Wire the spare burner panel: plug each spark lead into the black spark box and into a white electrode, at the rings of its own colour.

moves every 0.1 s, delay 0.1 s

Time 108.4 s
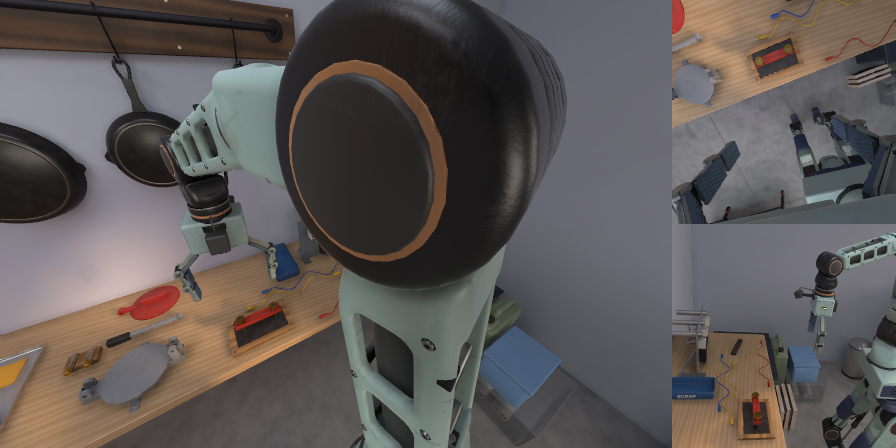C533 R446595334500600500591500541138e508507274

hold
B502498500
B507493500
B513486500
B519480500
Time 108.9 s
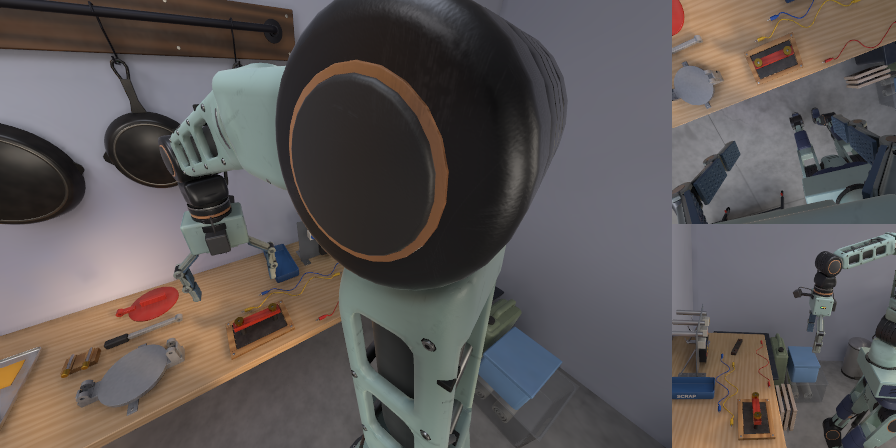C533 R446595335500600500591500541138e508507275

B524474500
B529470500
B531467500
B532467501
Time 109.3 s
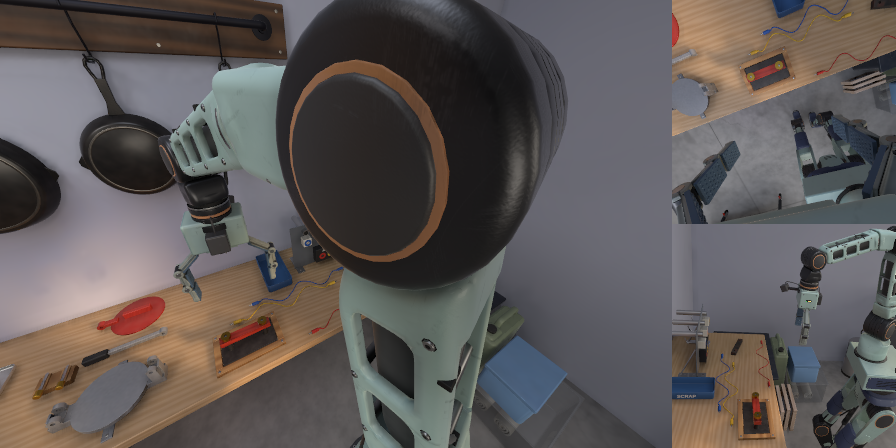C533 R446595334500600500591500541138e507507272

B532467501
B530468500
B526472500
B522477500
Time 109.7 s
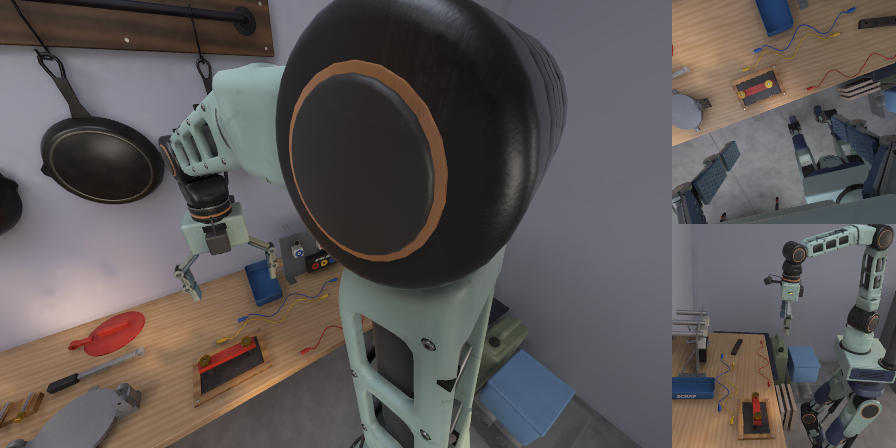C533 R446595334500600500591500541138e507507272

B516483500
B510489500
hold
hold
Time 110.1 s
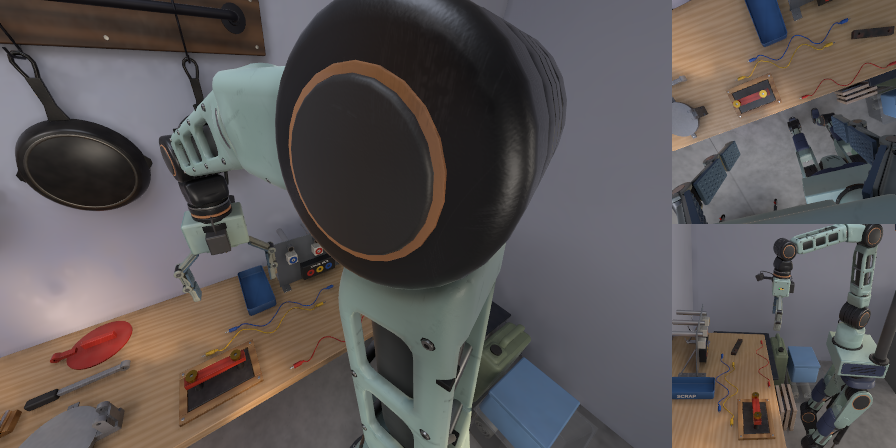C533 R446595334500600500591500541138e507507274

hold
hold
hold
hold
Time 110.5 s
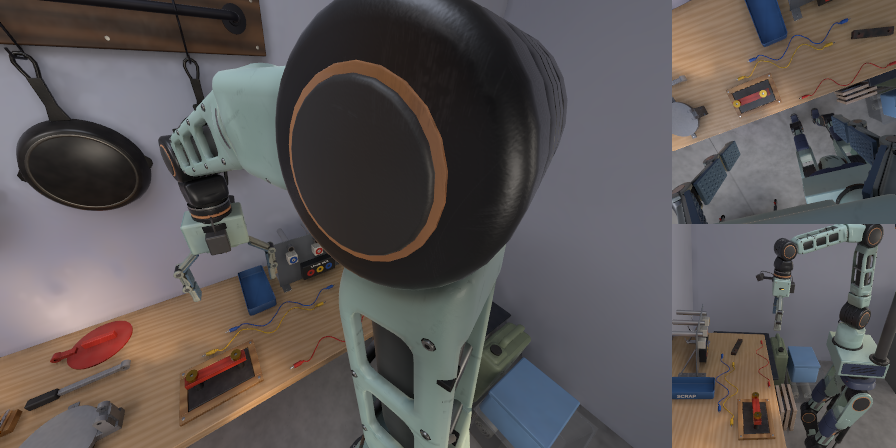C533 R446595334500600500591500541138e508507274

hold
R506509511501505500460
R512518523502510501460
R516525532503513501460
R518529535504516501460
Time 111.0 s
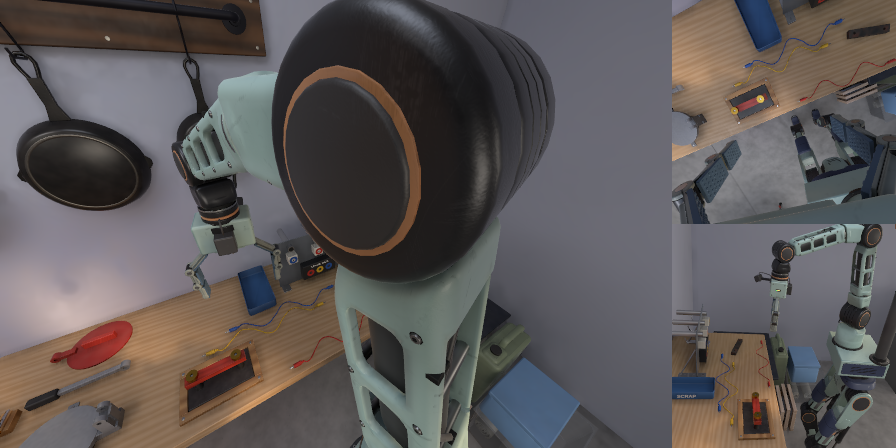C533 R448599339500600502594500534131e507508276

R519530537504517501460
R519529537504517501460
R519529538505517501460
R519529537505517500460
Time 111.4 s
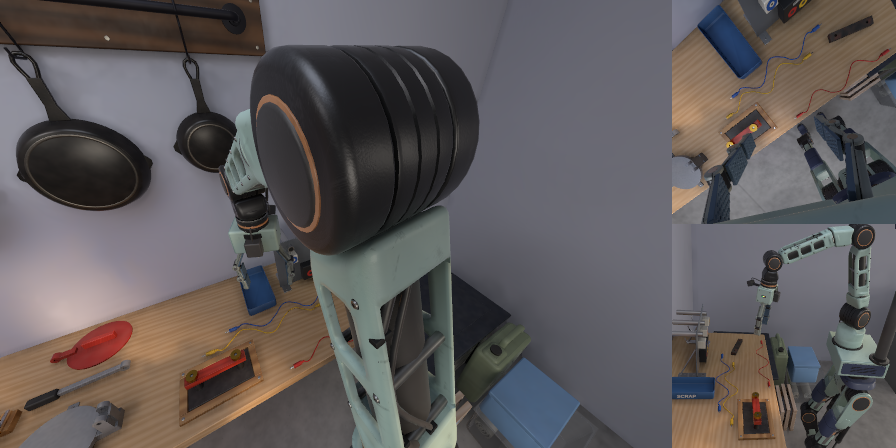C533 R456612355500600507600500510094e501509282

R520530537505517500460
R519530537505517500460
R519529537505517499468
R519529537505517499500
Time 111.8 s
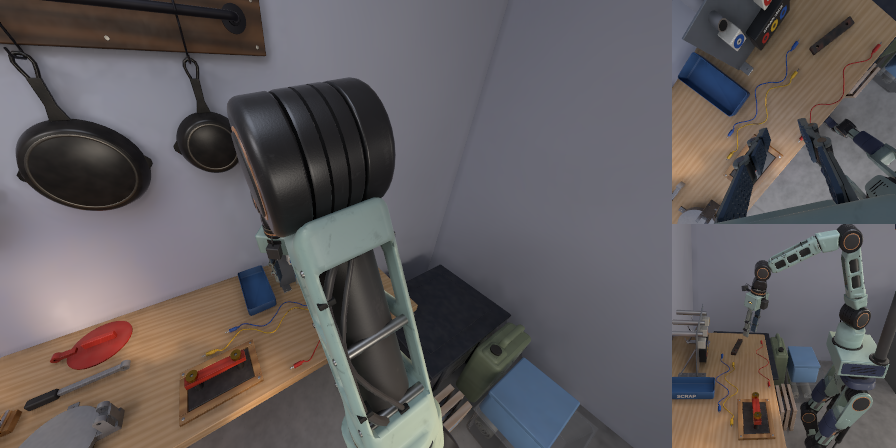C533 R465625371502599513599500484042e494513291

R518529536504516499500
R519530536504517498500
R518532535505517498500
R517534534505517498500
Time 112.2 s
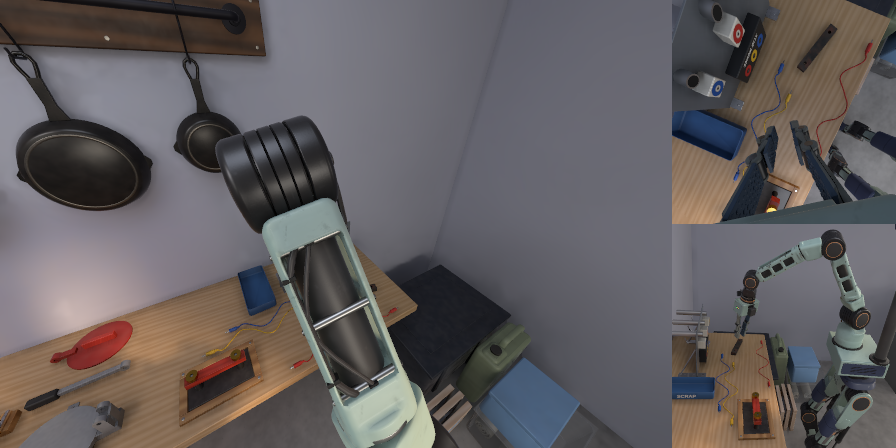C533 R474638388509598517591499459024e484522303

R517535533504517498500
R516536531504517498500
R516538530504517498500
R515538529504516497500
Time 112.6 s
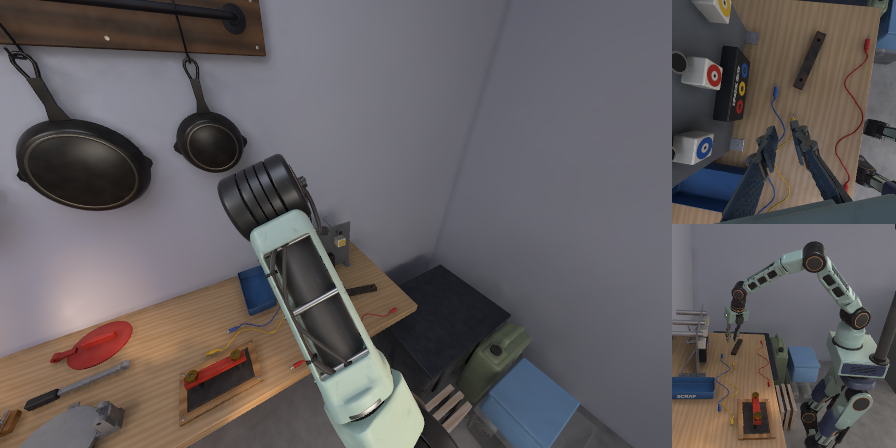C533 R480651400515597519580499439024e476535317

R515539530504517497500
R514538529503516497500
R513532525503514498500
R510526520503511498500
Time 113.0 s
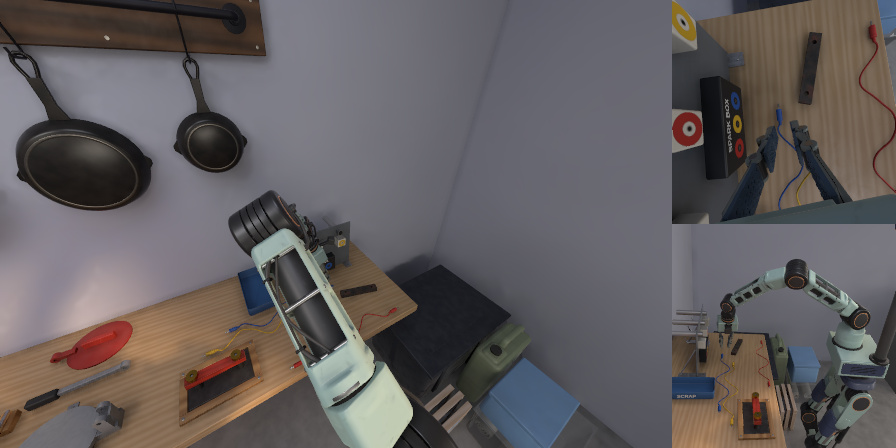C533 R488670415526595518559499419024e470554329

R505514511502506499500
hold
hold
hold
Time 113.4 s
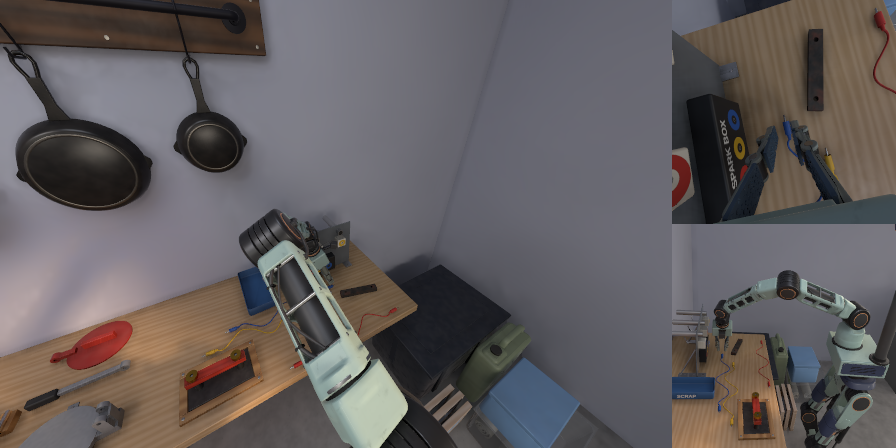C533 R491677420530594517550500413024e469564334

hold
hold
R501510499
R501521499
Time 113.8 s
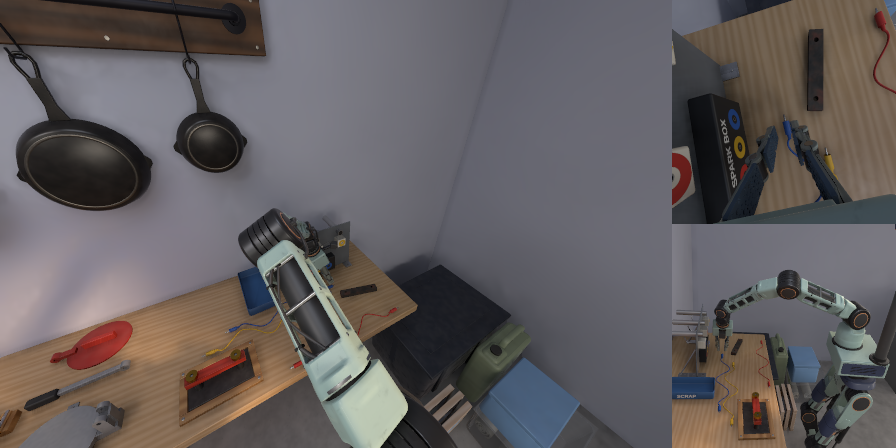C533 R491677420529594518551500414024e469564334

R501524499
R500520500500501500500
R500516499
R500512499
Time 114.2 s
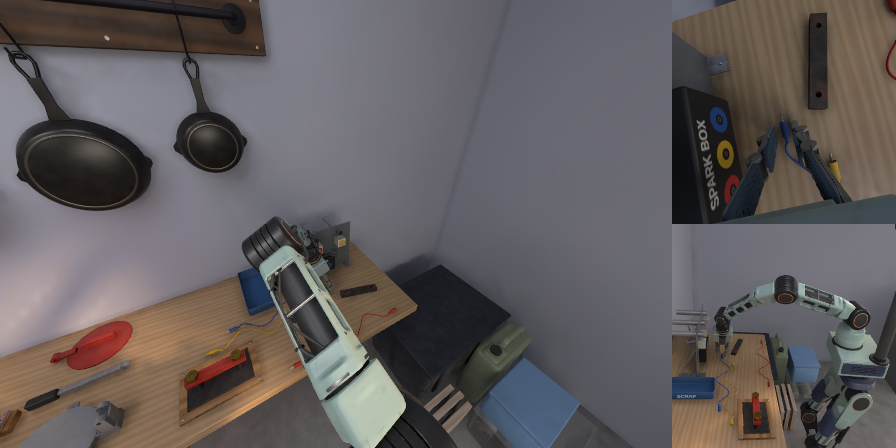C533 R491687420530594517550500413024e469569336

R500506500
hold
hold
R500502500
R499501500500500500490
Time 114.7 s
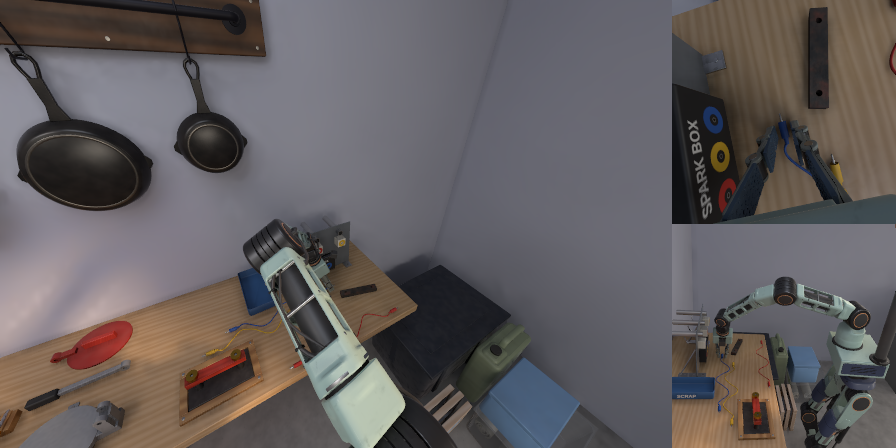C533 R491688420530594517550500413024e469571337

R499500499500500500490
R500500500500500500490
R500500500500500500486
hold
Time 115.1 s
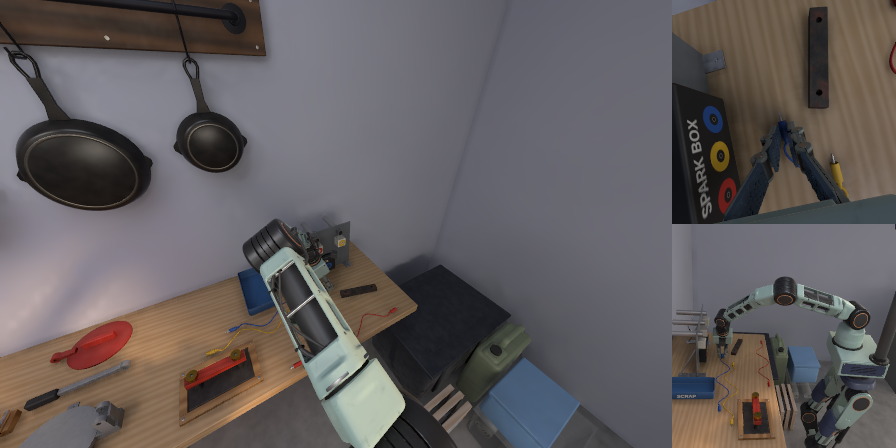C533 R491688420530594517550500413013e469571337

hold
R500498500500499500500
R501491500500495500500
R501484500500490500500
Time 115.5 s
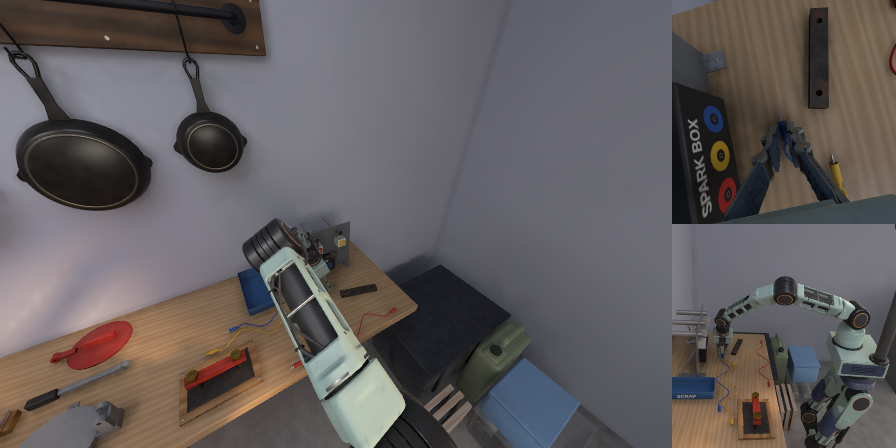C533 R491688420530594517550500413012e469571336

R503480501500485500500
R505480501500483500500
R505483501500482500500
R505488501500482500500
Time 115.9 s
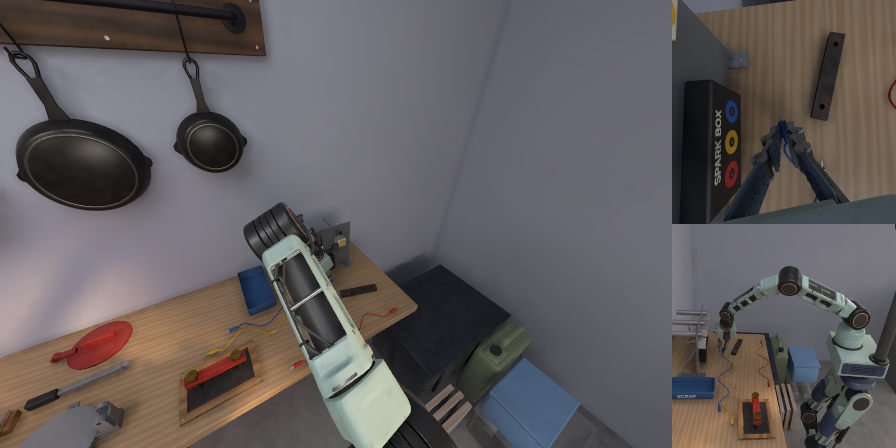C533 R492679420525594524569500428012e472561334

R505491502500482500500
R506492502500482500500
R507493501500482500500
R507494501500482500500
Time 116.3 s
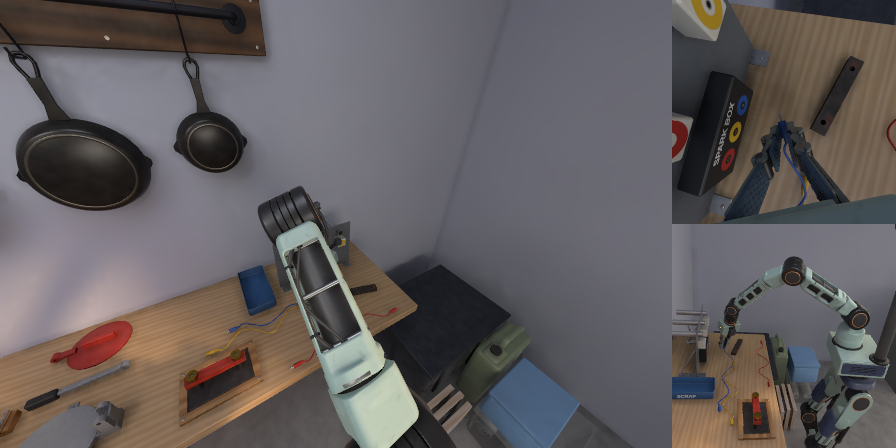C533 R495676421517594530586500450012e480552334

R508495501500482500500
R508496502500482501500
R508497503500482501500
R507498504499482500500
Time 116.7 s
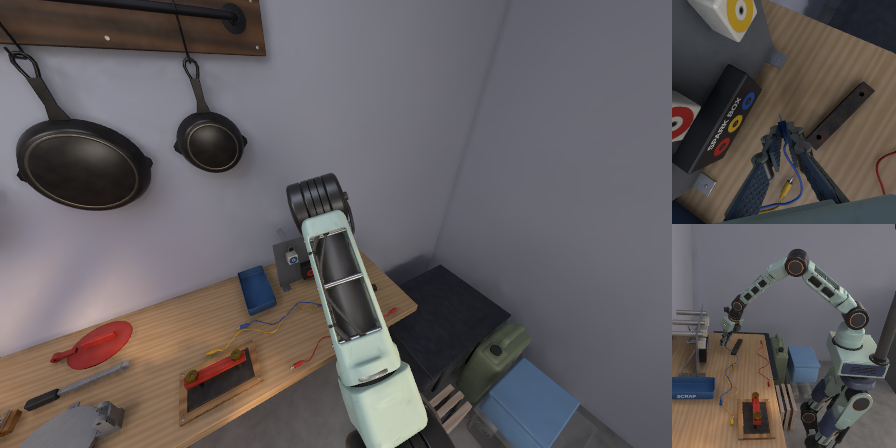C533 R498674421508594533597500475012e491546335

R505498506500482500500
R504500507500482500500
R502502508500482501500
R500503509500482501500
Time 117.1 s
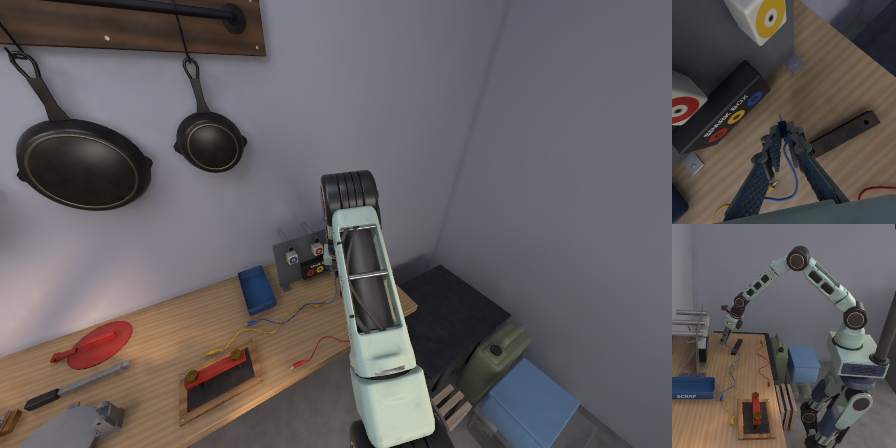C533 R500673424499594534600500502012e504544338

R499503509500481500500
R497503508500482500500
R496503508500482500500
R497504507500482501500
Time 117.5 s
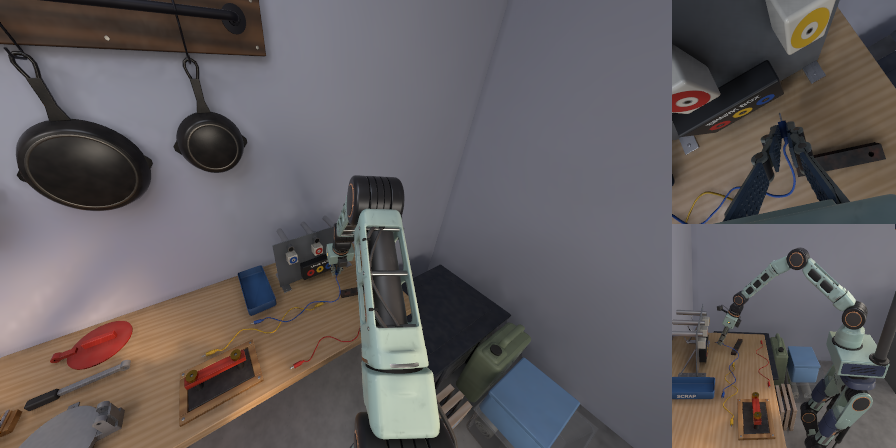C533 R499675427490594532596500530012e516547342

R497503508501484501500
R497503507501488500500
R497502504500493500500
R499501501500498500500
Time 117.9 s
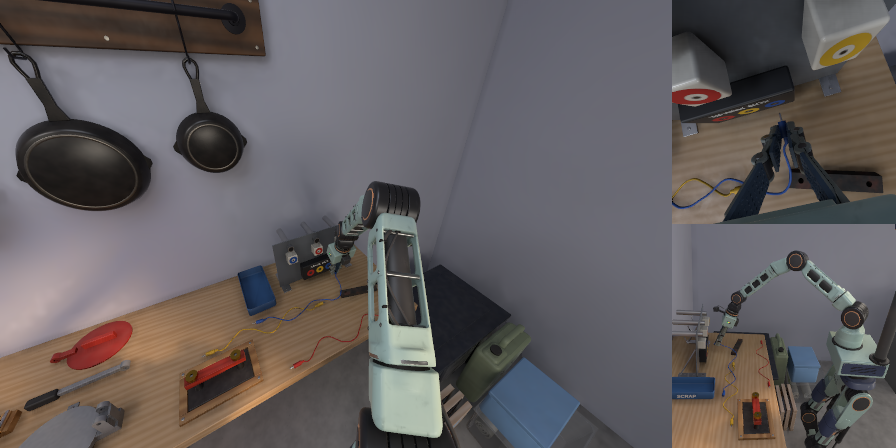C533 R498676431483594530587500549012e524552345

R500500500
hold
hold
hold
R497500503
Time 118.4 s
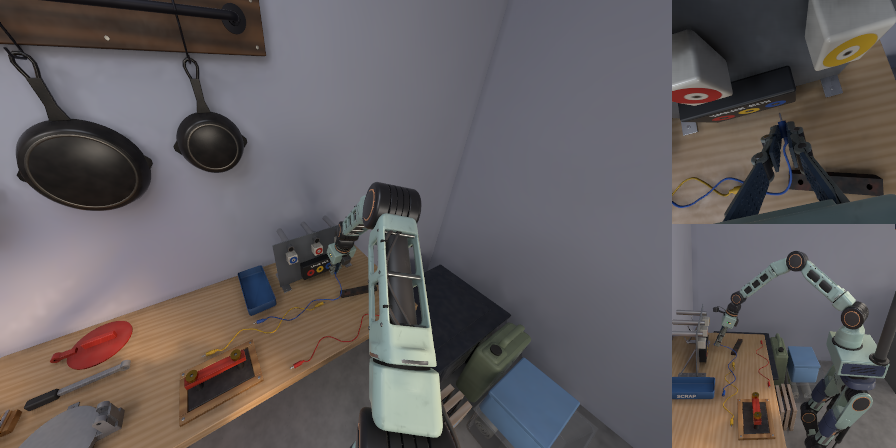C533 R498676431483594530587500550012e525553345

R494500505499499500500
R494501506
R495501507500500500500
R496500507
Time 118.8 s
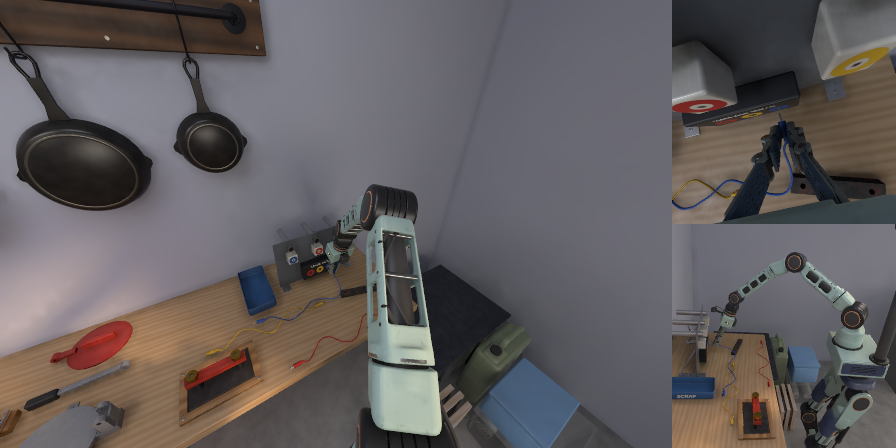C533 R496676432483594529586501551012e524555346

R496499508
R495499508
R494499509
R494499510
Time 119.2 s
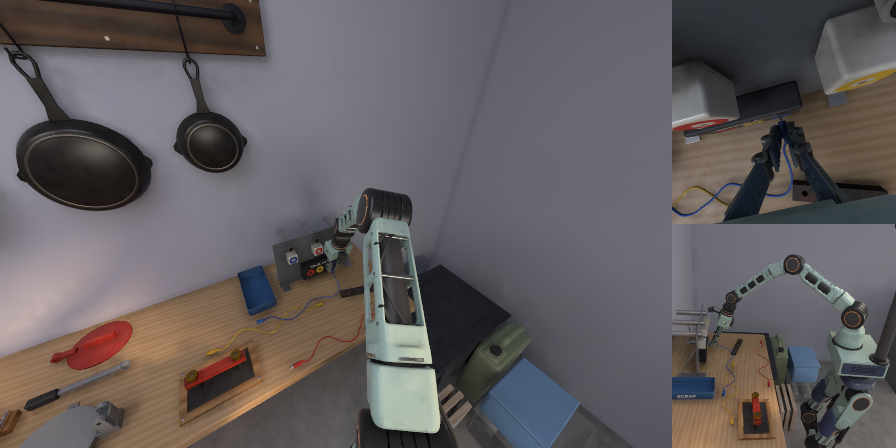C533 R494676435483594528587500550012e522557347

R494499510
R494499509
R495499508
hold
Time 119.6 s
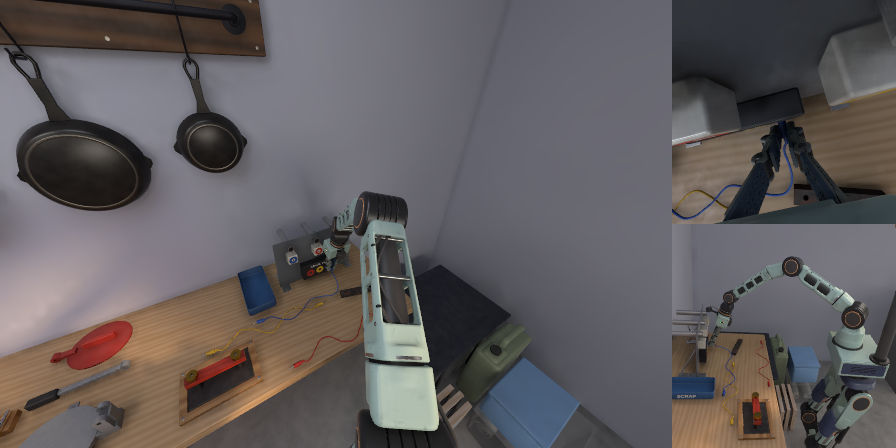C533 R493677437484595527587501550012e521559349

hold
R498499503
R500500499
R501500498
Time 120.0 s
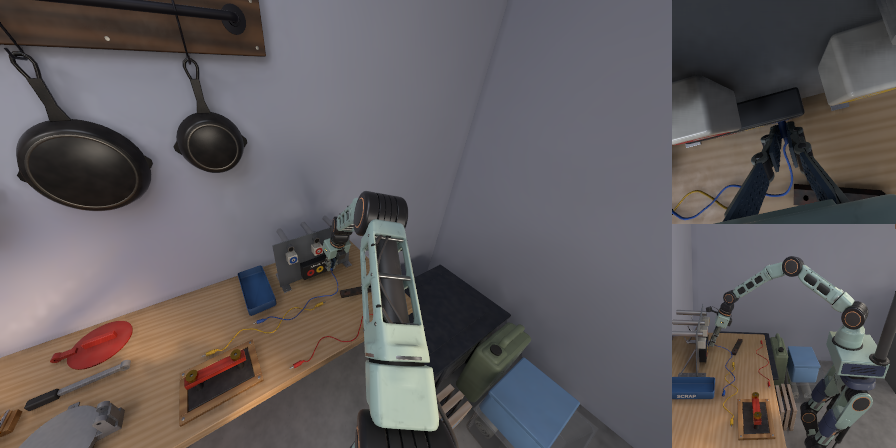C533 R493677437483595528587500550012e521559348

hold
hold
R500500498500500500512
hold
hold
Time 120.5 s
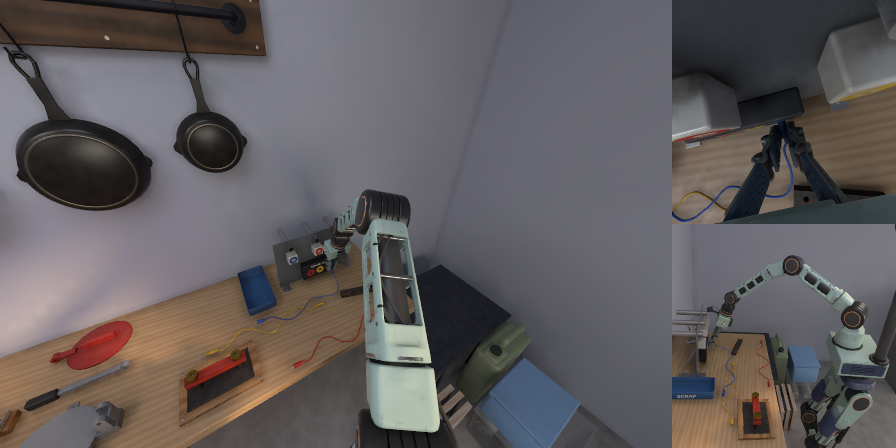C533 R494677437483594530587500550013e522558347

hold
R501499499
R503493494500505500500
R505486487500511500500
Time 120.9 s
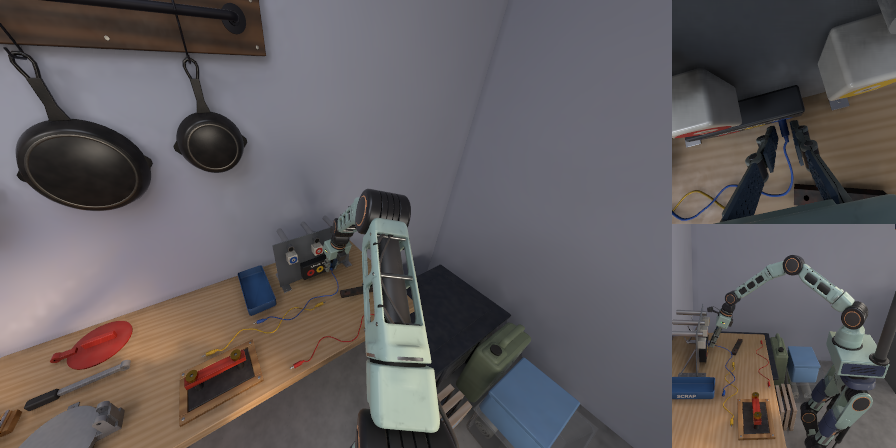C533 R494677436483594529587500550024e522557347

R504485483500515500500
R501488483499517500500
R499492483499518499500
R497494484500519499500
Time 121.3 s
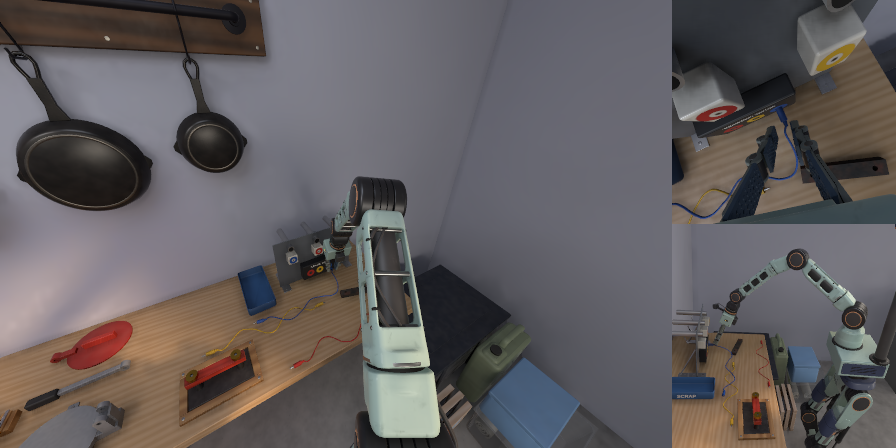C533 R495671430489594532595501531024e516547342

R496496484500518500500
R495498484499518500500
R494500484499519500500
R492501484500519500500
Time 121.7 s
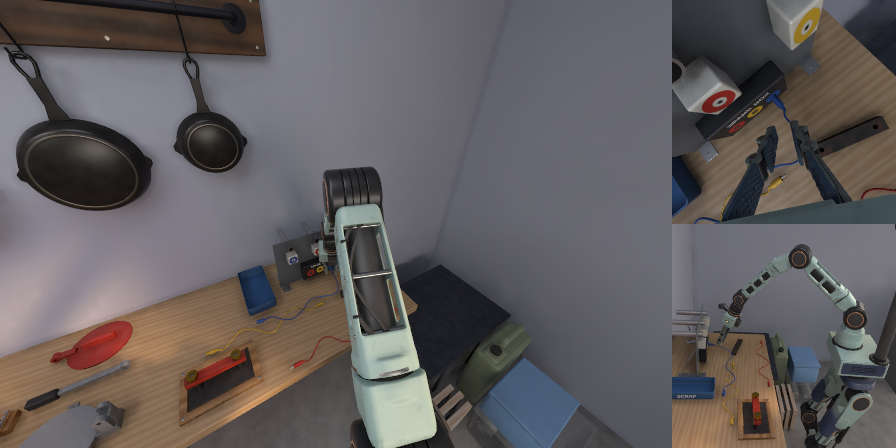C533 R494669423498594534600501504024e503542336

R493501485500518499500
R492502484500518499500
R492504484500519499500
R492504485500519500500
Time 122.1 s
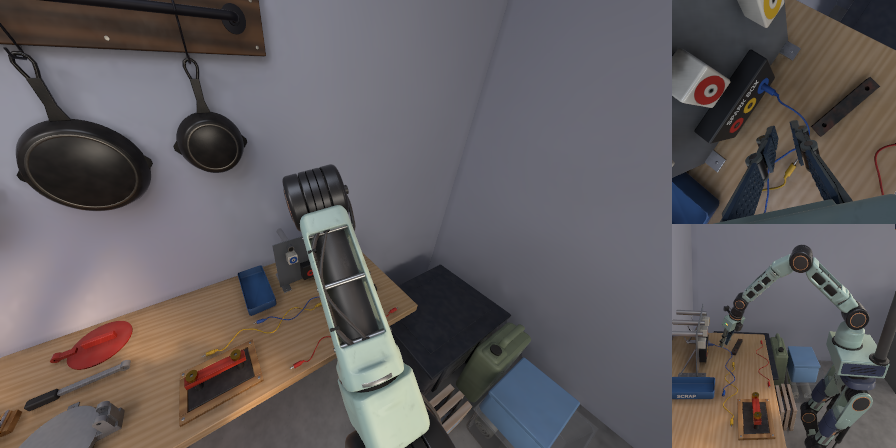C533 R491669416508594533597500476024e489541331

R492504485499518500500
R492505485499518500500
R492505485500518500500
R492505486500518499500
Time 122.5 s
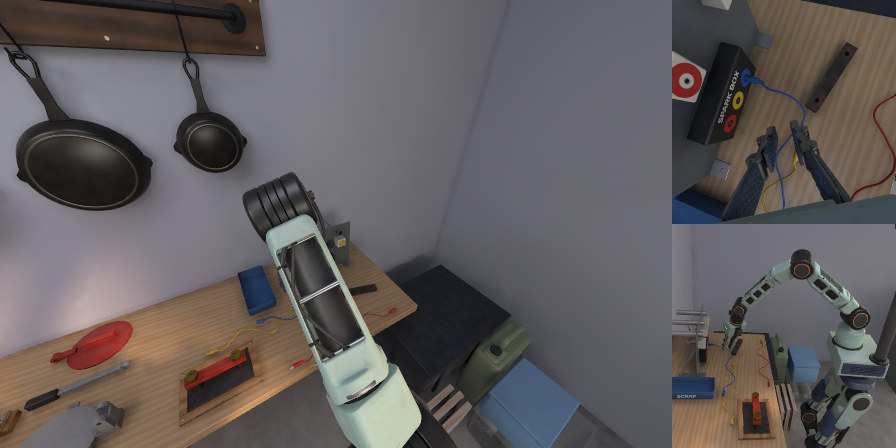C533 R487671409517594529586500450024e477543326

R493507485500519499500
R492508486500519500500
R493508486500518500500
R493509487500518500500
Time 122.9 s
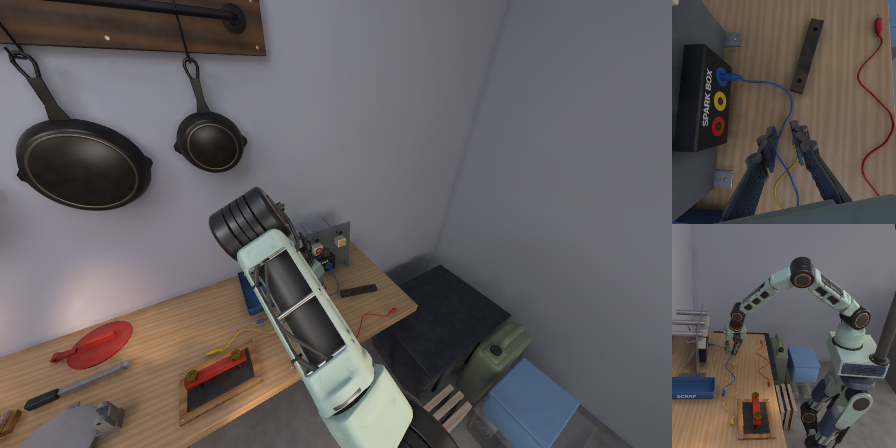C533 R484674403525594524569500427024e466548321

R493511488499516500500
R494510489499512500500
R497507493500507500500
hold
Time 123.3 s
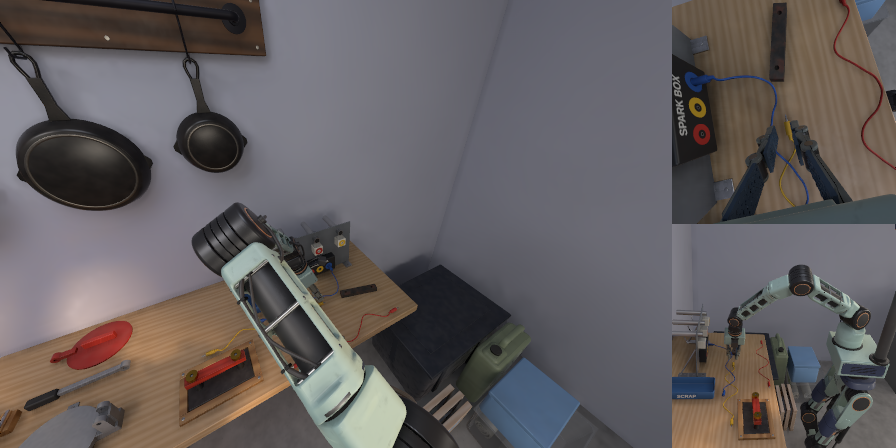C533 R481678397529594517550500413024e460554319

hold
hold
R501508500
R501516501
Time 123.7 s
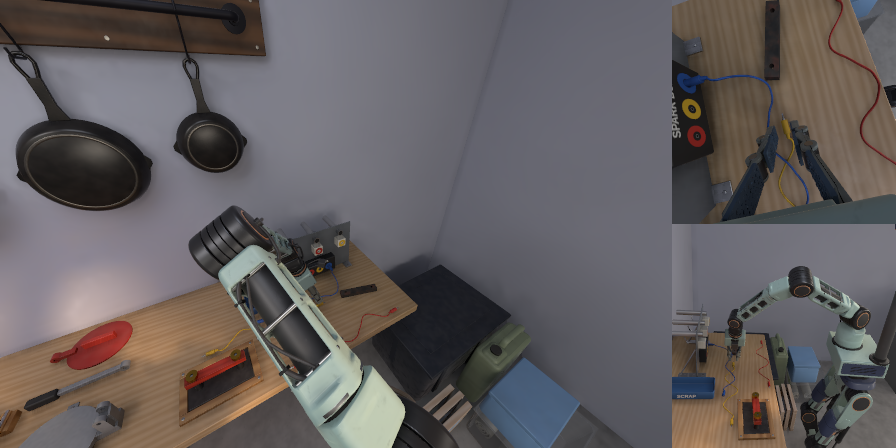C533 R481678397530594517548500412024e459554319

R502520501
R501519500
R500514500
R500509500
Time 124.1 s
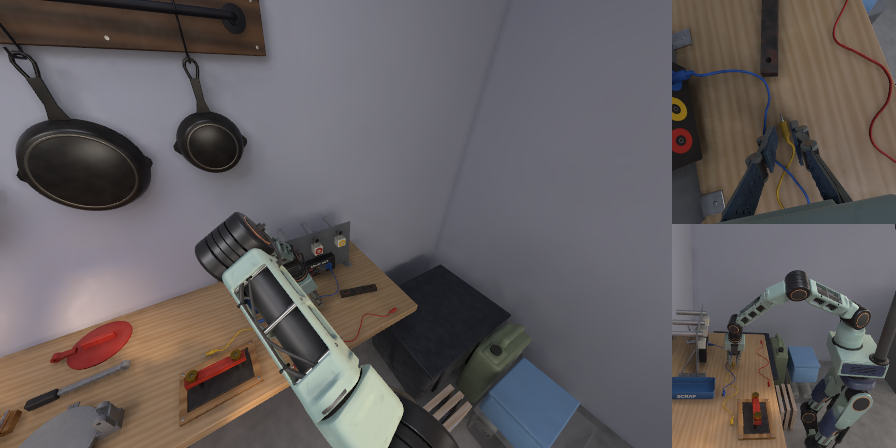C533 R481686397530594516548500412024e458559322

R500504500
hold
R500502500
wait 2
R500501500
R500500500500500500490
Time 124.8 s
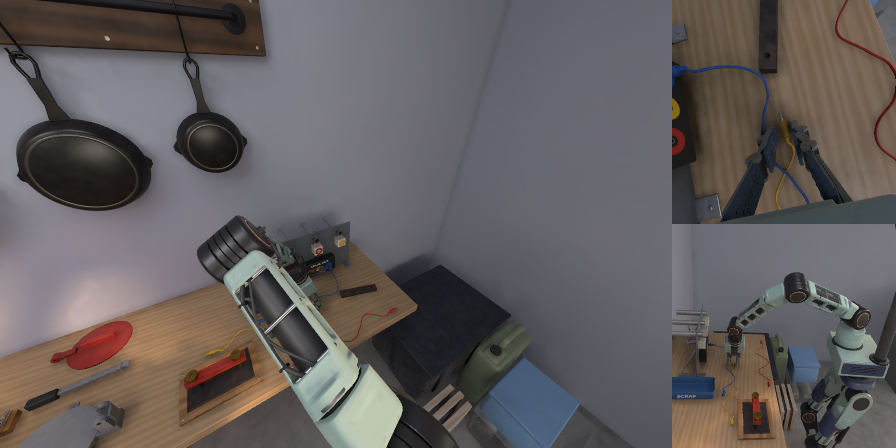C533 R481688397530594517548500412024e458561323

R500500500500500500490
R500500501500500500490
R501500500500500500486
R501500500
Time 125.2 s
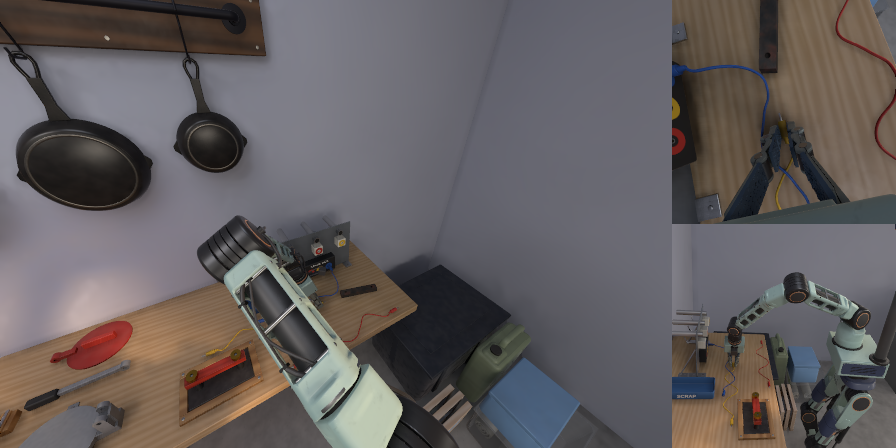C533 R481688397530594516548500412013e458561323

hold
R500498500500499500500
R500491501500495500500
R501482502500490500500
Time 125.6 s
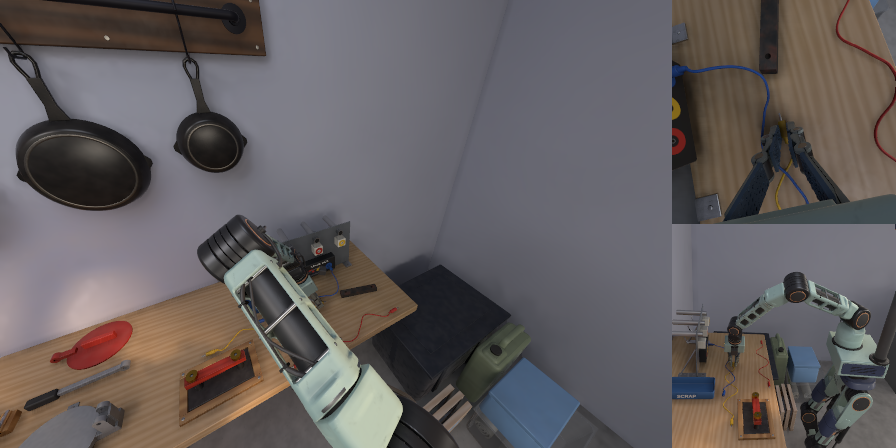C533 R482688397530594517550500413012e458561323

R503479505500486500500
R504481506500483500500
R504485507500482500500
R504488508500482500500
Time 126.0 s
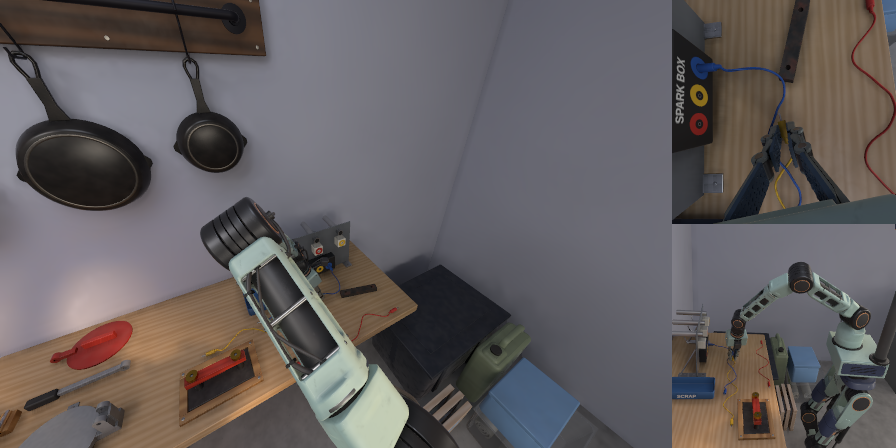C533 R483679399525594523568500427012e463552321

R505490509500481500500
R506492510500482500500
R506493511500482500500
R506494512500482500500
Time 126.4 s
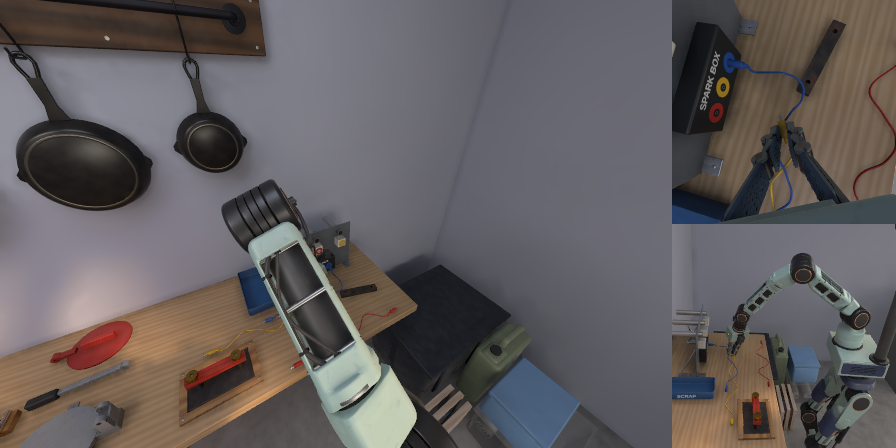C533 R485675403518594529586500448012e471545323

R507496511500482500500
R507497512500481501500
R506497512500481501500
R505497513500482500500
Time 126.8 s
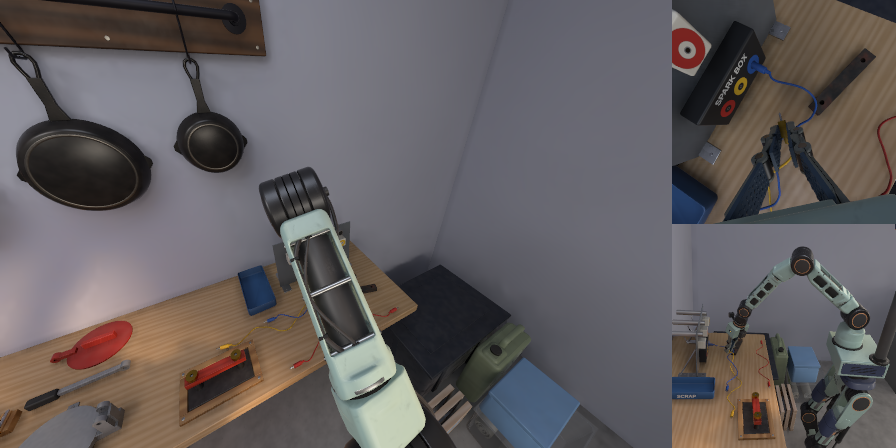C533 R488674409509594533597500474012e483541328

R504499513500482500500
R504500513500482501500
R503500514500482501500
R501501514500481500500
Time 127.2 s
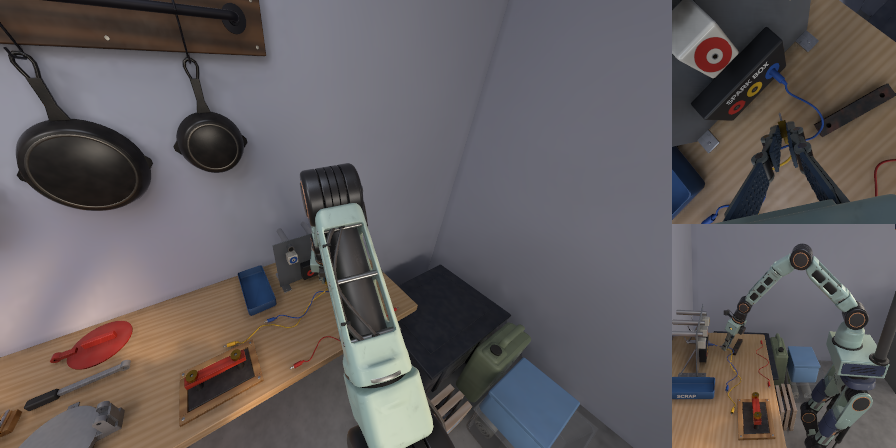C533 R489673413501594534600500498012e497540333

R499503513500482500500
R498503513500482501500
R498504513501482501500
R497505513501482500500
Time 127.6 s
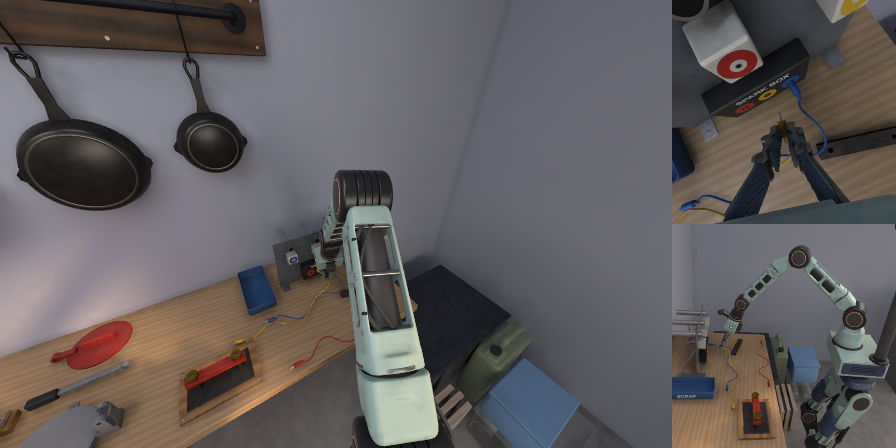C533 R489674420490594532596500529012e510543339

R495505512500484500500
R494504511500487500500
R497503506
hold
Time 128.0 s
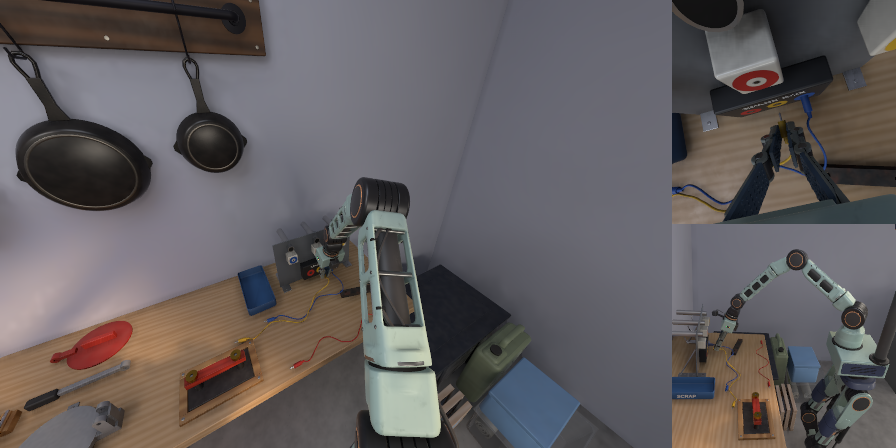C533 R487676425484594530588500548012e519550343

hold
R500500500500500500500
R500500501
R498500504500499500500
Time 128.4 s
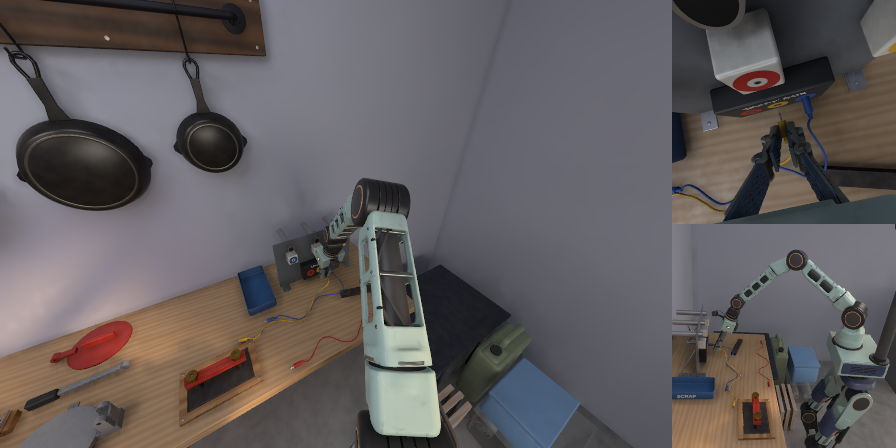C533 R487676425483594530587500549012e519550344

R497500506
R497500506
R497500506
R497500506
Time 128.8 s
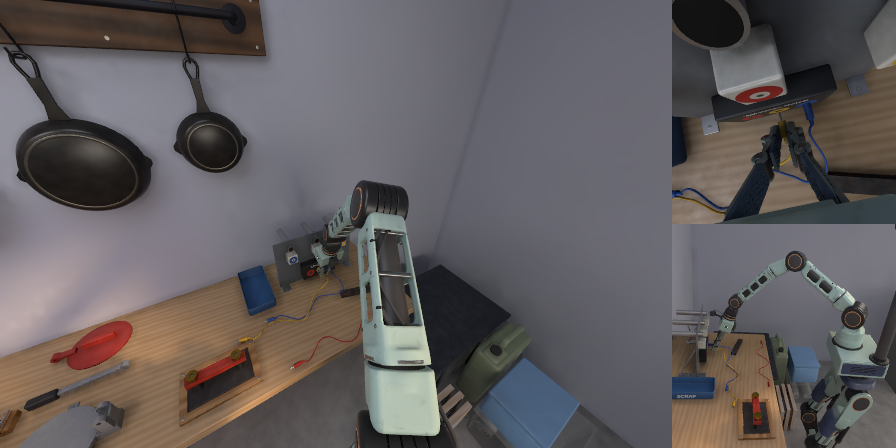C533 R486676428483594530586500550012e519552344

R496500507
R495500508
R494499510
R494499510
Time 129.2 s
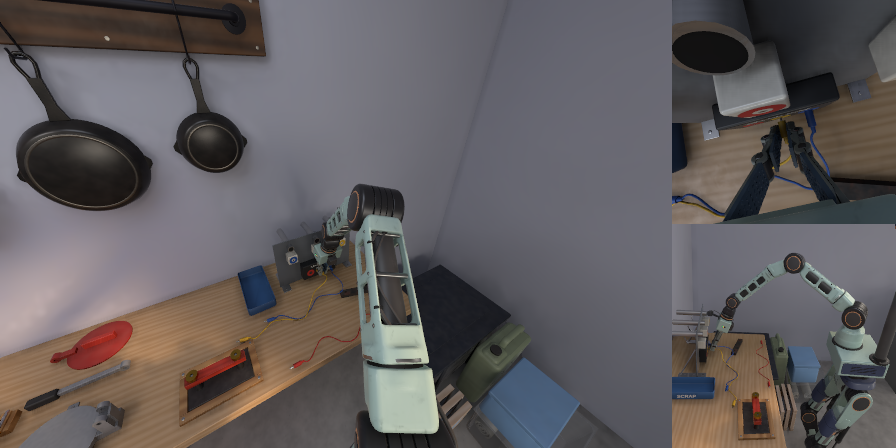C533 R485676430483594529586500550012e518554346

R494499510
R494499509
R495499509
hold
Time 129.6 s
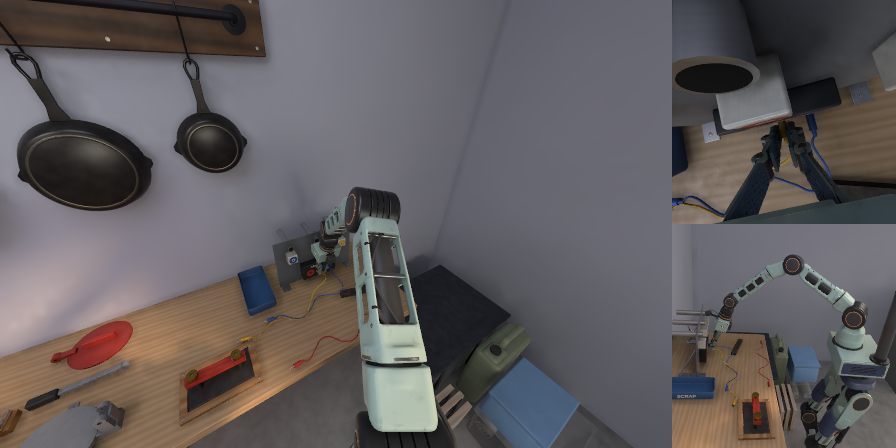C533 R484676432484595528586500550012e516556347

hold
R498499504
R500500499
R500500498
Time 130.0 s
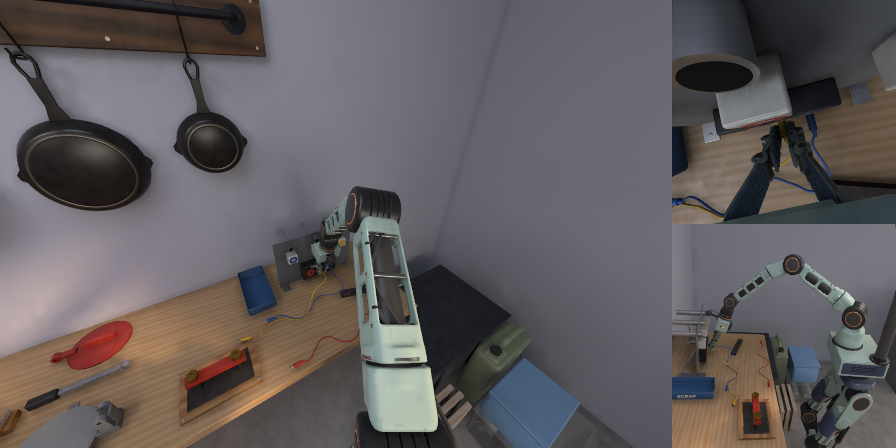C533 R484676431484594529586500550012e516555347

hold
hold
R500500499500500500512
hold
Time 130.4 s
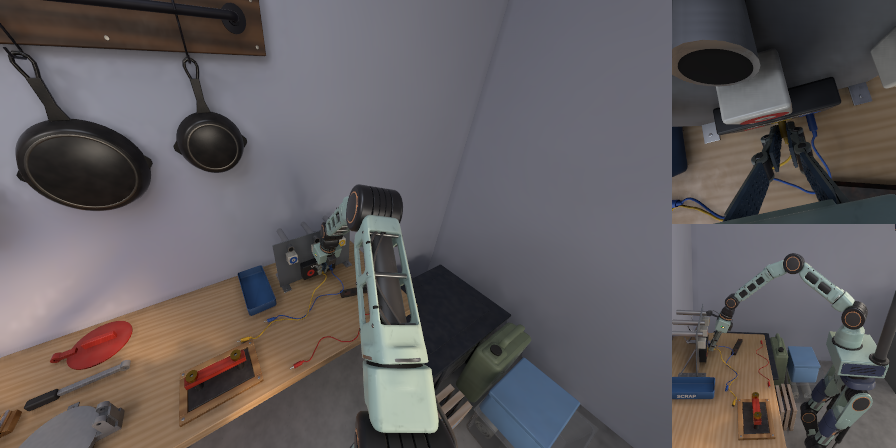C533 R484676431483594530587500550012e517554346

hold
hold
R502495496499497500500
R503488489499492500500
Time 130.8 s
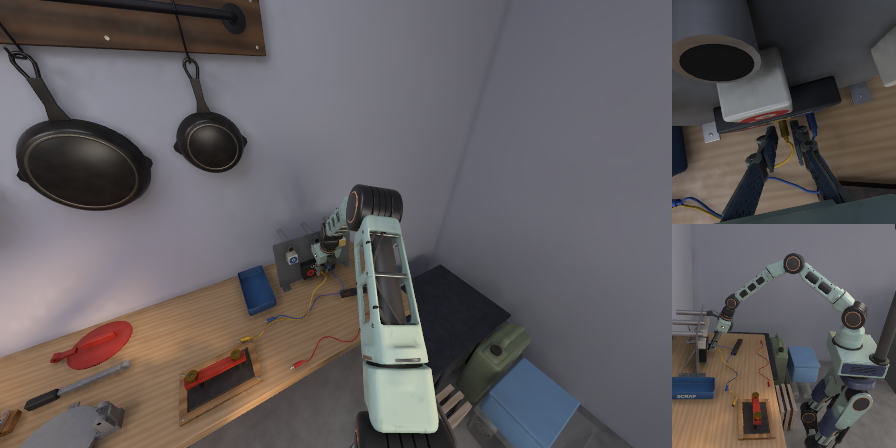C533 R484676430483594530586500551024e517554346

R503483483499487500500
R499484479499484499500
R494488478499482499500
R488491477499481499500
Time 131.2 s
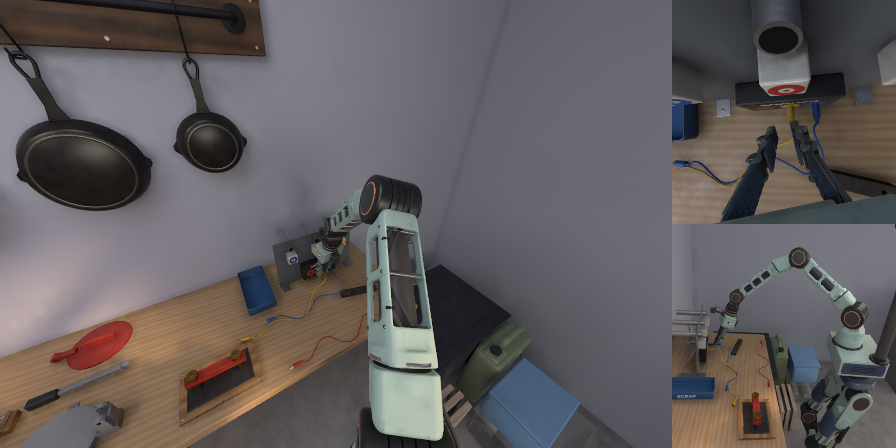C533 R484670423478594525574500567024e523549343

R485495478499481499500
R483498479499481499500
R482501480498481499500
R481502481499482499500
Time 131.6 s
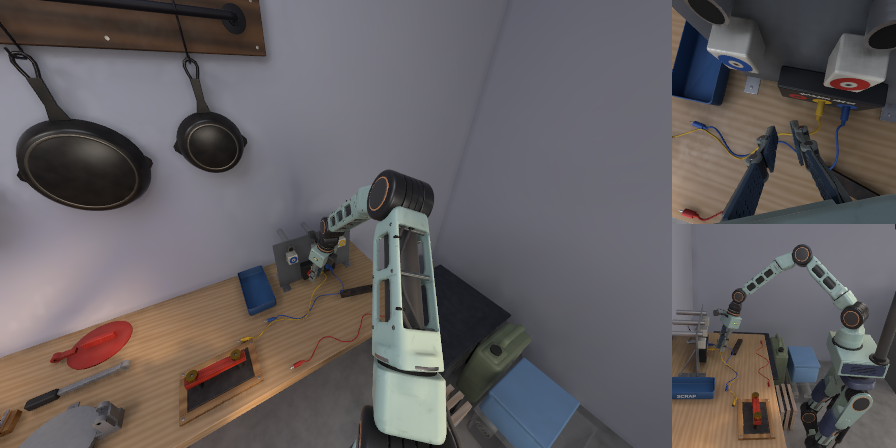C533 R478668414474595518555499584024e527546341

R480502481499482499500
R480502480499481499500
R481502480499481499500
R481502480499481499500
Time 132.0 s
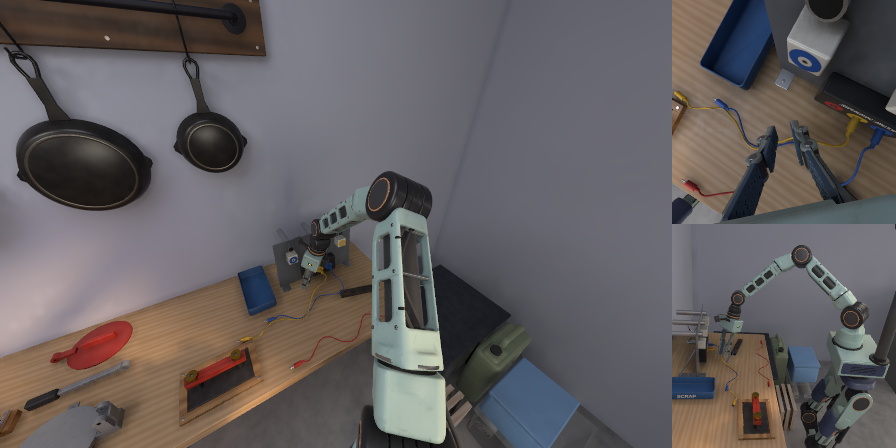C533 R470669406472596509530500596024e527547341

R480502480500481499500
R480502481500481499500
R481502481500482499500
R481501481500482499500
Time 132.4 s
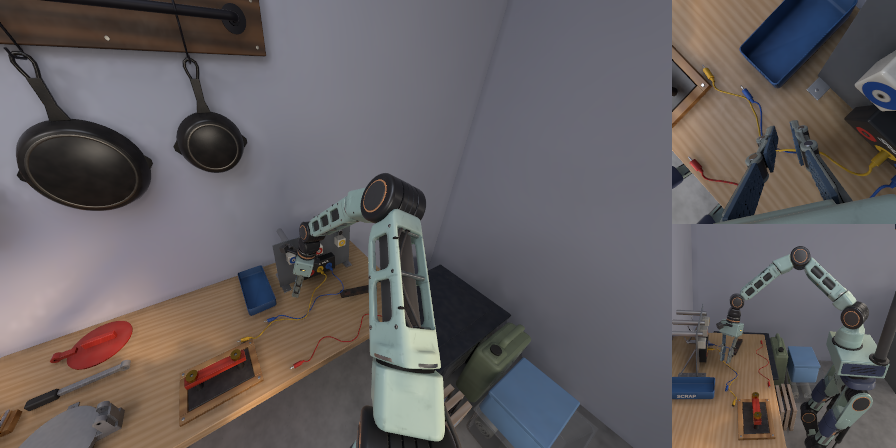C533 R462669397473596501501500600024e525549343

R481502480500481499500
R480502480500481499500
R481502481500482499500
R480501481500481499500
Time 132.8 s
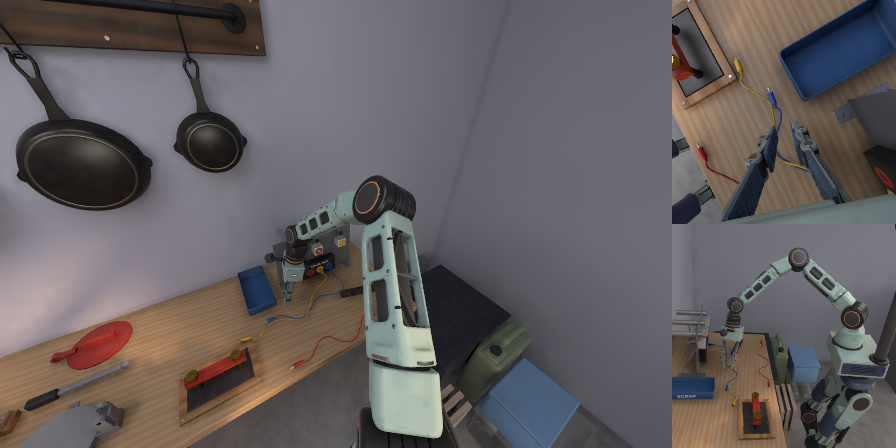C533 R452670388476597493470500595024e521551344

R481502481500481499500
R482503481500482499500
R481504481501481499500
R481505481501481499500
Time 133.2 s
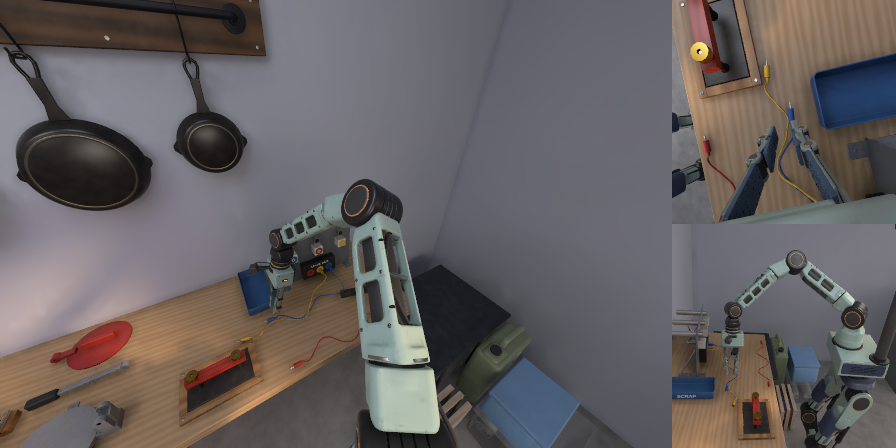C533 R444671379480597487444500583024e516553345

R481507481501481499500
R483509482501482499500
R483512483501483499500
R485514485501486499500
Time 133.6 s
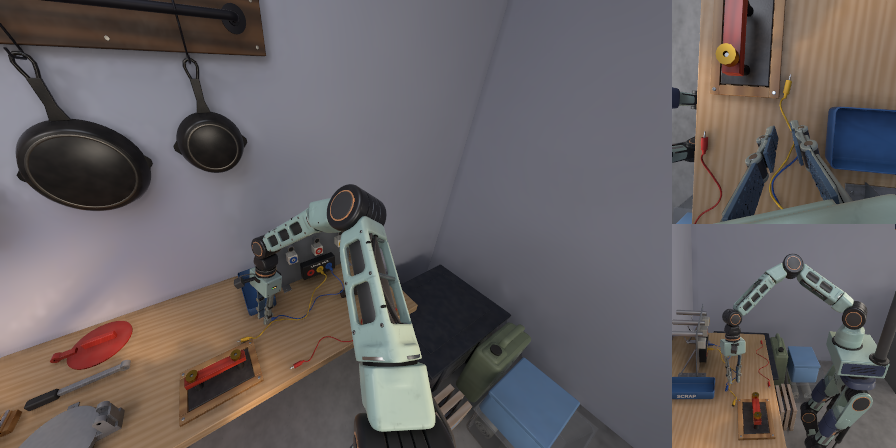C533 R437674372486598484425500566024e509556346

R490512489500491500500
R496506495500496500500
hold
hold
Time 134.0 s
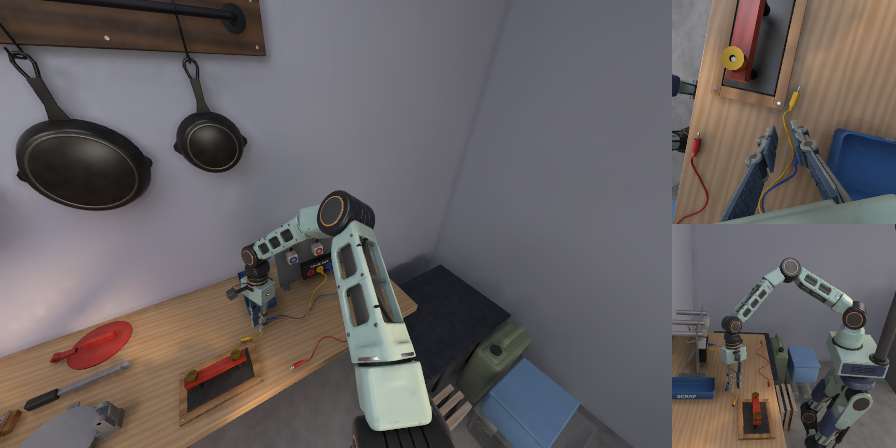C533 R432679367489598483416500554024e504560347

hold
R500509500500499500496
R500517500500498500500
R500520500500497500500e499517507
R500518501500497500500e500515506
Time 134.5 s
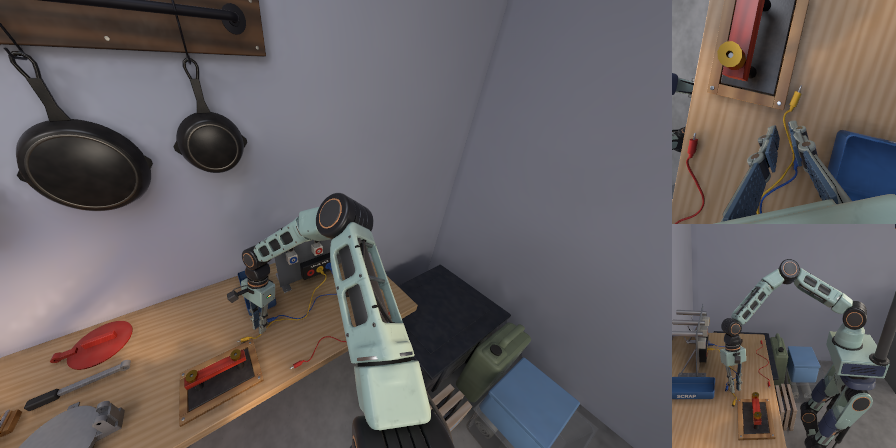C533 R432682367489598482415500553020e503562348

R500515501
R500510500
R500505500
hold
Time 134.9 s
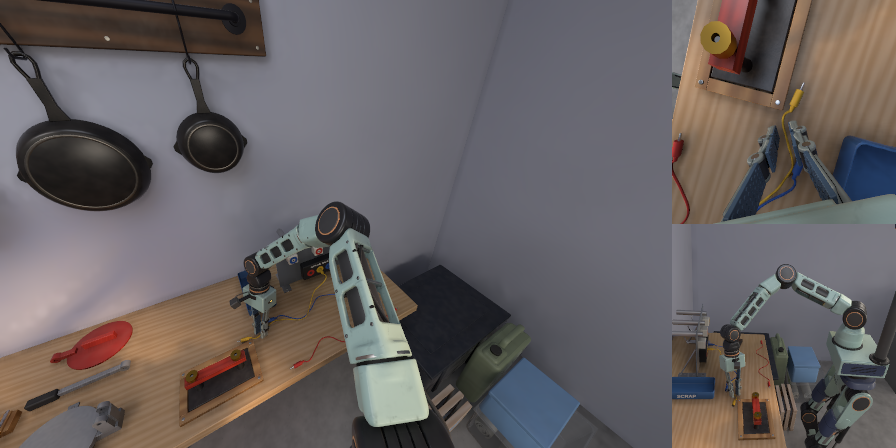C533 R432689367490598482414501550020e503567350

hold
R500502500500500500490
R500502500500500500490
R500502500500500500491
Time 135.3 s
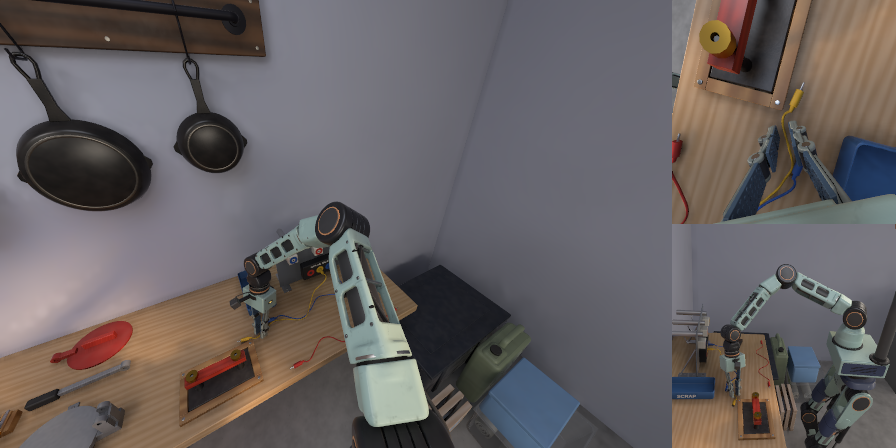C533 R432689368490598482414500550015e502567350

R501501500500500500490
hold
hold
hold
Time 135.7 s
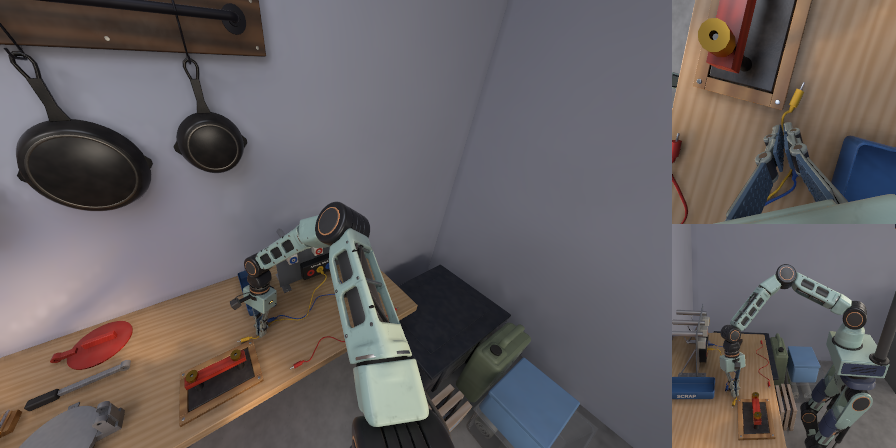C533 R432689367490598482414500550003e503567350

hold
R504499501500502500500
R512498504500504500500
R519497507500507500500
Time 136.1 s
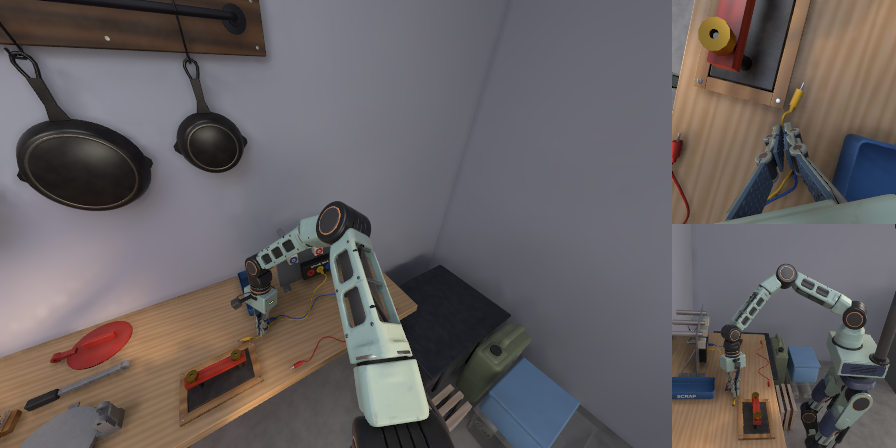C533 R433689368490598482414500551003e503567350

R520498509500509500500
R519500508500509500500
R517500507500508500500
R513500505500505500500
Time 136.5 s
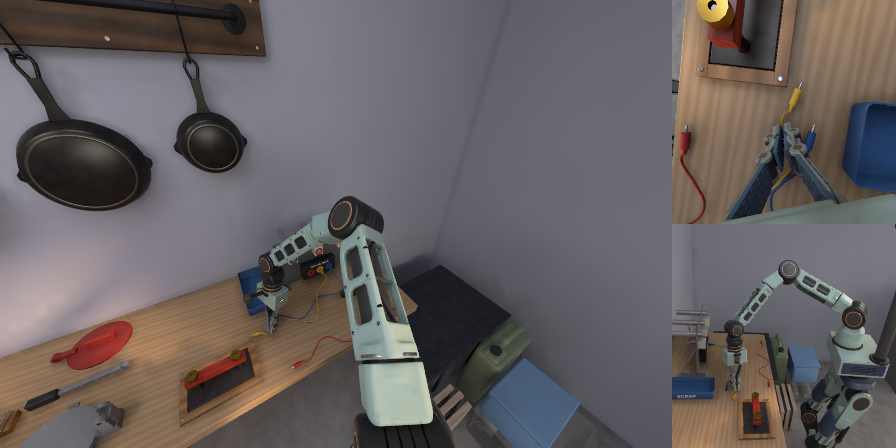C533 R441689371487598484421500561003e509564350

hold
hold
hold
R500500500
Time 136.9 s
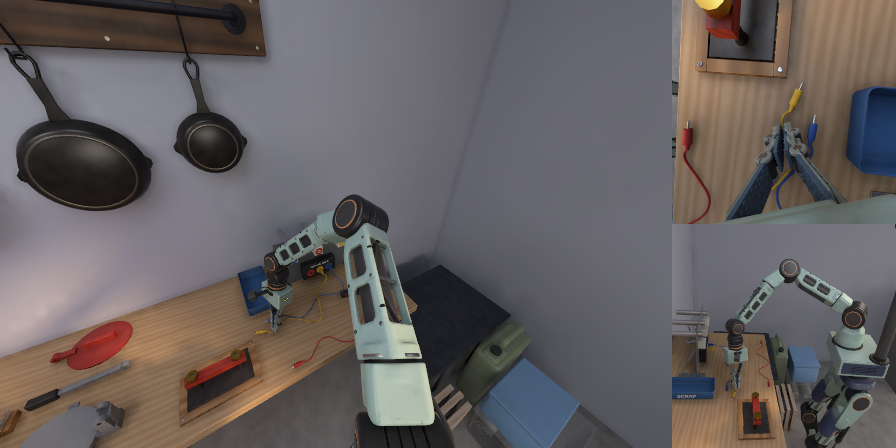C533 R444689372487598484424500565003e512563350

R500500500500500500521
hold
hold
hold
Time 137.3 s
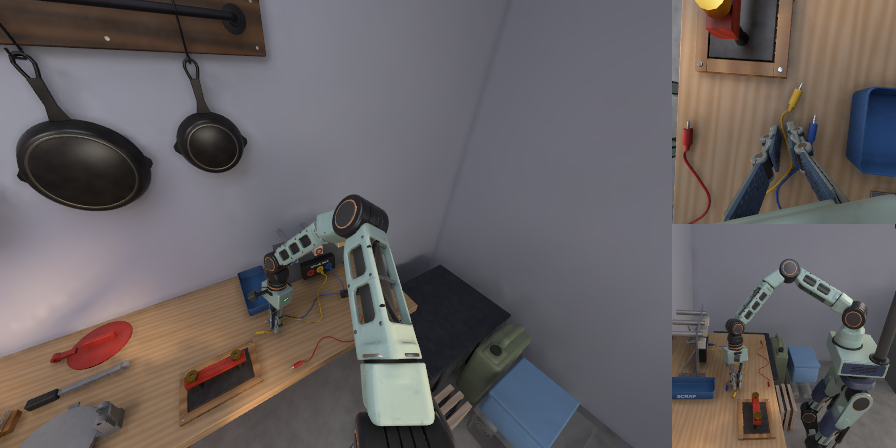C533 R444689372487598484424500565018e512563350

hold
hold
R500499500500501500500
R497493499499504501500
R494486498498508502500
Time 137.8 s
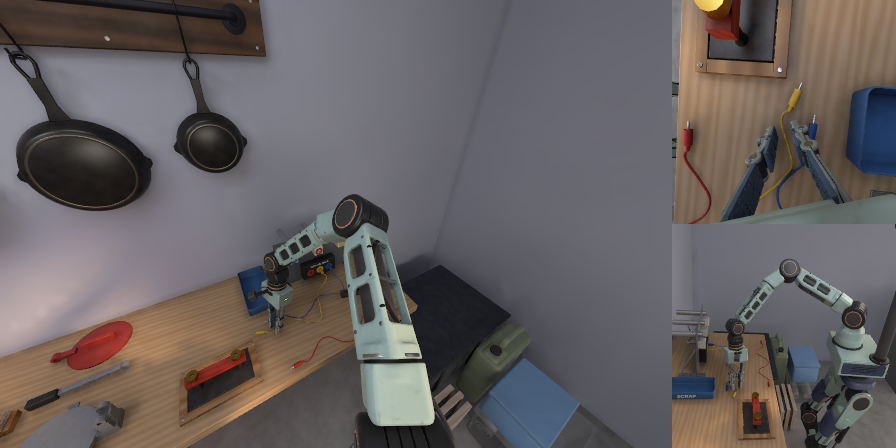C533 R444688372486598484425500566024e512563350

R490486497498512502500
R487489496498515502500
R486494495498516502500
R487497496498516503500
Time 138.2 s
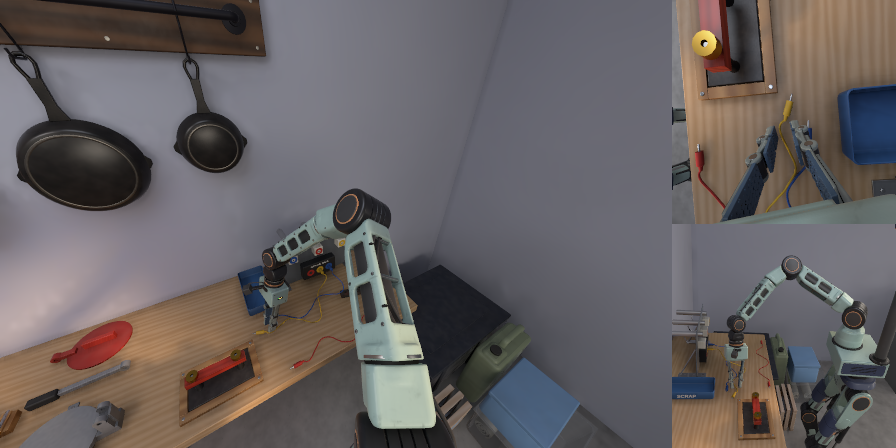C533 R440683371481597485436500577024e512559348

R490499497498515503500
R492499498498515503500
R493499498498515504500
R495500498499515504500
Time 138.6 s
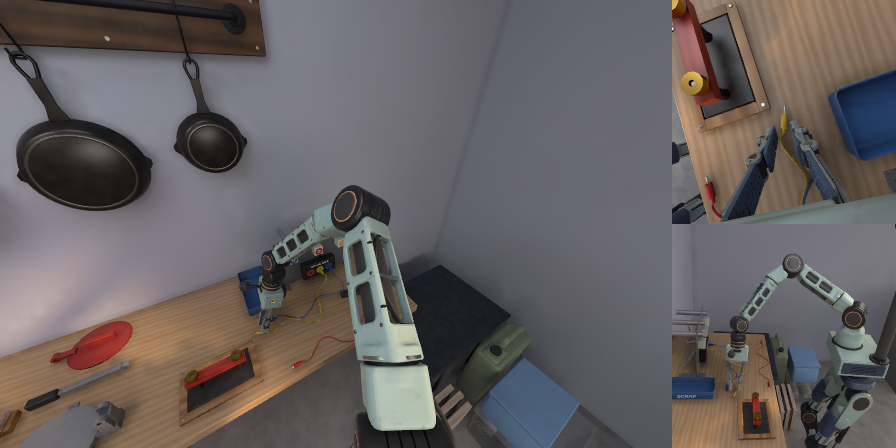C533 R435682369473595487459500591024e511557347

R496500499499513503500
R496500499499510502500
R498500499499506501500
hold
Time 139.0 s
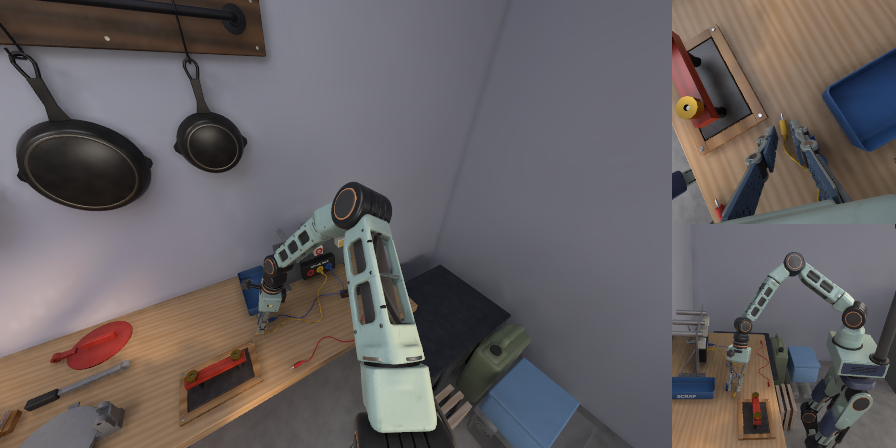C533 R433682369467594491476500597024e511554345

hold
hold
R499509500500494500504
R499517500500489500500
R499518500500491500500
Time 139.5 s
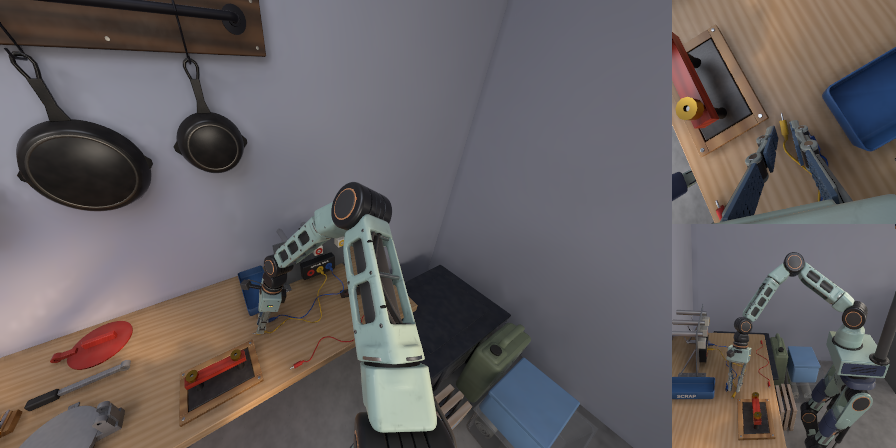C533 R433682369467594491476500597024e511556346

R499512500
R500506499
hold
hold
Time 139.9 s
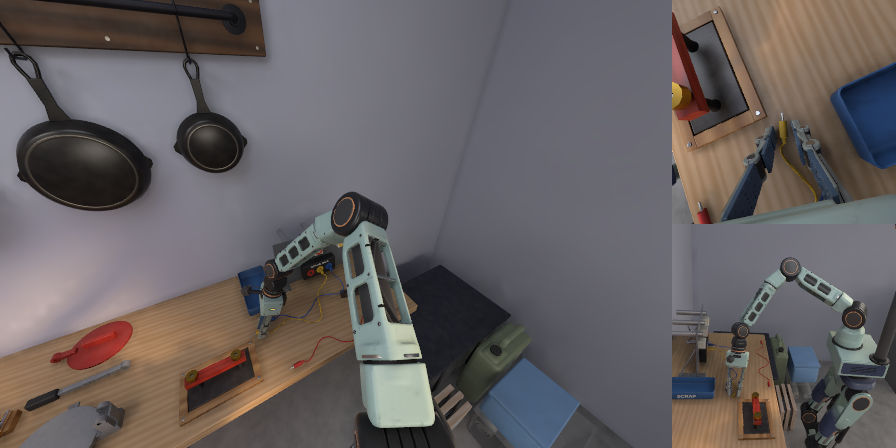C533 R433689369468594488466500594028e511561349

R500501500
R500500500500500500490
R500500500500500500490
R500500500500500500472
hold
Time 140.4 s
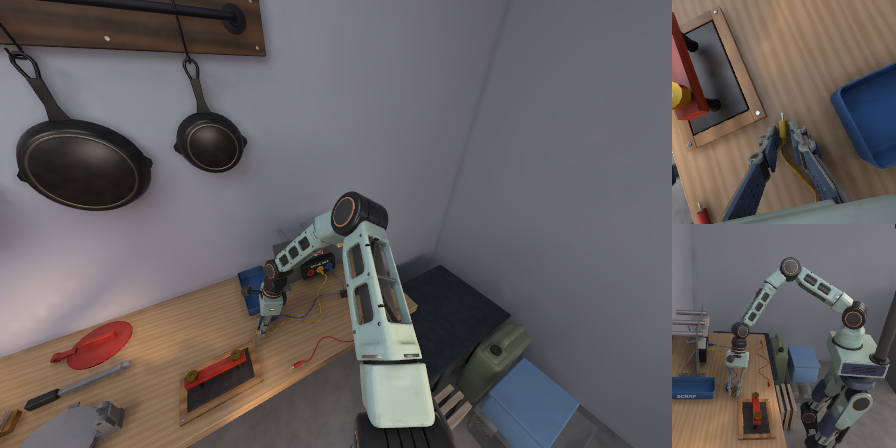C533 R433689369468594488465500594020e511561349

hold
hold
R501498501500501500500
R507489505500505500500
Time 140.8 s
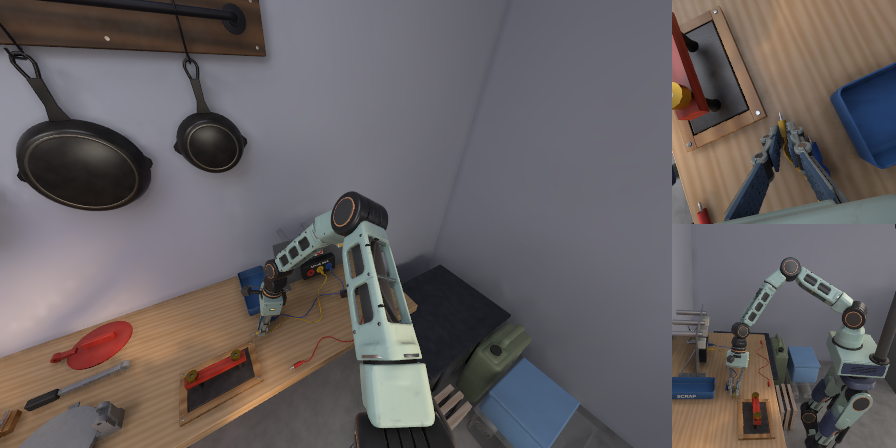C533 R433689368468594488465500594012e511561349

R515477511500509500500
R521467515500512500500
R524461517500515500500
R525459518499516500500
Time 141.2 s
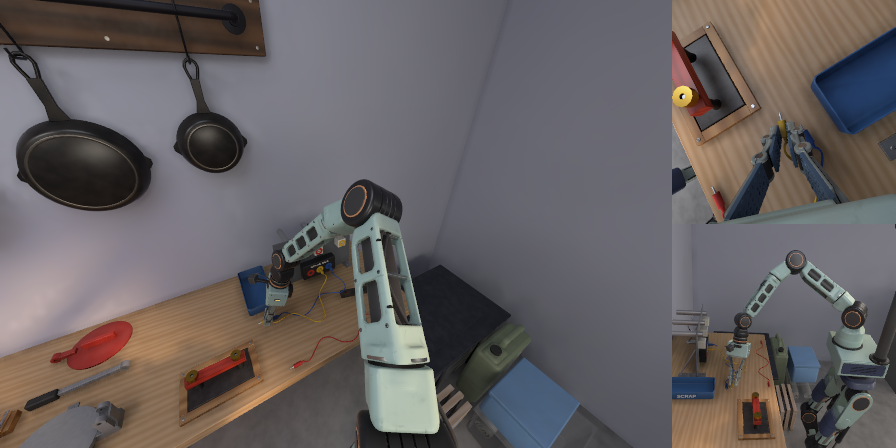C533 R440678374466594494480500598012e516553345

R525459518499516500500
R527462520500516500500
R529468522500516500500
R533474525499516500500
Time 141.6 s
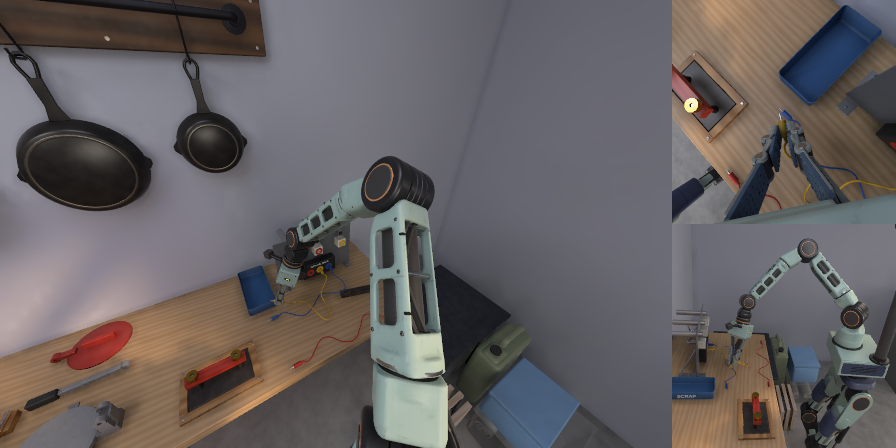C533 R451660382466594502505499600012e524539336

R537480528499516500500
R540488530500516500500
R540493530500516500500
R540496530500516500500
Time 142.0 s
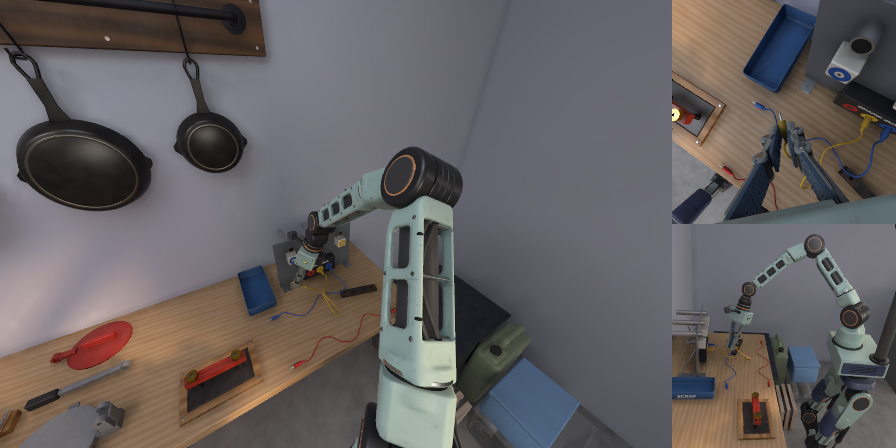C533 R466653393467594509526500597012e531535331

R541497530500516499500
R541497530500516499500
R541496530501516499500
R541496531501516500500
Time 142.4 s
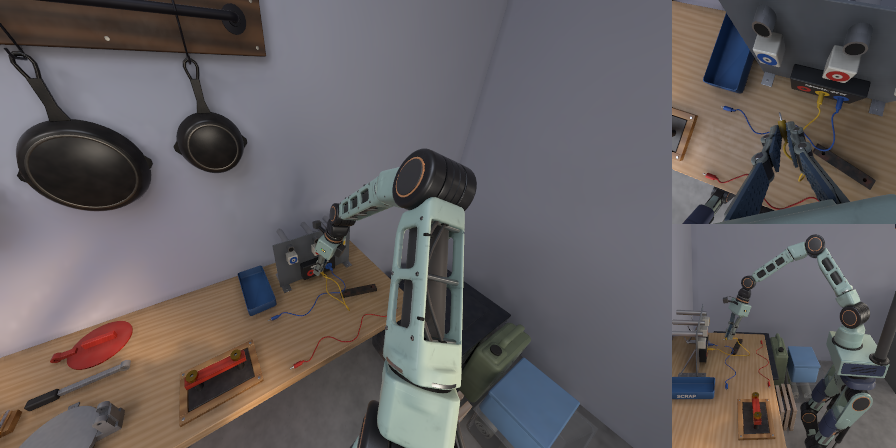C533 R486651408471594517552501586012e536535330

R540496530500516500500
R542496531500517500500e508508504
R540497531501516500500e507509505
R534499535501516499500e501513511
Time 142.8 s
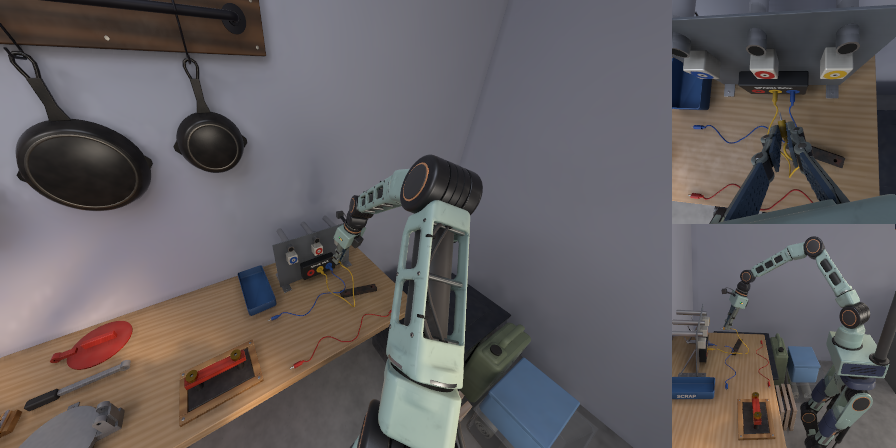C533 R504649421475594524571501571012e539537331

R527500540500516499500
R511502537500514500500
R499503530501511500500
R495502517501506499500
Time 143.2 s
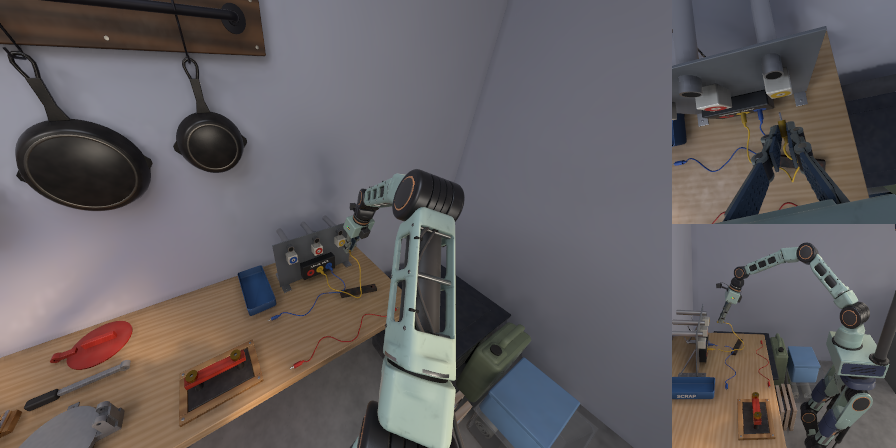C533 R513650437481594528585501553012e538545338

hold
hold
hold
hold
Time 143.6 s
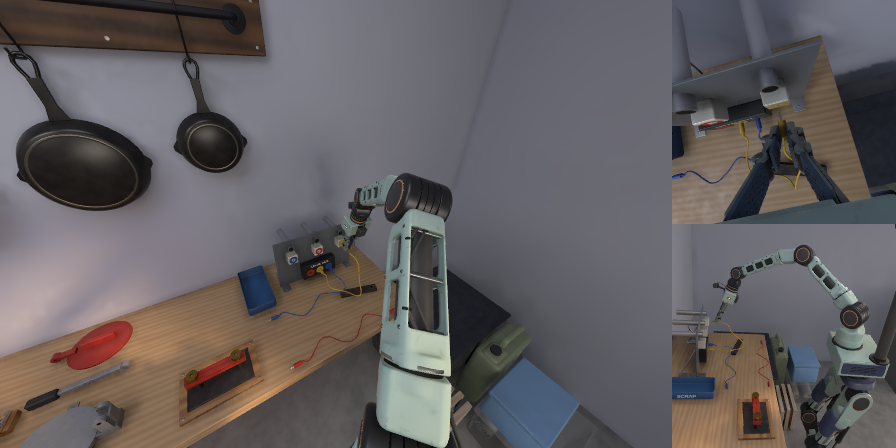C533 R512650440483594529586500550012e535548340

R498501503
R497501506
R497501507501501500500
R497500505
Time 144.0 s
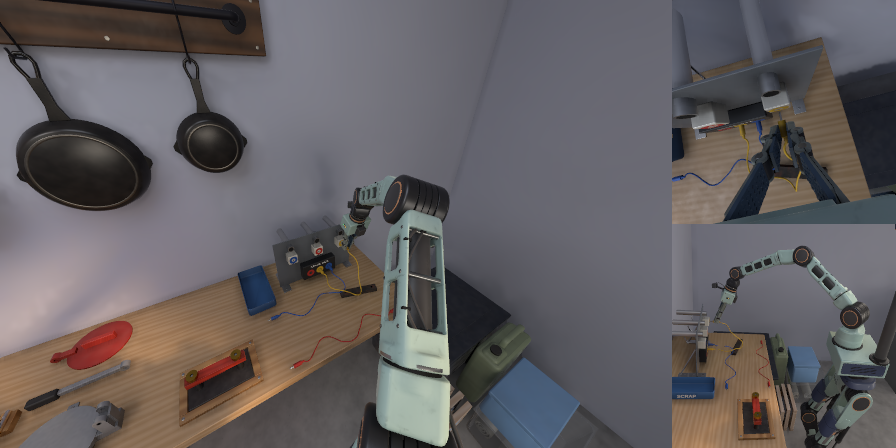C533 R511650441483594529586500550012e535549341

R497500505500500500500
R496500507
R495500509
R493499511
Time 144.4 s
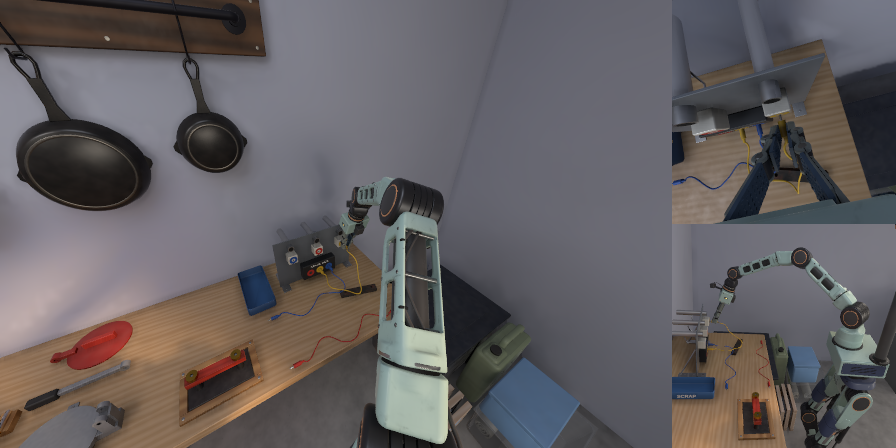C533 R510650444483594529587500550012e533551343

R493499511
R493499512
R492499513
hold
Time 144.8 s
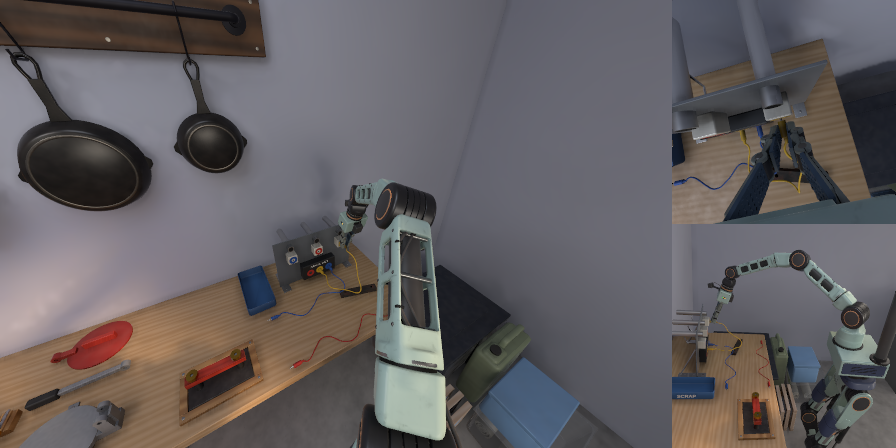C533 R509650446484595527587501550012e531554345

hold
hold
R497500505
R499500501503500501510
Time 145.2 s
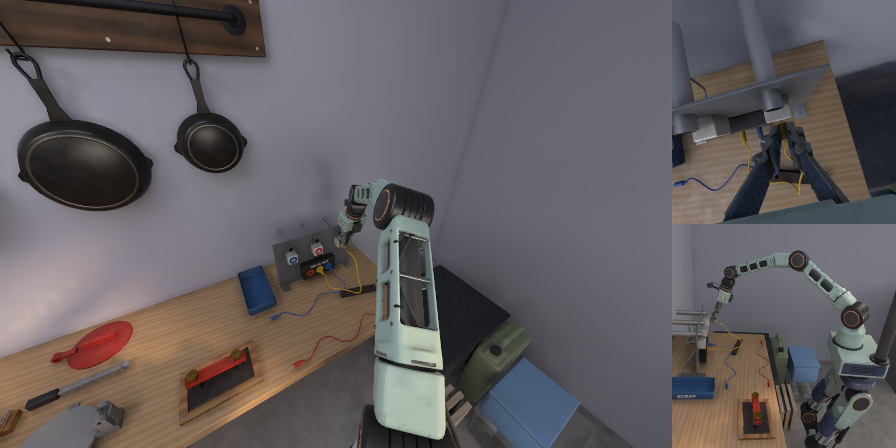C533 R509650446484595527587500550012e531554346

R499500501502500501506
R499500501
hold
R501500498
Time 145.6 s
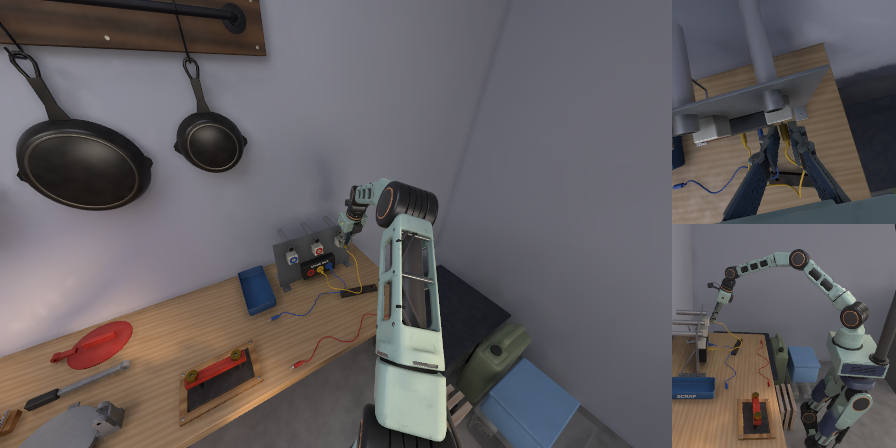C533 R509650446483594529587500550018e532553344

R505502491
R509504484
R509504485
R505502492
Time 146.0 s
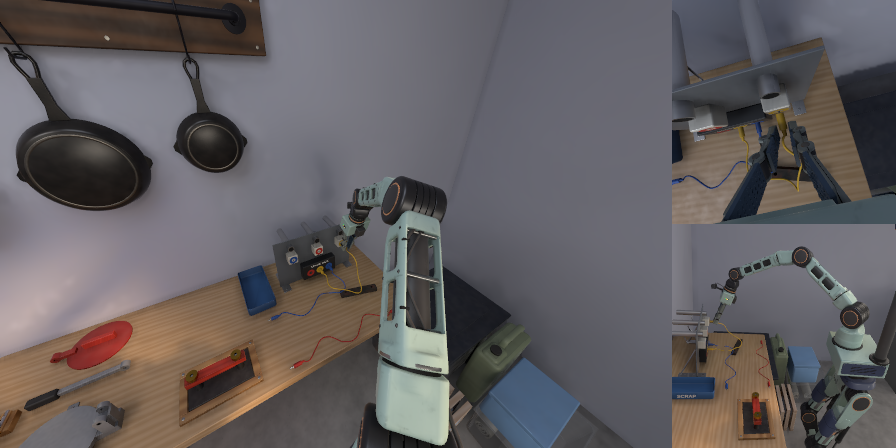C533 R511651442483594530587500550018e534550342

R502502497
hold
hold
R500500500500500500482
hold
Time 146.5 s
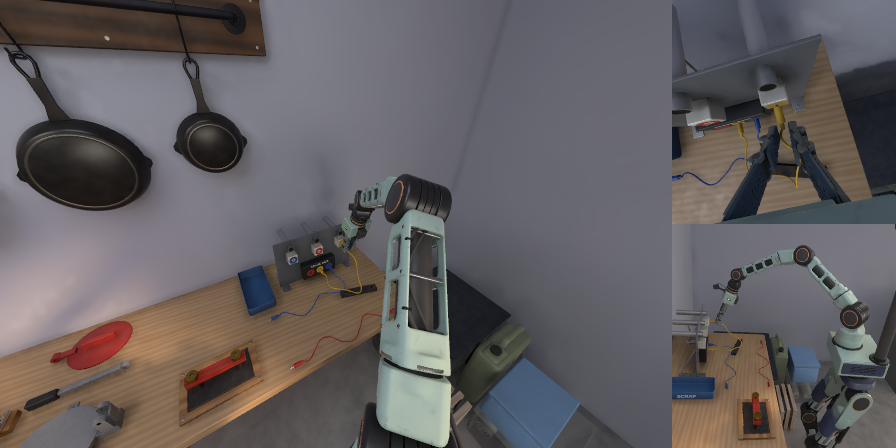C533 R512652440483594530587500550018e535548341

hold
R500500500
hold
hold
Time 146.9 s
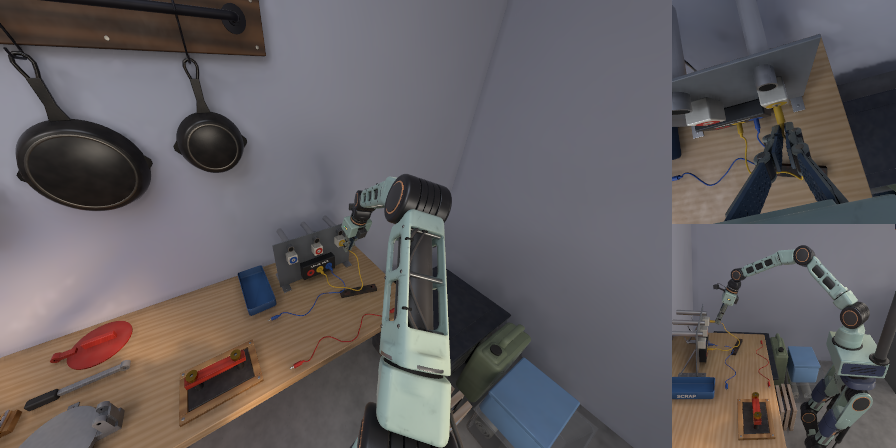C533 R512652440483594530587500550006e535548340

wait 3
R499499500
R497499503
R496498506
R494498509
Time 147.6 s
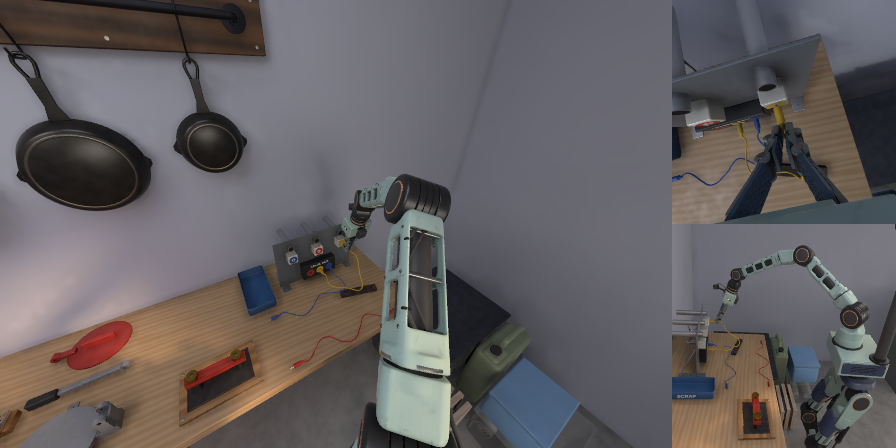C533 R512652440483594529587500550006e535548341

R492499512
hold
hold
R491498513
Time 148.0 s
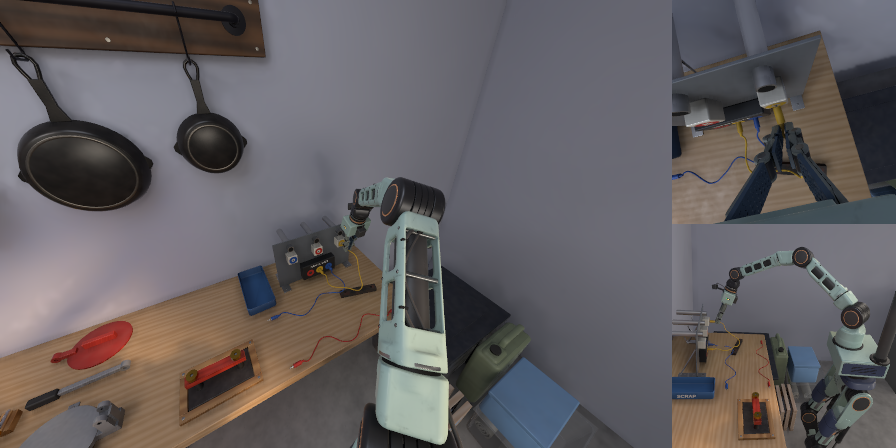C533 R512652441484595527587500550006e533550343

hold
R490498514
hold
hold
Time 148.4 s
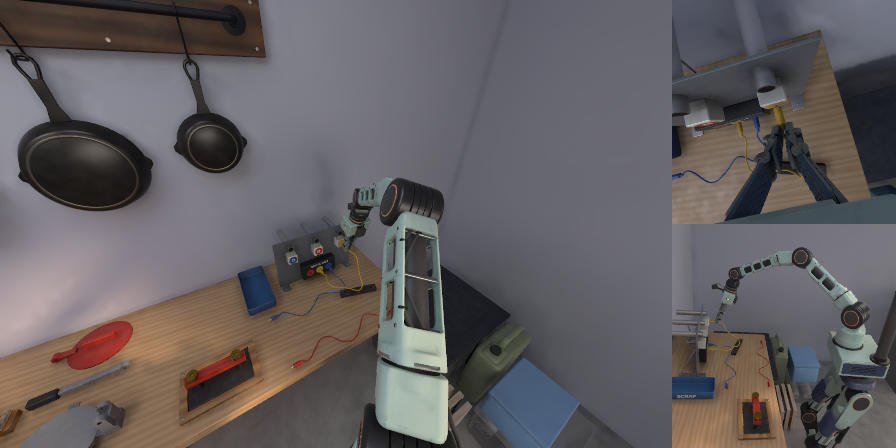C533 R512652441484595526587501550006e533551343

R491498512
R491498510
hold
R490498511
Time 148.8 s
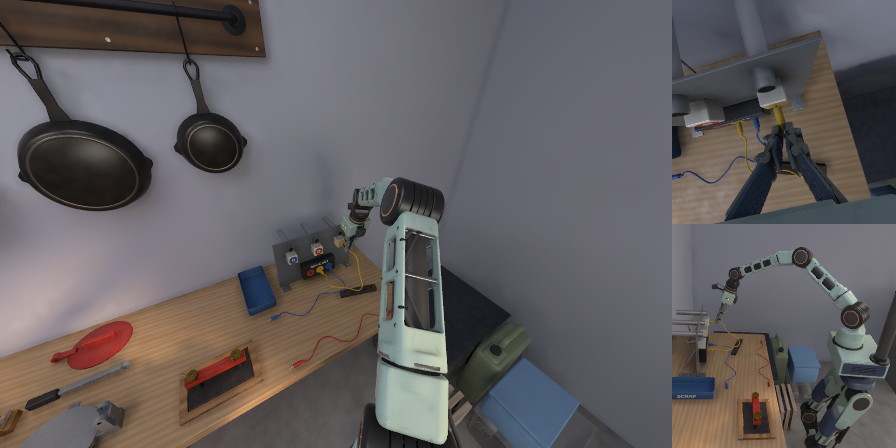C533 R512652441484595527587500550006e533550343

hold
hold
R490497511
R489497511
hold
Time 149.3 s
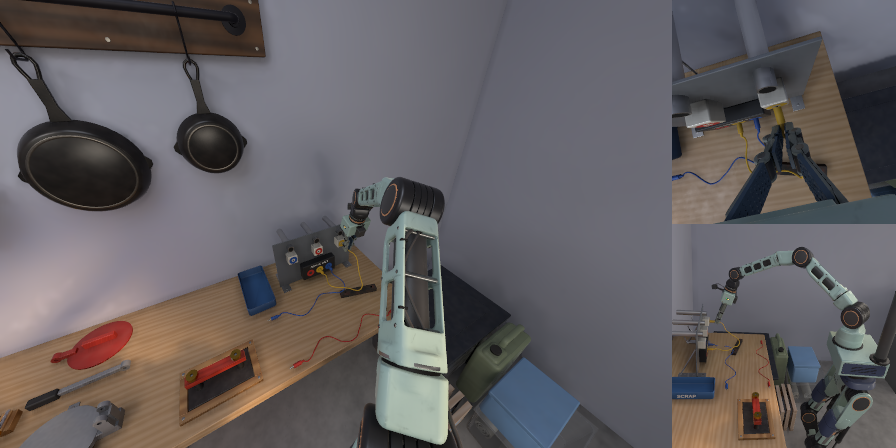C533 R511652441484595528587500549006e533550343

R491498508
hold
hold
R496499503
R500500499
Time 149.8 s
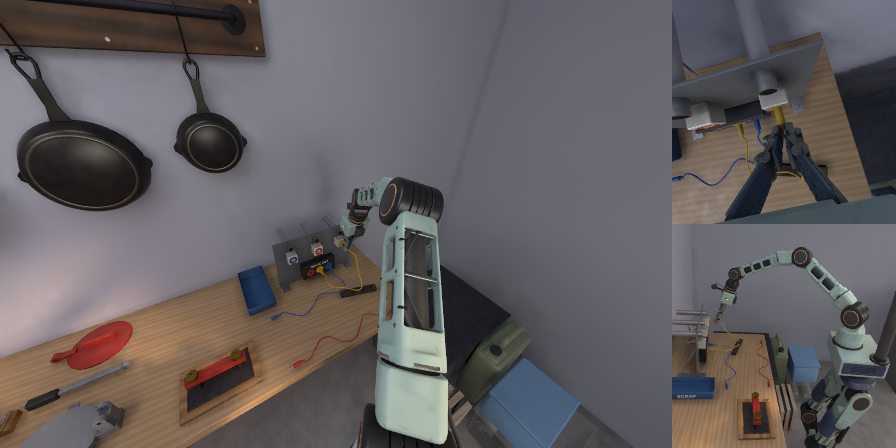C533 R511652441484595528587500549006e533550343

R500500498
hold
R500499499
hold
R500500499500500500518
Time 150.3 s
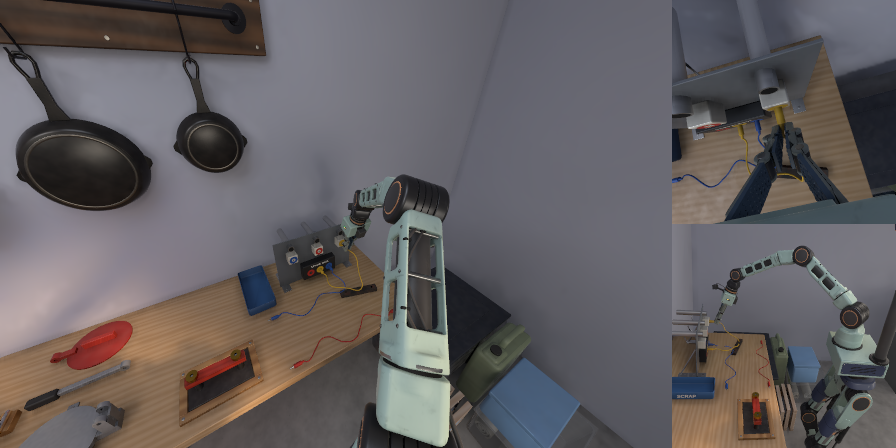C533 R512652441483594530587500550006e535548341

hold
hold
hold
hold
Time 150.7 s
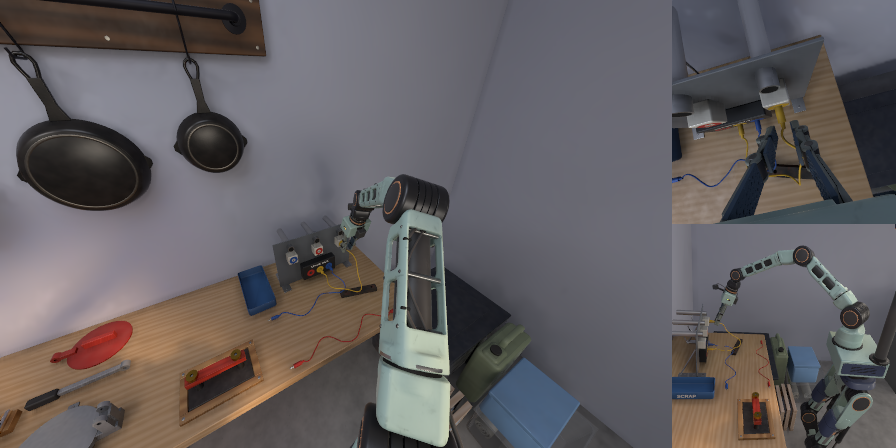C533 R511652440483594530587500550024e534548341

hold
R506492492500505500500
R511484485500510500500
R514482480500514500500
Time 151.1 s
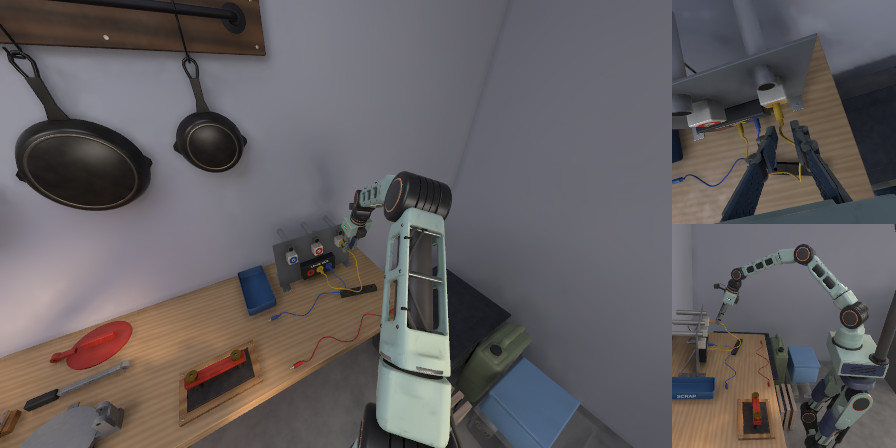C533 R513650438485594531589500545024e535546339

R516488478499517500500
R518493477500518500500
R520496476500518500500
R521500475499519500500
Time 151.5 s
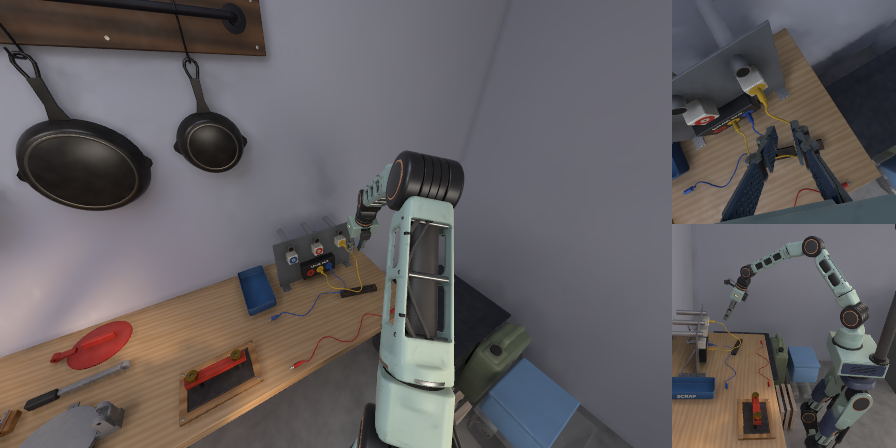C533 R521645429493594534598500521024e532535331

R520503477499518500500
R520506477499518500500
R520507478500518500500
R520508478500518499500
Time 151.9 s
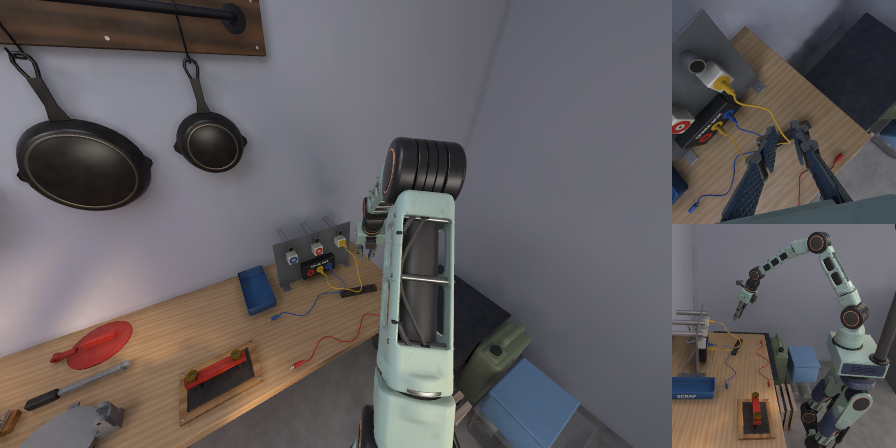C533 R530646418502594534600501493024e528528324

R520509478499518499500
R519512478499518500500
R519516479499519500500
R517518481500519500500
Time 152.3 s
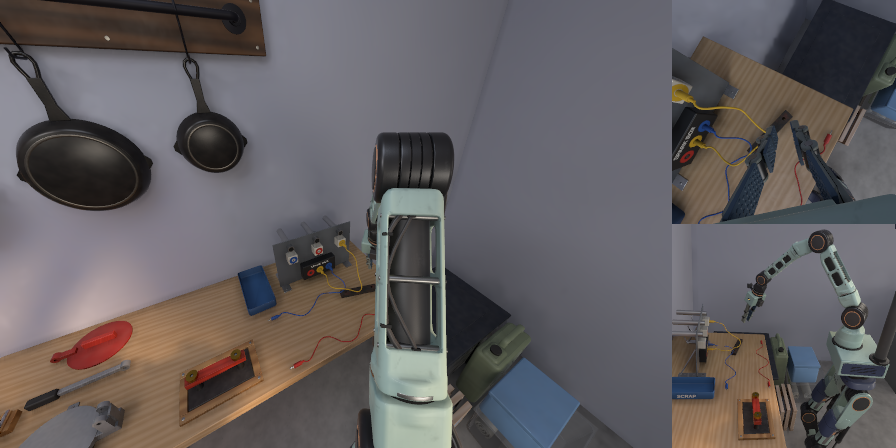C533 R538651409511594533594501467024e523526322

R515520483500518499500
R515522483499518499500
R514524484499518500500
R513525486500518500500
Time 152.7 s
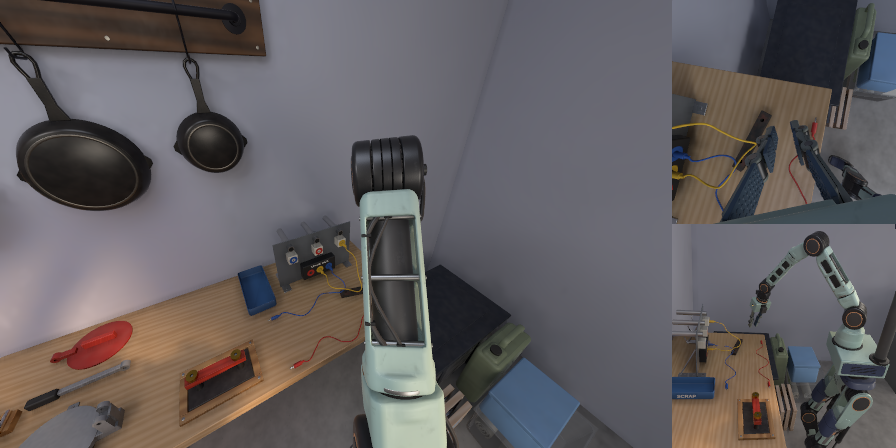C533 R545660401520594528581500442024e516528324

R512526486500519500500
R511525487500518499500
R512526486500517499500
R511525487500515500500
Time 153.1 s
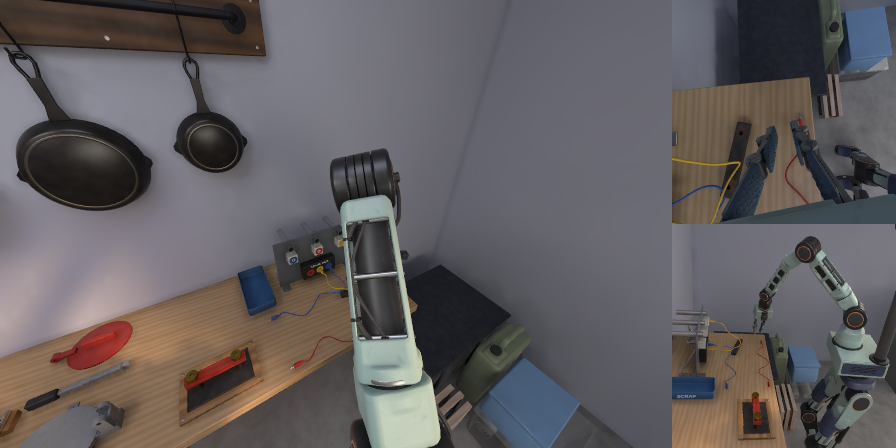C533 R550670396526594522565500424024e510534331

R510521489500512500500
R506513493500507500500
hold
hold
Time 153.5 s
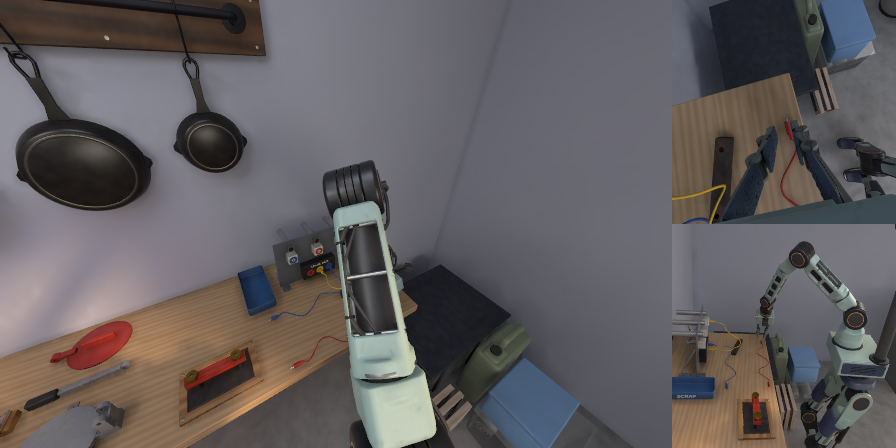C533 R554679391530594517550500413024e507540336

hold
R501508499
R501517497
R501520497
R500518498
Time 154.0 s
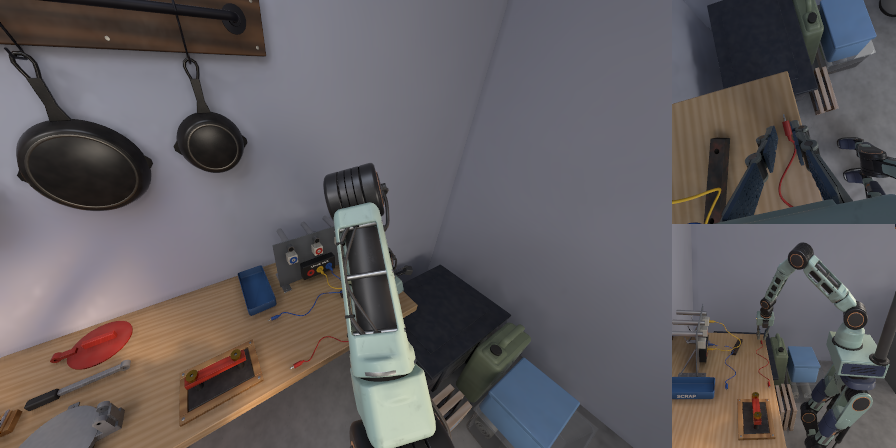C533 R554682391530594517550500413024e507543338

R500514499
R500510499
R500505500
hold
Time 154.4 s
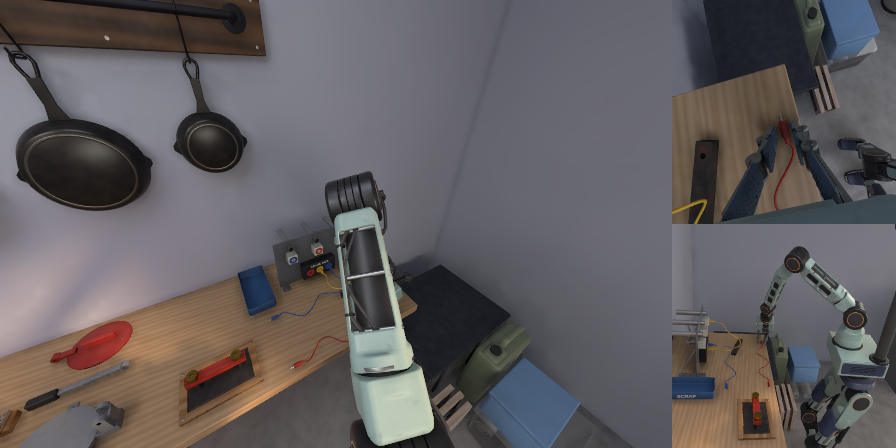C533 R554688390530594517550500413024e507547341

hold
R500501500
R500500500500500500490
R500500500500500500476
hold
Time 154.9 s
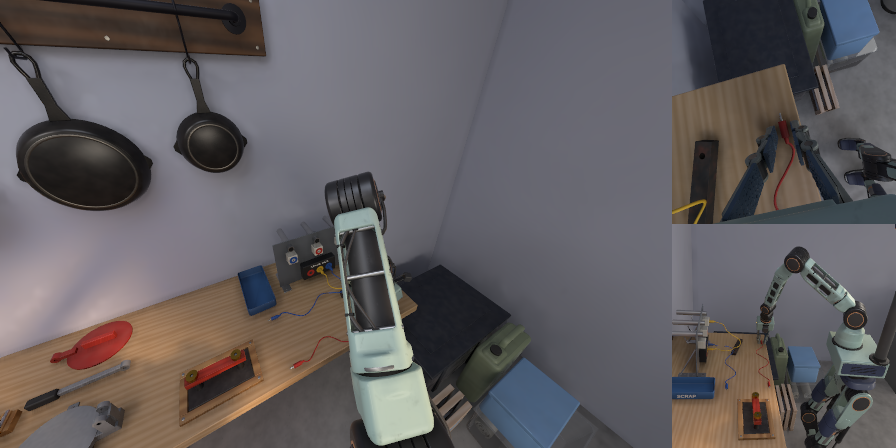C533 R554688390530594517550500413023e507547341

hold
hold
hold
R499498501500499500500
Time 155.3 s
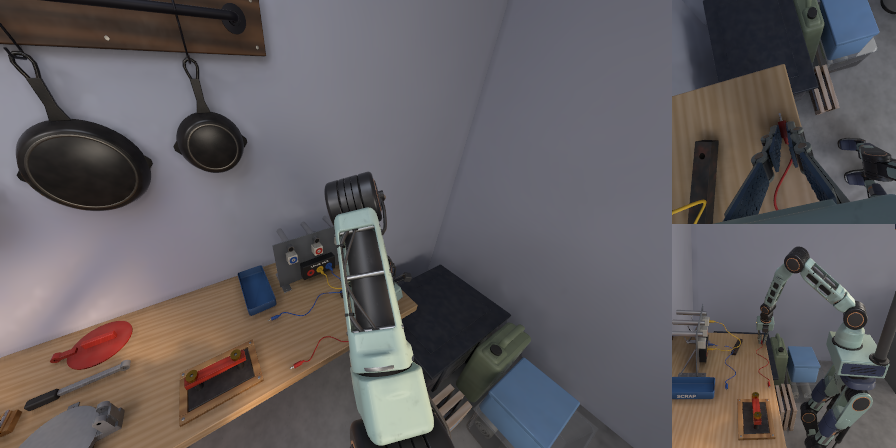C533 R554688390530594517550500413012e507547341

R495487502500495500500
R490473503500490500500
R485461504500486500500
R484456504499483500500
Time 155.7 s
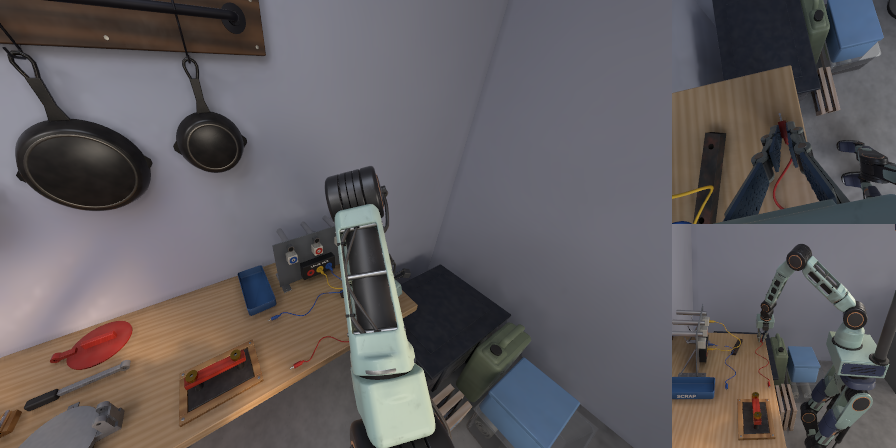C533 R552682391528594520557500418012e507542337

R483453505499482500500
R484453505500482500500
R483453505500482500500
R482454505500482500500e519474466
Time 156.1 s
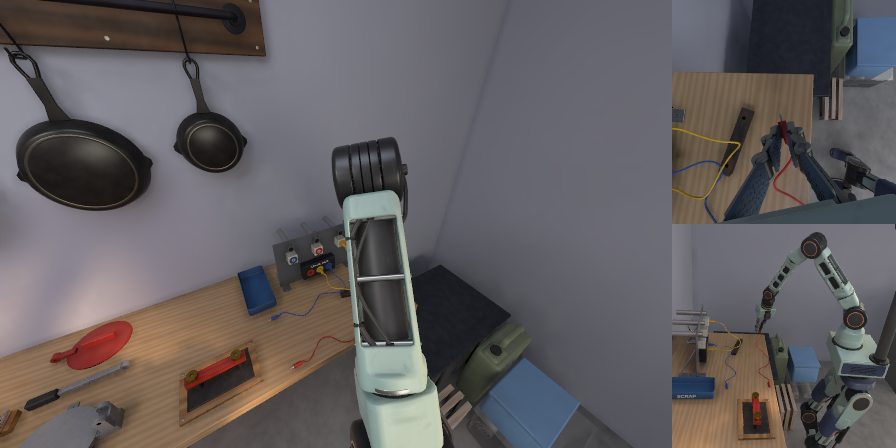C533 R545663393523594526576500435012e511527323

R476459507500482500500e516480471
R469466510500481500500e508486478
R461483512499482501500
R456500514499483501500
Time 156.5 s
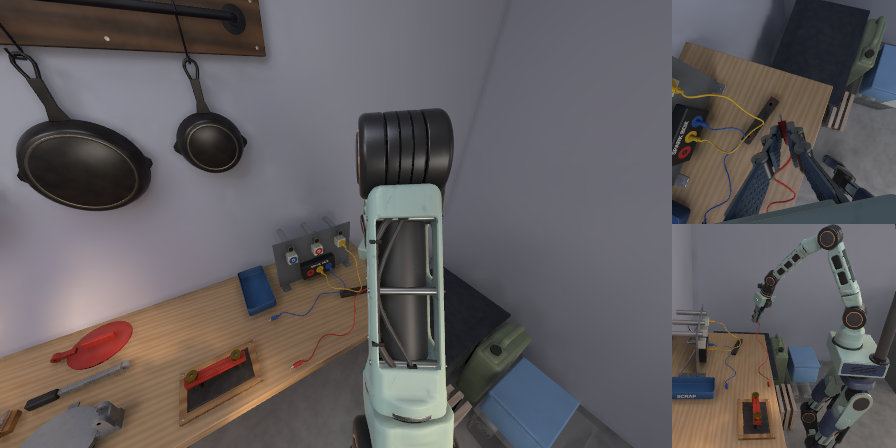C533 R534644396515594532591500459012e516518311

R454511514500482500500
R453517513501481500500
R454518513501481501500
R455518513500482501500
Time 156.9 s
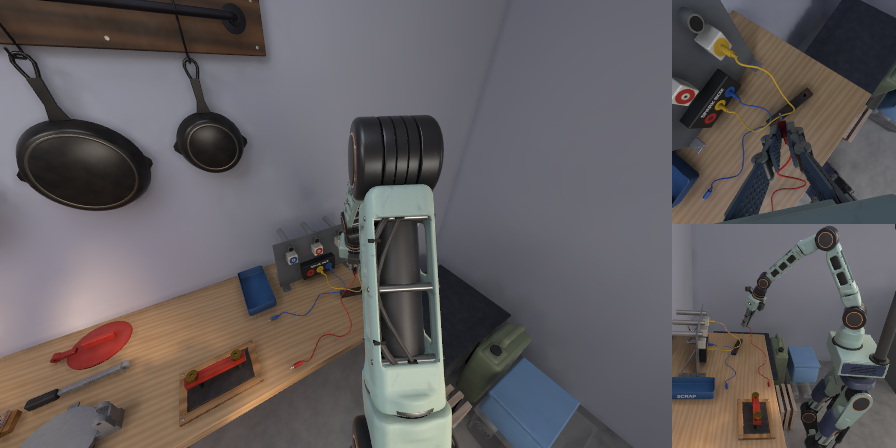C533 R514647402506594534599499486012e514521315

R456518513500482501500
R456519513501482500500
R459523515501482500500
R462527517500482501500
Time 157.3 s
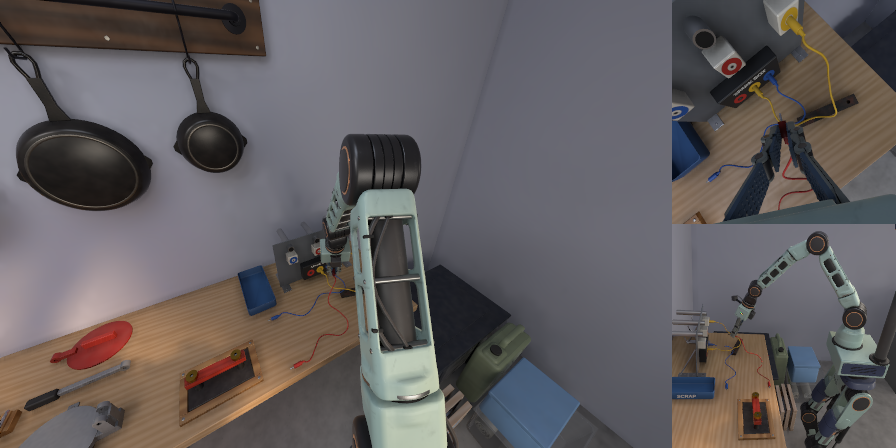C533 R495656407496594534599500513012e512527323

R468532520500482501500
R475535520501482501500
R483532518501485501500
R490527515501488500500
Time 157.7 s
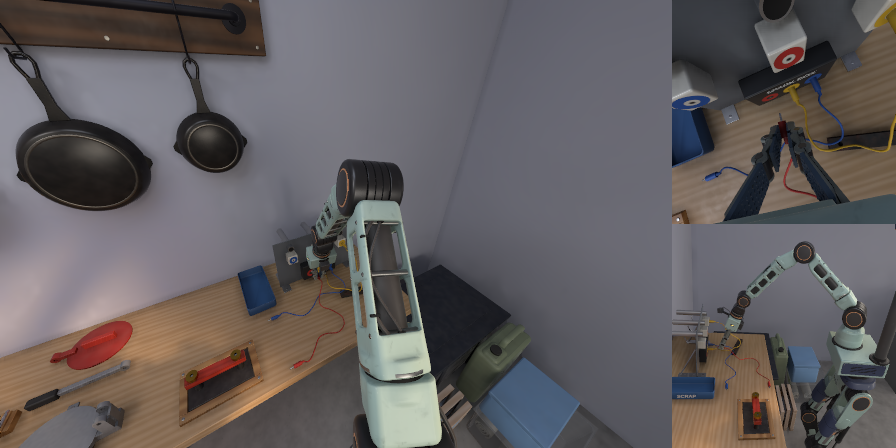C533 R480669415487594531592500540012e512540336

R496515509500493500500
R499504503
hold
hold
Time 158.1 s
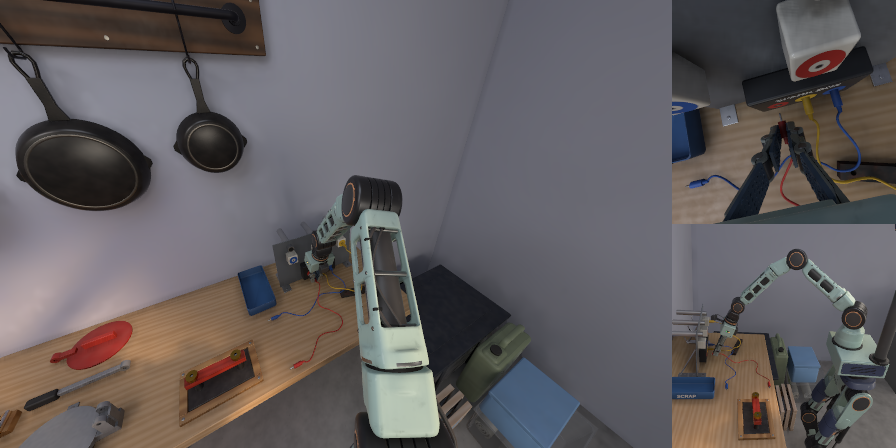C533 R477677420483594529587500550012e515548342

R499501503
R497500507
R496500507
R497500506
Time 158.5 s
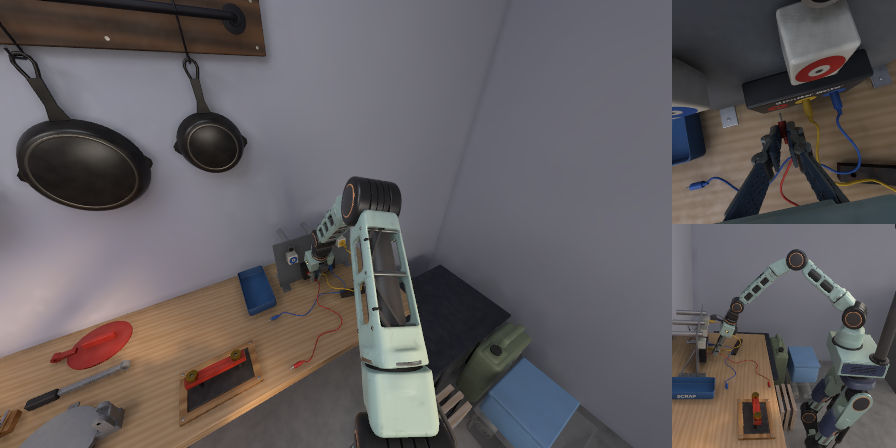C533 R477677421483594529587500550012e514549343

R497500505
R496499507
R495499509501500500500
R494499510
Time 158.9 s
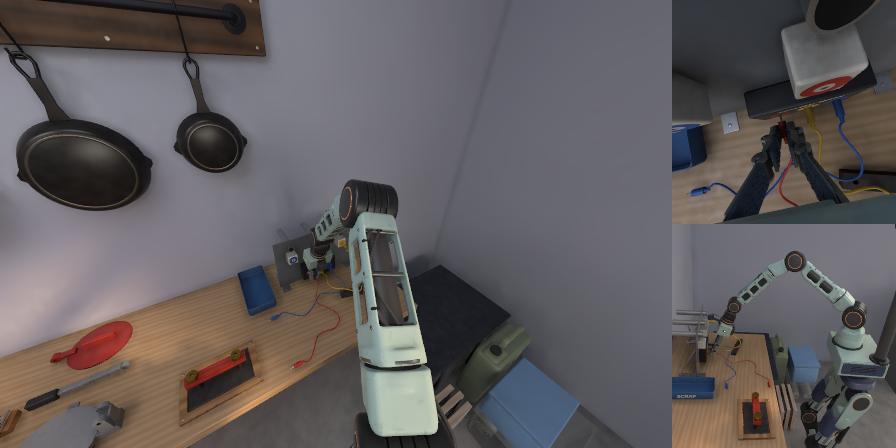C533 R475677424483594529587500550012e513551344

R494499510
R493499511
R493498511
R493498510
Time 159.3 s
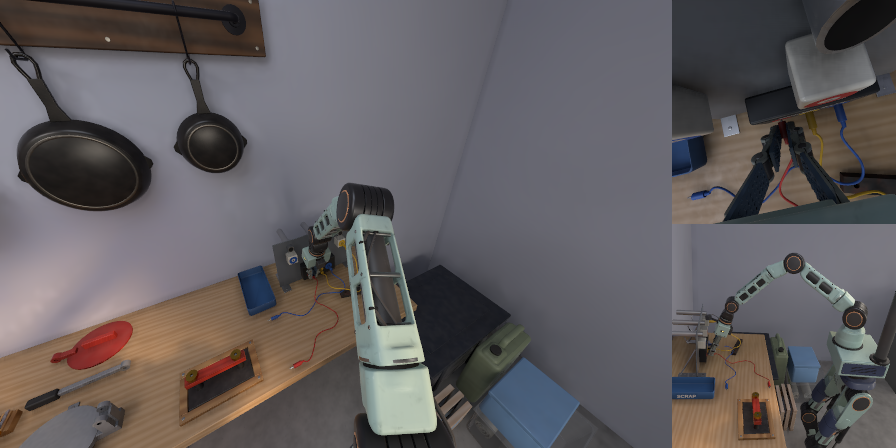C533 R474677426484595528587500550012e512553346

R494498509
hold
hold
R498499503
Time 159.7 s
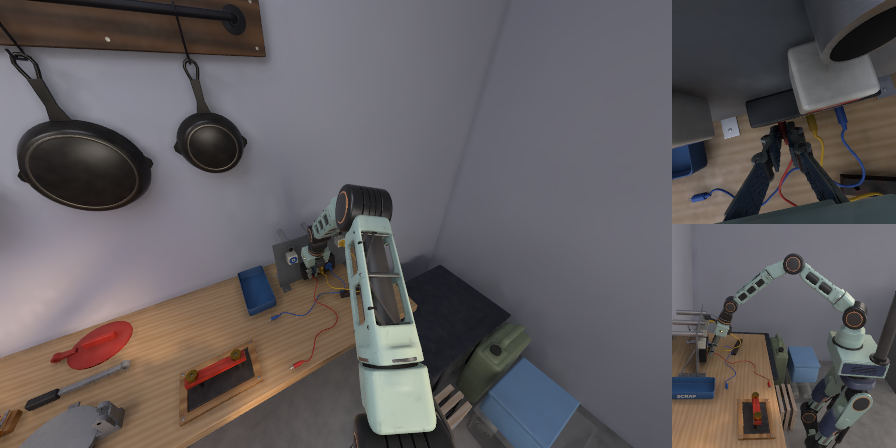C533 R474677426484595528587500550012e511554346

R500500499
R501500498
hold
hold
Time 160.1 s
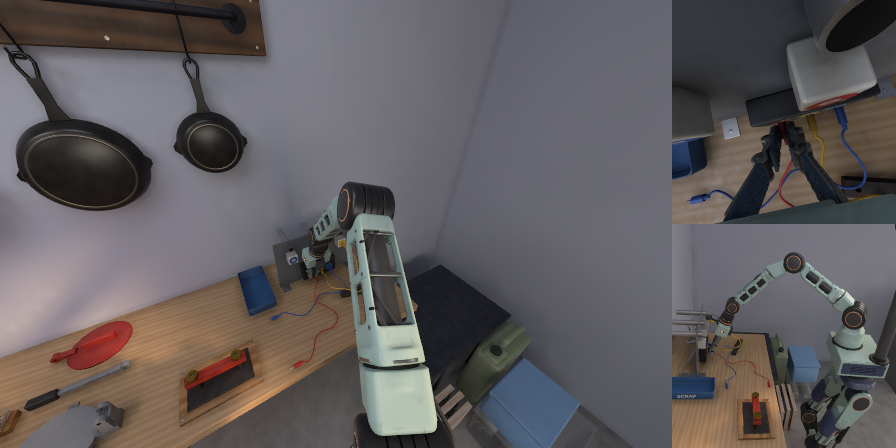C533 R474677426483594530587500550012e513552344

R500500499499500500512
hold
hold
hold
hold
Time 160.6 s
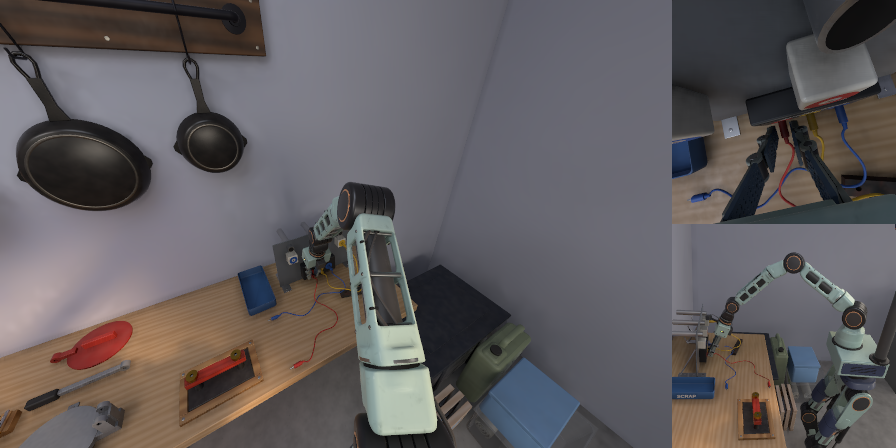C533 R474677425483594530587500550024e513553345

hold
R502495495500497500500
R505487487500492500500
R507481479500488500500
R507481473500484500500
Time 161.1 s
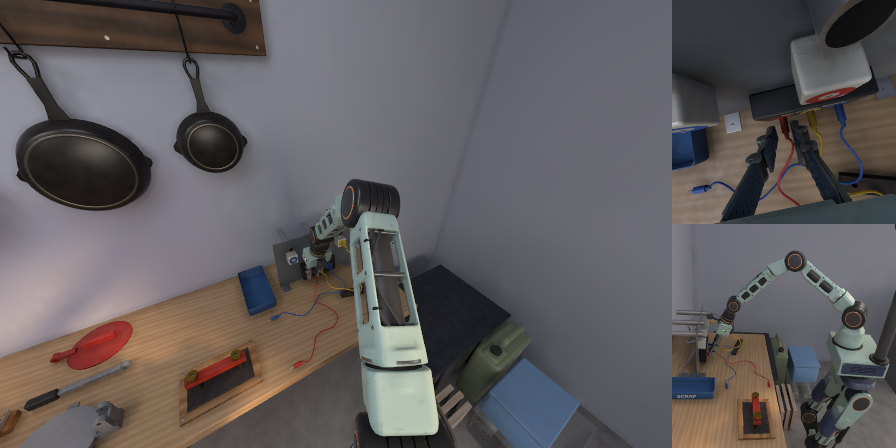C533 R475674423481594529584500554024e516550343

R504485469500482500500
R502489467500481500500
R499493466499481500500
R498496466499482500500
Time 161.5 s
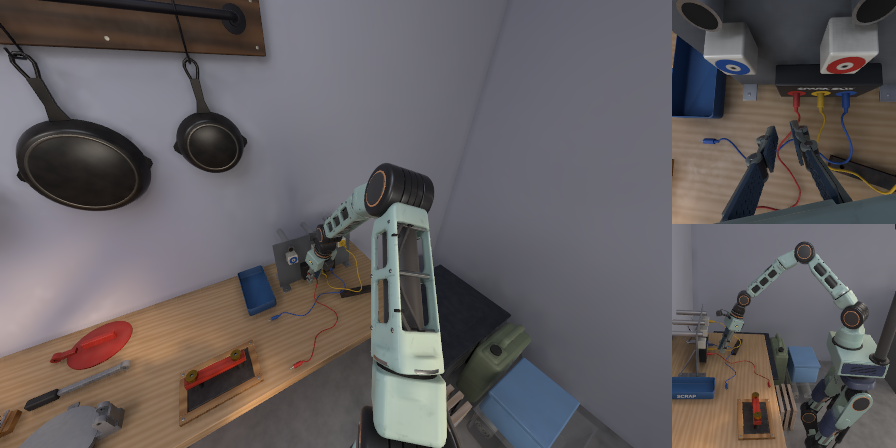C533 R477667410475594524567499574024e527542337

R497498465499482500500
R497498466499482500500
R497499465499482500500
R497499466499482501500
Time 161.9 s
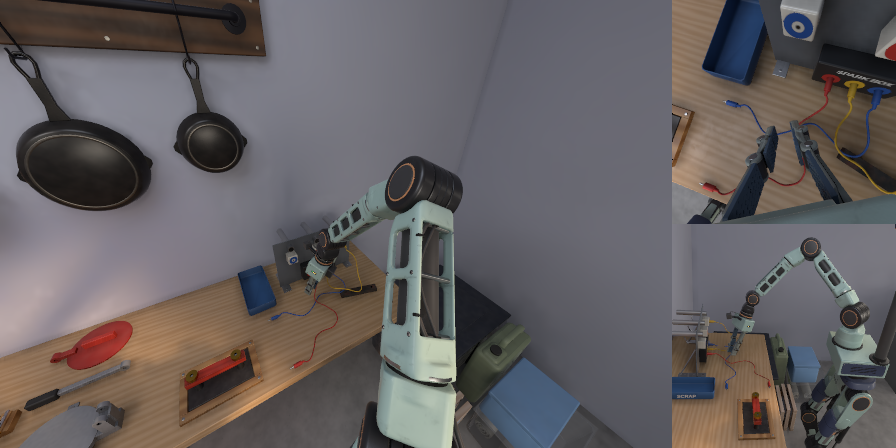C533 R476666395470594516544499590024e535539333

R497498466499482501500e520501494
R497499466499482500500e517501495
R496501464500481500500
R496504464500481500500
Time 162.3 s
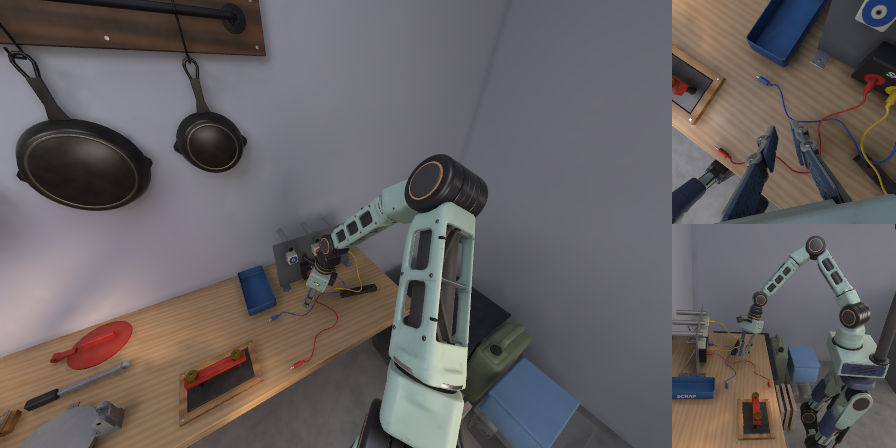C533 R475665382466594508522500598024e542538330

R497506467499482500500
R497508467499482500500
R498511467499482500500
R497513468500482500500
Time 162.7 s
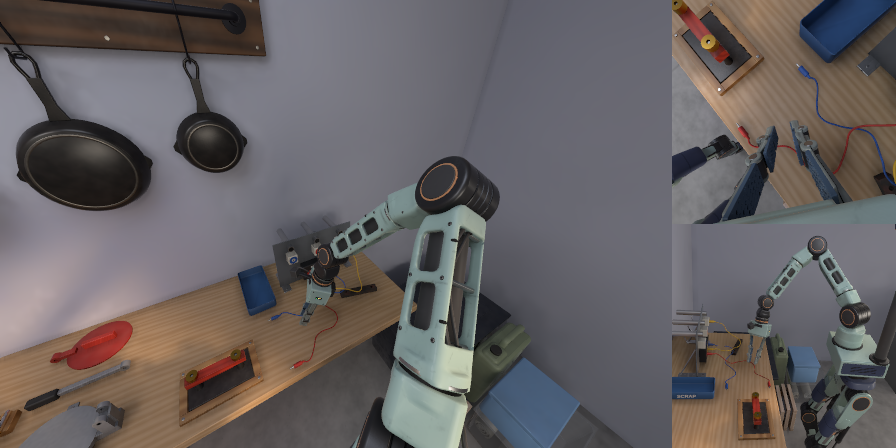C533 R473667364466594497490500600024e546539330

R497515469500482500500
R498517469499482500500
R498516471499483500500
R498516472500486500500
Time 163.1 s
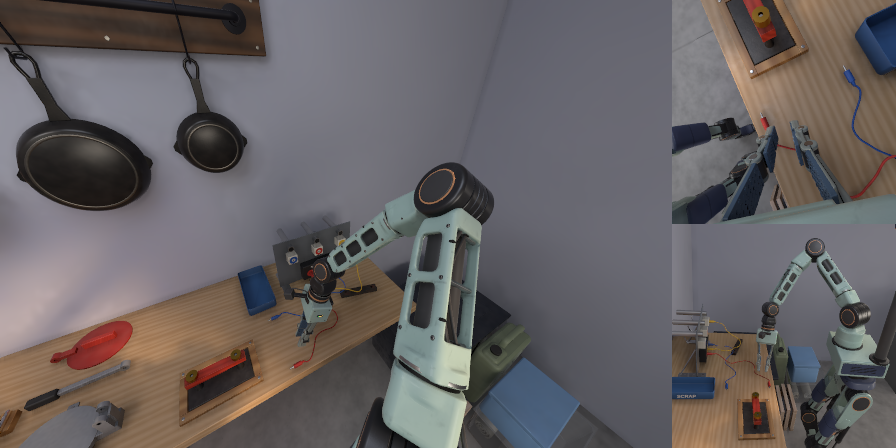C533 R472674351468594488464500593024e546542333

R498511480500491499500
R499505490
R501501499500499500500
hold
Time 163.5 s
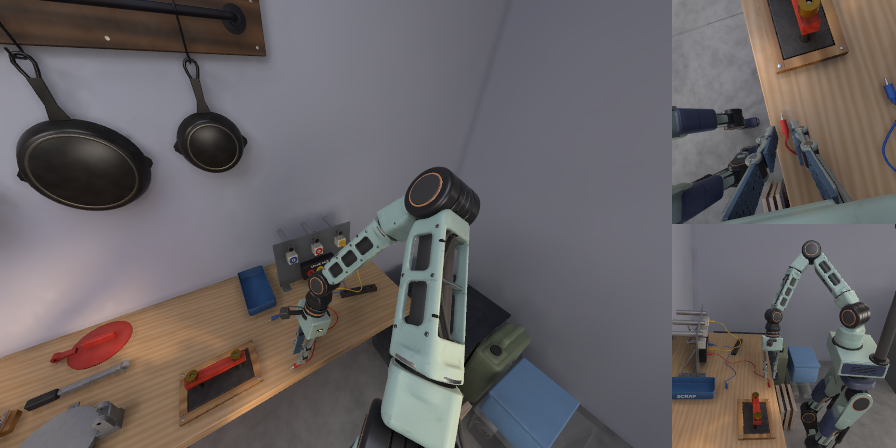C533 R471678342470594483450500587024e544544335

hold
R499508499
R498517498
R498520498
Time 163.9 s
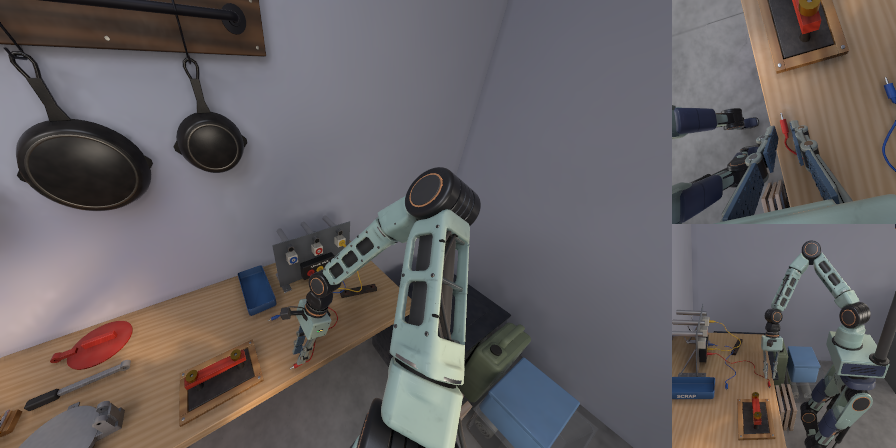C533 R471680342470594483450500587024e543545336

R499518500
R500514500
R500510500
hold
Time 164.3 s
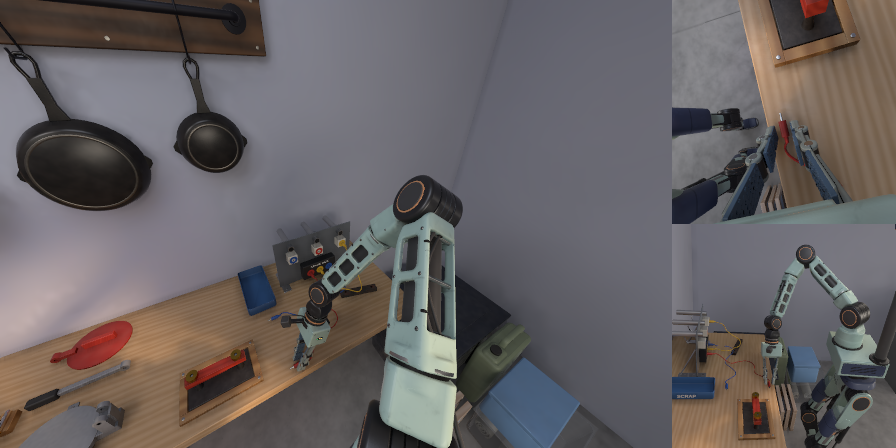C533 R471687341470594483450500587024e540550340

hold
hold
R500501499500500500490
R500500499500500500490
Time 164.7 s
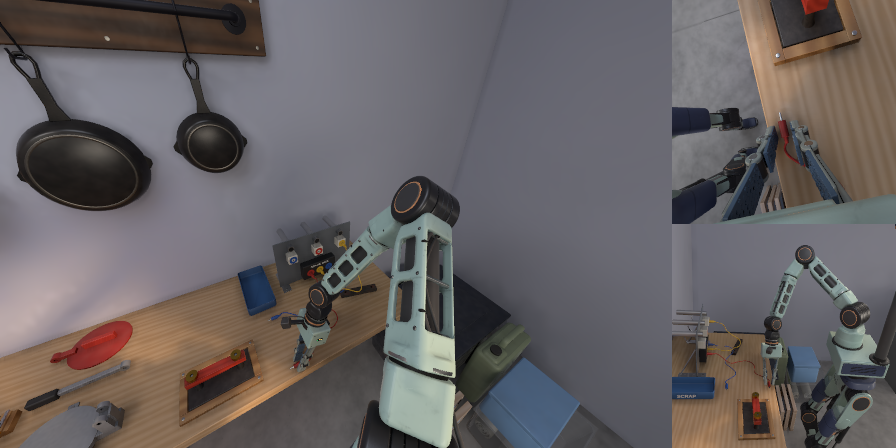C533 R471688341470594483450500587024e539550341

R500500499500500500490
R500500500500500500486
hold
hold
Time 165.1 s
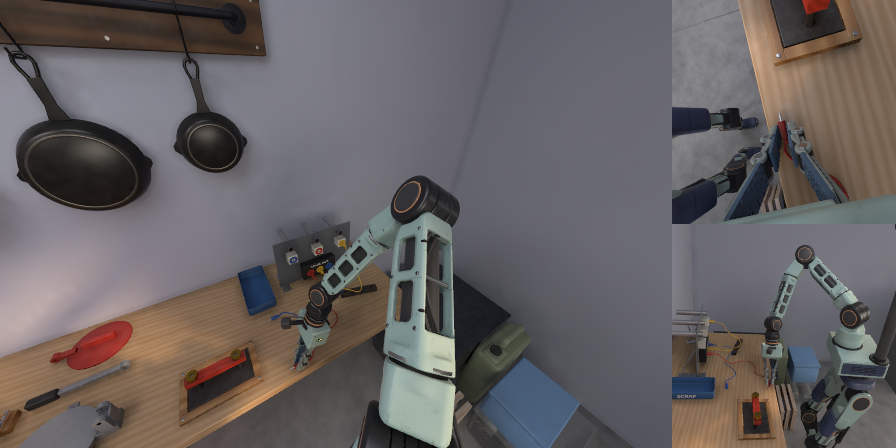C533 R471688341470594483450500587013e539550341

R500498501500501500500
R502488507500505500500
R504477513500510500500
R505469518500514500500
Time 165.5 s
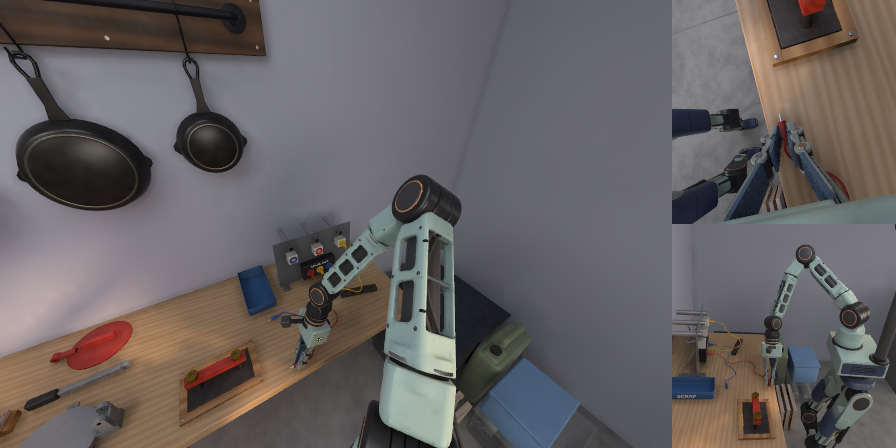C533 R471686342470594484453500588012e540548339

R505465519500517500500
R506463520500518500500
R506463520500518501500
R506466522499518501500
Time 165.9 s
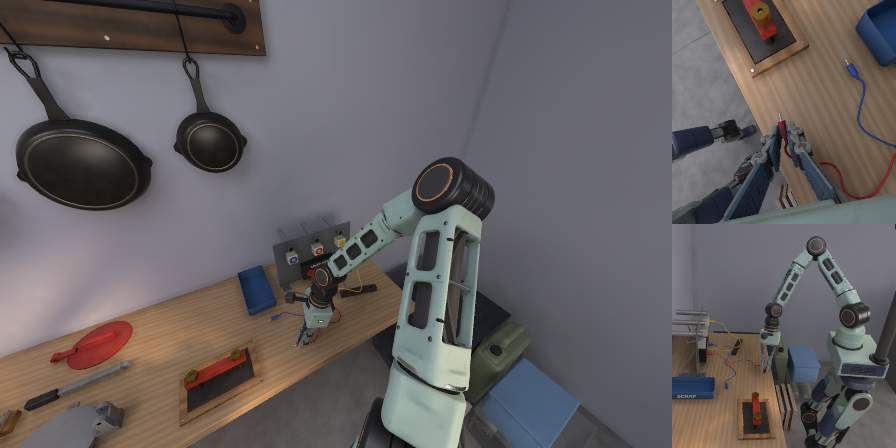C533 R473673349468594491472500596012e545537329

R507467525499519500500
R508471529500519500500
R509475533500518500500
R510482536500518500500
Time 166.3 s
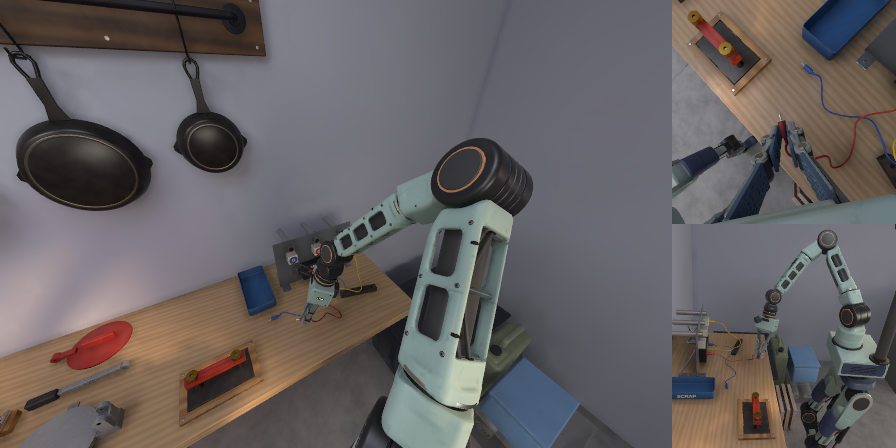C533 R476658360466594500500500600012e547529319

R511486539500518500500
R511490539500518500500
R511492540501518500500
R511493541501518500500
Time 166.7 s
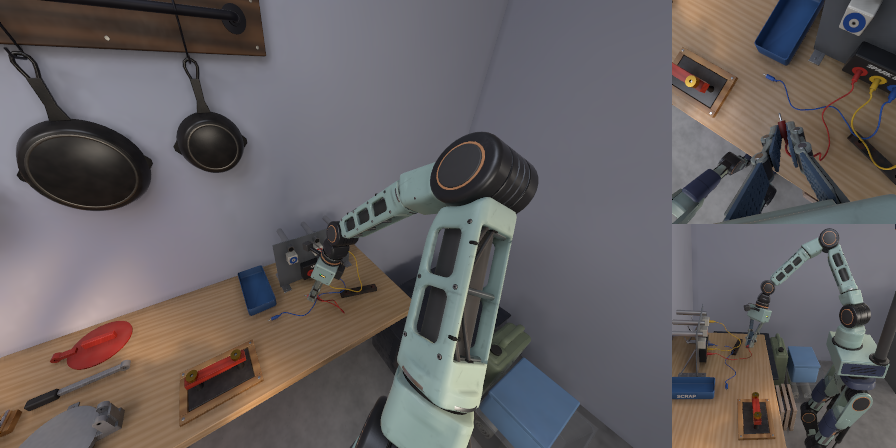C533 R481651376467594509527501596012e545528318

R512492541501519500500e493503507
R512492539501519500500
R512492540501518500500
R509494540500518500500
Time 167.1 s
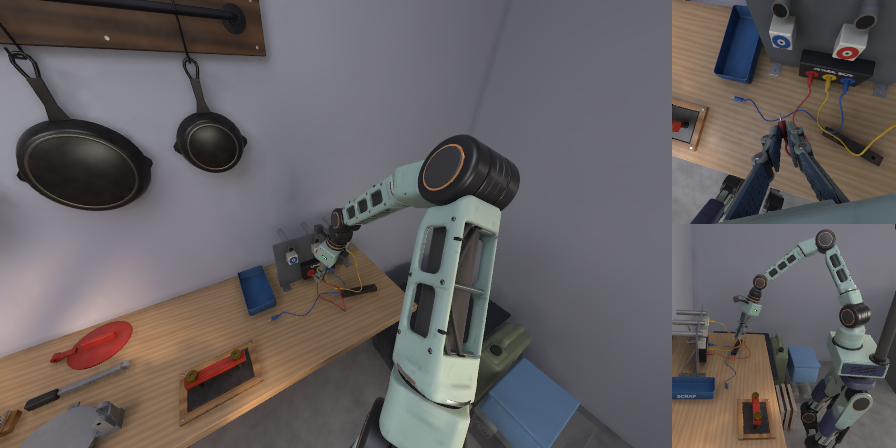C533 R486647394471594518553500585012e542529321

R508497541500518500500
R503502542501518499500
R499507540501518499500
R494511534501516499500
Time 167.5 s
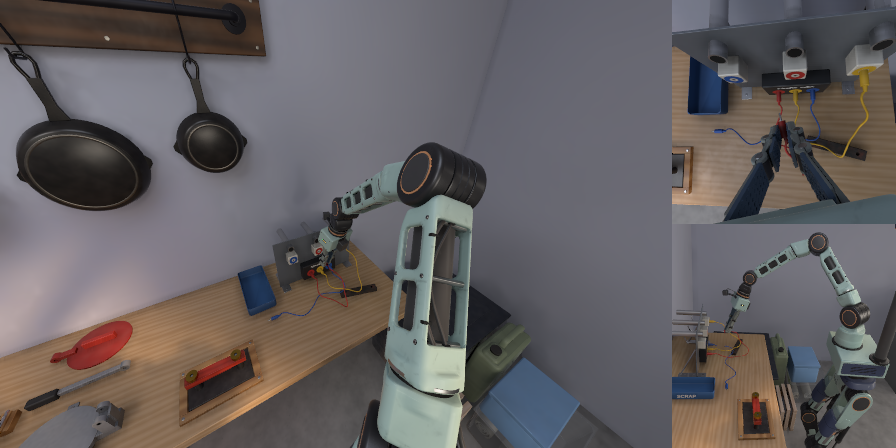C533 R489646414477594525576501565012e535533328

R492512527501513500500
R494508515501507500500
hold
hold
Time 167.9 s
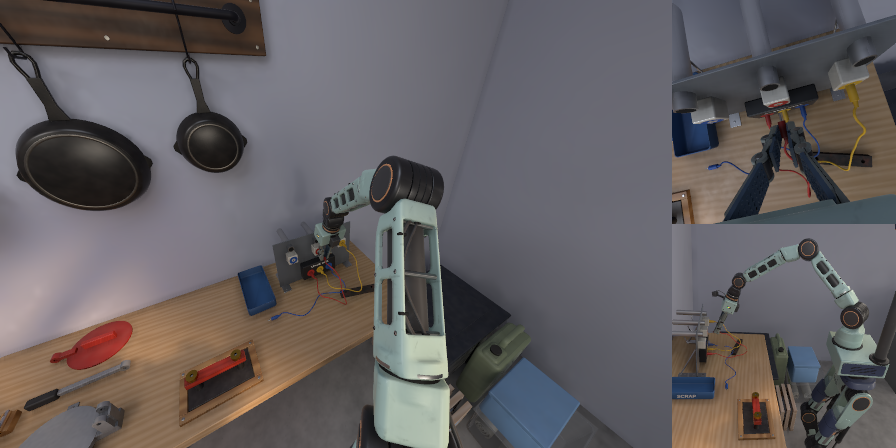C533 R487650425483594529586501550012e527539335

hold
hold
R498500504500501500500
R497500507
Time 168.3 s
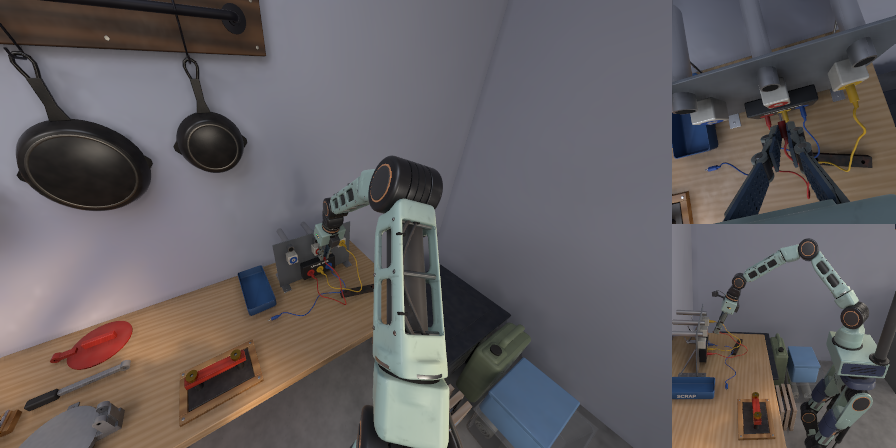C533 R487650425483594530587500550012e527538335

R497501507500501500500
R497501506
R496500506
R495499508
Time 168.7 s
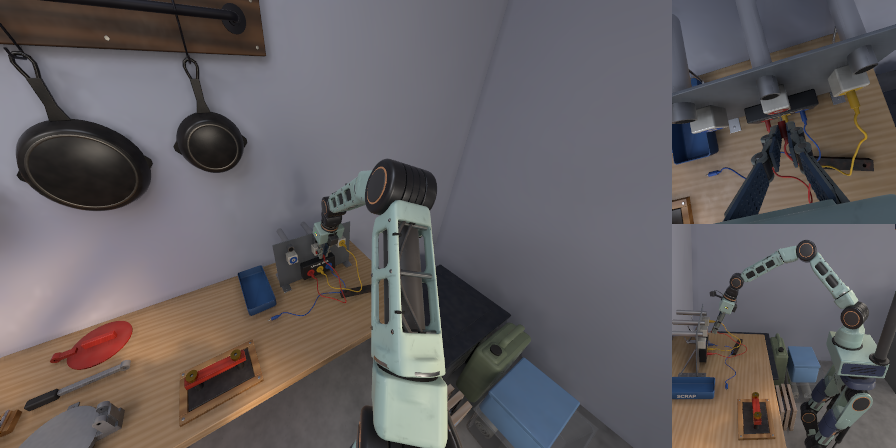C533 R486650428483594530587500549012e525540336

R494499509
R494499509
R494499509
R493499511
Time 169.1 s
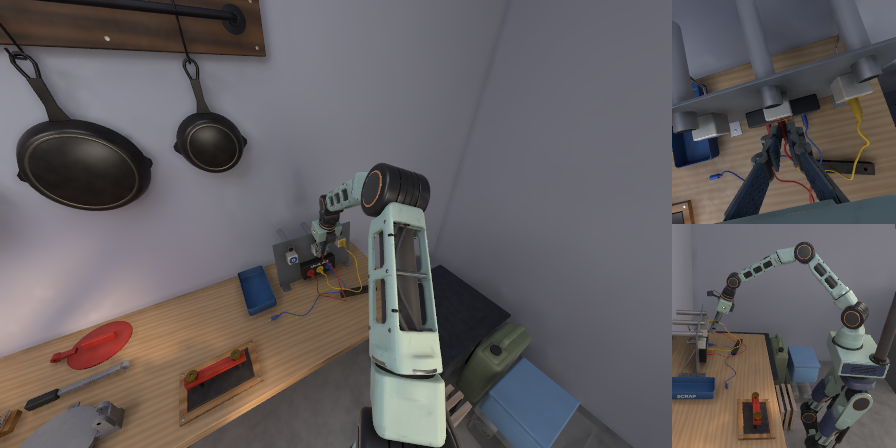C533 R484650430484594529587500549012e524542338

R494499509
R494499509
hold
hold
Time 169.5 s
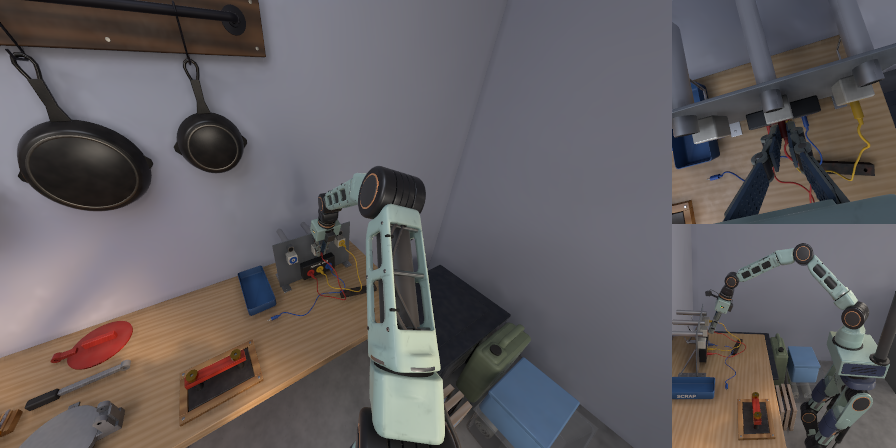C533 R483650432484595528587500549012e522544340

R497500504
R500500499
R501500499
hold
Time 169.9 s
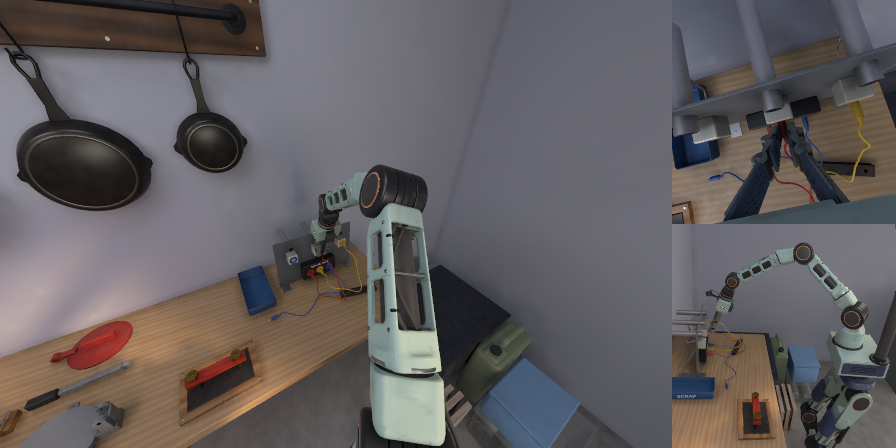C533 R484650431484594530587500549012e523543338

R500500499
hold
R500500499500500500512
hold
hold
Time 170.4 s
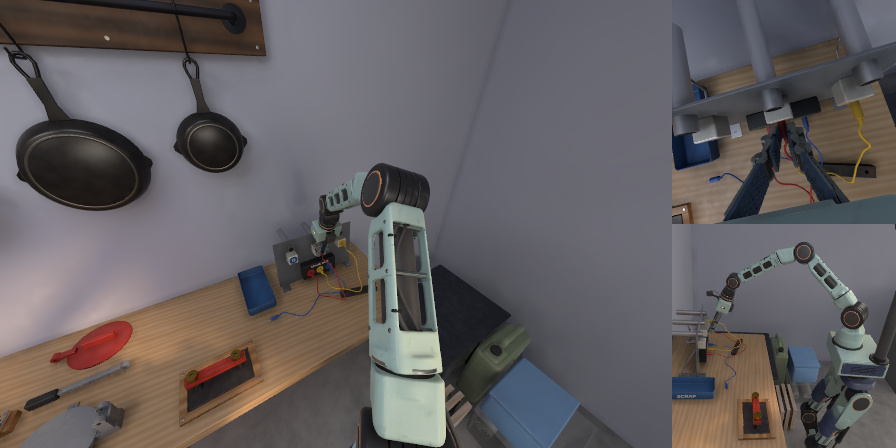C533 R484650431483594530587500549012e524542338

hold
R501498499500499500500
R502491492500495500500
R503484484500490500500
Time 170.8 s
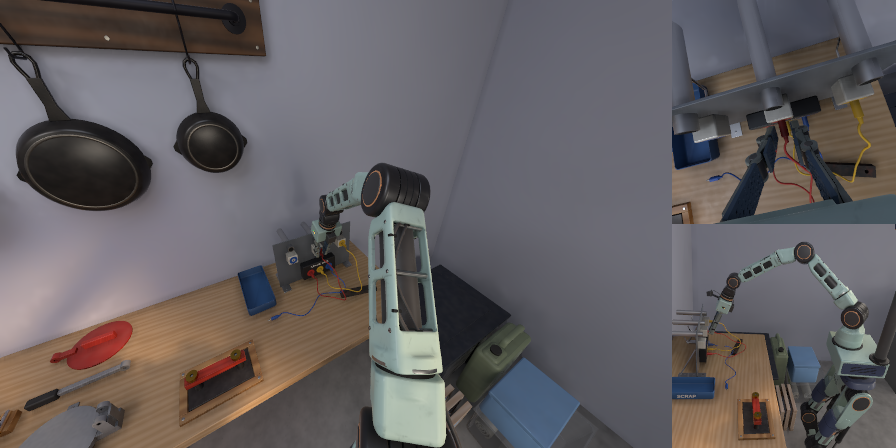C533 R484650431483594530587500549024e524542338

R499483477500485500500
R492487474500482500500
R485494475499482500500
R481499476499482500500
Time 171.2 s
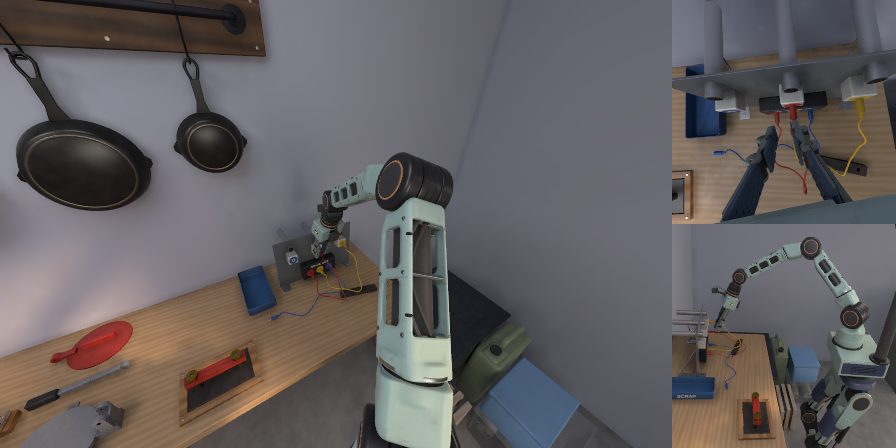C533 R484644423478594527578500563024e530536333

R478503477500481500500
R477505478500481500500
R476507479499481500500e506508506
R477507480499482500500
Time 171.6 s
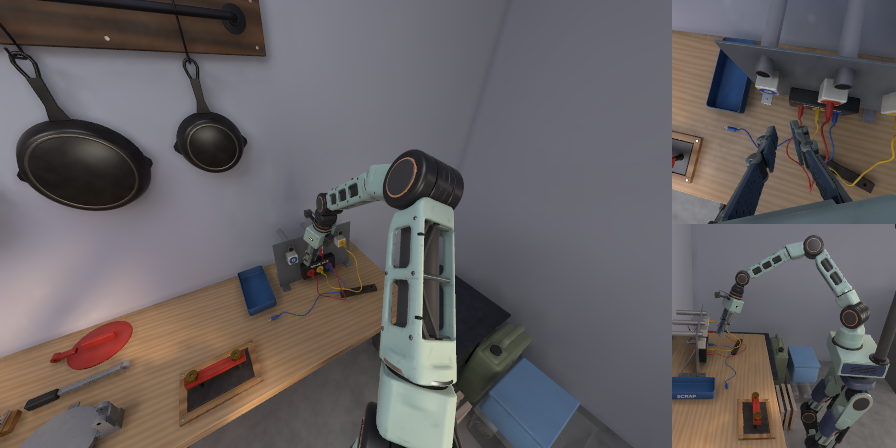C533 R474644412471594519554499584024e532536332

R477509480499482500500
R477511480500481500500
R478514481500481500500
R479516482500482501500
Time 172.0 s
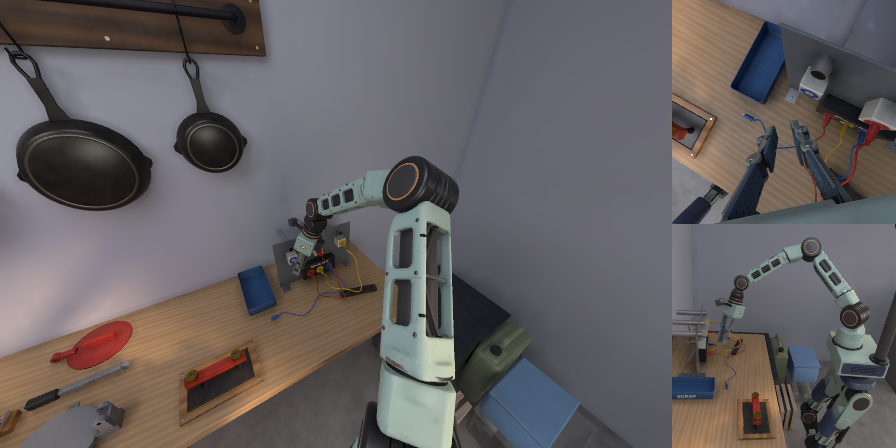C533 R465647404468594511532500595024e533540335

R481518483500482501500
R483520484500482500500
R484522486500482500500
R485524487500482500500
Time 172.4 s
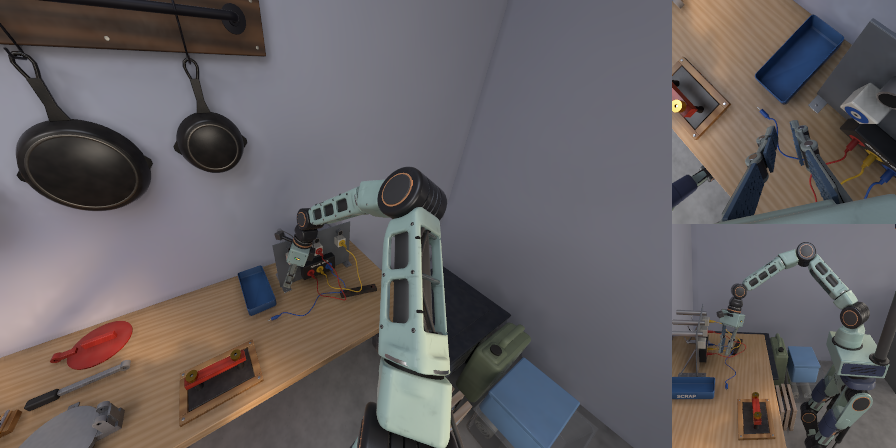C533 R455656395466594500501500600024e532546340

R486525488500482500500
R486526488500481500500
R487526488500482500500
R487525488500483500500
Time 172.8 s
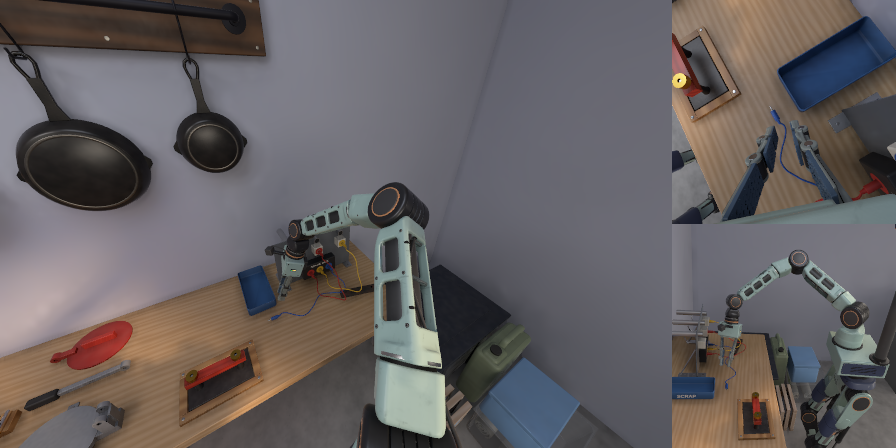C533 R449667389467594490472500596024e529557347

R488524488500485500500
R488522490500487500500
R493513494
R498504498500498500500
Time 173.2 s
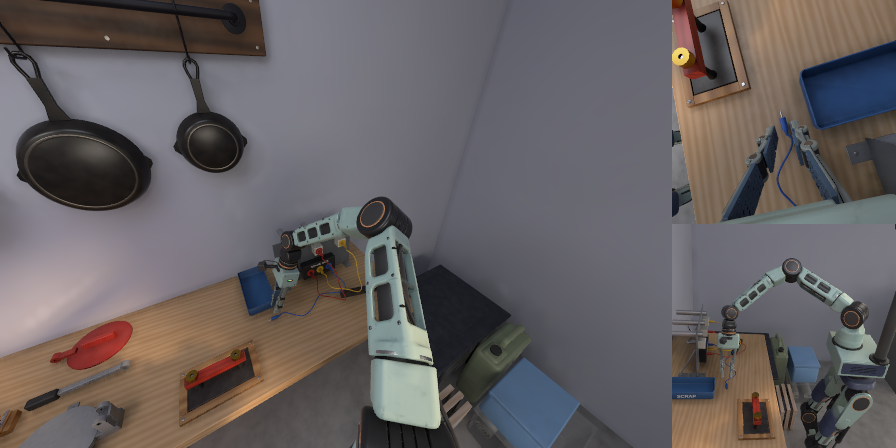C533 R443678385470594483451500587024e524566351

hold
hold
R499509499
R499517499
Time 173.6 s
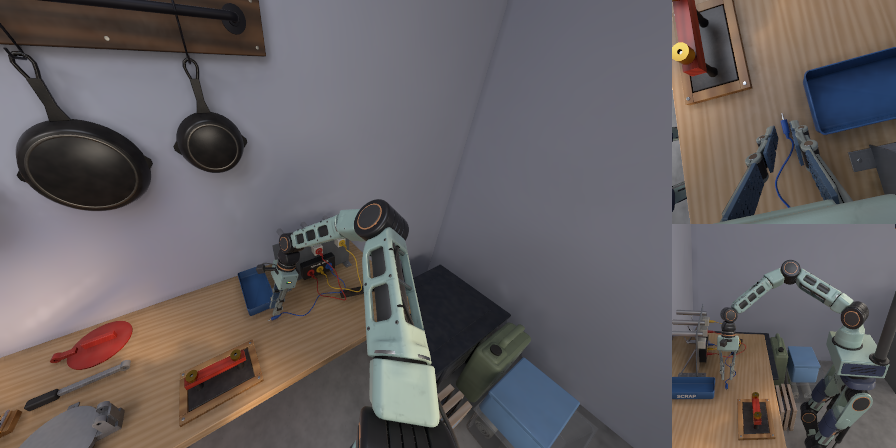C533 R443679384471594482449500586024e523567351

R499521499
R500519500e500514504
R500514500
R500509500
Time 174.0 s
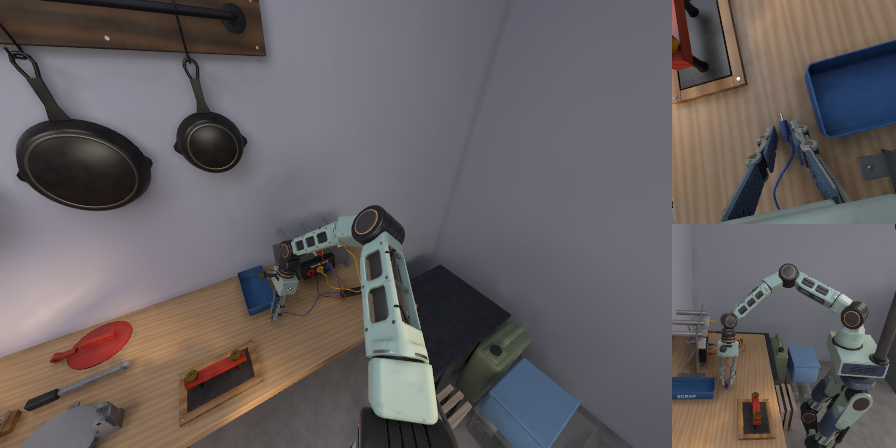C533 R443687384471594482449501586024e523572353

R500505500
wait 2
R500501500
R500501500500500500490
R500500500500500500490
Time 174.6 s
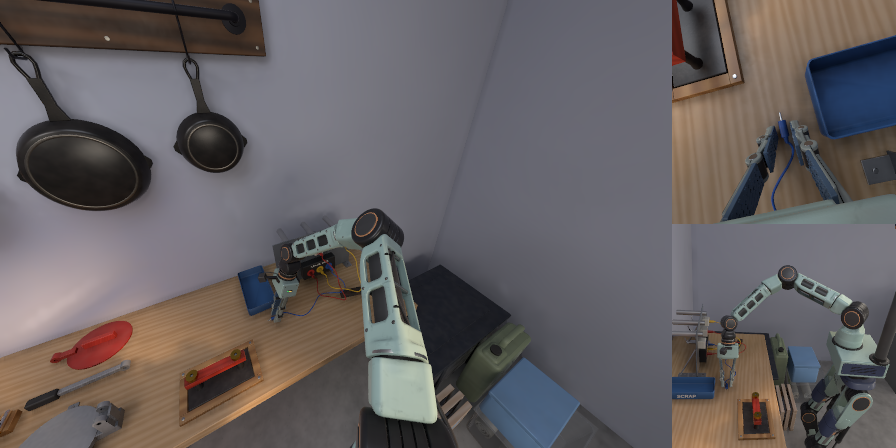C533 R442688384470594482449500586024e522574354

R500500500500500500490
R500500500500500500483
hold
hold
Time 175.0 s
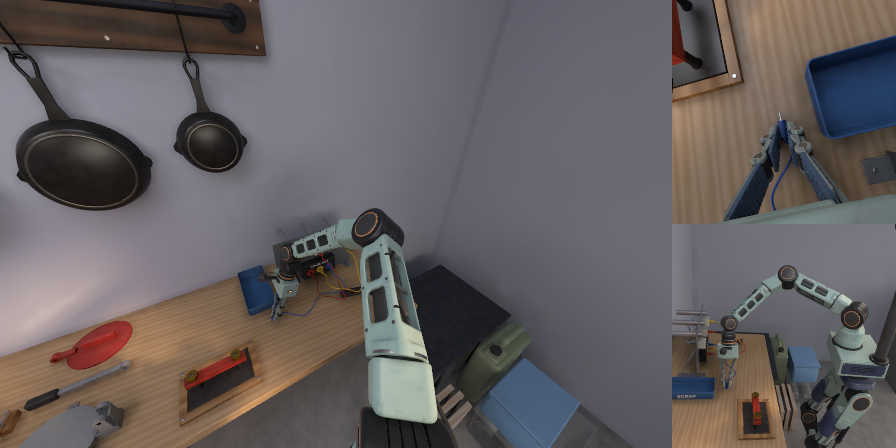C533 R442689384470594482449500586013e522574353

hold
hold
R500498500500501500500
R500491500500505500500
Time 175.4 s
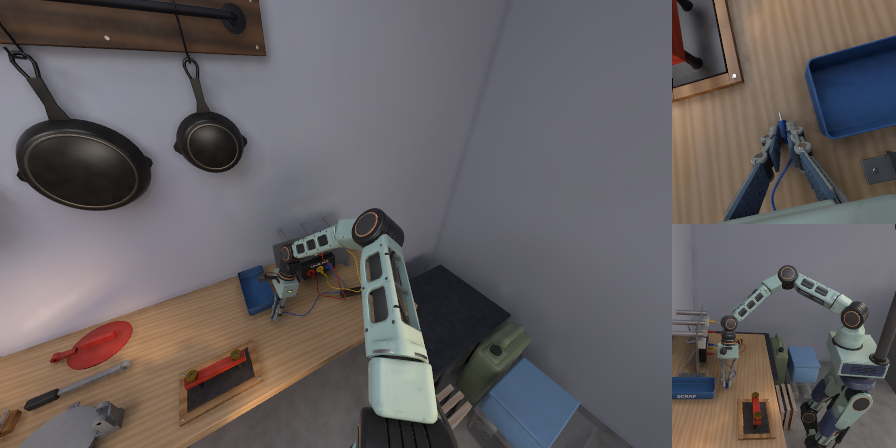C533 R442688384470594482449500586012e523574353

R500483500500510500500
R501478500500515500500
R502476501500518500500
R503477503500518500500
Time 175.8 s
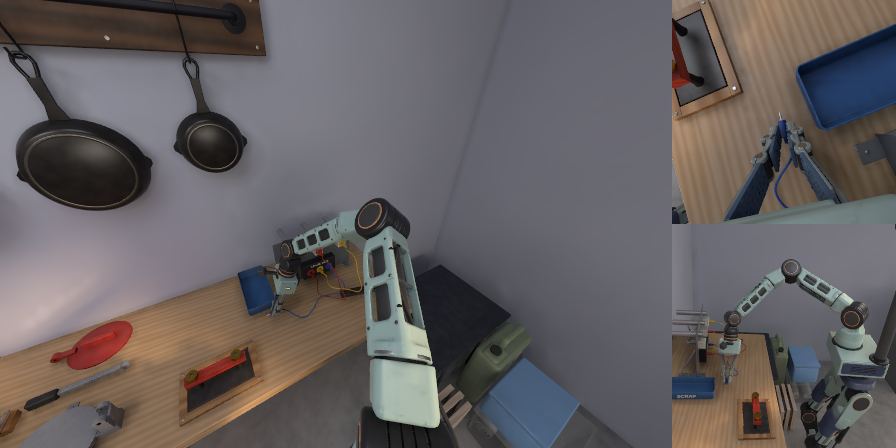C533 R443681384468594488465500594012e524566351

R504478504499518500500
R506479504499517500500
R507479506500518500500
R509480507500518500500
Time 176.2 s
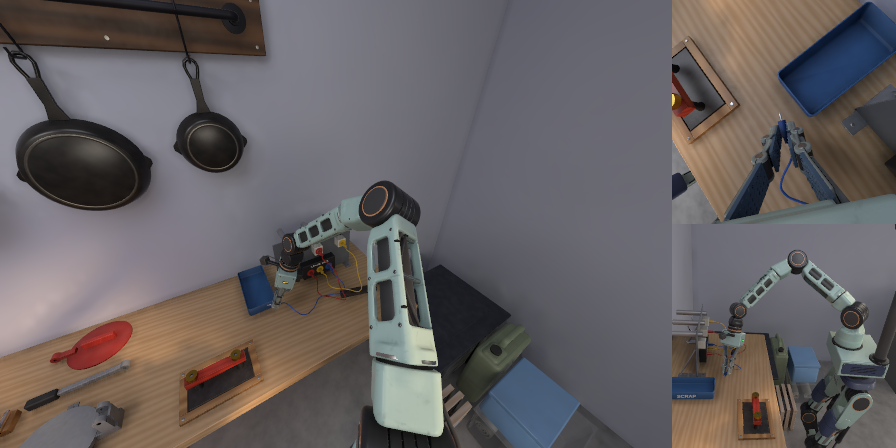C533 R445671386466594497492500600012e525554346

R511482508500518500500
R512483509500518500500
R513484509500518500500
R514486510500518500500
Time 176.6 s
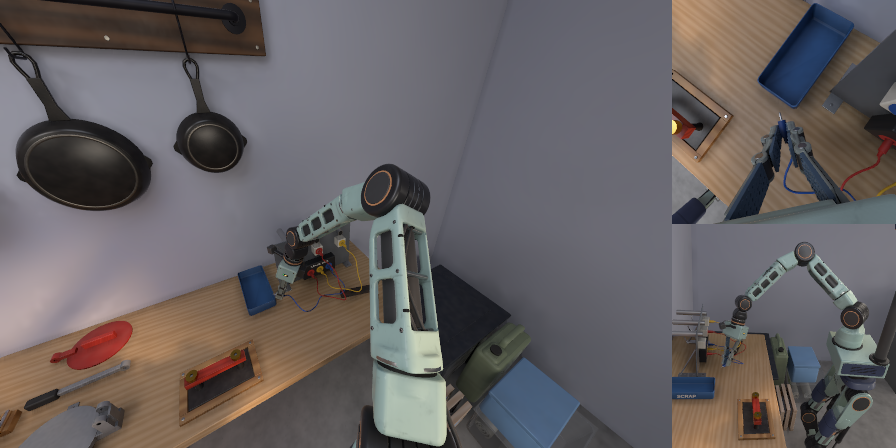C533 R449664389466594506517500599012e525544339

R515487511500518499500
R515487511500518499500
R514487511500518500500
R515487512500518500500
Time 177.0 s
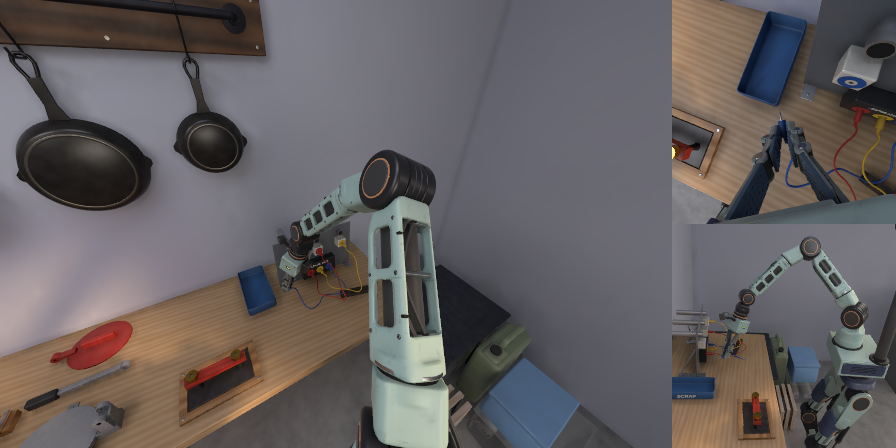C533 R456657394470594516546500589012e523536333

R515488513500518500500
R512488515500518500500
R509489517500518500500
R506492519500518499500
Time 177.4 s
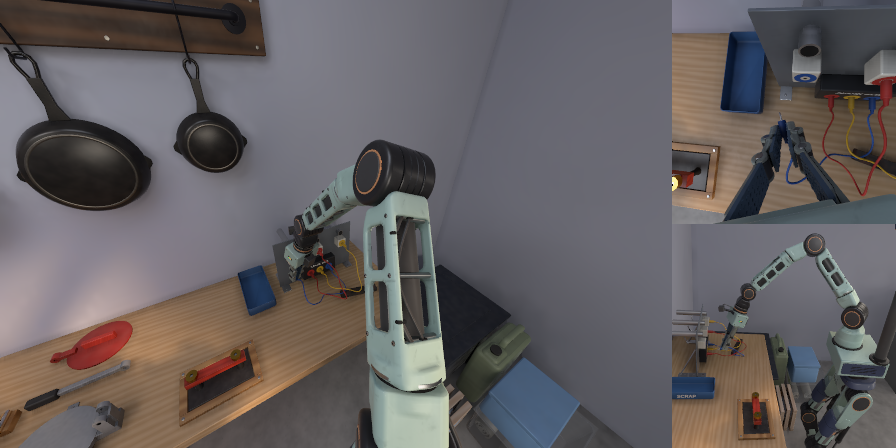C533 R462652400475594524569500573012e519531328

R503494522500518499500
R498497521500515500500
R495500519501512500500
R496501511501507500500
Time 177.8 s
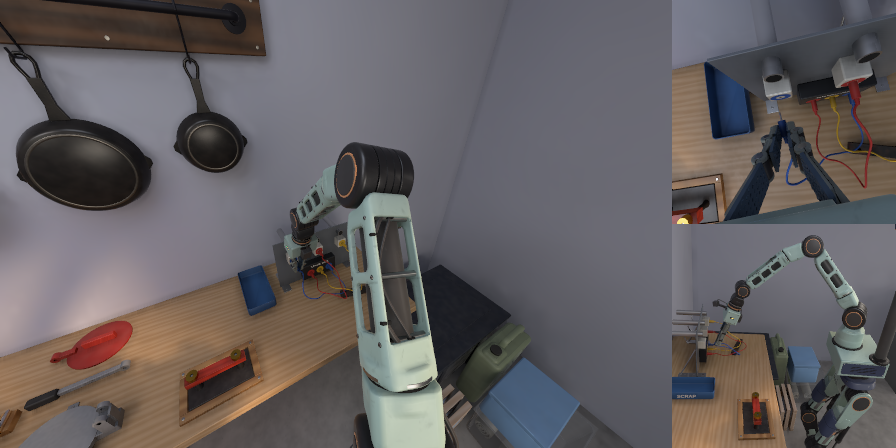C533 R463650408481594528583500555012e512531328

hold
R501500500
R500500500500500500500
hold
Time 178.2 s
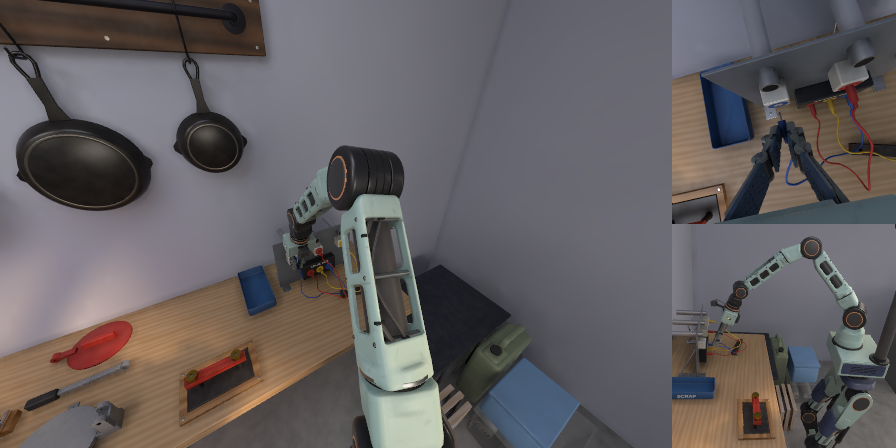C533 R462650411483594530587500550012e509532329

R499500503
R498500507
R497500507
R497500505
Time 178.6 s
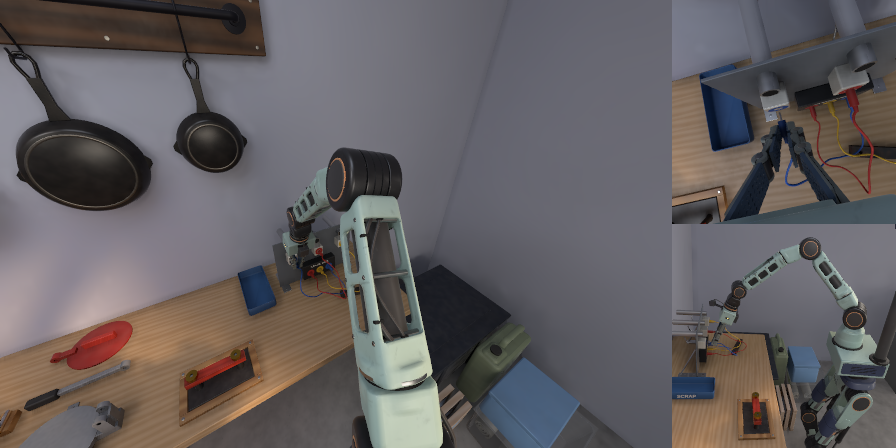C533 R461650413483594530587500550012e509533329

R497500506
R496500507
R495499508
R494498510501500501500
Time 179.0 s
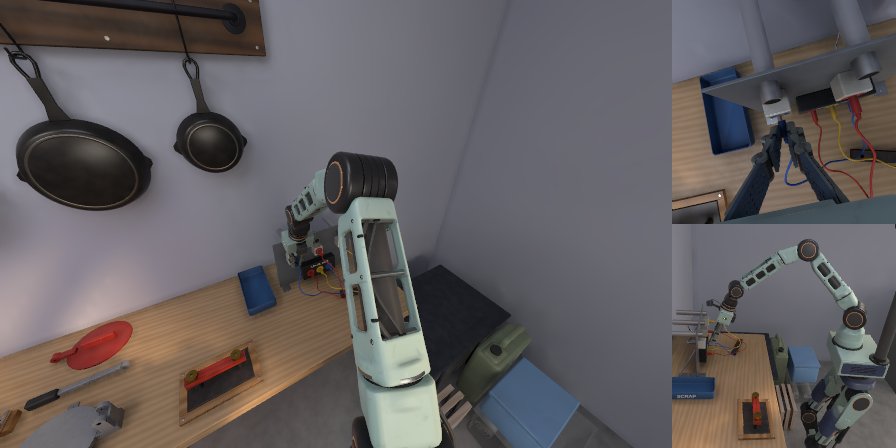C533 R460650415483594529587500550012e508535331

R494498510
R494498511
R495498509
R495498509
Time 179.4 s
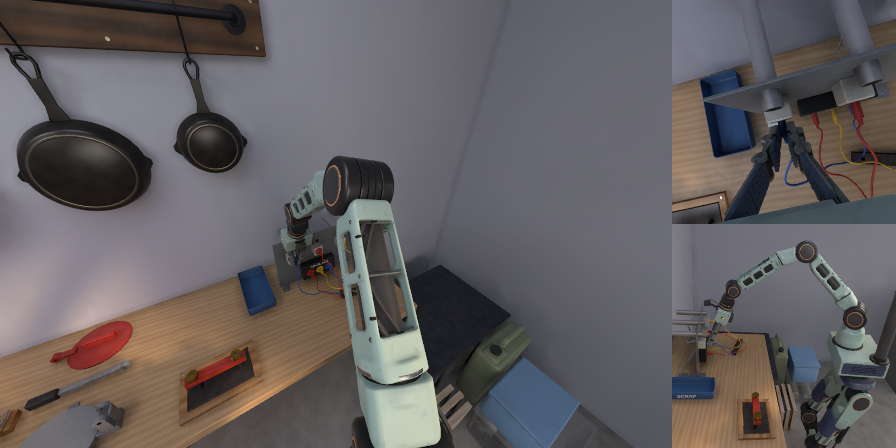C533 R459650417483594528587500550012e507537333

hold
hold
R498499504
R501500500
R501500499
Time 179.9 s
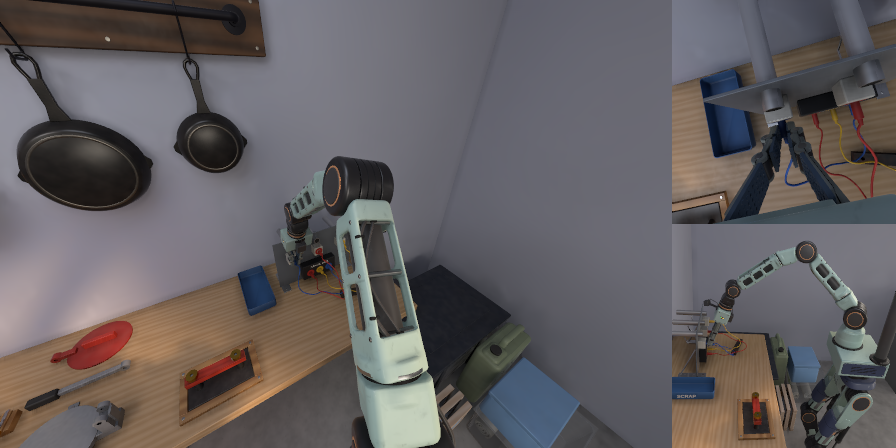C533 R459650417483594529587500550012e507537333

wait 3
R501500499
hold
R501500498
hold
hold
R501500498499500499518
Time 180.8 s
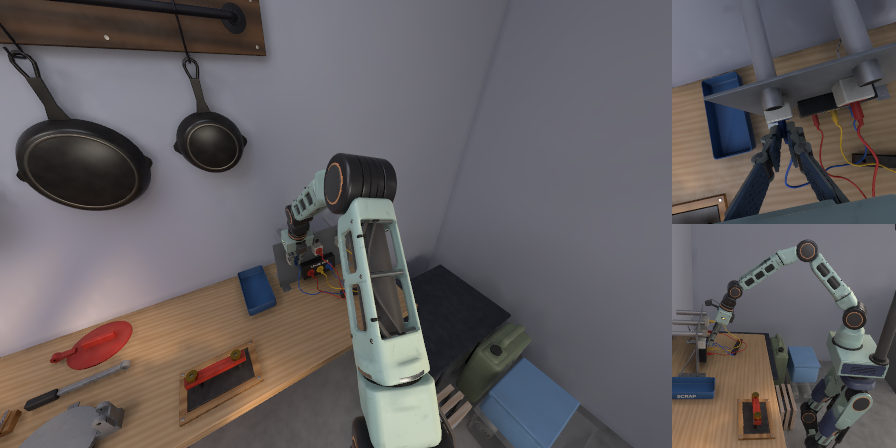C533 R459650417482593531587500550012e508536332

hold
R501499499500500500500
hold
R500500500
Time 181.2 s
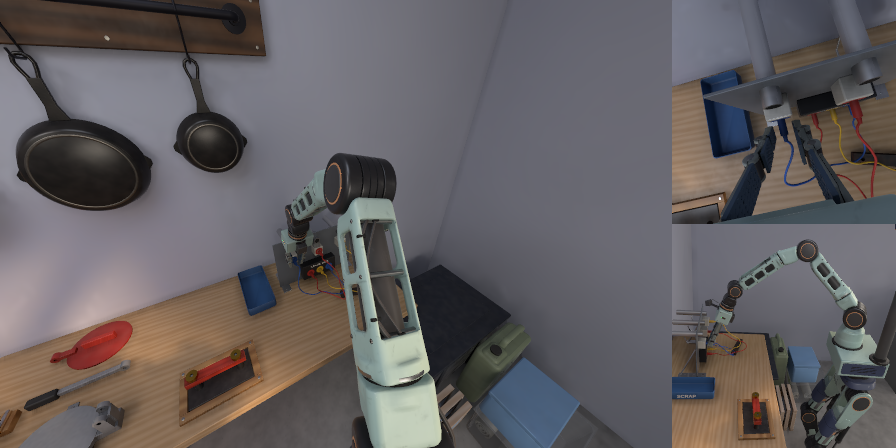C533 R459650416483594530587500550030e508535332

hold
R503494495
R507484487
R512474479e514477478
R515470473e517474472
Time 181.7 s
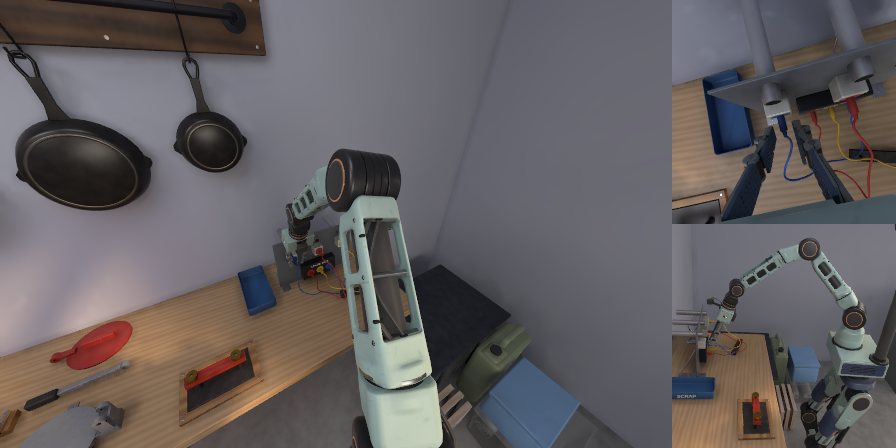C533 R461647414482594530587500550030e509532328

R517469471
R518469469
R517473471
R515477474
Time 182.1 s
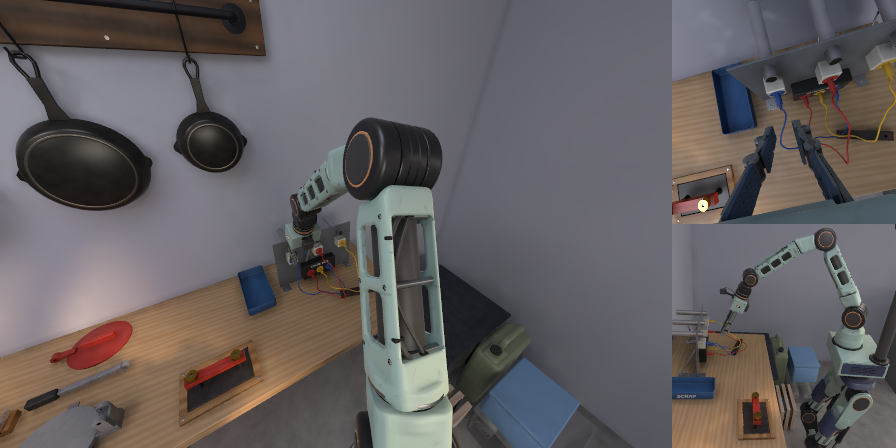C533 R467635403482593531587500550030e516521315

R510484482
hold
R500499499
R499501501
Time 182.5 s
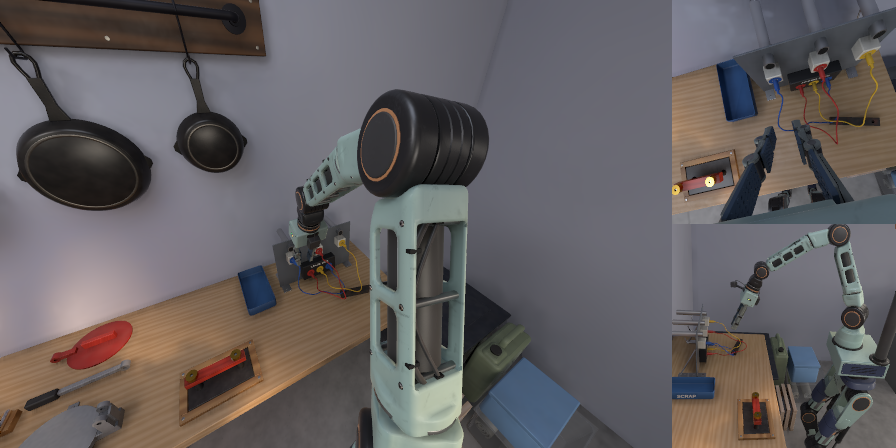C533 R473626394482593531587500550030e518515305

hold
hold
hold
R500500501
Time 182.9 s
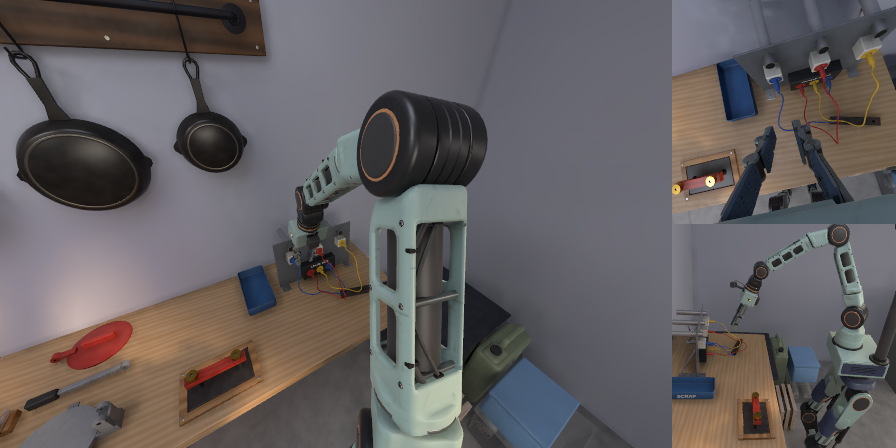C533 R472626394482594530587500550030e518515305

hold
hold
hold
hold
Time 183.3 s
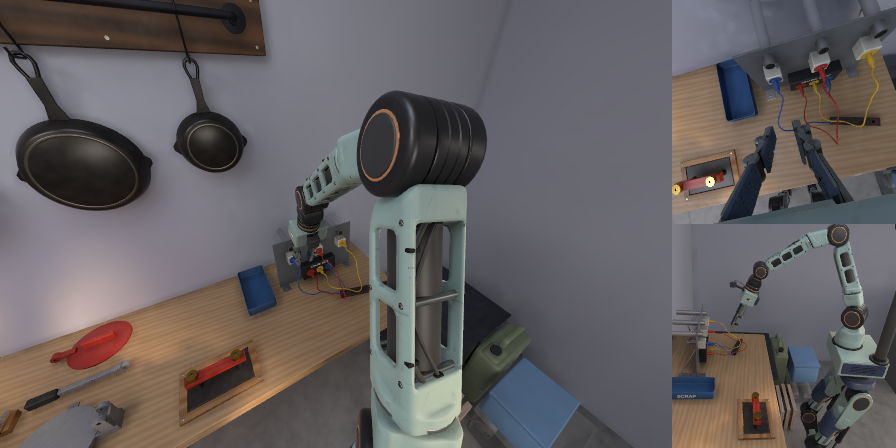C533 R472626394482594530587500550030e518515305

hold
hold
hold
hold
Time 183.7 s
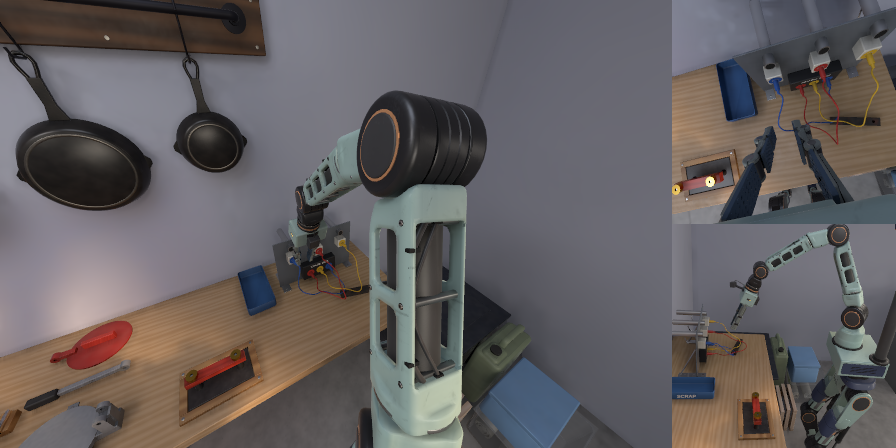C533 R472626394482594530587500550030e518515305

done
